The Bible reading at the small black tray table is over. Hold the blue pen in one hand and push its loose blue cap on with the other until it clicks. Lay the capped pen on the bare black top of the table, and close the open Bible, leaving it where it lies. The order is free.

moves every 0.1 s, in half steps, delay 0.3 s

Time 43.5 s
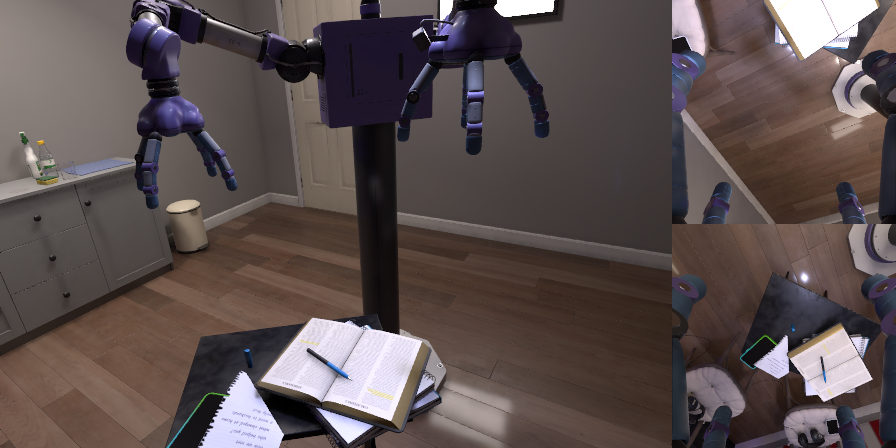C523 R412556456500600500597500475195t500390679i609500679m500609679r391500679 L552533419500600500403500524196t500610679i610500679m500390679r390500679

hold
Ri503500499r497500499
Ri513500494r487500494
Ri523500489r477500489
Ri526500486r474500486
Ri521500486r479500486
Ri513500489r487500489
Ri505500496r495500496
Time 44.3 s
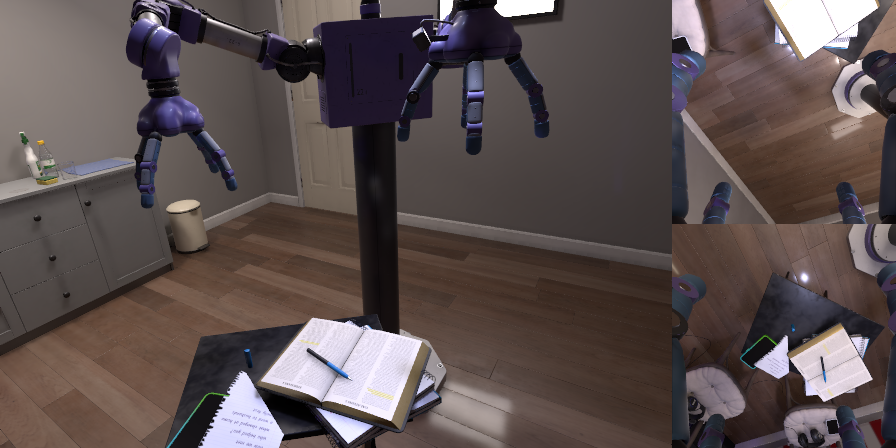C523 R412556456500600500597500475195t500390679i622500674m500609679r378500674 L552533419500600500403500524196t500610679i610500679m500390679r390500679

Ri507500494r493500494
Rt500501500m500499500 Lt500499500i499500500m500501500r501500500
R502508494500498496500t500512500m500488500 L510502497500500504500t500488500i488500500m500512500r512500500
R505522484497494490500t500512500 L527508492499498512500i488500500m500512500r512500500
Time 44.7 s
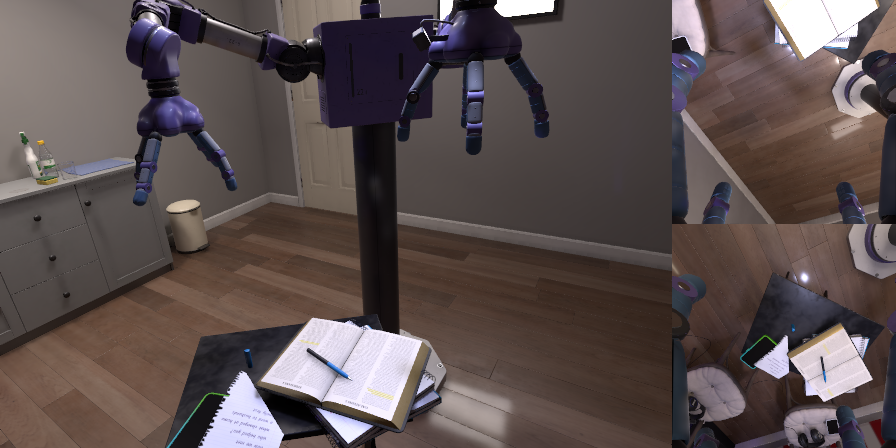C523 R412556456500600500597500475195t500390679i640500663m500609679r360500663 L552533419500600500403500524196t500610679i610500679m500390679r390500679

R511544465493486483500t500510499m500489499 L557514483496496522500t500490500i489500500m500511500r511500500
R518566446486480475500t500506500m500490500 L587520479494494531500t500494500i489500500m500511500r511500500
R523574438482478471500t500505500m500489500 L603522481491494535500t500495500i489500500m500511500r511500500
R531570439478480472500t500506500m500488500 L603520487489494531500t500495500i489500500m500511500r511500500
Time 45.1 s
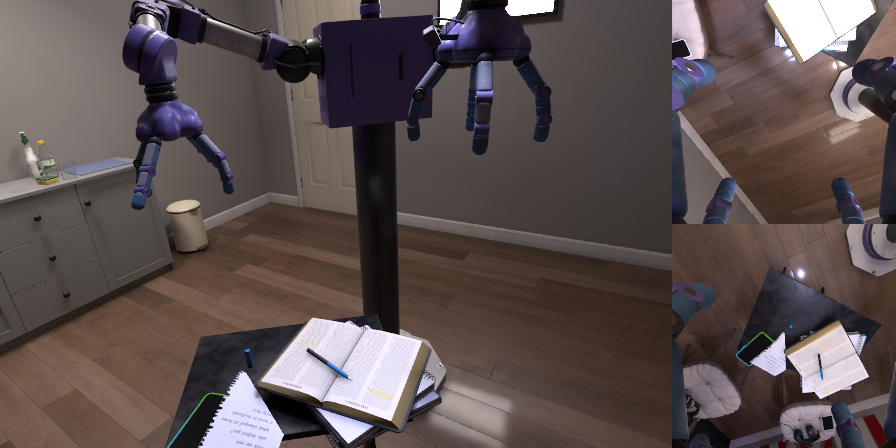C523 R413559454505600499598495479176t500402679i646500658m500598679r354500658 L555533418494600499403494523177t500598679i598500679m500402679r402500679

R538560445474480472500t500507500m500489500 L598518496488496527500t500493500i489500500m500511500r511500500
R538554453470482474500t500508500m500489500 L593514502486496521500t500492500i489500500m500511500r511500500
R539550461466486477500t500508500m500488500 L589516509485496517500t500492500i489500500m500511500r511500500
R540546469464488479500t500508500m500488500 L583516513485498513500t500491500i489500500m500511500r511500500
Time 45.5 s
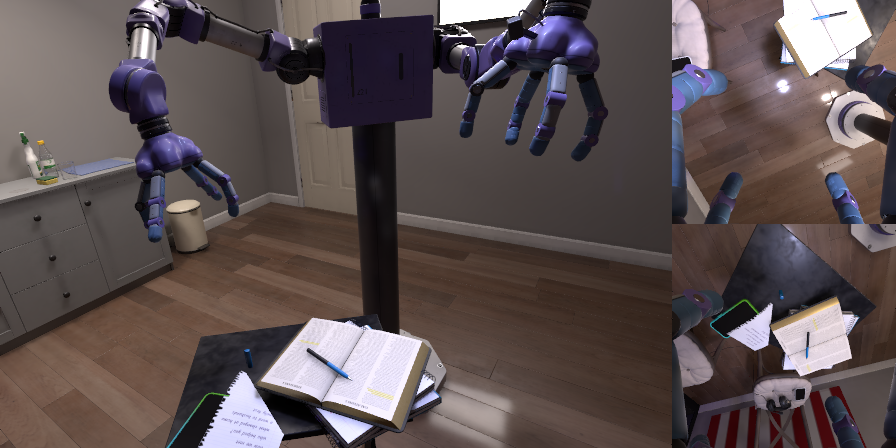C523 R418572443523597490597476494158t500408679i646500658m500586679r354500658 L573537414474596493405476521159t500592679i587500679m500413679r413500679

R532546477462490483500t500508500m500488500 L578518516485498509500t500491500i488500500m500512500r512500500
R521550490461496487500t500508500m500488500 L574522522482498505500t500491500i488500500m500512500r512500500
R516552501461500487500t500508500m500488500 L570524526482496501500t500491500i488500500m500512500r512500500
R512550505461504491500t500508500m500488500 L564526527480496498500t500490500i488500500m500512500r512500500
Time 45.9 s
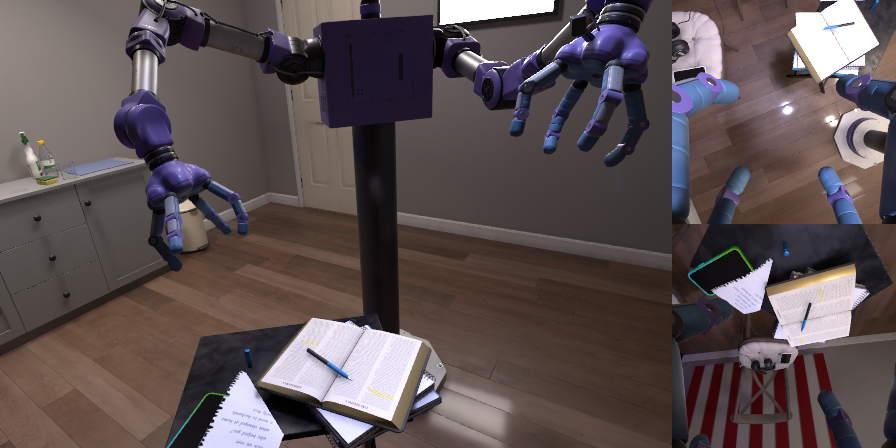C523 R428584433542586471591460515130t500420679i646500657m500570679r354500658 L593540416461590481409465522132t500580679i572500679m500429679r428500679

R509546509463508495500t500511500m500488500 L550536522479494490500t500489500i488500500m500512500r512500500
R507540515464510497500t500512500m500487499 L536544521477492484500t500488500i487500500m500513500r513500500
R509536515464512497500t500512500m500487494 L530546520474490480500t500488500i487500500m500513500r513500500
R515532515466514499500t500512500m500488490 L527546514474488480500t500487500i494500500m500506500r506500500
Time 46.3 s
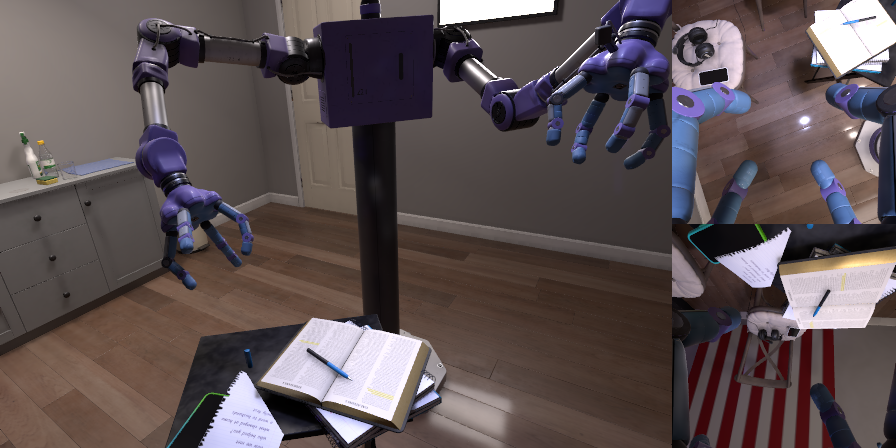C523 R431594432547572449588460526105t500431679i646500657m500556679r354500658 L608546420462586467408469525105t500568679i557500679m500443679r443500679

R517524515470514500500t500512500m500487486 L518540505476486480500t500487500i495500500m500505500r505500500
R519516514474516500500t500513496m500489490 L510534497476484482500i498500500m500502500r502500500
R519514512476516502500t500513491m500490494 L507534493476484482500t500496498i489500497m500511497r511500497
R521514510476518504500t500511489m500491498 L512536495474484480500t500498499i497500499m500503499r503500499
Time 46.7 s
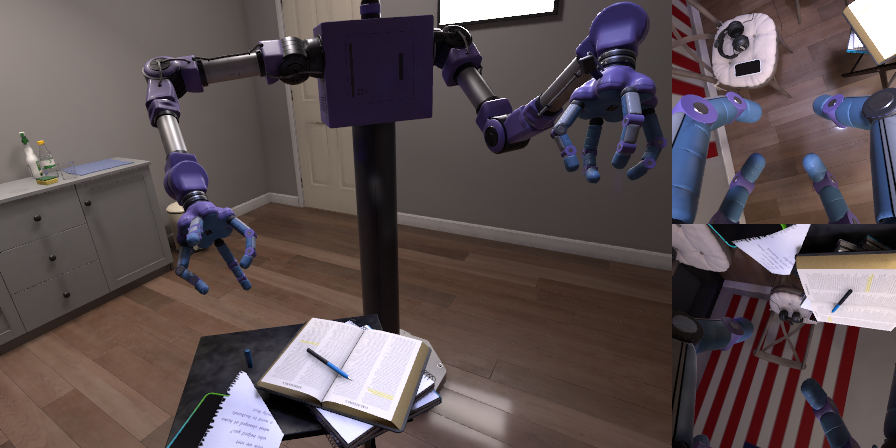C523 R433601435543557430590466527072t500447679i646500657m500539671r354500658 L614555423477583448403487521077t500551679i545500679m500455679r455500679

R523514508479518508500t500511488 L513536493470482480500t500493498i491500497m500509497r509500497
R531516508481520510500t500511493m500496500 L517536493466480479500t500501501i503500501m500497501r497500501
R531514506487518513500t500508496 L522536494462480477500t500501501i504500501m500496501r496500501
R528514500495514516500t500505499 L524538496460482477500t500500501i506500502m500494502r494500502
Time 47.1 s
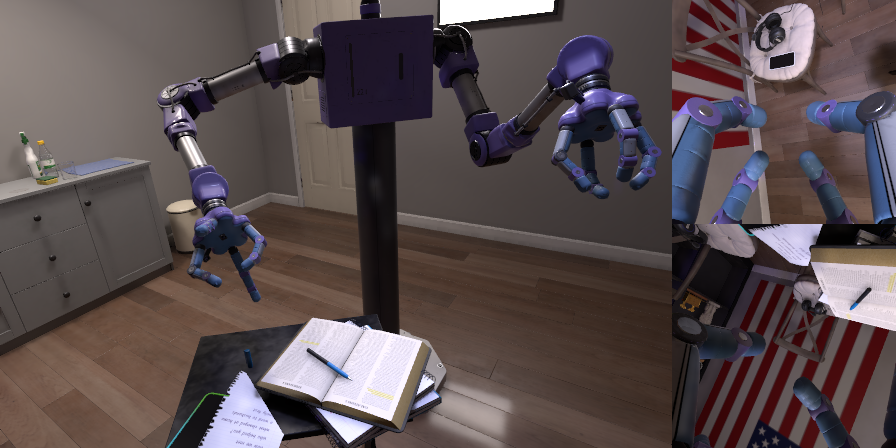C523 R436603436533544417593472522044t500463669i646500657m500526663r354500658 L617562421495574432401503511063t500544678i538500678m500462678r462500678

R528518496501510518500t500504500 L524542500460484477500
R529522492509504517500t500494502m500499499 L523542506460486477500
R531528485516498519500t500502500m500500499 L517544511460492477500
R539532481522492522500m500500499 L513548513462496479500
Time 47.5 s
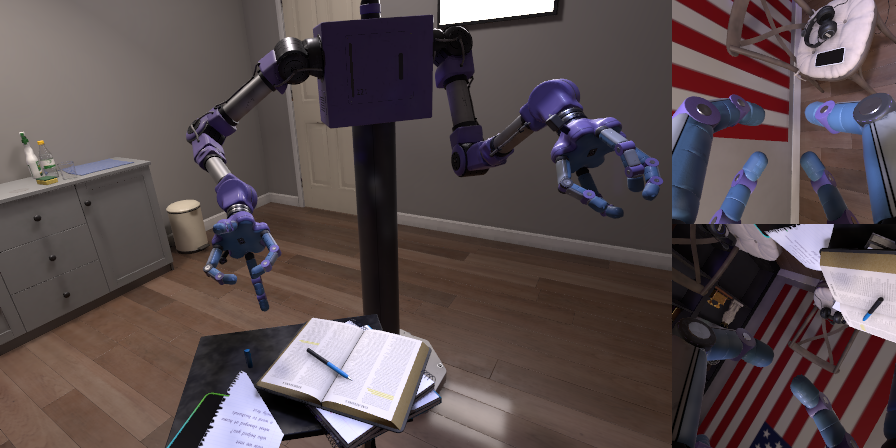C523 R441606437519541411598484513031t500473663i646500657m500524663r354500658 L623569420515553416402519494064t500543679i541500679m500459679r459500679

R548534474528486524500m500500501 L507552517462498479500
R557538463536480523500m500500501 L500552520462502479500
R561538457540478523500t500501500 L488554521464508481500
R560534453540476523500 L473550518466514483500
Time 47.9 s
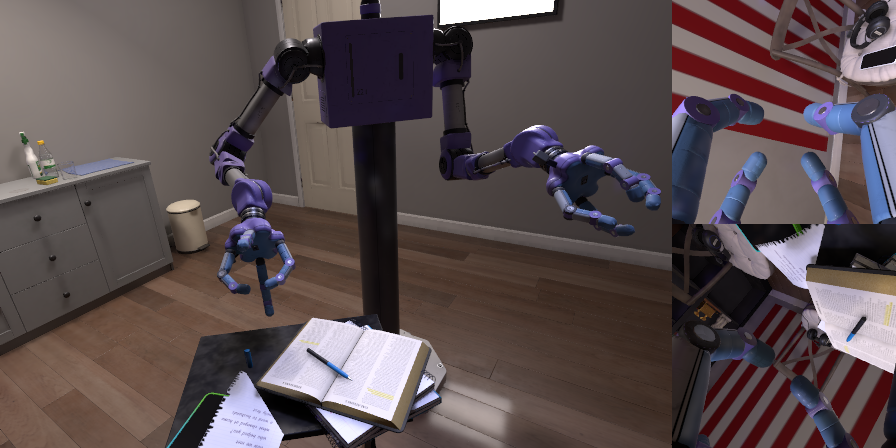C523 R449613434514554417599497514029t500475663i646500657m500524662r354500657 L627577421526525407406530482064t500542679i542500679m500458679r458500679

R554532453538478521500 L465546517468518483500
R545526460534482517500 L459538509475520486500
R536518469527488516500 L456532504483520489500
R528514474523490514500 L452528498487522491500
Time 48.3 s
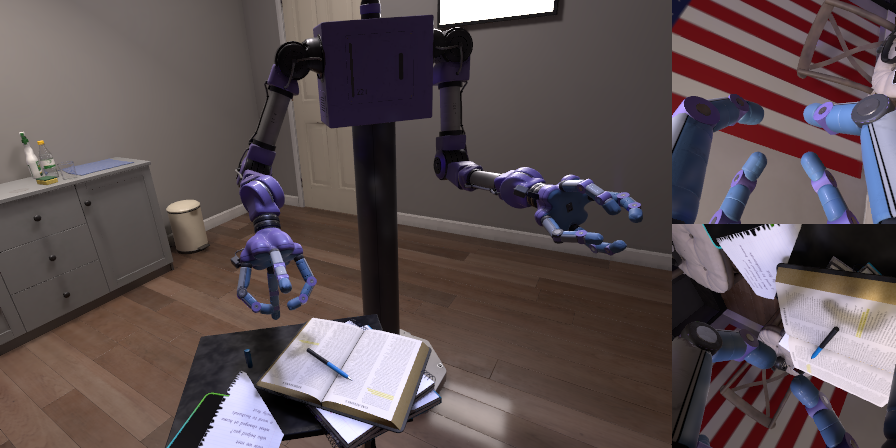C523 R461622425516576437595506531028t500476663i646500657m500524663r354500657 L623585425522498402410538479064t500542679i542500679m500458679r458500679

R528516474523490512500 L454524498487522491500
R532518469527488514500 L448522498487524489500
R539520465532484517500 L432522498487532487500
R547520462536480519500 L417526497487540487500
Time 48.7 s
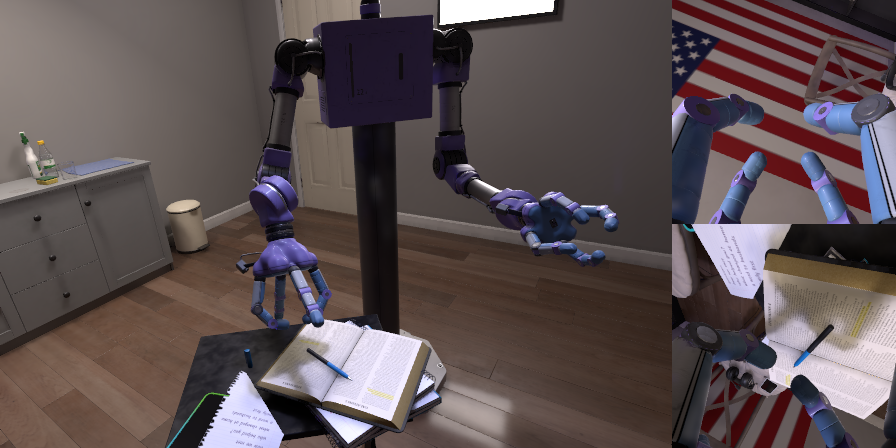C523 R469626419512588455590509542028t500476663i646500657m500524663r354500657 L613590427508484402410542486064t500542679i542500679m500458679r458500679

R548520470536478517500 L412528501489546485500
R544518478531476513500 L412528509491550483500
R539516487527478512500 L415530515490556481500
R532510493521482508500 L419538521490562477500
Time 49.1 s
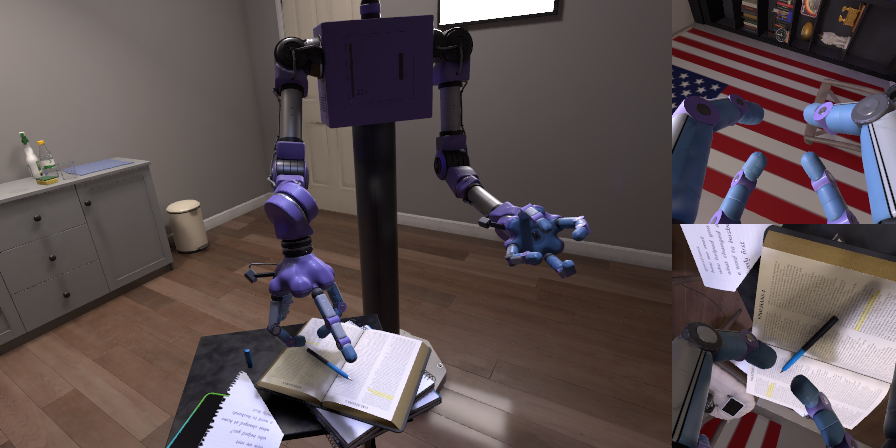C523 R477631412506598479583507556028t500476663i646500657m500524663r354500657 L596594427484474405413549502064t500542679i542500679m500458679r458500679

R520504498514488505500 L426540524490568473500
R508502501508494503500 L426538526491572469500
L424536522493574466500
L419526521495572468500
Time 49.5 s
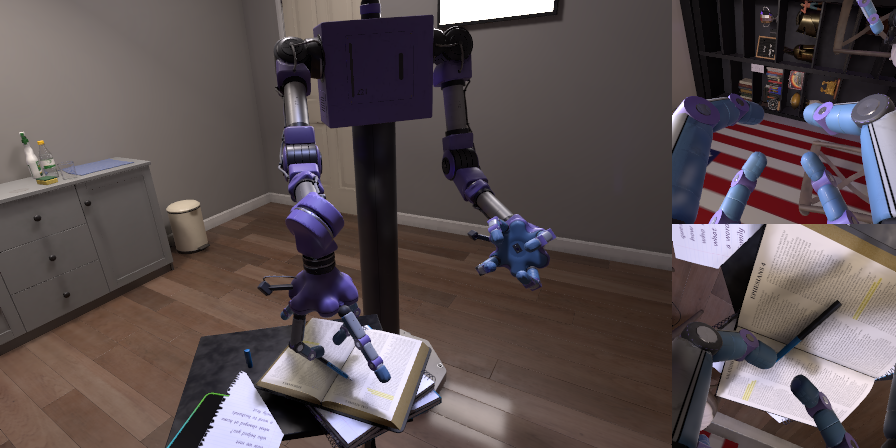C523 R485634411501600498573501568028t500476663i646500657m500524663r354500657 L577601432445473421427562529064t500542679i542500679m500458679r458500679

L415516517500568470500
L425508516502558474500
L447500514502542480500
L471498510501526488500
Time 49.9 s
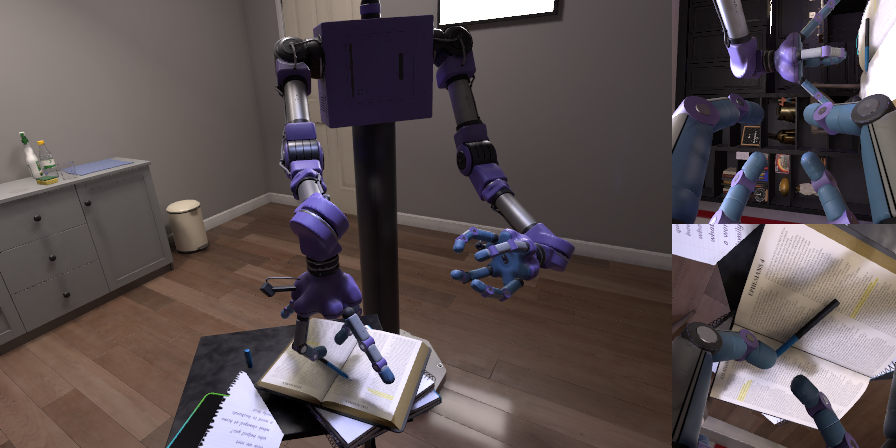C523 R485634411500600500572500570028t500476663i646500657m500524663r354500657 L561608438413483455459575552064t500541679i542500679m500458679r458500679

hold
hold
L500500500
hold
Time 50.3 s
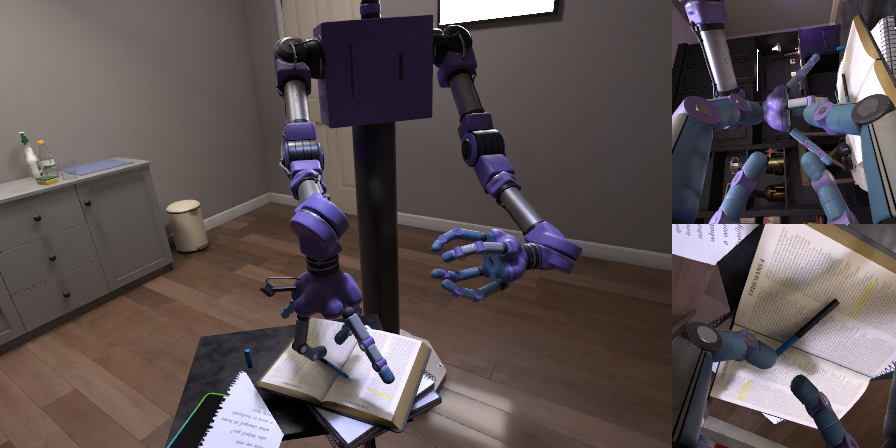C523 R485634411500600500572500570028t500476663i646500657m500524663r354500657 L548609442401496485487578561064t500541679i542500679m500458679r458500679

R500502500
R500510502
R498520504500498500500
R497536506
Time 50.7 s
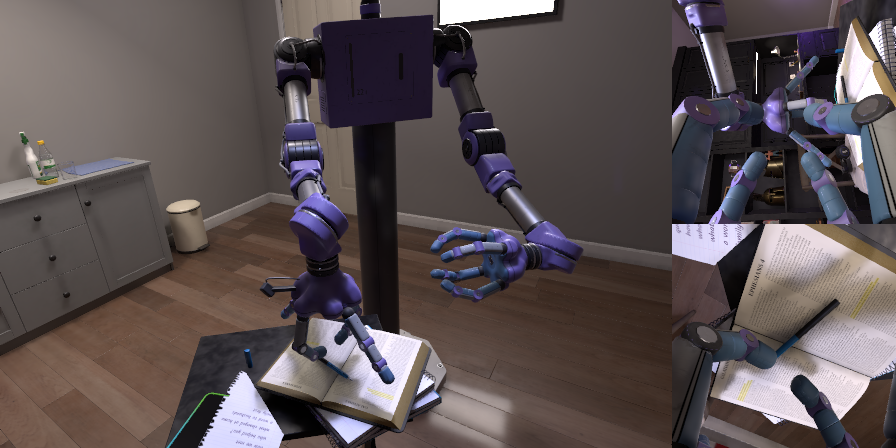C523 R485634411500600500572500570028t500476663i646500657m500524663r354500657 L548609442401496485488578561064t500541679i542500679m500458679r458500679

R497544506500498498500
R498542504
R500534502
R500522500
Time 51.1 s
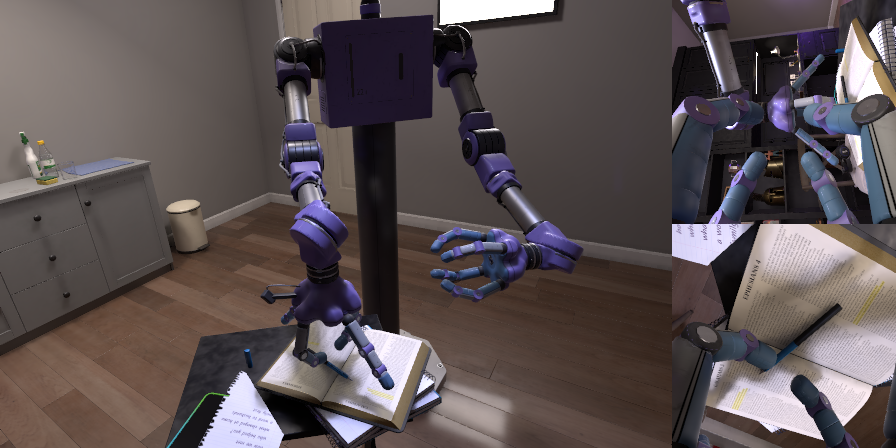C523 R485640412500600500571500570028t500476663i646500657m500524663r354500657 L548609442401496485488578561064t500541679i542500679m500458679r458500679

R500512500
hold
hold
hold
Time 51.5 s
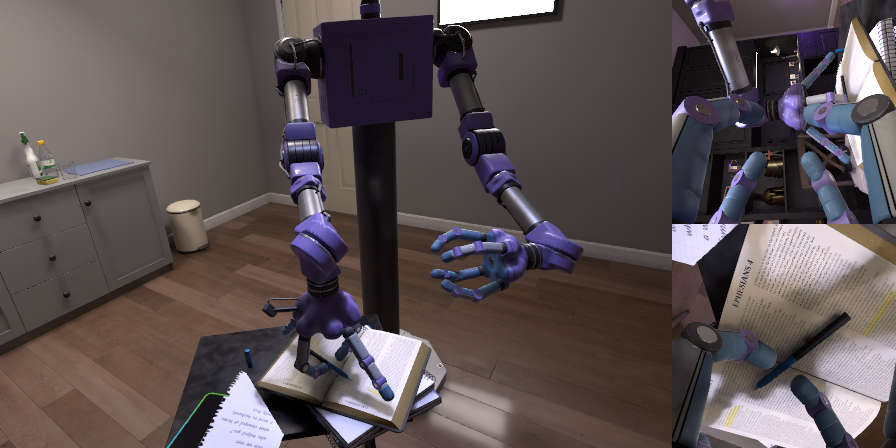C523 R485646412501600501571499571028t500476663i646500657m500524663r354500657 L548609442401496485488578561064t500541679i542500679m500458679r458500679

hold
R500502500
R500506500
R500508500
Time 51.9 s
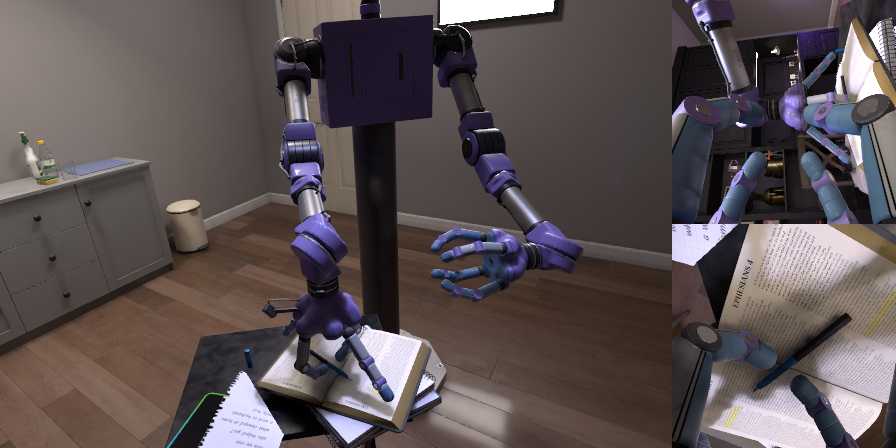C523 R485646412501600500571499571028t500476663i646500657m500524663r354500657 L548609442401496485488578561064t500541679i542500679m500458679r458500679

R500508500
R500506500
R500506498
R500506500
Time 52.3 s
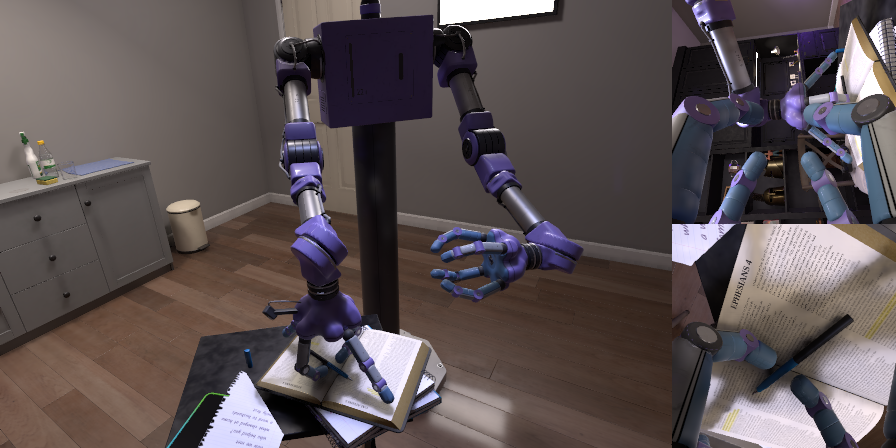C523 R485648412501600500571499571028t500476663i646500657m500524663r354500657 L548609442401496485488578561064t500541679i542500679m500458679r458500679

R500508500
R500508500
R500508500
R500510502
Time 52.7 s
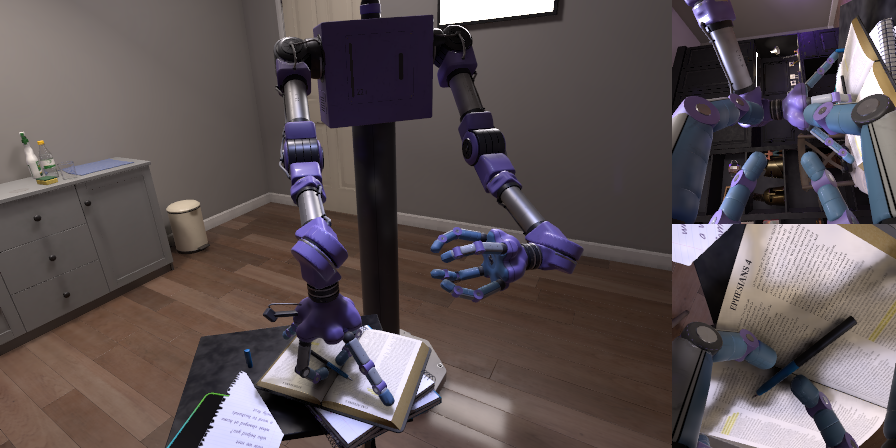C523 R485649412501600500571499571028t500476663i646500657m500524663r354500657 L548609442401496485488578561064t500541679i542500679m500458679r458500679

R500500500
Rt500498502
R500500502
Rt500498501
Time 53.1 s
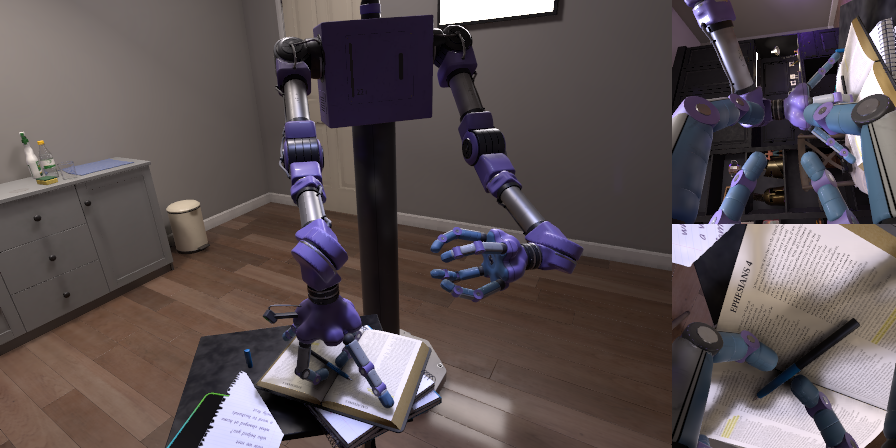C523 R484650412500600500571500571026t500478661i646500657m500524663r354500657 L548609442401496485488578561064t500541679i542500679m500458679r458500679

hold
hold
Rt500504501m500495500
hold
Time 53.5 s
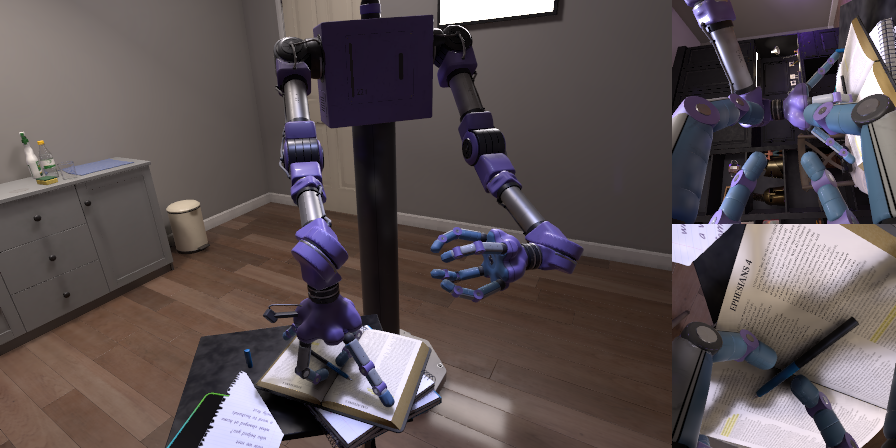C523 R485649412501600500571500571027t500476663i646500657m500524663r354500657 L548609442401496485488578561064t500541679i542500679m500458679r458500679

R500502502t500505500m500495500
Rt500505500m500494500
Rt500505500m500495500
Rt500505500m500494499
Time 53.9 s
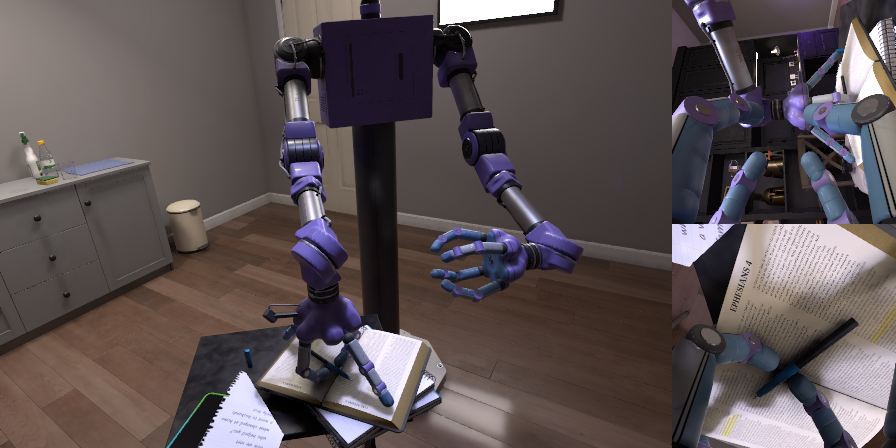C523 R484649412500600500571500571020t500480663i646500657m500520663r354500657 L548609442401496485488578561064t500541679i542500679m500458679r458500679

Rt500505500m500494499
Rt500504501m500495500
Rt500500499m500499499
Rt500501498i497500502m500496496r503500502
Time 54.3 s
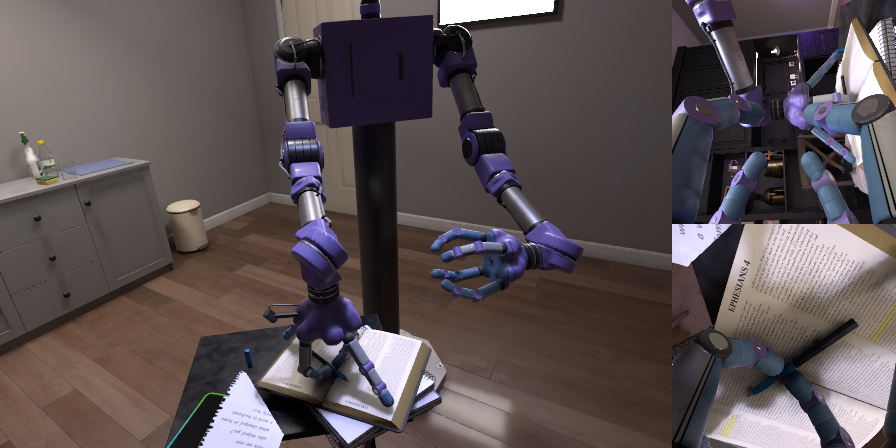C523 R484649412501600500571500571009t500486662i646500657m500514663r354500657 L548609442401496485488578561064t500541679i542500679m500458679r458500679

Rt500502497i493500506m500495495r507500506
Rt500503498i491500507r509500507
Ri494500505m500496497r506500505
Ri496500503m500496498r504500503
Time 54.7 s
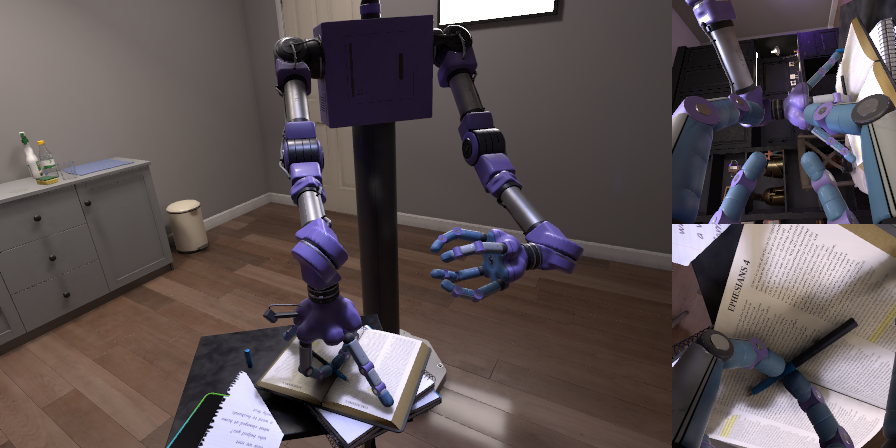C523 R484649412501600500571499571005t500487662i643500660m500512662r357500660 L548609442401496485488578561064t500541679i542500679m500458679r458500679

Rr503500502
Ri497500502
R500502500
Ri495500503r506500504
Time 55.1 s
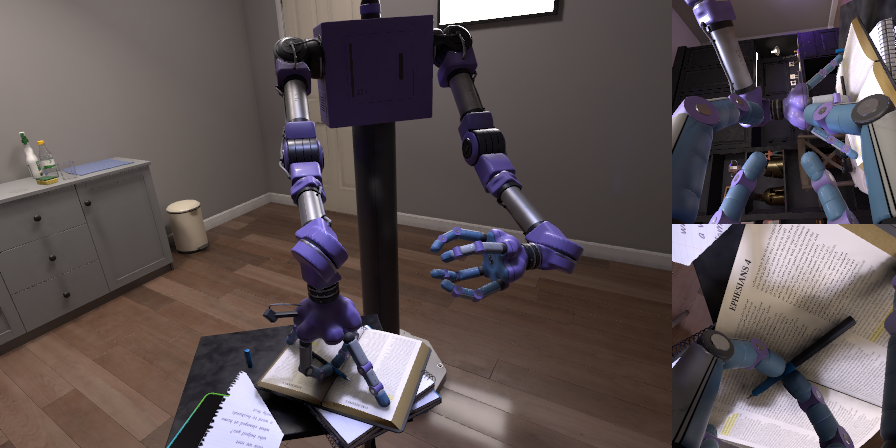C523 R485649412501600500571500571004t500488662i636500666m500512662r364500666 L548609442401496485488578561064t500541679i542500679m500458679r458500679

R500496500t500505497m500493495
R500482502t500507495i493500504m500489492r507500504
R502466506500510502500i492500505r507500505
R507450509498526500500i492500505r507500504
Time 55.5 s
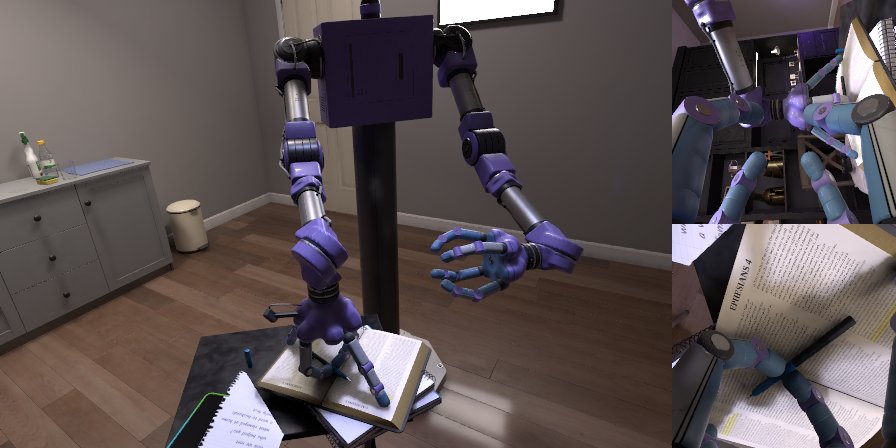C523 R485649412501600500571500571004t500488662i635500667m500512663r365500667 L548609442401496485488578561064t500541679i542500679m500458679r458500679

R515448517498544500500i492500505r506500504
R518454521498558500500t500507495i493500504r503500501
R520462524498564500500r503500501
R520466524498566498500
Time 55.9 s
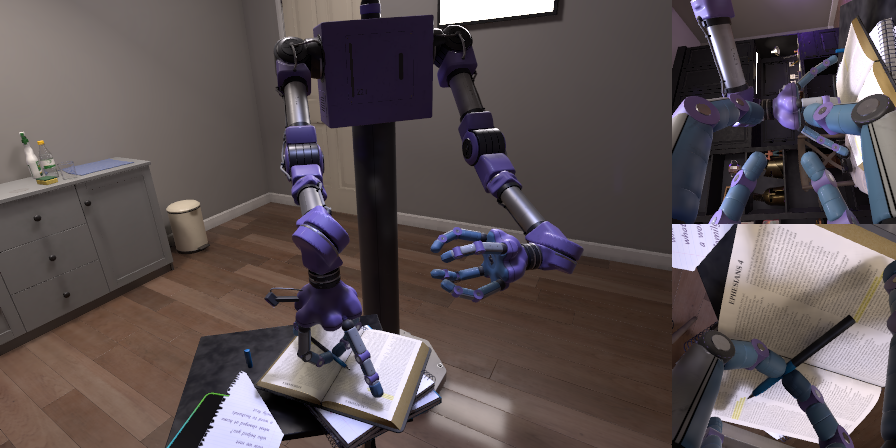C523 R486641414500600499579501561003t500489662i625500673m500511662r375500673 L548609442401496485488578561064t500541679i542500679m500458679r458500679

R520466526498568498500r504500502
R520464524498568498500i499500500r505500502
R520464524498568496500
R520466524498568496500i498500500r504500501
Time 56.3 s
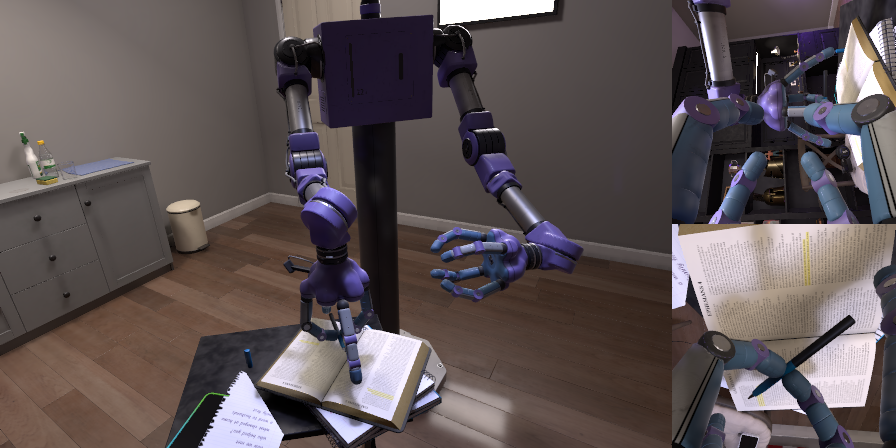C523 R489634418500600496597501525002t500489662i620500676m500511662r378500674 L548609442401496485488578561064t500541679i542500679m500458679r458500679

R522466524498566496500i497500501
R522464526498566496500
R520464524498568496500
R520466524498568494500
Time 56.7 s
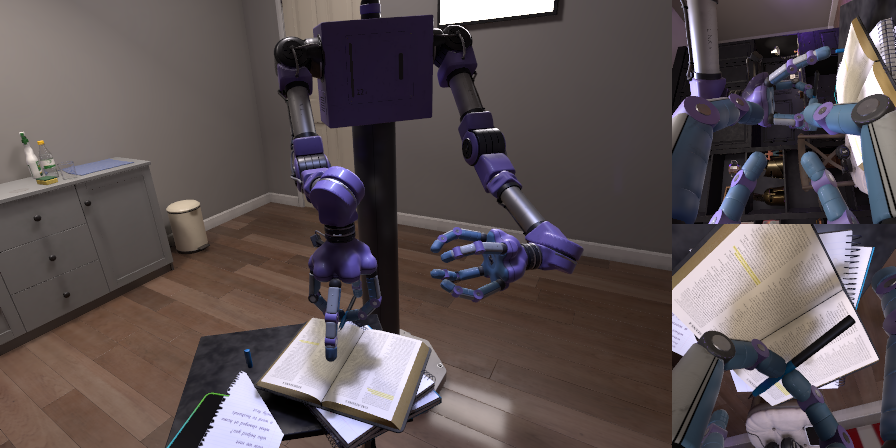C523 R493626423499600493597499475002t500489662i618500676m500511662r384500677 L548609442401496485488578561064t500541679i542500679m500458679r458500679

R520464524498566494500 L494500498
R520464526498566494500 L486500497
R522466524498564494500 L467498495
R520468522498562494500 L449498492
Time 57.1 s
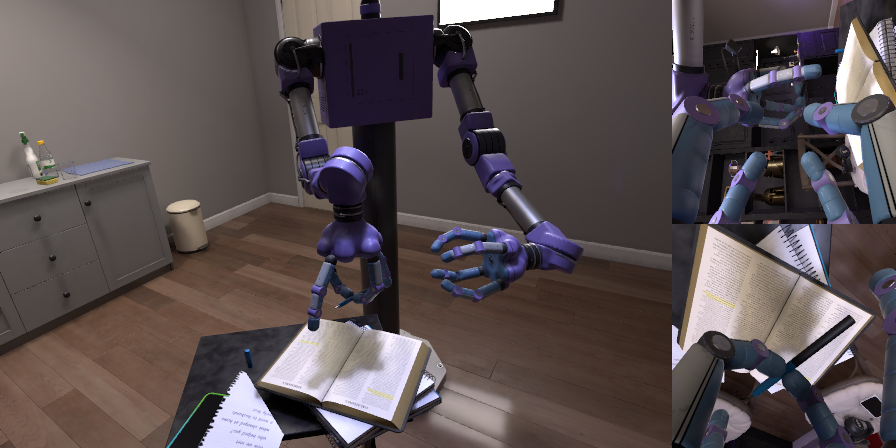C523 R498617429499600490569494428002t500489662i616500677m500511662r385500677 L548609442401496485488578561064t500541679i542500679m500458679r458500679

R516474519498552494500 L431498490
R511482513498538496500 L423496488
R507490507500522498500 L425496486t500489500i488500500m500512500r512500500
L431498488
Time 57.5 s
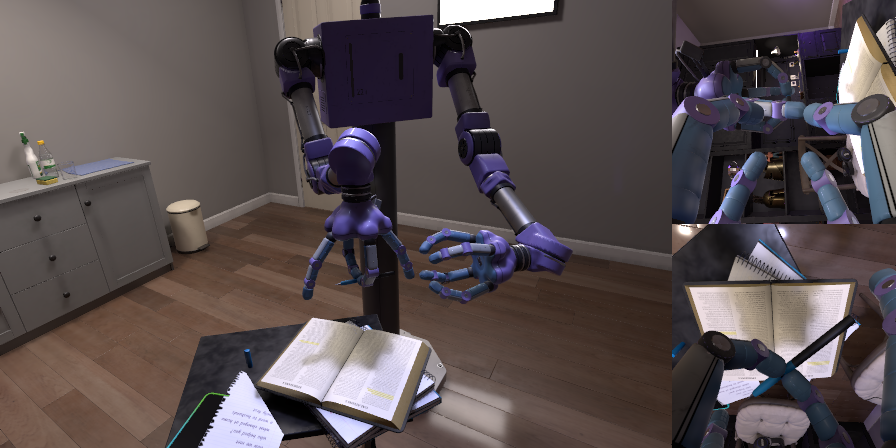C523 R502611433498599488534490406002t500489662i616500677m500511662r385500677 L542609441401496485488578561064t500541679i542500679m500458679r458500679

R500498500 L443498491t500488500i487500500m500513500r513500500
L457498493t500491500i491500499m500509499r509500499
L471498494t500496498i494500497m500506497r506500497
L482500495t500496500i495500500m500505500r505500500
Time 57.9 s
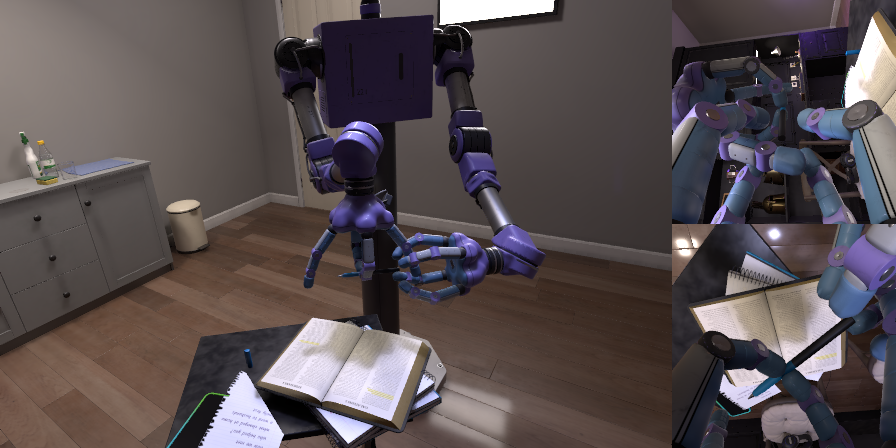C523 R504608435498599488515488402002t500489662i616500677m500511662r385500677 L525608439401496486488578561044t500532679i532500679m500468679r468500679

L490500499t500496501i496500501m500504501r504500501
Lt500497501
Lt500495500i495500500m500505500r505500500
Lt500495500i494500500m500506500r506500500
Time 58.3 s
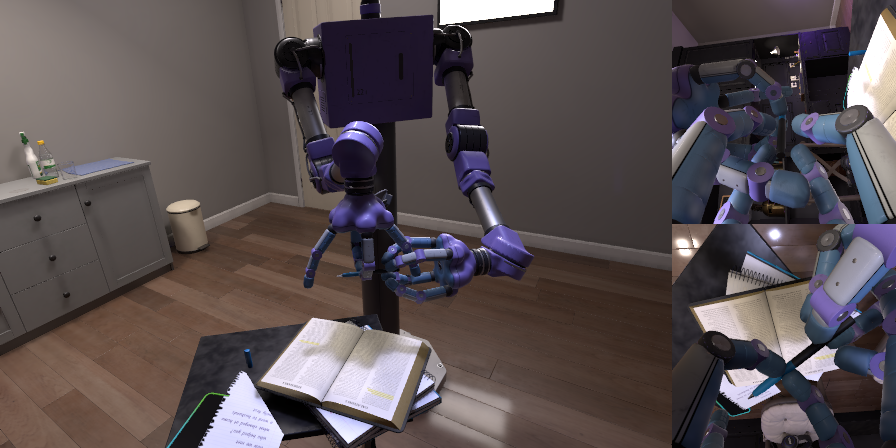C523 R504608435498599488515488402002t500489662i616500677m500511662r385500677 L519608438401496485488578561031t500525678i525500678m500475678r475500678

Lt500495500i494500500m500506500r506500500
Lt500495500i494500500m500506500r506500500
Lt500495499i494500499m500506499r506500499
Lt500495500i494500499m500507499r507500499
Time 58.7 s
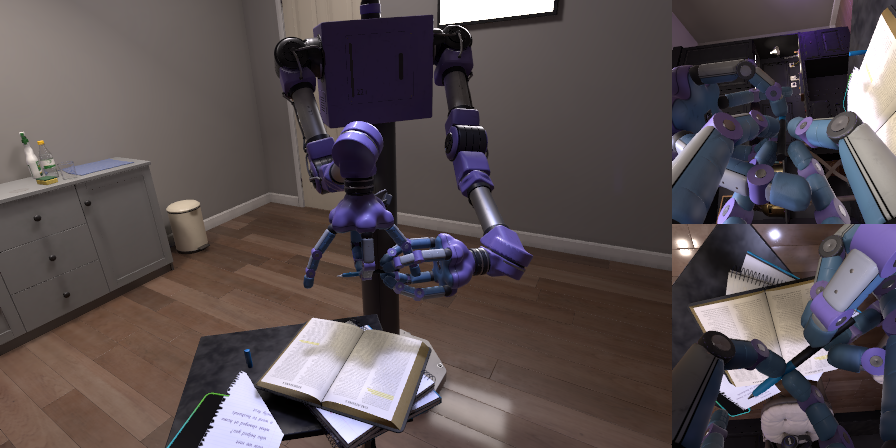C523 R504608435498599488515488402002t500489662i616500677m500511662r385500677 L519608438401496485488578561018t500518679i519500679m500481680r481500679

Lt500495500i494500499m500506499r506500499
Lt500499499i497500498m500503498r503500498
Lt500495496i490500494m500510494r509500494
Lt500490493i484500490m500516490r515500490
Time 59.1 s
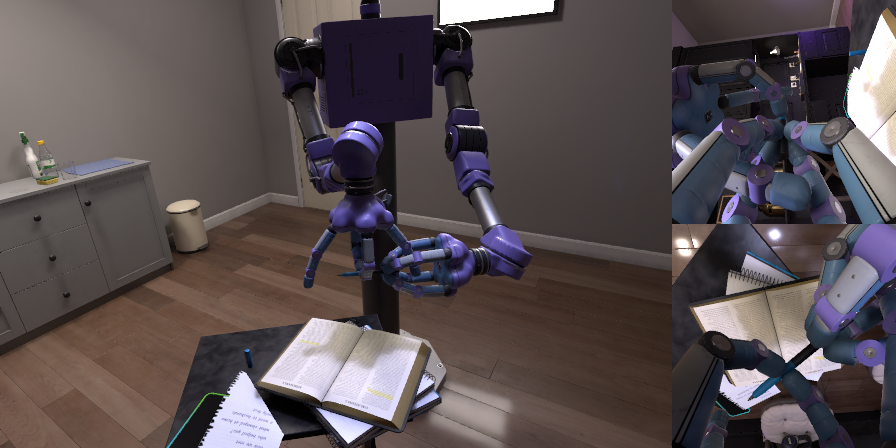C523 R504608435498599488515488402002t500489662i616500677m500511662r385500677 L519608438401496485488578561007t500513679i514500680m500487680r487500680

Lt500488493i482500489m500518489r518500489
hold
Lt500490494r517500490
hold
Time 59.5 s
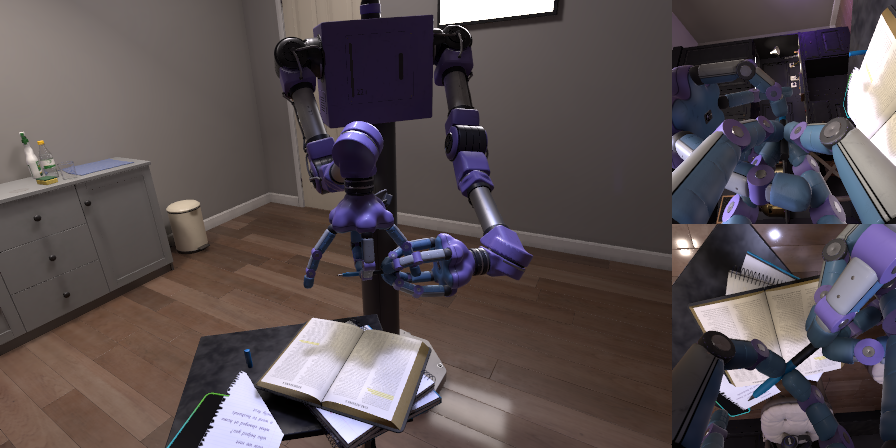C523 R504608435498599488515488402002t500489662i616500677m500511662r385500677 L519608438401496485488578561005t500512678i512500679m500488679r488500678

hold
Rt500503498m499495497 Lt500484490i475500483m500525483r524500484
Rt500501500m500499500 Lt500481487i470500478m500529478r529500479
Rt500498500m500502500 Lm500530478
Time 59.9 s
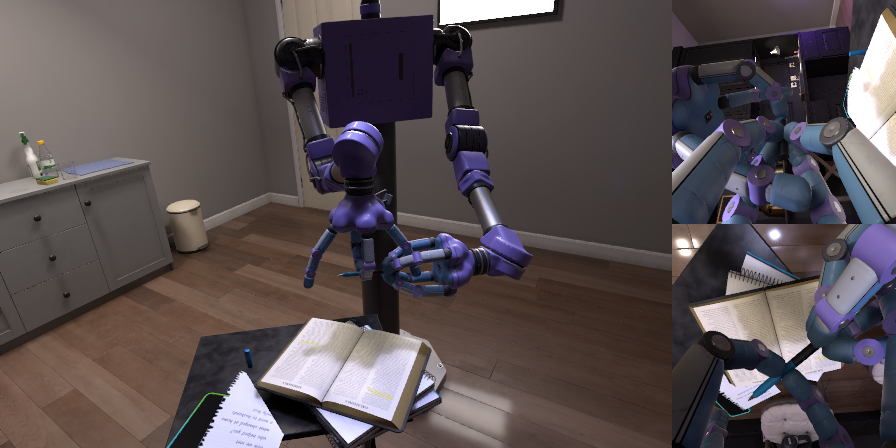C523 R504608435498599488515488402002t500489662i616500677m500511662r385500677 L519608438401496485488578561004t500512678i512500679m500488679r489500678

Rt500496499m500504499 Lt500481487
Rt500489500i509500496m500511499r491500496
Rt500488500i519500489m499512500r481500490
Rt500492501i520500489r482500490
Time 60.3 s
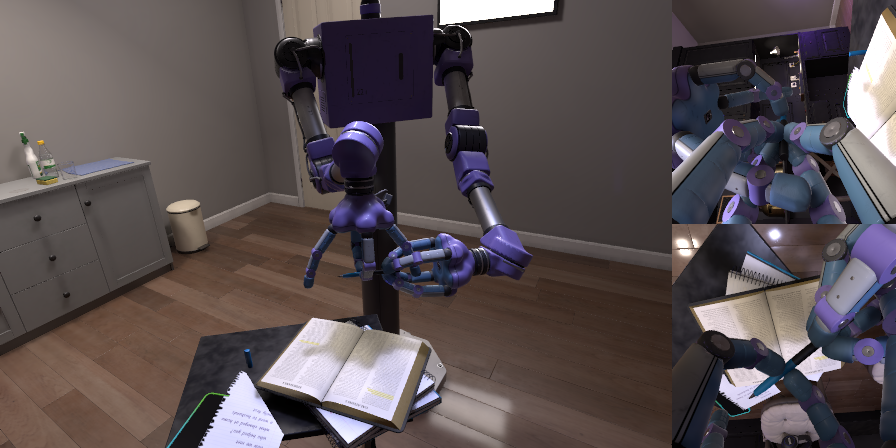C523 R504608435498599488515488402006t500487662i616500677m501513663r385500677 L519608438401496485488578561003t500511678i512500678m500489678r489500678

Ri516500489m500504501r484500489
R498492500i512500491r487500491
R494480500i508500493r490500493
R484454503i506500495r494500495 L504500500
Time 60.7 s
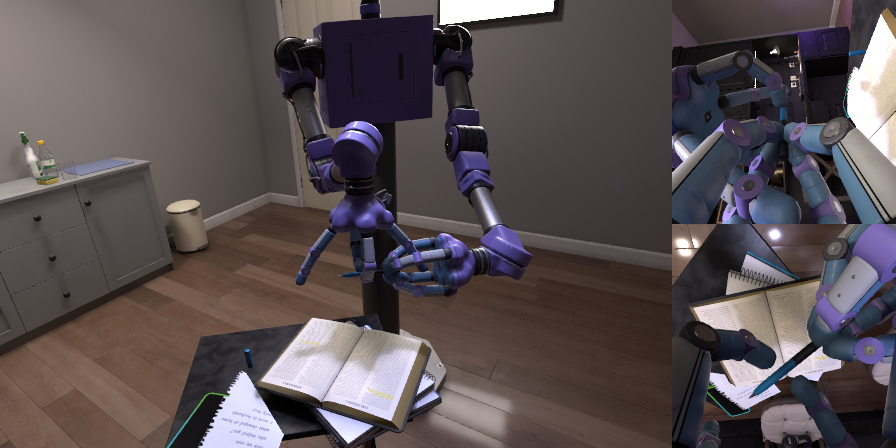C523 R504608435498599488515488402029t500475662i635500667m500524662r367500668 L519608438401496485488578561003t500511678i512500678m500489678r489500678

R474426506 L510500501
R454430504502494500500 L520500502
R426464500504482502500 L535502505
R402504498504472502500t500496500m500504500 L547504506
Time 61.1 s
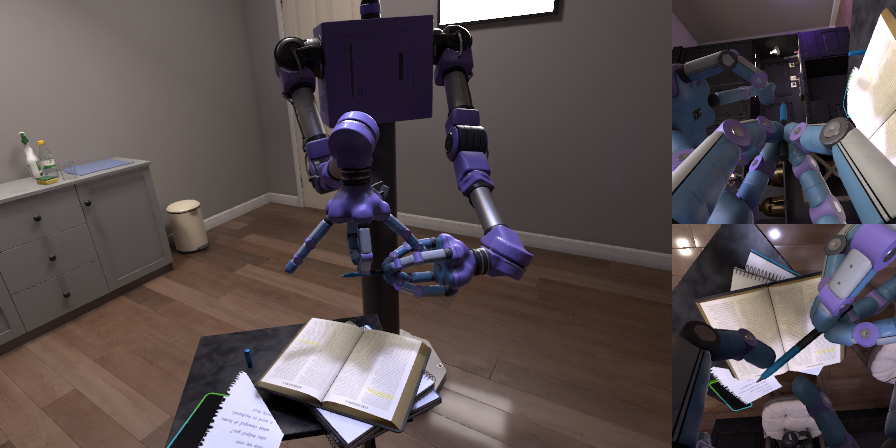C523 R502601436498599487515488402030t500475663i645500658m500525663r356500659 L519608438401496485488578561003t500511678i512500678m500489678r489500678

R393528497504468502500 L553502510
R391538497506466502500 L553500510
R391542497506464502500 L551502508
R391544497504464502500 L541502507
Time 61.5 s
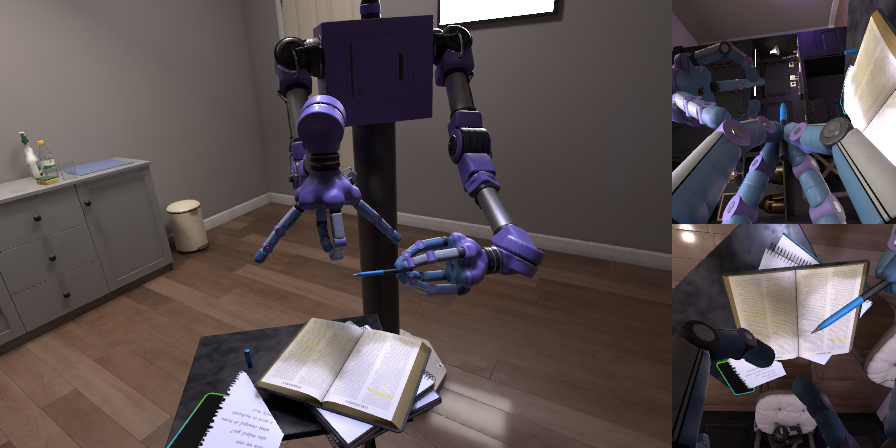C523 R488595436499599489527489404032t500474663i646500658m500526663r355500658 L526608439401497485488578561003t500511678i512500678m500489678r489500678

R393548497502466500500 L526500504
R405560498502464500500 L514500503
R421578496502462500500
R436594497502460500500 L502500500
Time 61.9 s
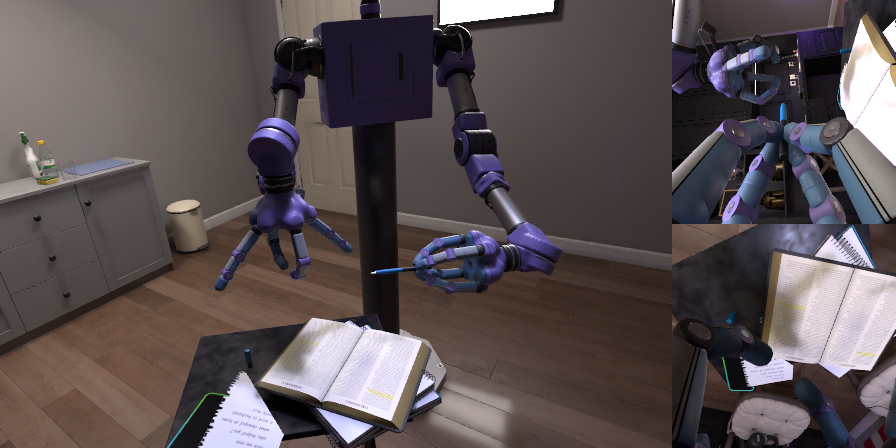C523 R462605436500600493554494416038t500471663i646500658m500529663r355500658 L537608440401497485488578561003t500511678i512500678m500489678r489500678

R440600499502460500500
R444598501502462500500 L500500500
R446592498500464500500
R456578498500470500500
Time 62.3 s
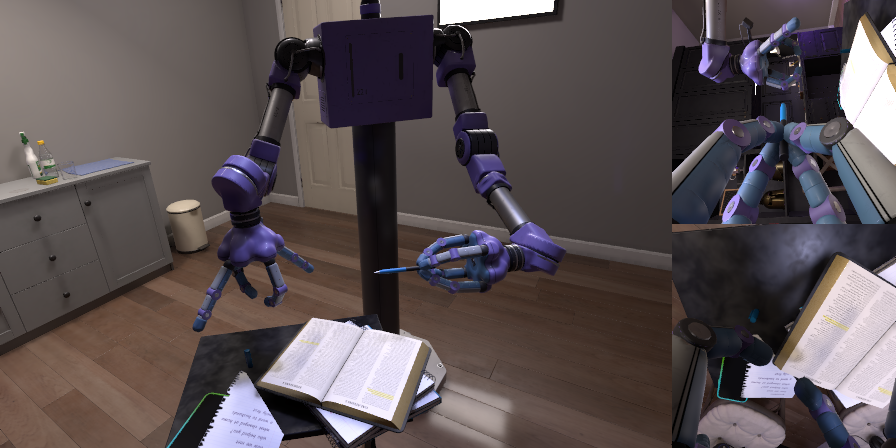C523 R446622435503600496575495434038t500471663i646500658m500529663r355500658 L538608440401497485488578561003t500511677i512500678m500489678r489500678

R470554498500478502500
R484530499498488502500
hold
hold
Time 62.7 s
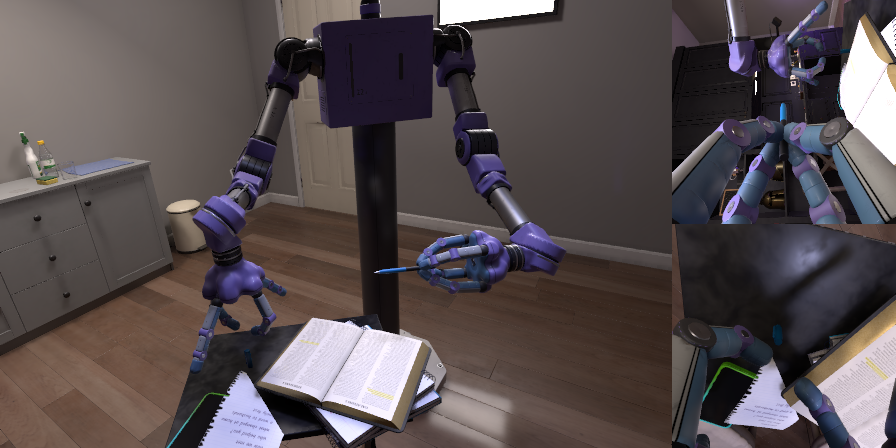C523 R435640435504600499589496455038t500471663i646500658m500529663r355500658 L538608440401497485488578561003t500511677i512500678m500489678r489500678

Li470499478m501529479
hold
R500502500
R500510500
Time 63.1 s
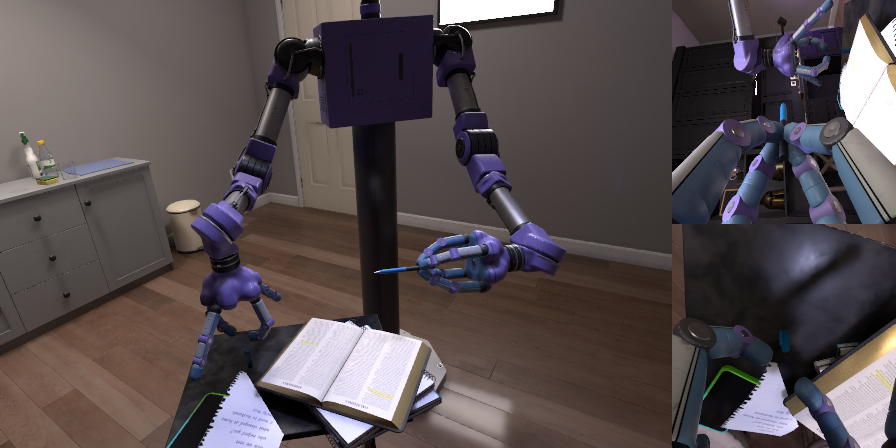C523 R434642435503600498591496458038t500471663i646500658m500529663r355500658 L538608440401496485488578561003t500511677i512500678m500489678r489500678

R500522502
R502538502
R502552500
R502550500
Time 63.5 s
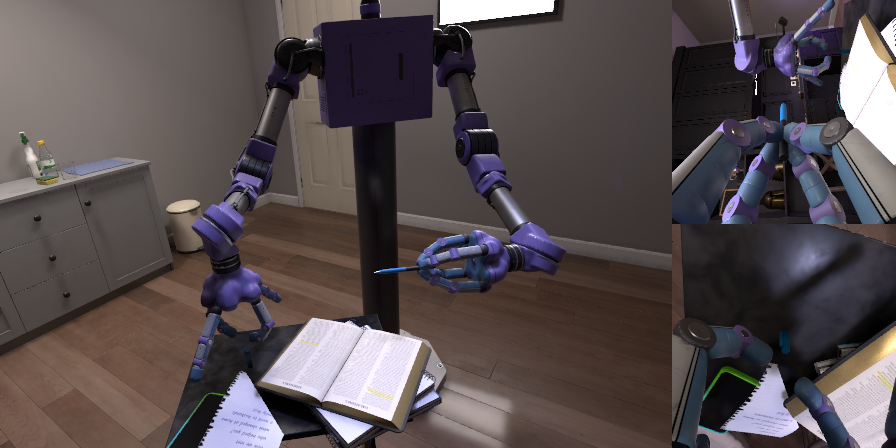C523 R434644435503600498590496458038t500471663i646500658m500529663r355500658 L538608440401496485488578561003t500511677i512500678m500489678r489500678

R502540500
R500524500
R500514500
R500506500
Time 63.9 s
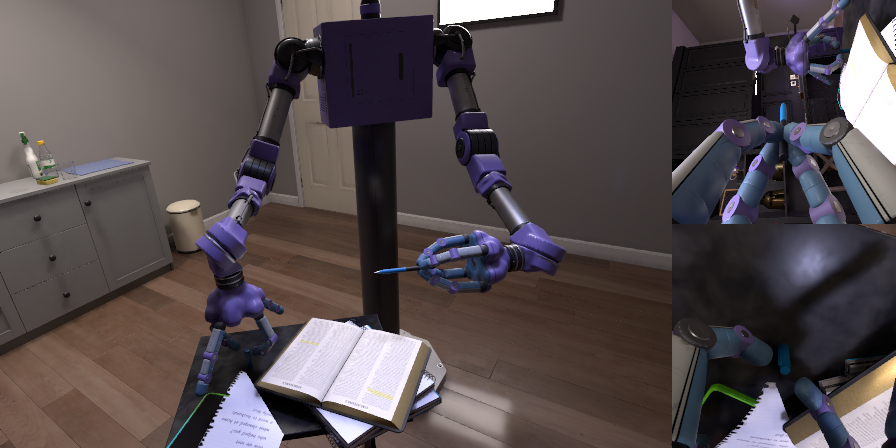C523 R434654435504600499590496458038t500471663i646500658m500529663r355500658 L538608440401496485488578561003t500511677i512500678m500489678r489500678

hold
hold
Rt500505500m500495500
hold
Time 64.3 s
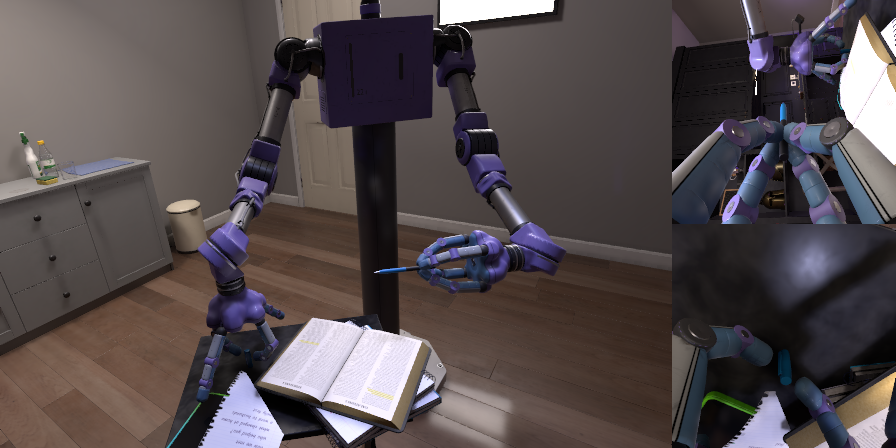C523 R434656435503600498590496458038t500471663i646500658m500529663r355500658 L538608440401496485488578561003t500511677i512500678m500489678r489500678

Rt500505500m500495500
Rt500505500m500495500
Rt500505500m500495500
Rt500505500m500495500
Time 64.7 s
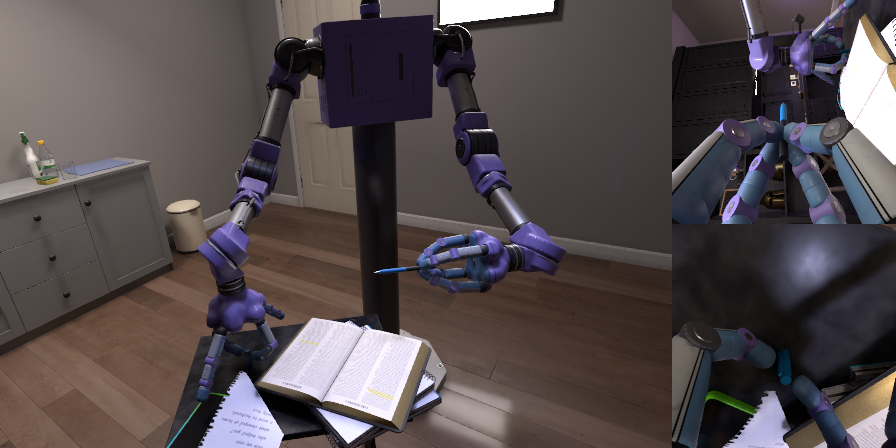C523 R434656435503600498590496458031t500475663i646500658m500526663r355500658 L538608440401496485488578561003t500511677i512500678m500489678r489500678

Rt500505500m500495500
Rt500505500m500495500
Rt500505500m500494500
Rt500501500m500499499
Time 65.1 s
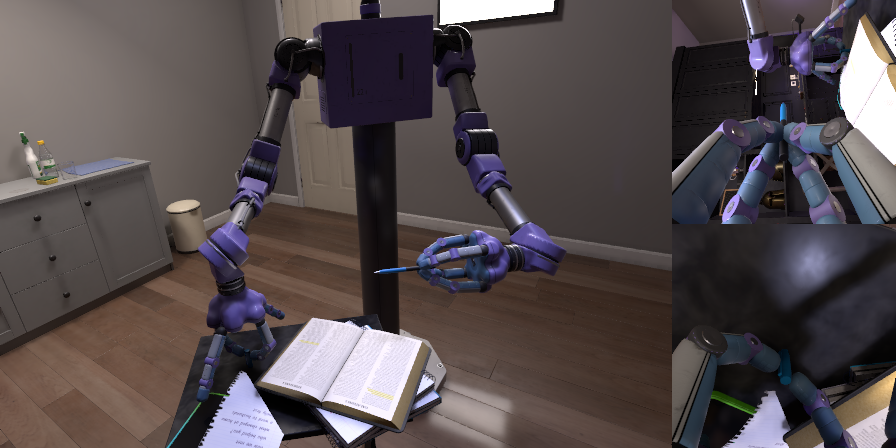C523 R434656435503600498590496458018t500482663i646500658m500519663r355500658 L538608440401496485488578561003t500511677i512500678m500489678r489500678

Rt500502498i498500501m500496496r501500501
Rt500504496i494500505m500493494r507500506
Rt500506495i492500506m500491493
Rt500505496i492500506r508500506
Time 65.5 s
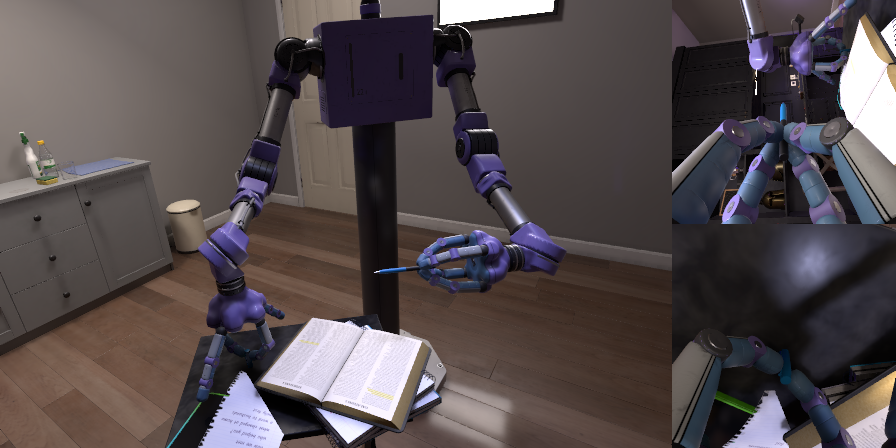C523 R434656435503600498590496458012t500485664i646500658m500517664r355500658 L538608440401496485488578561003t500511677i512500678m500489678r489500678

Ri492500506m500492495r508500506
Ri492500505r508500506
Ri492500505r508500505
Ri492500505r508500505
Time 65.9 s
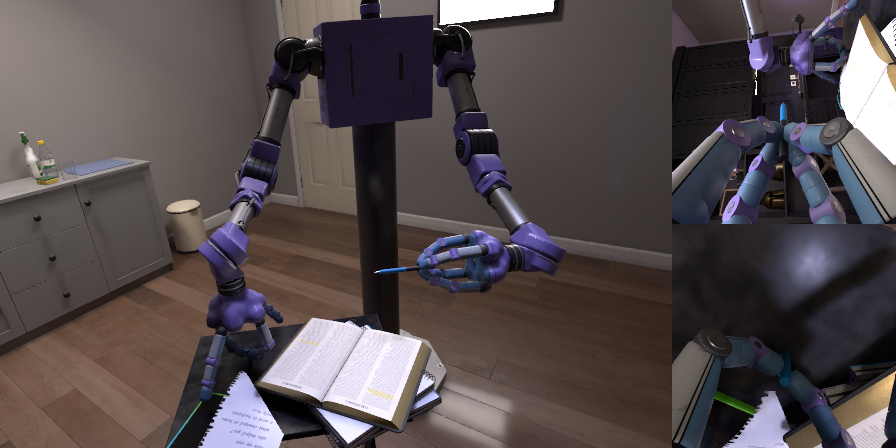C523 R434656435503600498590496458010t500486662i637500664m500515662r363500665 L538608440401496485488578561003t500511677i512500678m500489678r489500678

R500492500t500508494i493500504m500487491r508500505
R500476500t500513490i493500504m500481485r508500505
R504452500502502496500i493500504r507500503
R510426499503506488500i494500503r504500502
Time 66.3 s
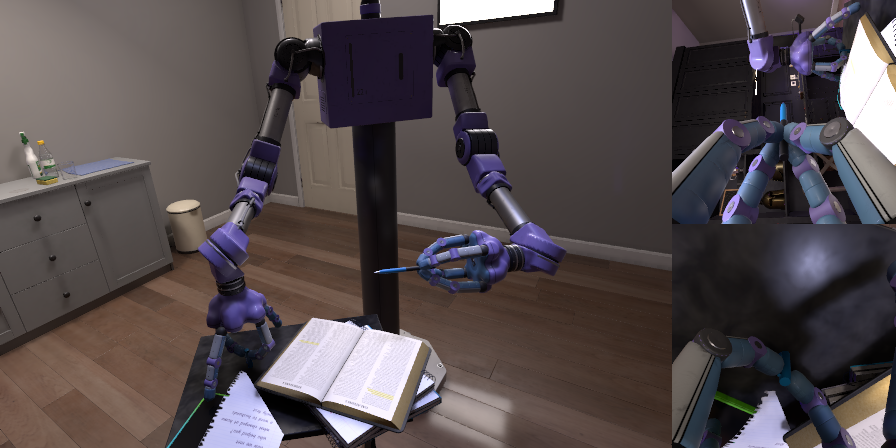C523 R434656435503600498590496458010t500486662i627500671m500515662r373500671 L538608440401496485488578561003t500511677i512500678m500489678r489500678

R522418498506514475500i494500503r503500501
R540430499511522459500r504500502
R552442498516528449500
R556444497521530444500
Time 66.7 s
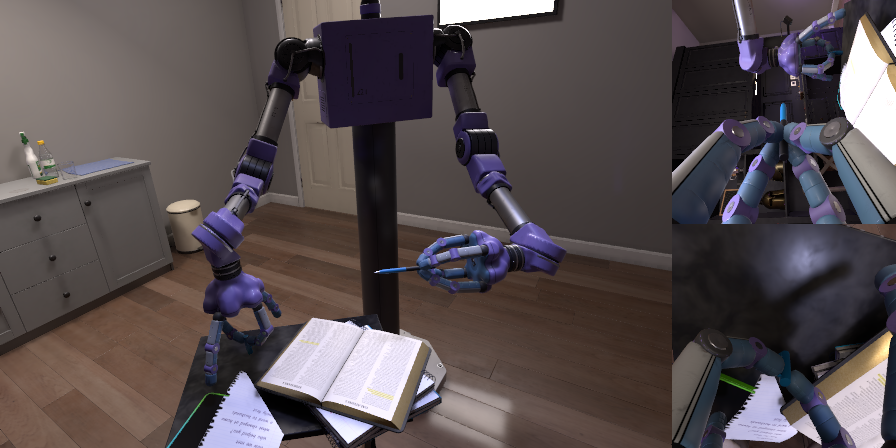C523 R436644435509600499589491455009t500486662i619500675m501515662r380500675 L538608440401496485488578561003t500511677i512500678m500489678r489500678

R558444497525528442500
R558446495527528444500
R558448497529526443500
R560448497532524445500
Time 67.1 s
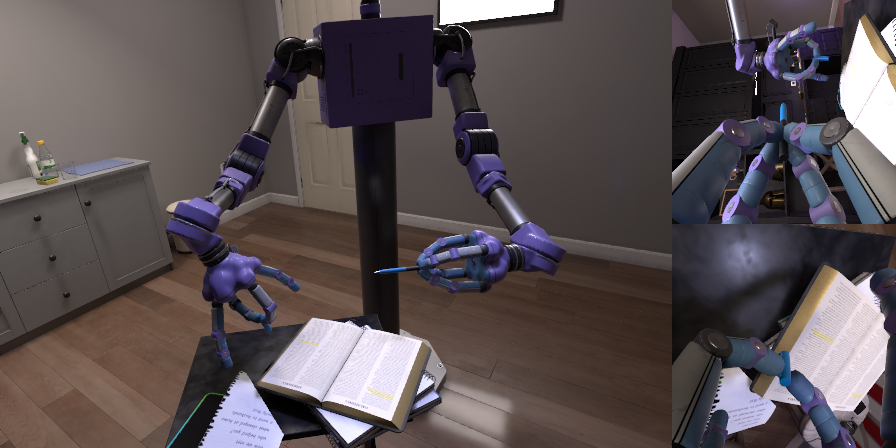C523 R449631435543590504570469436009t500486662i616500676m501515662r384500677 L538608440401496485488578561003t500511677i512500678m500489678r489500678

R566452497534520445500
R578460498536518445500
R588466499538514447500
R592470498538512447500
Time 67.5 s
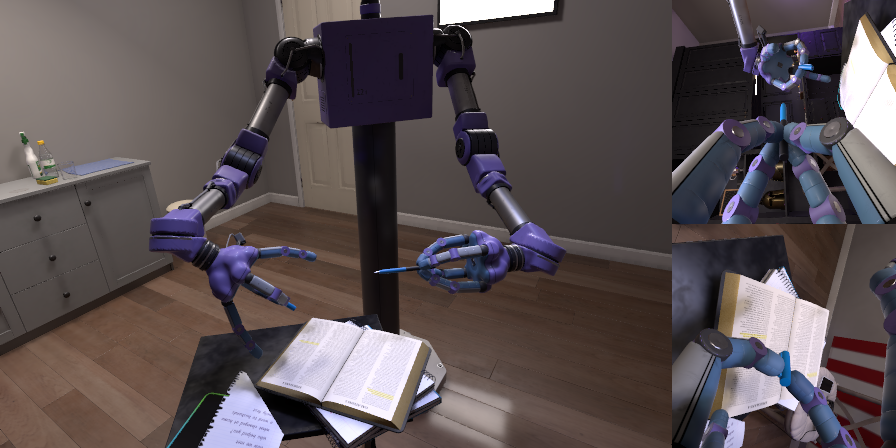C523 R462620435575565510543463418009t500486662i616500677m501515662r384500677 L538608440401496485488578561003t500511677i512500678m500489678r489500678

R594472496538510449500
R590474499538506453500
R580480499529502463500
R565490505516500479500
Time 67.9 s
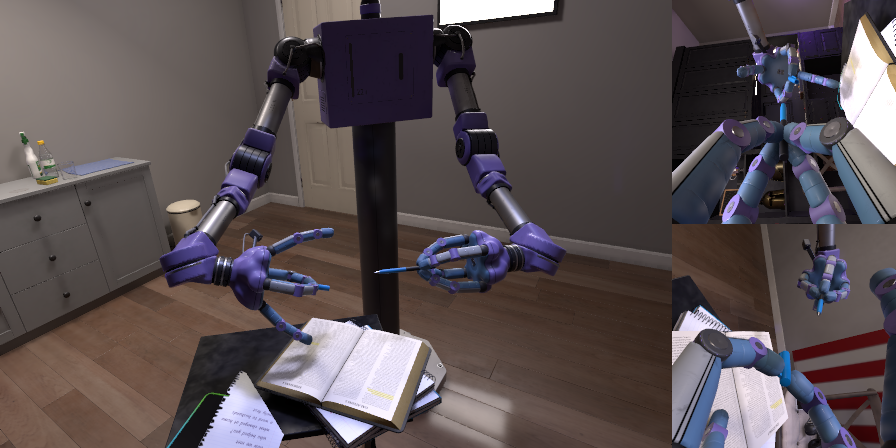C523 R479612434593533513523472407009t500486662i616500677m501515662r384500677 L538608440401496485488578561003t500511677i512500678m500489678r489500678

R547496506507500491500
R526500504
R512500501
R504500500
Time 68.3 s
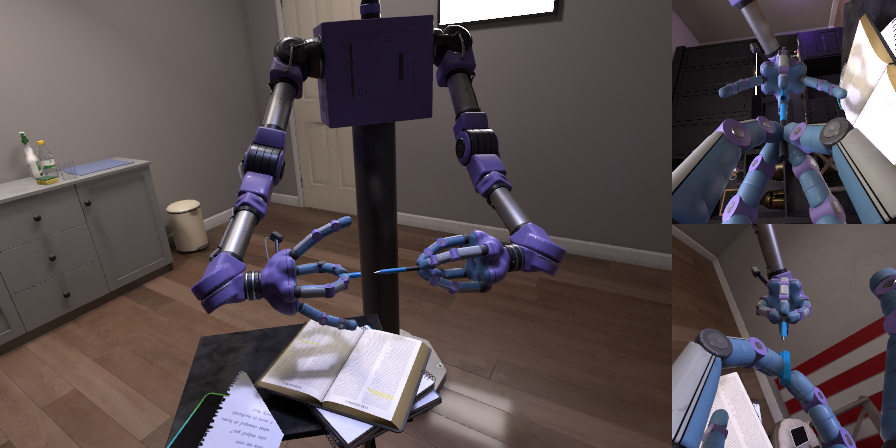C523 R496607434599504515515488402009t500486662i616500677m501515662r384500677 L538608440401496485488578561003t500511677i512500678m500489678r489500678

hold
hold
hold
R502500502
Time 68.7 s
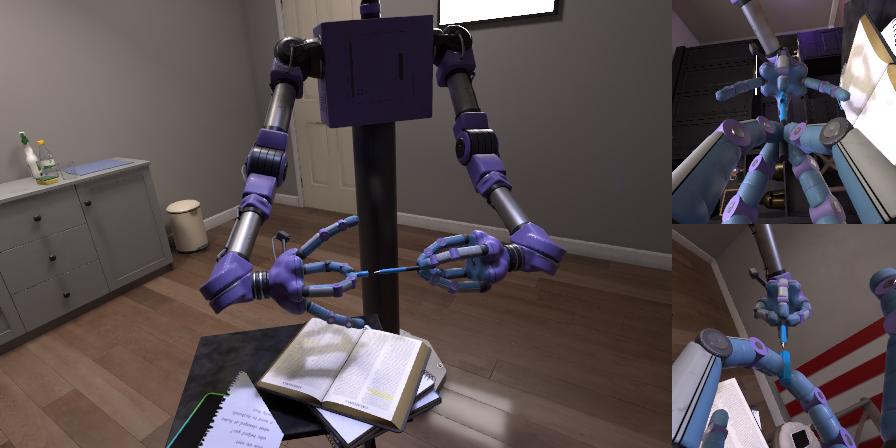C523 R500607435599503515515489402009t500486662i616500677m501515662r384500677 L538608440401496485488578561003t500511677i512500678m500489678r489500678

R506500503
R508500505500498500500
R508502505
R510502503
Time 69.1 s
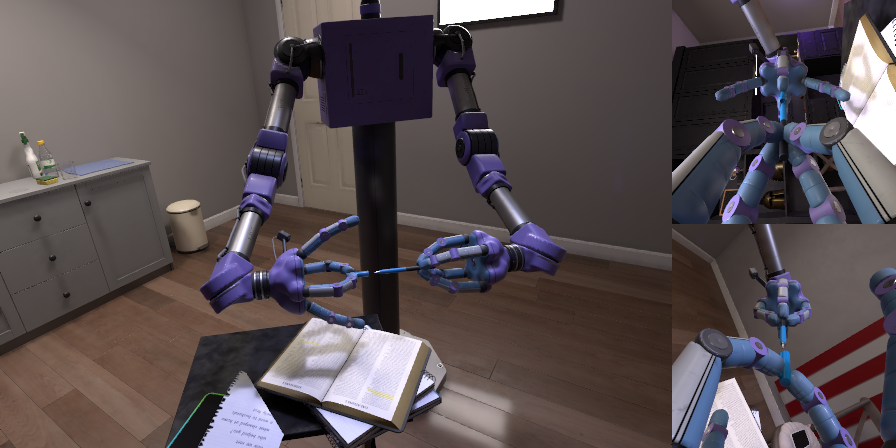C523 R500607435599503515515489402009t500486662i616500677m501515662r384500677 L538608440401496485488578561003t500511677i512500678m500489678r489500678

R510502503
R512500501t500513490i499500501m499481487
R512500501
R510500501
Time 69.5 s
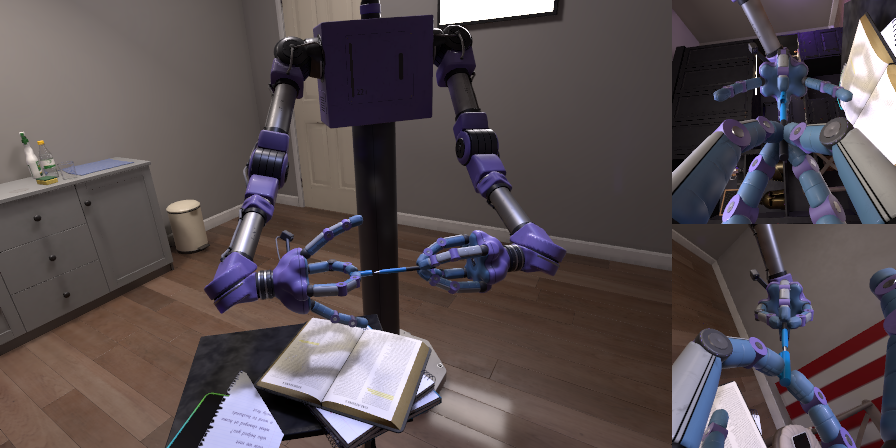C523 R502607436599503516516489402009t500486662i616500677m501515662r384500677 L538608440401496485488578561003t500511677i512500678m500489678r489500678

R510500501
R510500501
R510500501
R510500501
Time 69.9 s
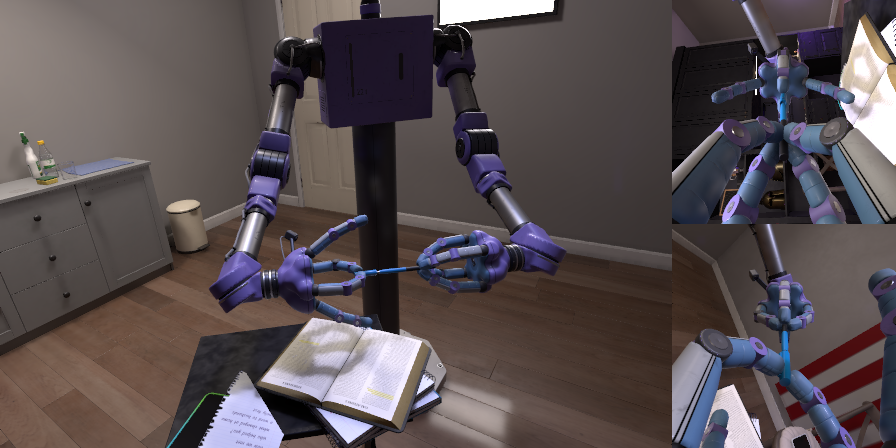C523 R504607436599503516516489402009t500486662i616500677m500515662r384500677 L538608440401496485488578561003t500511677i512500678m500489678r489500678

R510500501
R510500501
R510502501 Lt500480487m501529480r529499480
R510502503
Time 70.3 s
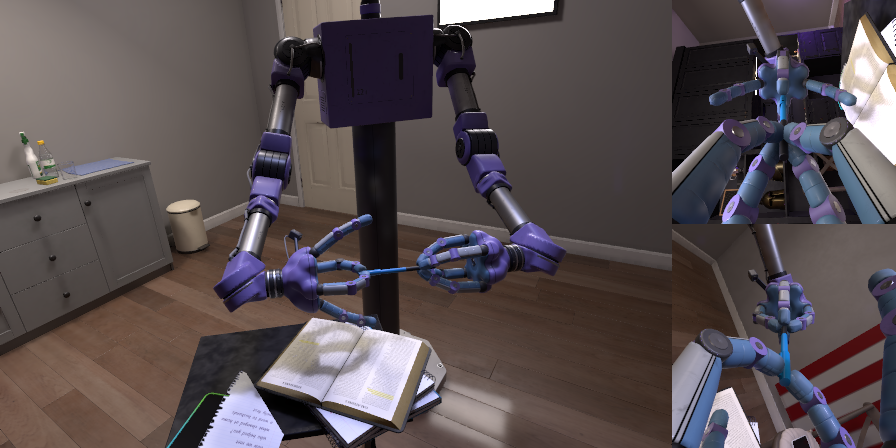C523 R506607436599503516516488402008t500486662i615500677m500515662r384500677 L538608440401496485488578561003t500511677i512500678m500489678r489500678

R510500503
R510500501
R510500501
R510500501
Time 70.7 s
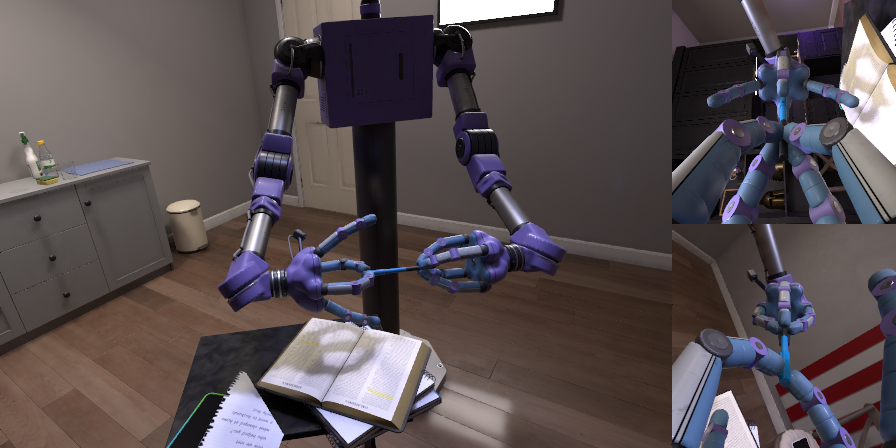C523 R509607437599503516516489402008t500486662i615500677m500515662r384500677 L538608440401496485488578561003t500511677i512500678m500489678r489500678

R510500501
R512500501
R510500501
R510500501
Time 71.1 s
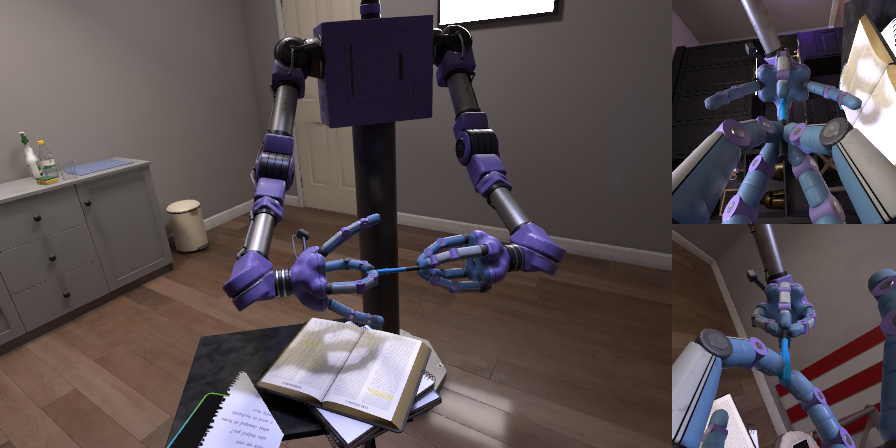C523 R511607437599503516516489402009t500486662i615500677m500515662r384500677 L538608440401496485488578561003t500511677i512500678m500489678r489500678

R512500501
R516500503
R500500500 L500500500
hold
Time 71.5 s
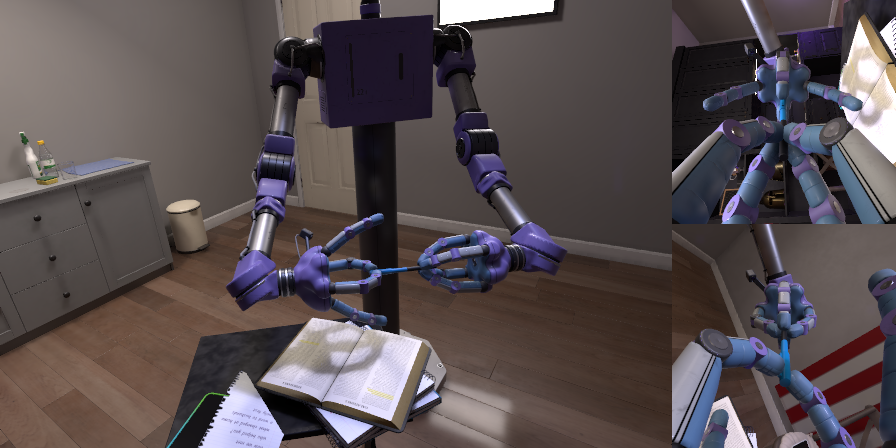C523 R513607437599503515516489402009t500487662i615500677m500515662r384500677 L539608440401497485488578561003t500511677i512500678m500489678r489500678

hold
Rm500481485
hold
hold
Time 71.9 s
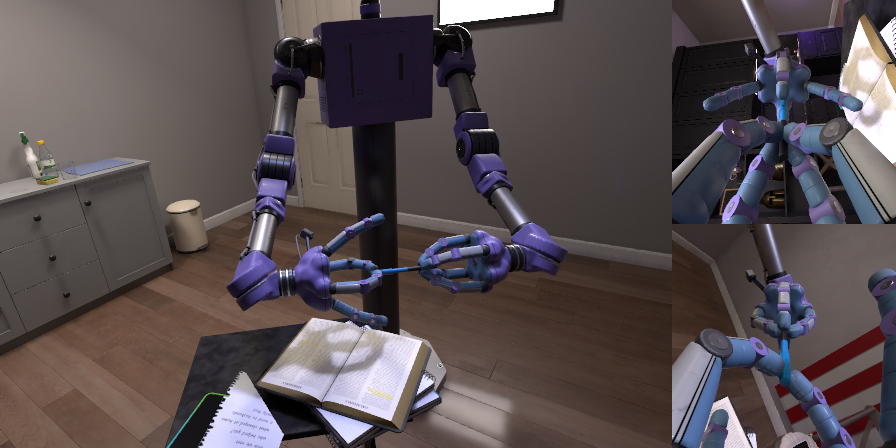C523 R513607437599503516516489402008t500487662i615500677m500515663r384500677 L539608440401496485488578561003t500511677i512500678m500489678r489500678

hold
R498500500
R496500500
hold
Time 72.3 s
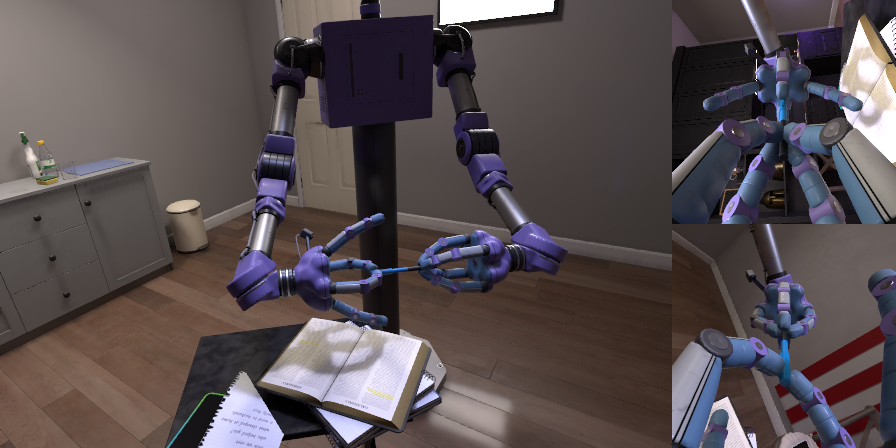C523 R513607437599503516516489402008t500487662i615500677m500515662r384500677 L539608440401496485488578561003t500511677i512500678m500489678r489500678

hold
hold
Rt500507495m500490493 Lt501483489i473499482m501526482r525499483
Rt500500499m500499500 Lt501485490i476499484m501523484r522499485
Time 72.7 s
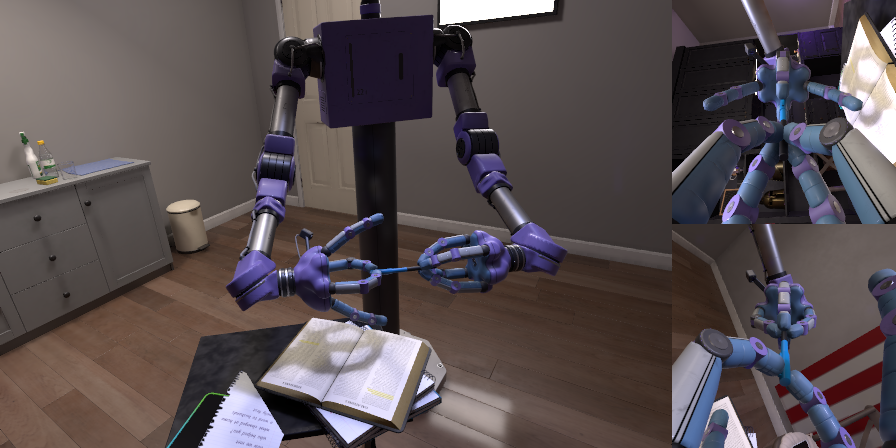C523 R512607437599503516516489402009t500487662i615500677m500515663r384500677 L539608440401496485488578561003t500511677i512500678m500489678r489500678

Rt500498500m500502500 Lt501487492i478499486m501522486r520499487
Rt500496500m500504500 Li479499486m501520487r519499488
Rt500490499i509500496m500510499r491500496 Lt501488493i480499487m501519488r518499489
Rt500488500i517500491m500511500r483500491 Li481499488
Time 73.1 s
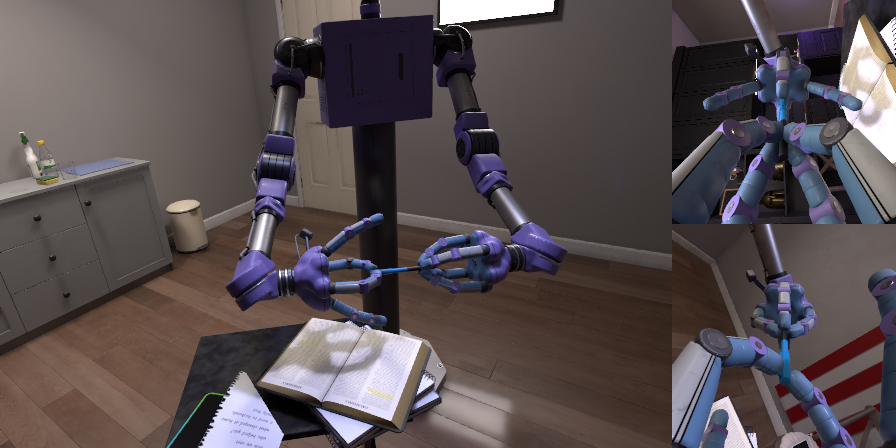C523 R512607437599503516516489402011t500485663i615500677m500516663r384500677 L539609440401496485488578561003t500511677i512500678m500488678r489500678

Rt500492500i517500490m500507500r479500487 Lt501489493m501518489r517500490
Rt500498501i515500490r482500487 Lt501489493
R500500500498500506500i513500490r488500491 L498500500t501489493i482499489m501517489r516499490
R498498500497502514500i511500491r492500493 L494500498
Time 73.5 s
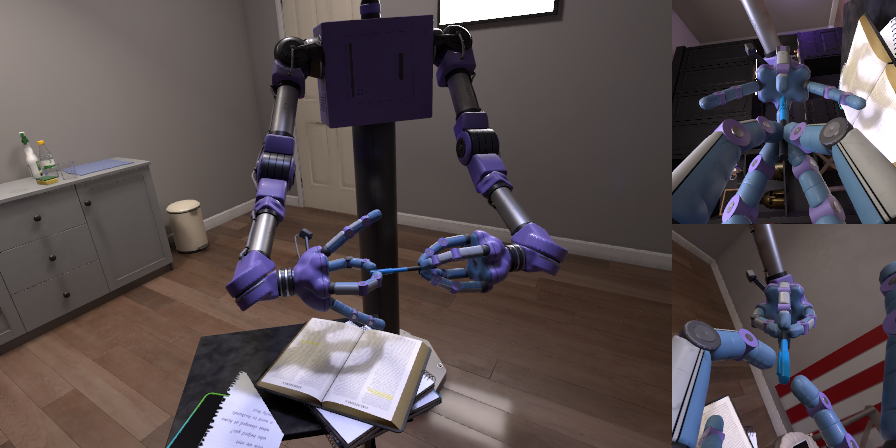C523 R512607437599503516516489402032t500474662i627500672m500526663r372500671 L539608440401496485488578561004t500511678i512500678m500488678r489500678

R496498500496504526500i508500494 L488500499t501489494
R494498498493504539500r498500498 L484498497t501490494m501517490r516500490
R492496499492506547500r497500497 L480498498
R492494499490506555500r497500497 L476498496
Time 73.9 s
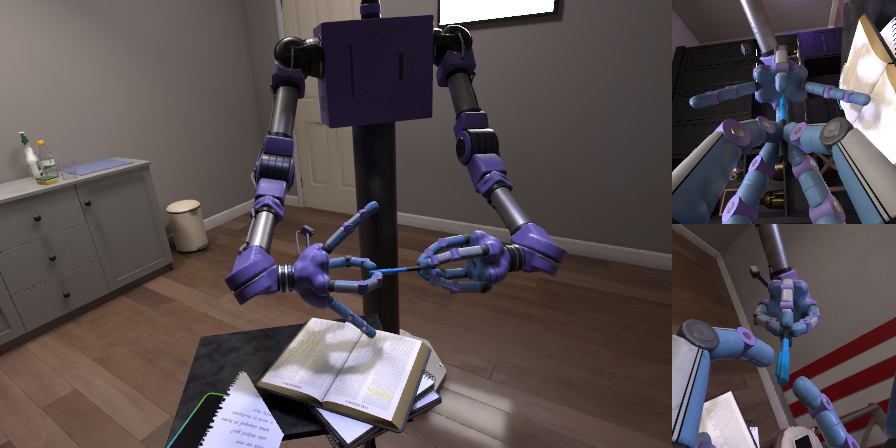C523 R512607437599508515516488402033t500473663i641500661m500527663r356500659 L538609440401496485488578561004t500511678i512500678m500488678r489500678

R492494501491508561500i501500499r495500496 L474500496
R492494499489508565500r495500496 L474500496
R492496499489508565500 L474500498
R494496497489508565500i502500498r497500497 L474498496
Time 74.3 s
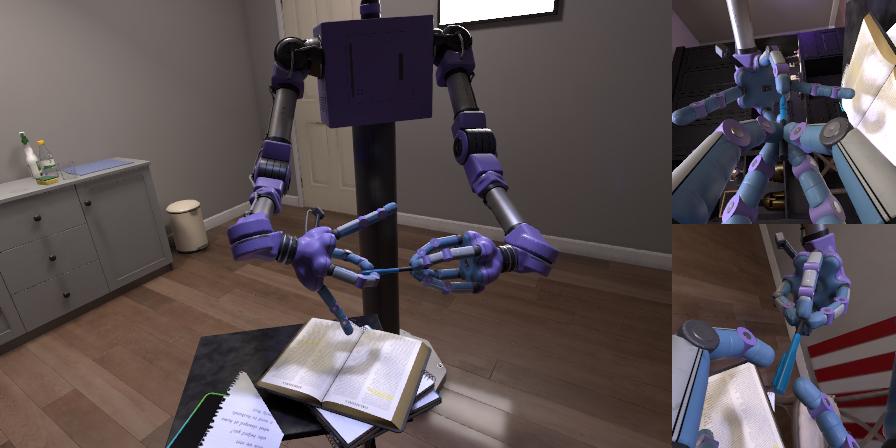C523 R510608437588546509516488402033t500474663i645500659m500527663r360500663 L533608440401496485488578561004t500511678i512500678m500488678r489500678

R494498498489508567500 L473498494
R496498498489508567500 L473498494
R496498498489508565500t500505500i502500498m500495500 L474498496
R498498498491506561500 L476500496
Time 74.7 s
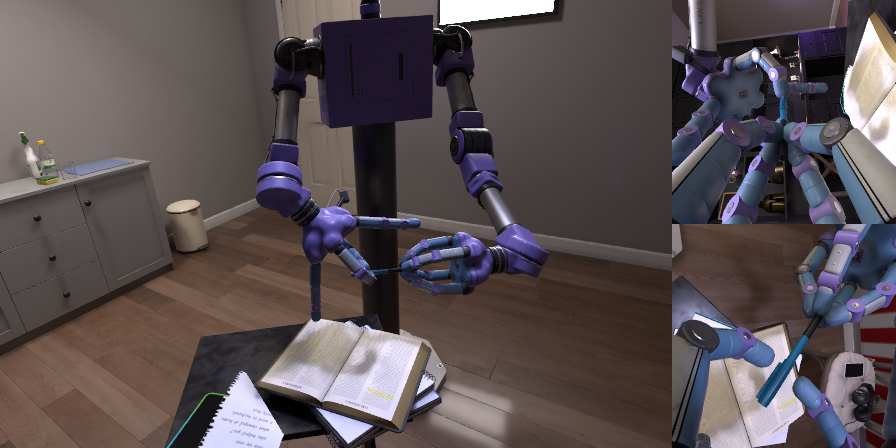C523 R508608436562578500515489402033t500474663i644500659m500527663r355500659 L529608439401496485488578561004t500511678i512500678m500488678r489500678

R498500500493506557500t500505500m500495500 L478500498
R500500500494504545500t500501500m500498500 L484500497
R500500502497502532500t500502498i502500498m500497498r502500501 L490500499
R502502500499500518500t500503500i503500497m500498500r499500500 L494500498
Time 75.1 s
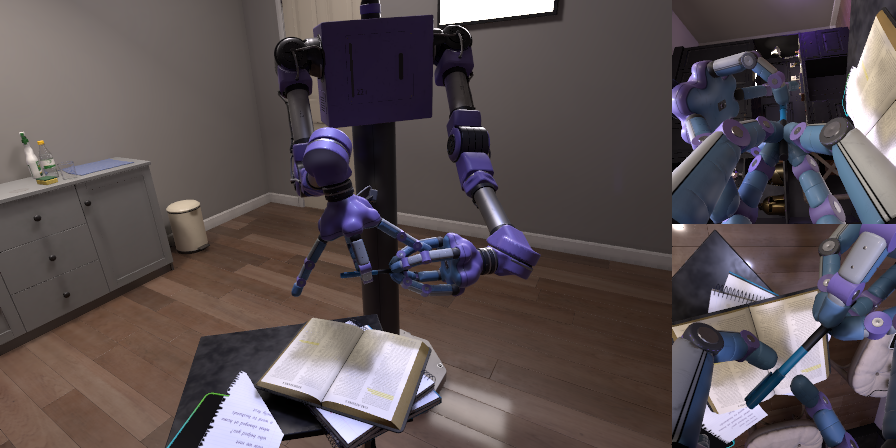C523 R504608435516598490514488402025t500478663i643500660m500523663r354500658 L522608438401496485488578561004t500511678i512500678m500488678r489500678

Rt500505500m500496500
R502502500500500502500m500496501
Rt500505500m500495500
Rt500505500m500495500
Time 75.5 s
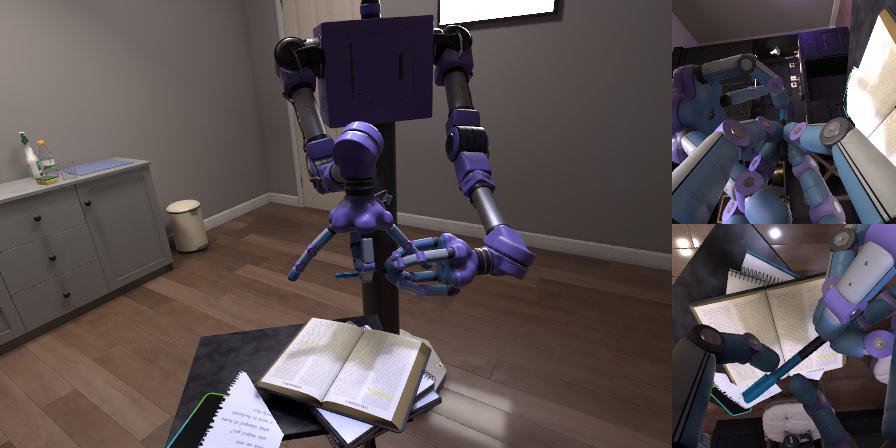C523 R503608435497599488515488402020t500480662i642500661m500520662r355500658 L520608438401496485488578561004t500511678i512500678m500488678r489500678

Rt500505500m500495500
Rt500505500m500495500
Rt500501499m500499499
Rt500503496i502500498m500495495r503500503
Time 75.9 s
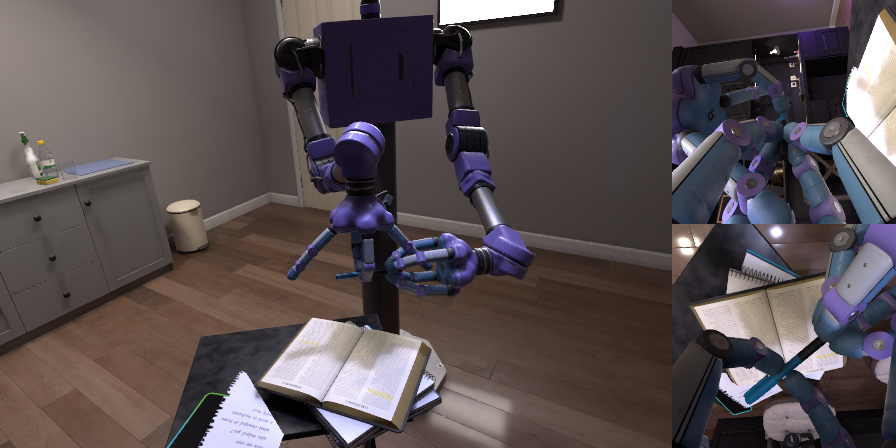C523 R503609435496599488515488402007t500487663i642500661m500514663r354500657 L520608438401496485488578561004t500512678i512500678m500488678r489500678

Rt500506494i498500502m500490491r507500506
Rt500507494i494500505m500489491r507500506
Ri492500506m500490493r508500506
Ri492500506r508500506
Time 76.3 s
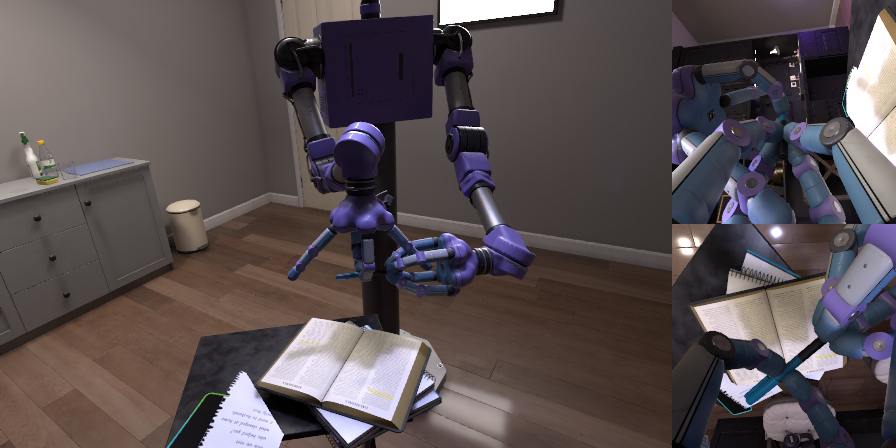C523 R504609435496599488515488402004t500489662i642500661m500513662r355500658 L520608438401496485488578561004t500512678i512500678m500488678r489500678

Rt500506496i494500504r508500506
Ri494500504r508500505
Ri494500504r508500505
Ri494500503r508500505
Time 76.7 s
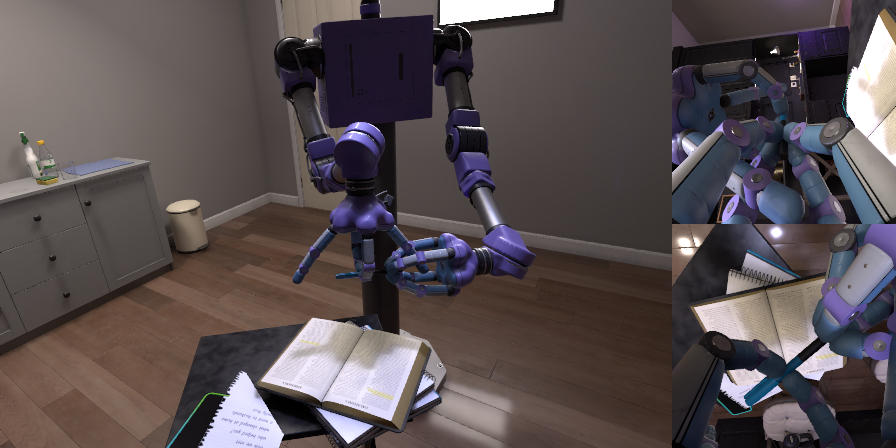C523 R504609435496599488515488402003t500489662i633500668m500512661r365500666 L520608438401496485488578561004t500512678i512500678m500488678r489500678

Rt500505497i496500502m500493495r508500505 Lt501494496i489500494m500511494r510500495
Rt500503498i497500502m500495497r509500505 Lt500499499i498500499m500502499r502500499
Ri495500503m500496498r506500503 Lt500502500i502500500m500498500r498500500
Rt500502498i497500501m500497498r503500501 Lt500503500i504500500m500496500r496500500
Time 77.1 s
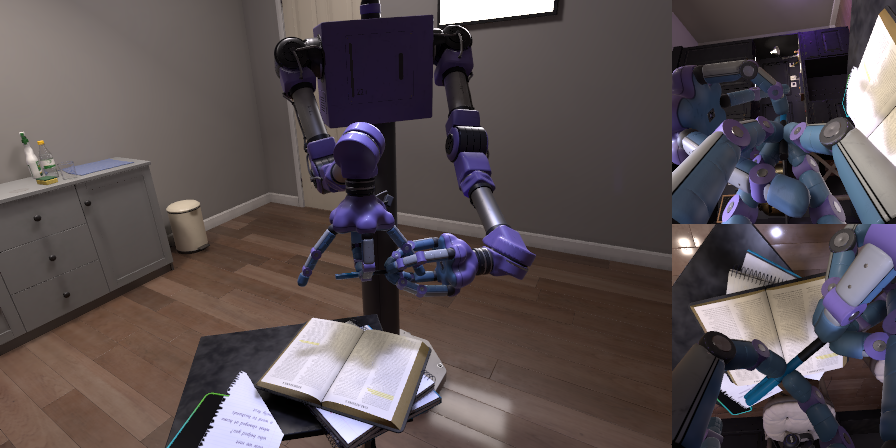C523 R504609435496599488515488402003t500489662i625500673m500512662r375500672 L520608438401496485488578561004t500512678i512500678m500488678r489500678

Rt500502499i502500499m500497498r499500499 Lt500508500i508500500m500492500r491500500
Rt500501499i503500498m500498498r495500497 Lt500518501i519500500m500481500r480500500
Ri504500497m500498499r492500496 Lt500515501i516500500m500484500r484500500
Ri505500497r492500495 Li510500500
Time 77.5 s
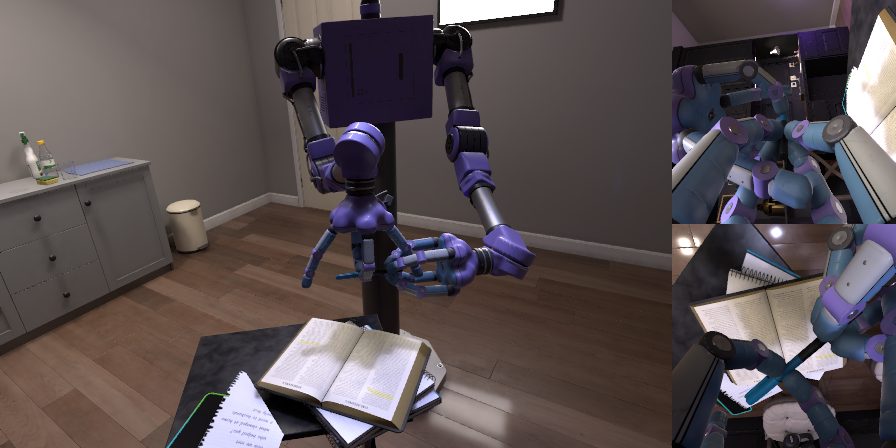C523 R504609435496599488515488402004t500489662i621500675m500513662r382500676 L520608438401496485488578561010t500515678i515500679m500485679r486500678

Ri506500496m500498499r492500496
Ri506500496r493500496 Lt500501500
R494498500t500501499i505500497r495500497 L504500500t500509500i509500500m500491500r491500500
R484492499i504500497r497500498 L516500503t500521500i521500500m500479500r479500500
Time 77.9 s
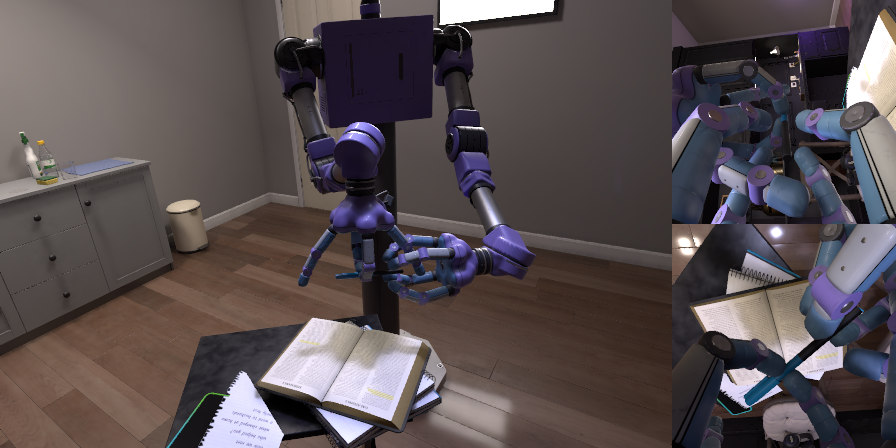C523 R504609435496599488515488402005t500488663i628500671m500513663r374500671 L520608438401496485488578561043t500531679i531500679m500469678r469500678

R464486497500498500500i503500498r497500498 L535500505t500525500i532500500m500469500r469500500
R435482493500496500500r497500498 L561504509t500528500i534500500m500466500r466500500
R413492491502492500500i502500499 L572512518506496502500t500523500r476500500
R403518492504488500500 L561530531518488505500
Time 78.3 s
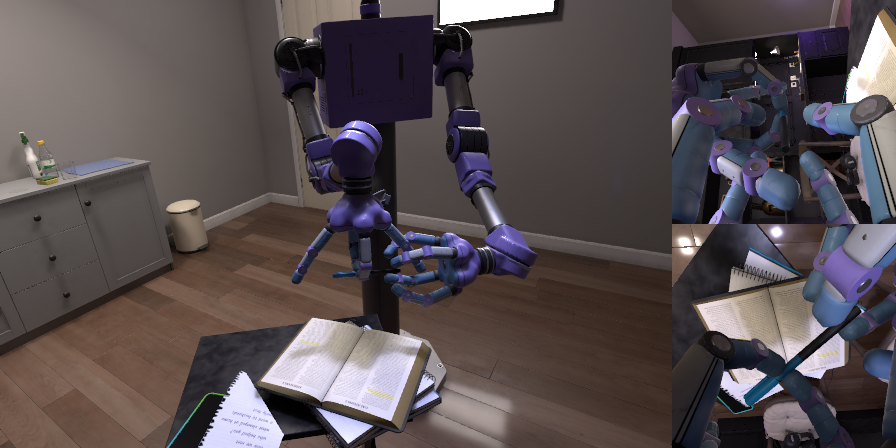C523 R501608435496599488515488402005t500488663i633500668m500513663r367500668 L523608438401496485488578561072t500546679i544500679m500455679r455500678

R401538494506484502500i501500499r499500499 L538548545531478508500
R403546496506482502500 L514562551539472513500
R405546498506482500500 L498570550544468516500
R410556507504482500500 L496572520546466520500
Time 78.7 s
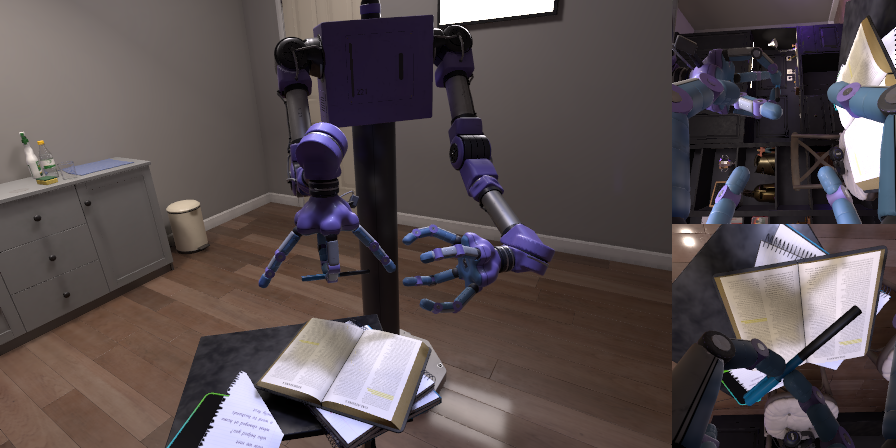C523 R486607434497599488520489403005t500488663i636500666m500513663r365500666 L535611442402497481485574565125t500572679i572500679m500428679r428500679

R413564519504482500500 L503574488546464522500
R420572531504482500500 L509572463542464525500
R421574537506482500500 L511568457538468523500
R425576538506482500500 L507550461528476518500
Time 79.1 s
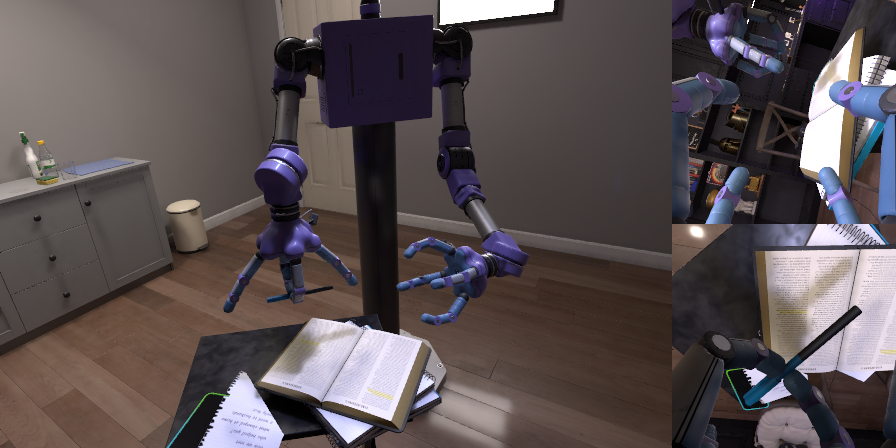C523 R464620435498600493535494406005t500488663i636500665m500513663r364500666 L537626448410497456459545580128t500574679i573500679m500426678r426500679

R425574536504482500500 L504532474519484512500
R425574536504482500500 L501516488508490505500
R431574534504482500500 L502506496
R454574524502488500500
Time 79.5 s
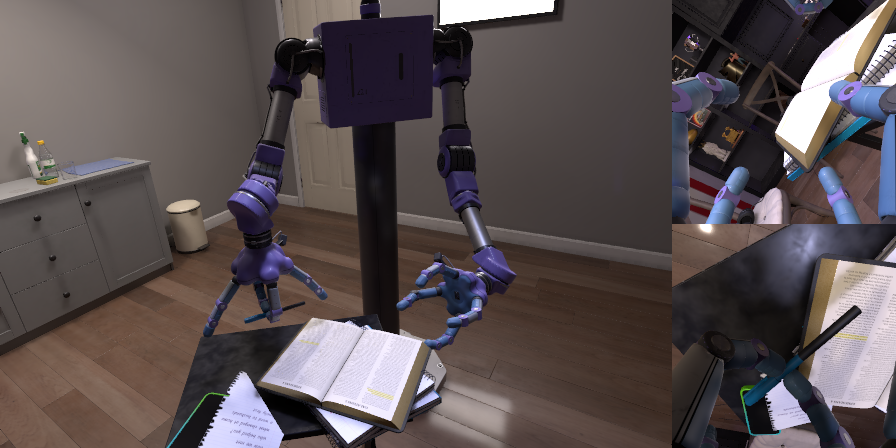C523 R447635442499600497547498412005t500488663i636500665m500513663r364500666 L539639440421496439439518577128t500574679i573500679m500426678r426500679

R477572514
R492560505500498500500 L500500500502500500500
R498546500
R502528498
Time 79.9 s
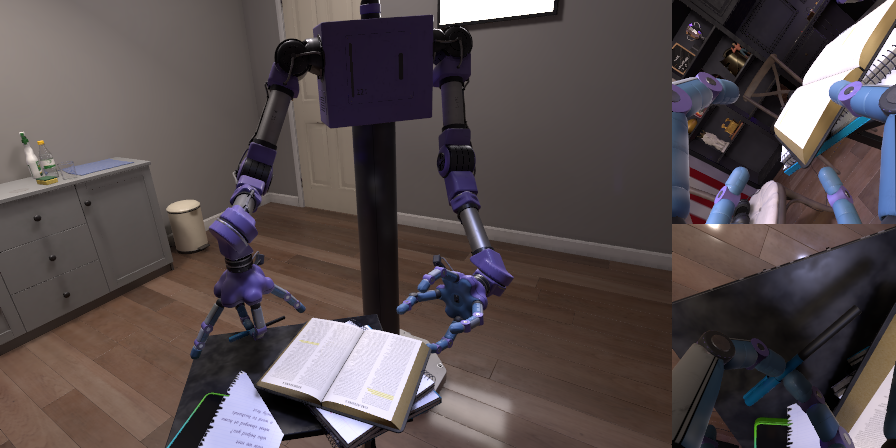C523 R435651448500600500556500417005t500488663i636500665m500513663r364500666 L539640439423497436436515576128t500574679i573500679m500426678r426500679

R502514500
R500504500
hold
R500500500
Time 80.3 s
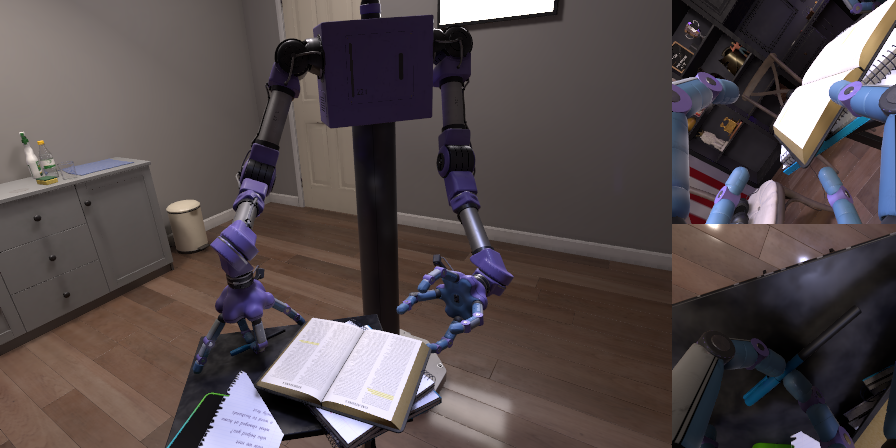C523 R435660449500600500557500418005t500488663i636500665m500513663r364500666 L539640439423497436436515576128t500574679i573500679m500426678r426500679

hold
hold
R500502500
R500504500
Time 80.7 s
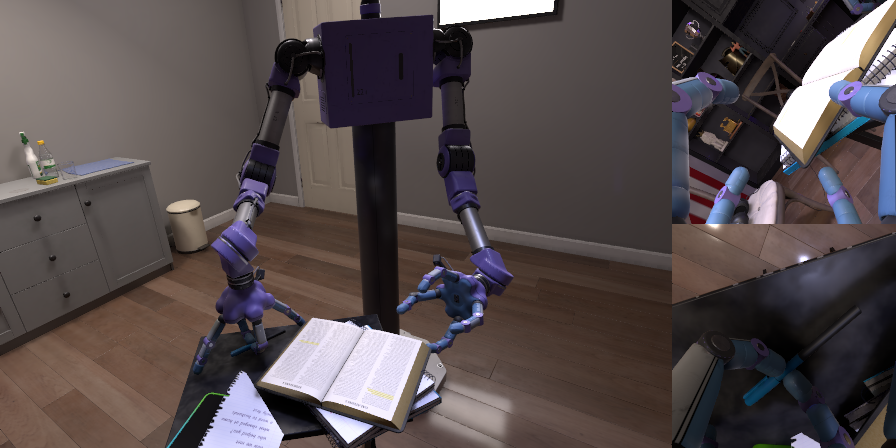C523 R435660449500600500557500418005t500488663i636500665m500513663r364500666 L539640439423497436436515576128t500574679i573500679m500426678r426500679

R500506500
R500506500
R500508500
R500508500
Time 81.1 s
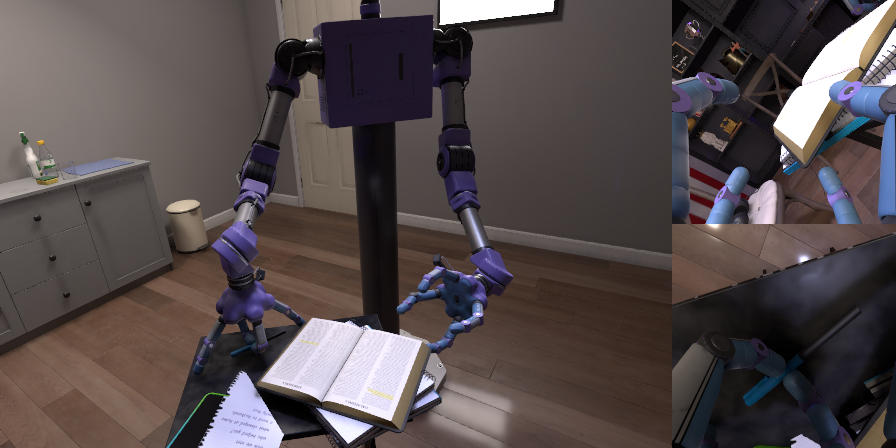C523 R435661449500600500557500418005t500488663i636500665m500513663r364500666 L539640439423497436436515576128t500574679i573500679m500426678r426500679

R500506500
R500506500
R502506500
R502508500
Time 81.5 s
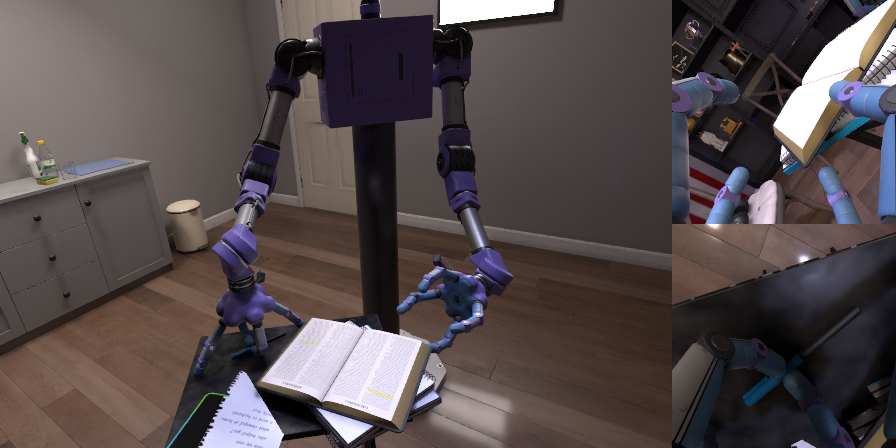C523 R434663449500600500557500418005t500488663i636500665m500513663r364500666 L539640439423497436436515576128t500574679i573500679m500426678r426500679

R500508500
R500500500
hold
hold
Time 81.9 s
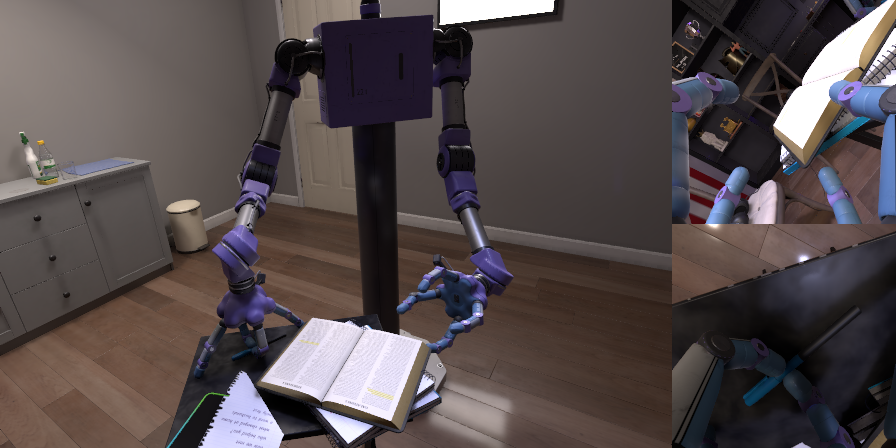C523 R435663449500600500557500418005t500488663i637500665m500513663r363500665 L539640439423497436436515576128t500574679i573500679m500426678r426500679

hold
hold
hold
Rt500501500
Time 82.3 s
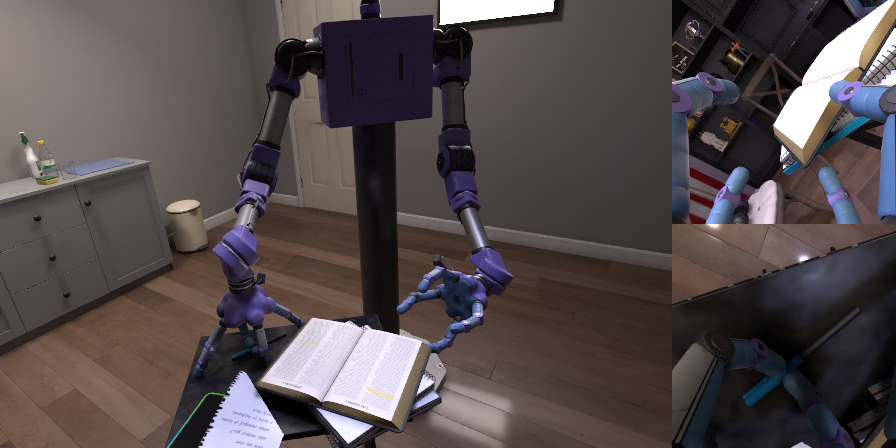C523 R435663449500600500557500418005t500488663i637500665m500513663r363500665 L539640439423497436436515576128t500574679i573500679m500426678r426500679

Rt500501500i500500501m500499500r501500500
Rt500499500i500500501m500501500r499500500
Rt500497500i499500500m500503500r499500500
Rt500495499i496500502m500505499r501500500
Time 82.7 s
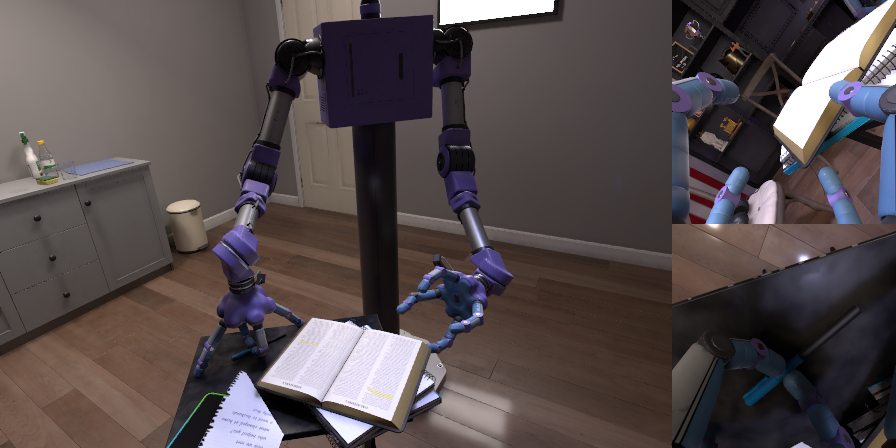C523 R435663449500600500557500418005t500488663i637500665m500513663r363500665 L539640439423497436436515576128t500574679i573500679m500426678r426500679

Rt500491500i503500497m500508500r498500498
Rt500493500i508500493m500506500r498500498
Ri510500491r492500494
Ri511500490
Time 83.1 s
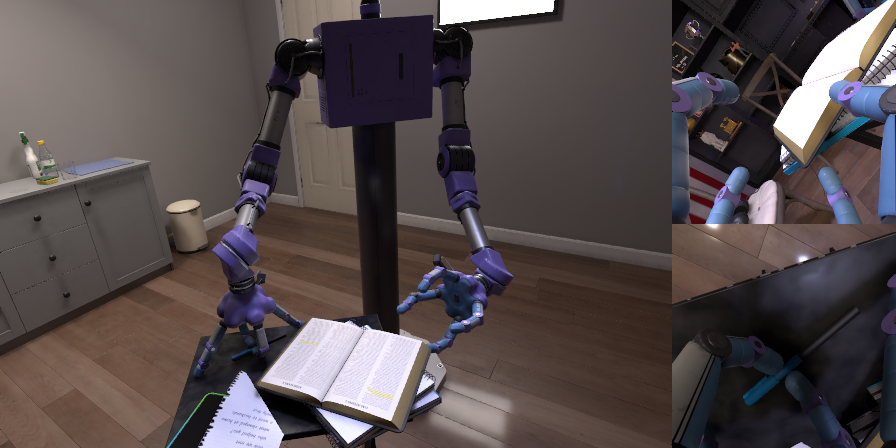C523 R435663449500600500557500418013t500484663i635500667m500517662r363500665 L539640439423497436436515576128t500574679i573500679m500426678r426500679

hold
Ri507500494
Ri503500498r499500499
Ri504500497
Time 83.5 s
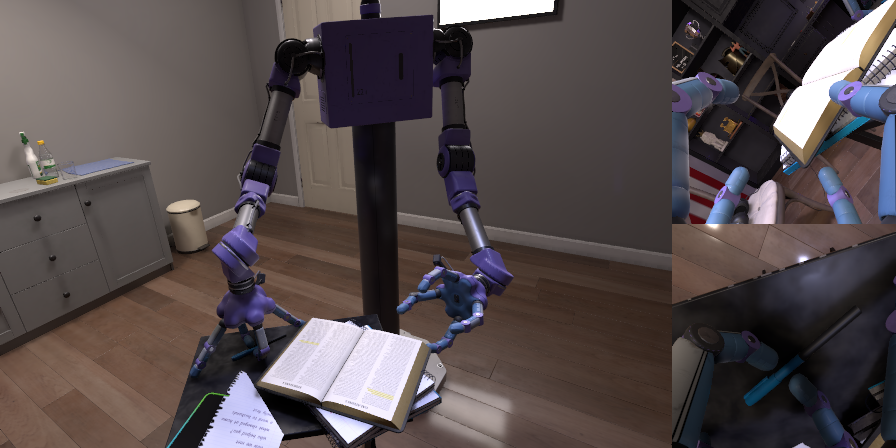C523 R435663449500600500557500418023t500478663i640500663m500521663r356500659 L539640439423497436436515576128t500574679i573500679m500426678r426500679

hold
R500492500 L498500498
R500480500i502500498 L494500497
R502458500500504498500 L489500491
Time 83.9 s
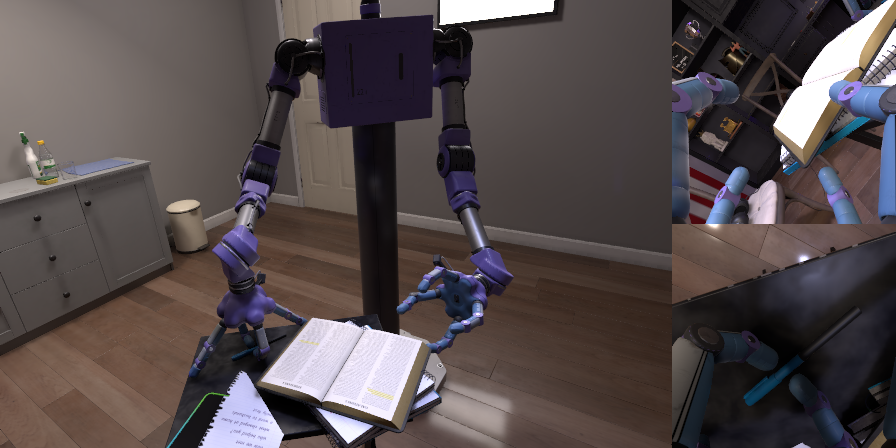C523 R435663449500600500557500418024t500478663i644500659m500522663r354500658 L539640439423497436436515576128t500574679i573500679m500426678r426500679

R510432501498510494500 L481500484
R522422502497522488500t500493500m500507500 L474500478
R540438503498540478500 L472500478
R554454502498550470500 L476500480500500500500
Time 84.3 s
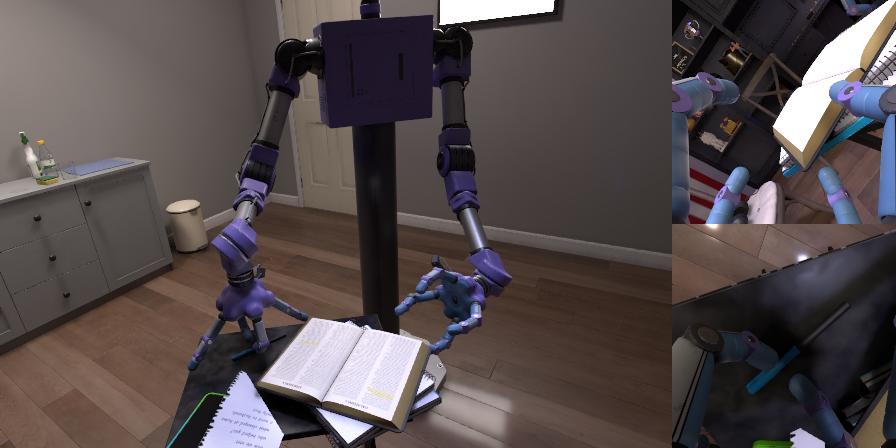C523 R435657449501600499555499417024t500478663i644500659m500522663r354500657 L538640438423497436437515576128t500574679i573500679m500426678r426500679

R558460503499554466500 L483500485
R558462503503554466500 L493494491
R560462503505554463500 L502482496500502500500
R560462503509554463500 L506466498500504500500
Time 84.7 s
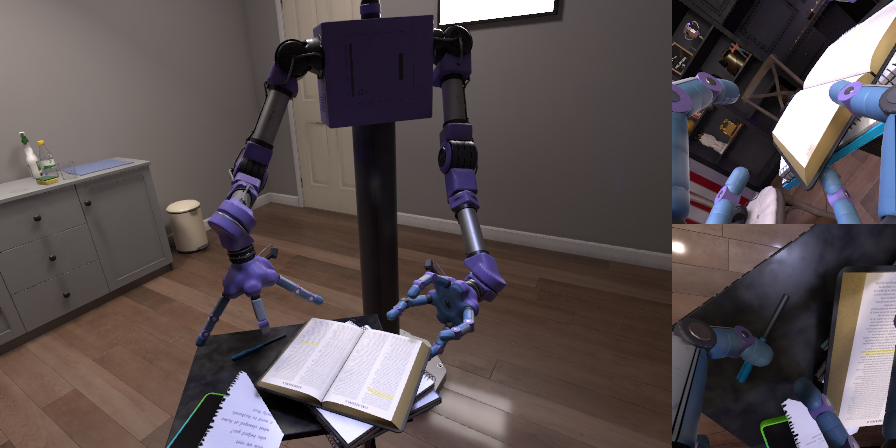C523 R443645449513599495533491406036t500472663i644500659m500528663r354500657 L533640434423497436437515576128t500574679i573500679m500426678r426500679

R558462503511552461500 L506454498500508500500
R558462503513550461500 L506442496498514500500r504499500
R558462503515548461500 L504436498498518502500r506499500
R560462503519546460500 L498434502498522502500r507499500
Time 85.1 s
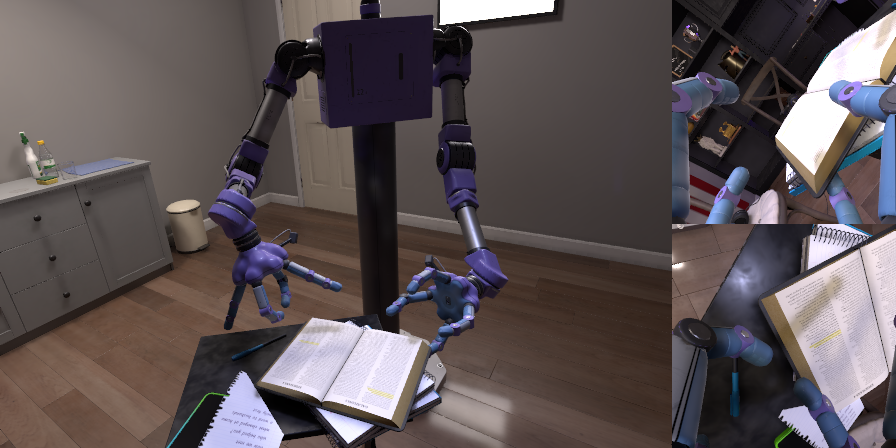C523 R458636449536593488486492401037t500471663i644500659m500528663r354500657 L532635433422497438438515577128t500574679i573500679m500426678r422501679

R558462503521546458500 L490436505498526502500r508499500
R558464503523544458500 L484438505498528502500r509499500
R558464503525542458500 L479442508498530504500r510500500
R560464503527538458500 L471448512498532504500r510500500
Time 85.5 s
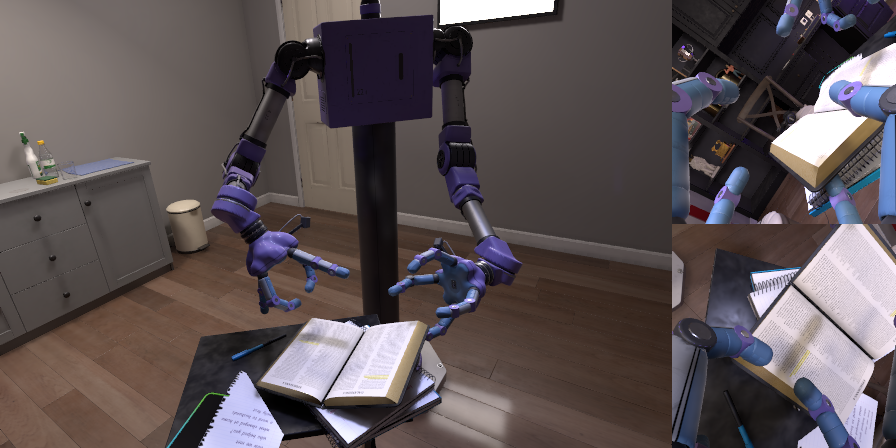C523 R471628450555582482452512413037t500471663i644500659m500528663r354500657 L532622433414496449449515585128t500574679i573500679m500426678r421500679

R558464503529536458500 L465454513498532504500
R556464503529534458500 L461460515498532504500
R554466502529530459500 L459466515498530504500r506501500
R544474502523522468500 L457472518498528502500
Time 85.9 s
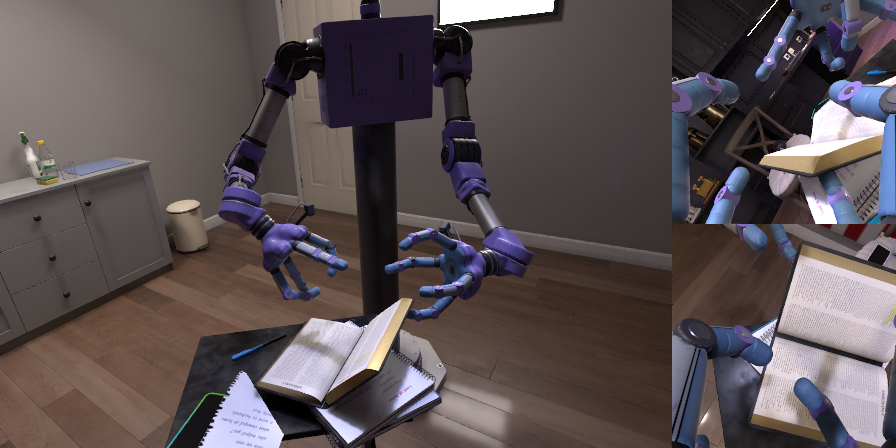C523 R484620450571567476437544436037t500471663i644500659m500528663r354500657 L527611436405494469468514594128t500574679i573500679m500426678r427499679

R528484502516514479500 L453476518498526502500r503502500
R514492503507506487500 L451480520500522502500r501502500
R504498500502502496500 L450484522500518502500r499502500
R500500500 L452490522500512500500r498502500
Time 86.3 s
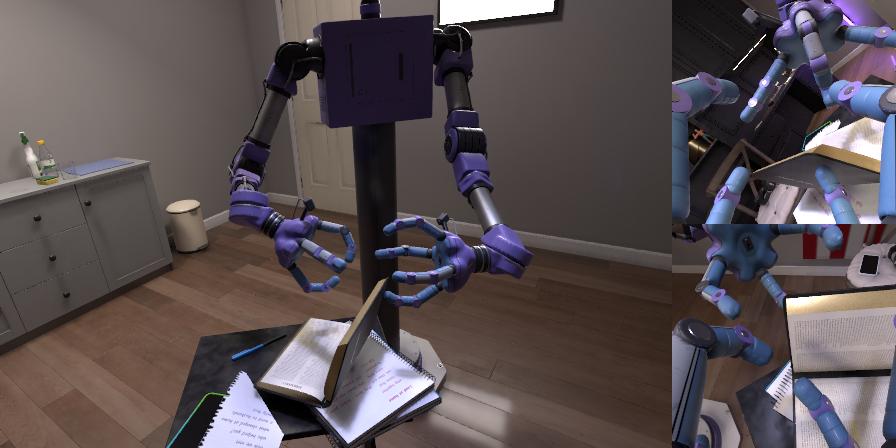C523 R495613450581552473441570459037t500471663i644500659m500528663r354500657 L518604440401492489488515598128t500574679i573500679m500426678r431499679

R496500500 L455492520500508500500r497502500
R490504505 L463498517r496500500
R483508507 L471500512
R481510510502498500500 L479502510
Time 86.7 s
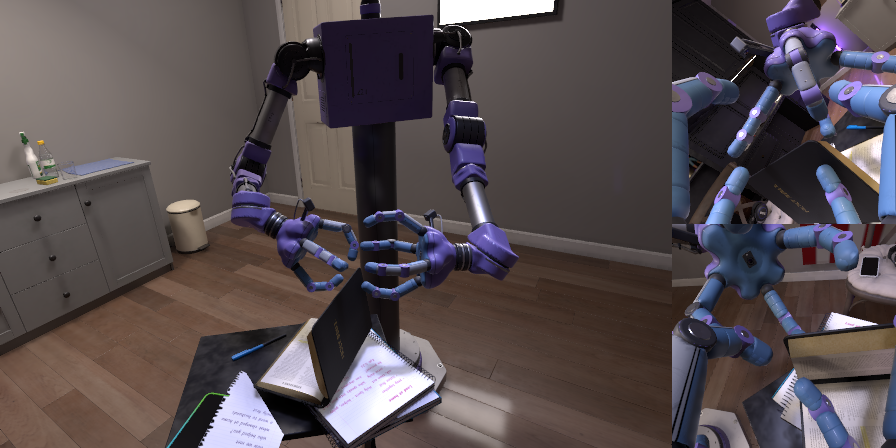C523 R496612450582550472443573462037t500471663i644500659m500528663r354500657 L508601444400491500498515599128t500574679i573500679m500426678r430501679

R485510509 L487502509
R490508505 L490502505
R494504502
hold
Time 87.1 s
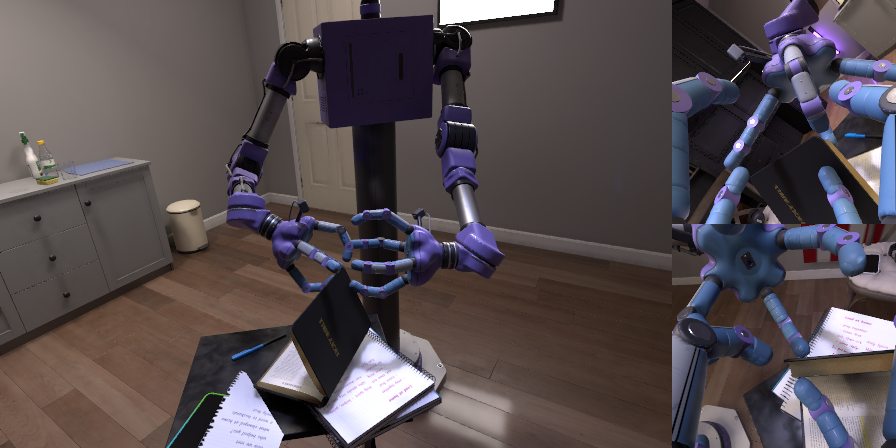C523 R493613452582550473443573462037t500471663i644500659m500529663r354500657 L502601447400491501499515599128t500574679i573500679m500426678r427501679

hold
R490508503500496502500 L510500501
R477516508500494504500m500501501 L522500500
R463530515500494504500 L542498501
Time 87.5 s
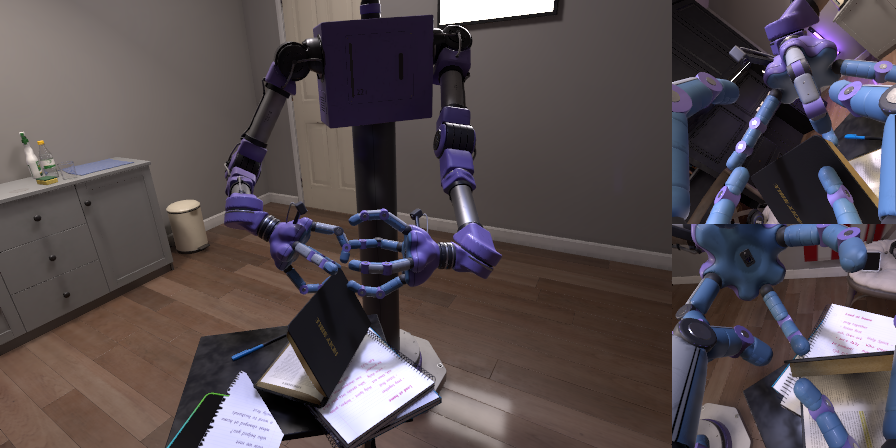C523 R492614453582550473443573462037t500471663i644500659m500529663r354500657 L501601447400491501499515599128t500574679i573500679m500426678r427501679

R455540518500496504500m501501501 L558498501
R451550520500500504500 L570498500
R453554520500500506500t500499500 L572496498
R461552515498500506500 L572496500
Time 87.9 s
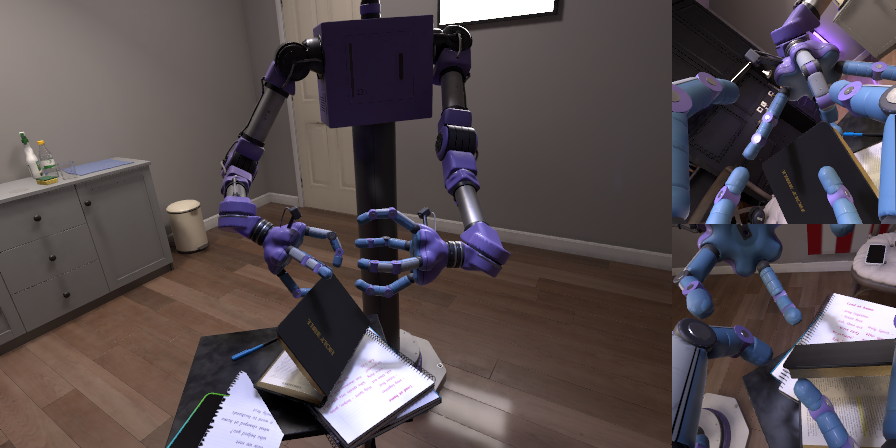C523 R486619455582552476442571460038t500471663i644500659m499529663r354500657 L507601448400491501499515599128t500574679i573500679m500426678r427501679

R473544510498500506500m502499498 L572496500
R481538508498502504500 L570496500
R486534505498502504500m502497498 L566496501
R492524503m502496498 L548498500
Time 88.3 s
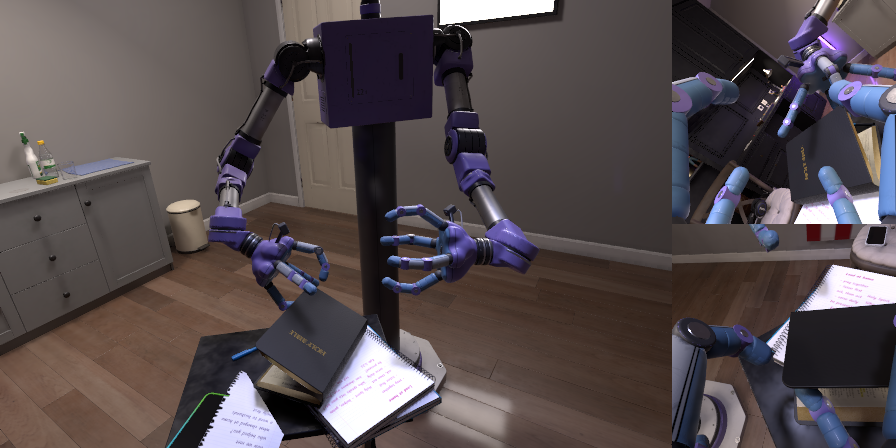C523 R477630459580555476440569460041t500470663i644500659m499531665r354500657 L523600447400491500499515599128t500574679i573500679m500426678r427501679

R496514502m502496497 L530498500
R498514502500500502500m503496497 L514498501
R498520502
R498518500498502502500m502496497 L500500500
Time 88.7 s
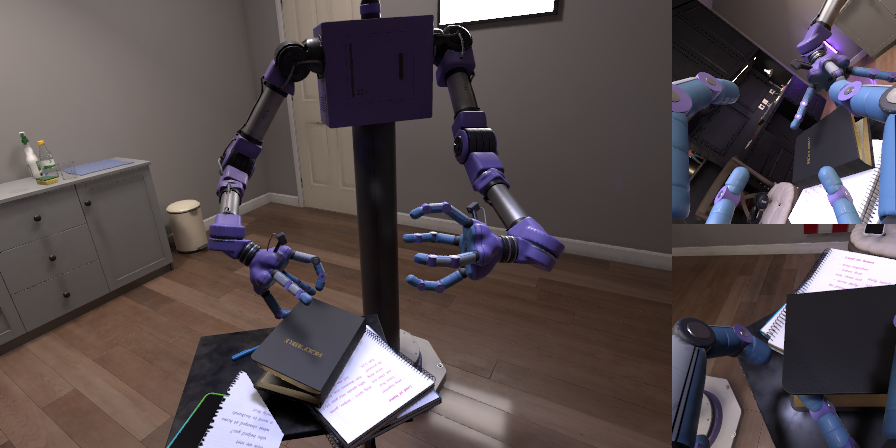C523 R474636460578557475438568460042t500470663i644500659m499532664r354500657 L535599447400491500499515599128t500574679i573500679m500426678r427501679

R498512500
R498508500m502496498
R498508500500500502500
R500508500
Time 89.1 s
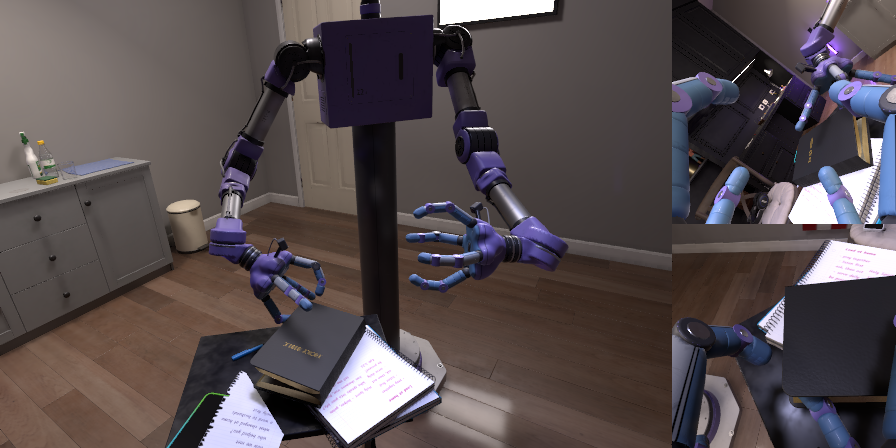C523 R474640460578557474438567460041t500470663i644500659m500531663r354500657 L536599447400491501499515599128t500574679i573500679m500426678r427501679

R500506500
R500504500m501496498
R500502500
hold
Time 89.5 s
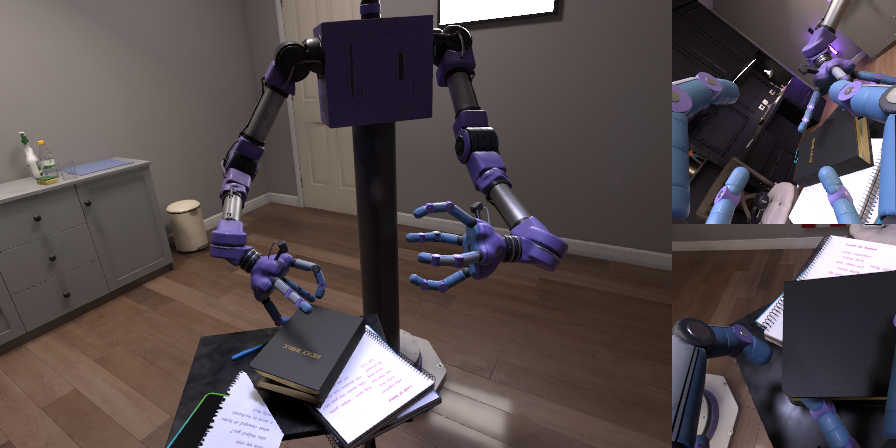C523 R474642460577558474437566460040t500470663i644500659m500530663r354500657 L536599447400491501499515599128t500574679i573500679m500426678r427501679

hold
Rm501497499
hold
hold
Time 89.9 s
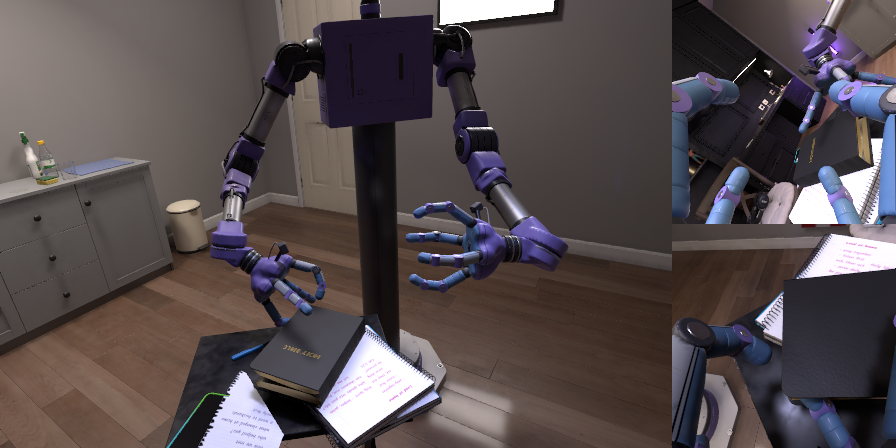C523 R474643460577558474437566460040t500470663i644500659m500530662r354500657 L536599447400491501499515599128t500574679i573500679m500426678r427501679

R498500502
R494500502
R494500502
R494500502
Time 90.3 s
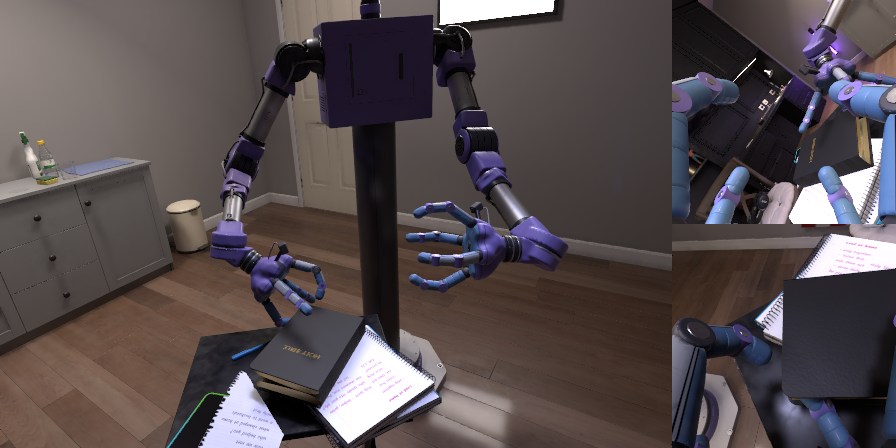C523 R474643460577558474437566460040t500470663i644500659m500530663r354500657 L536599447400491501499515599128t500574679i573500679m500426678r427501679

R494498502
R494498502
R494498502m501496497
R494500502
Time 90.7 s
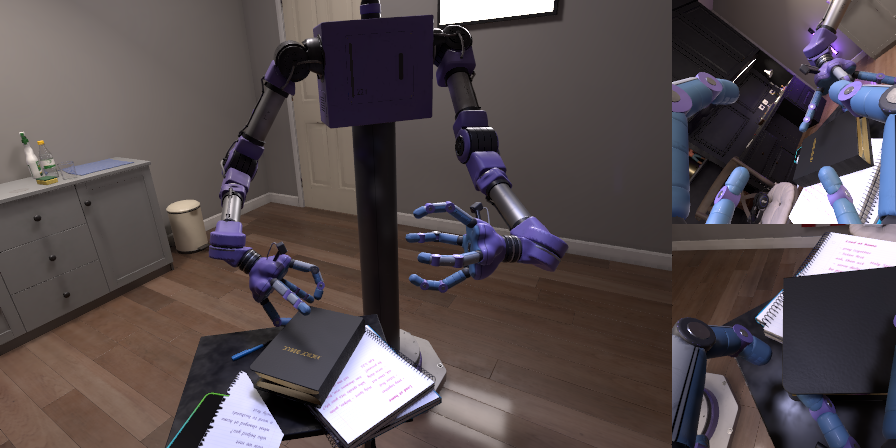C523 R472643461577558474437566460040t500470663i644500659m500530663r354500657 L536599447400491501499515599128t500574679i573500679m500426678r427501679

R494500502
R494498502
R494498502
R494498502
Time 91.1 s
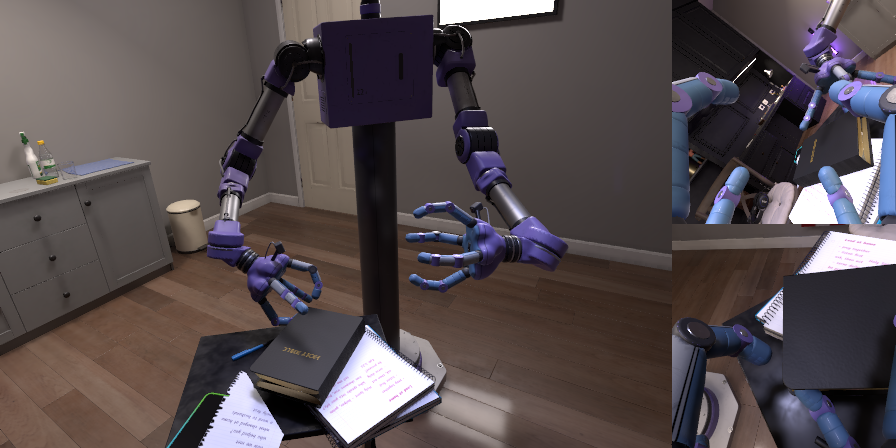C523 R471643461577558474437566460040t500470663i644500659m500530663r354500657 L536599447400491501499515599128t500574679i573500679m500426678r427501679

R491494507m501498499
R489486511
R487468513
R489450513m501499499
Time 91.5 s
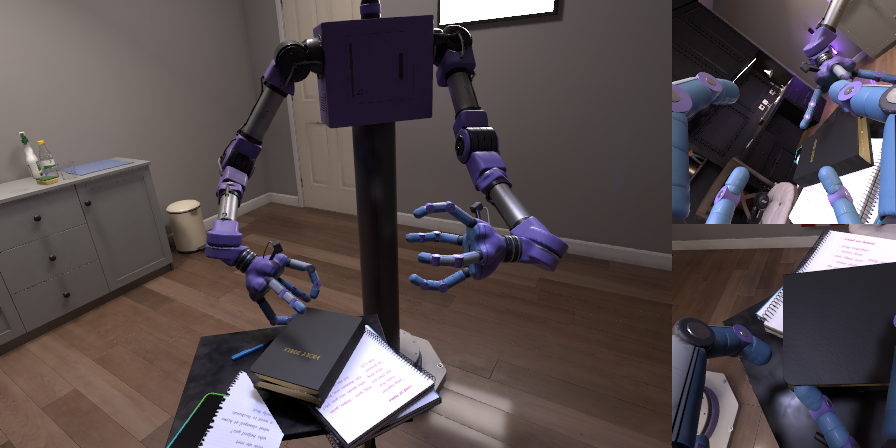C523 R470642462577558474437566460039t500470663i644500659m500529662r354500657 L536599447400491501499515599128t500574679i573500679m500426678r427501679

R493432509
R496426504500500500500t500496501m499507503
R500428500t500492508m499512511
R502436500t500489511m499512511
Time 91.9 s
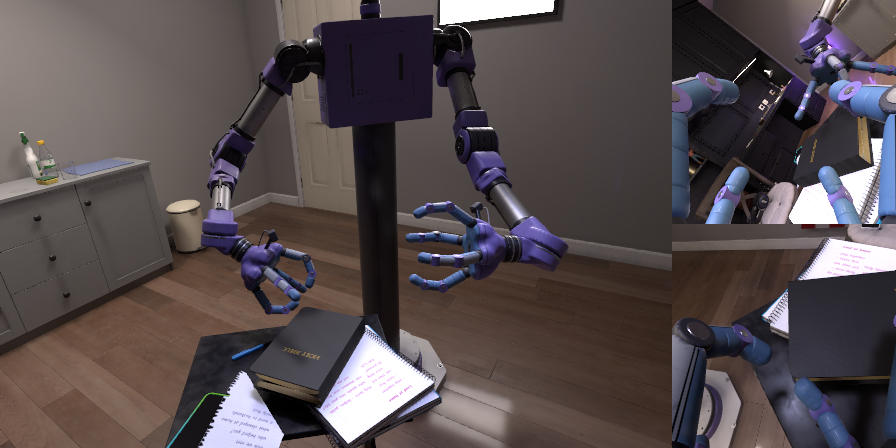C523 R468636464577558474436566460038t500470663i644500659m501528662r354500657 L536599447400491501499515599128t500574679i573500679m500426678r427501679

R502454500t500490509
R500472500t500496504m500503503
R500488500t500499500
Rt500498501
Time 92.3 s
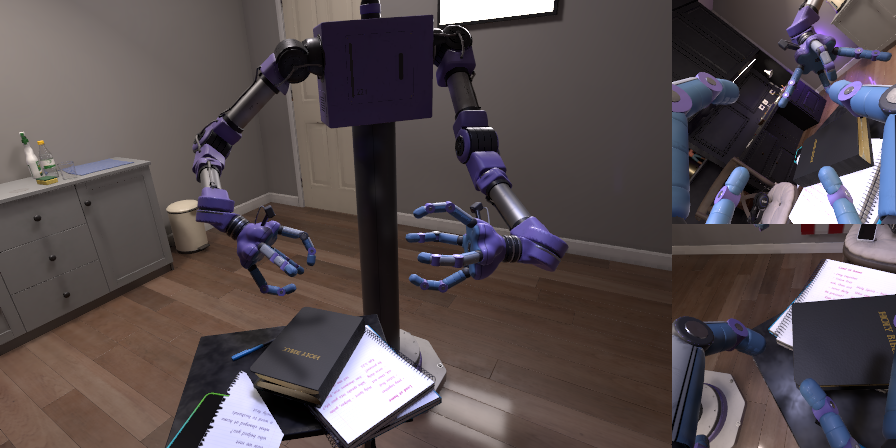C523 R467621464577559474436566460057t500462670i644500659m500539671r354500657 L536599447400491501499515599128t500574679i573500679m500426678r427501679

R500500500t500500499
Rt500501499
hold
hold
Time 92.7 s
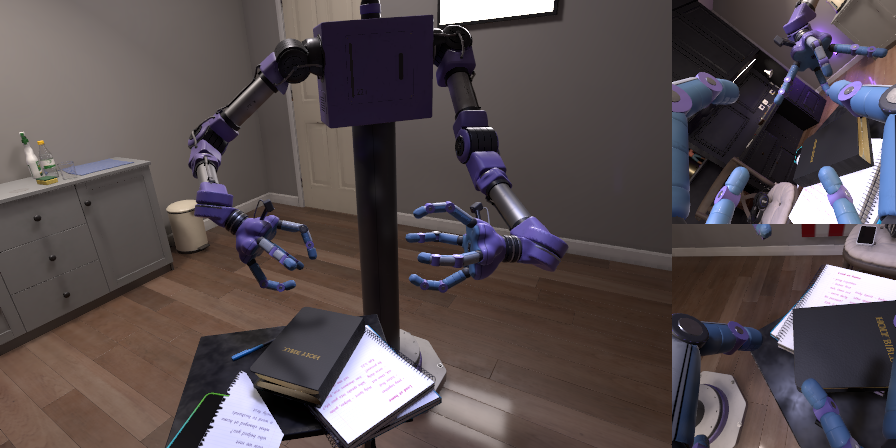C523 R467617464577558474436566460065t500457675i644500659m500542674r354500657 L536599447400491501499515599128t500574679i573500679m500426678r427501679

hold
hold
hold
hold
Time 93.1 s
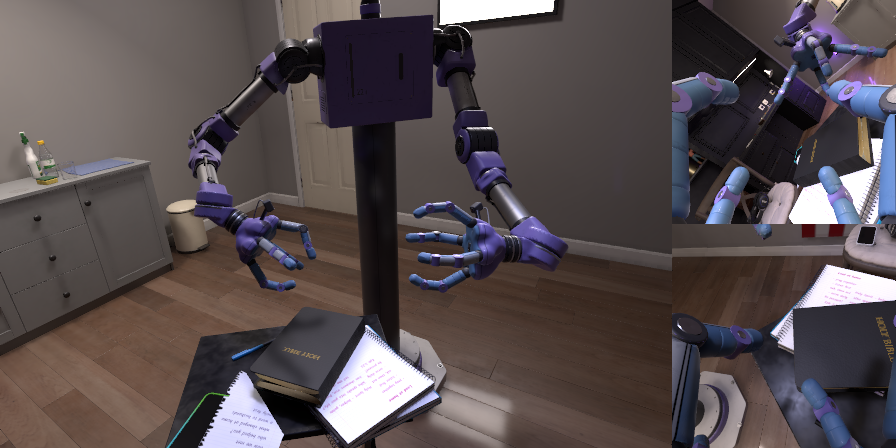C523 R467617464577558474436566460064t500458673i644500659m500542674r354500657 L536599447400491501499515599128t500574679i573500679m500426678r427501679

hold
hold
hold
hold
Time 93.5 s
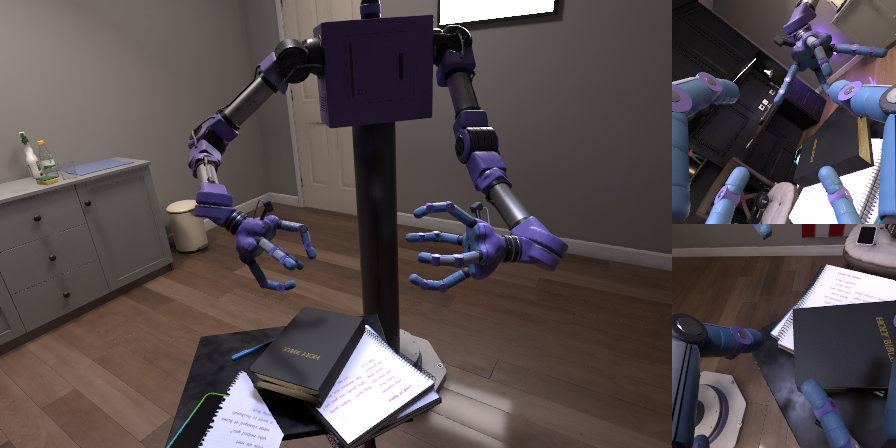C523 R467617464577558474436566460064t500458673i644500659m500542674r354500657 L536599447400491501499515599128t500574679i573500679m500426678r427501679

hold
hold
hold
hold
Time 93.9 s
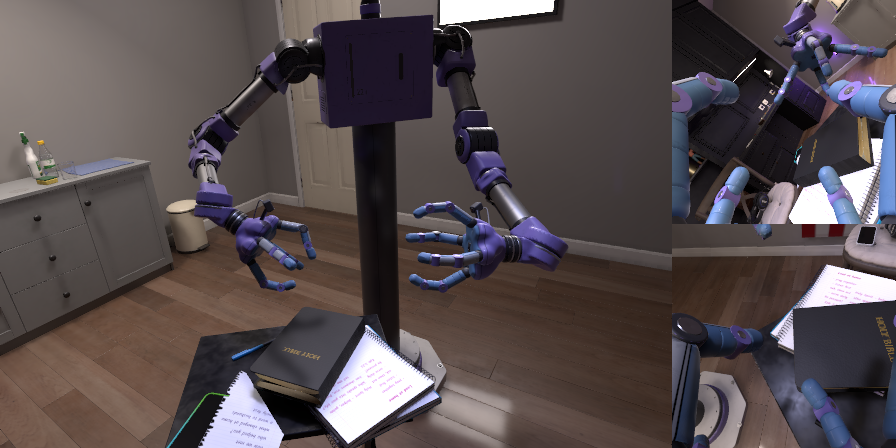C523 R467617464577558474436566460064t500458673i644500659m500542674r354500657 L536599447400491501499515599128t500574679i573500679m500426678r427501679

hold
hold
hold
hold
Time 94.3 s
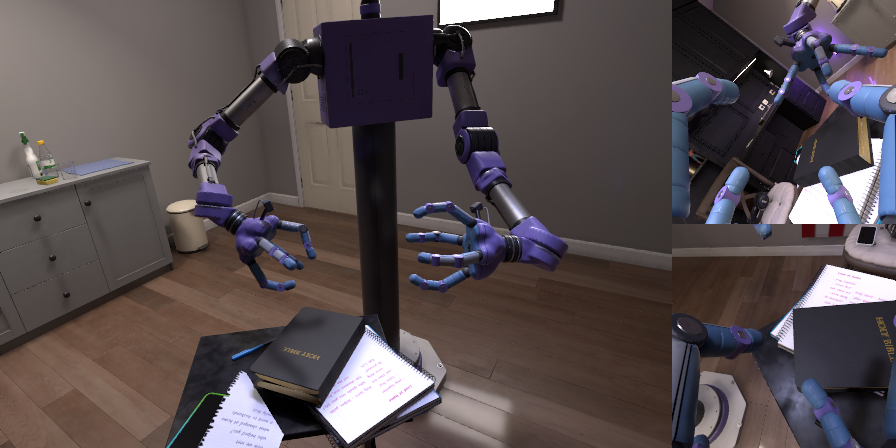C523 R467617464577558474436566460064t500458673i644500659m500542674r354500657 L536599447400491501499515599128t500574679i573500679m500426678r427501679

done
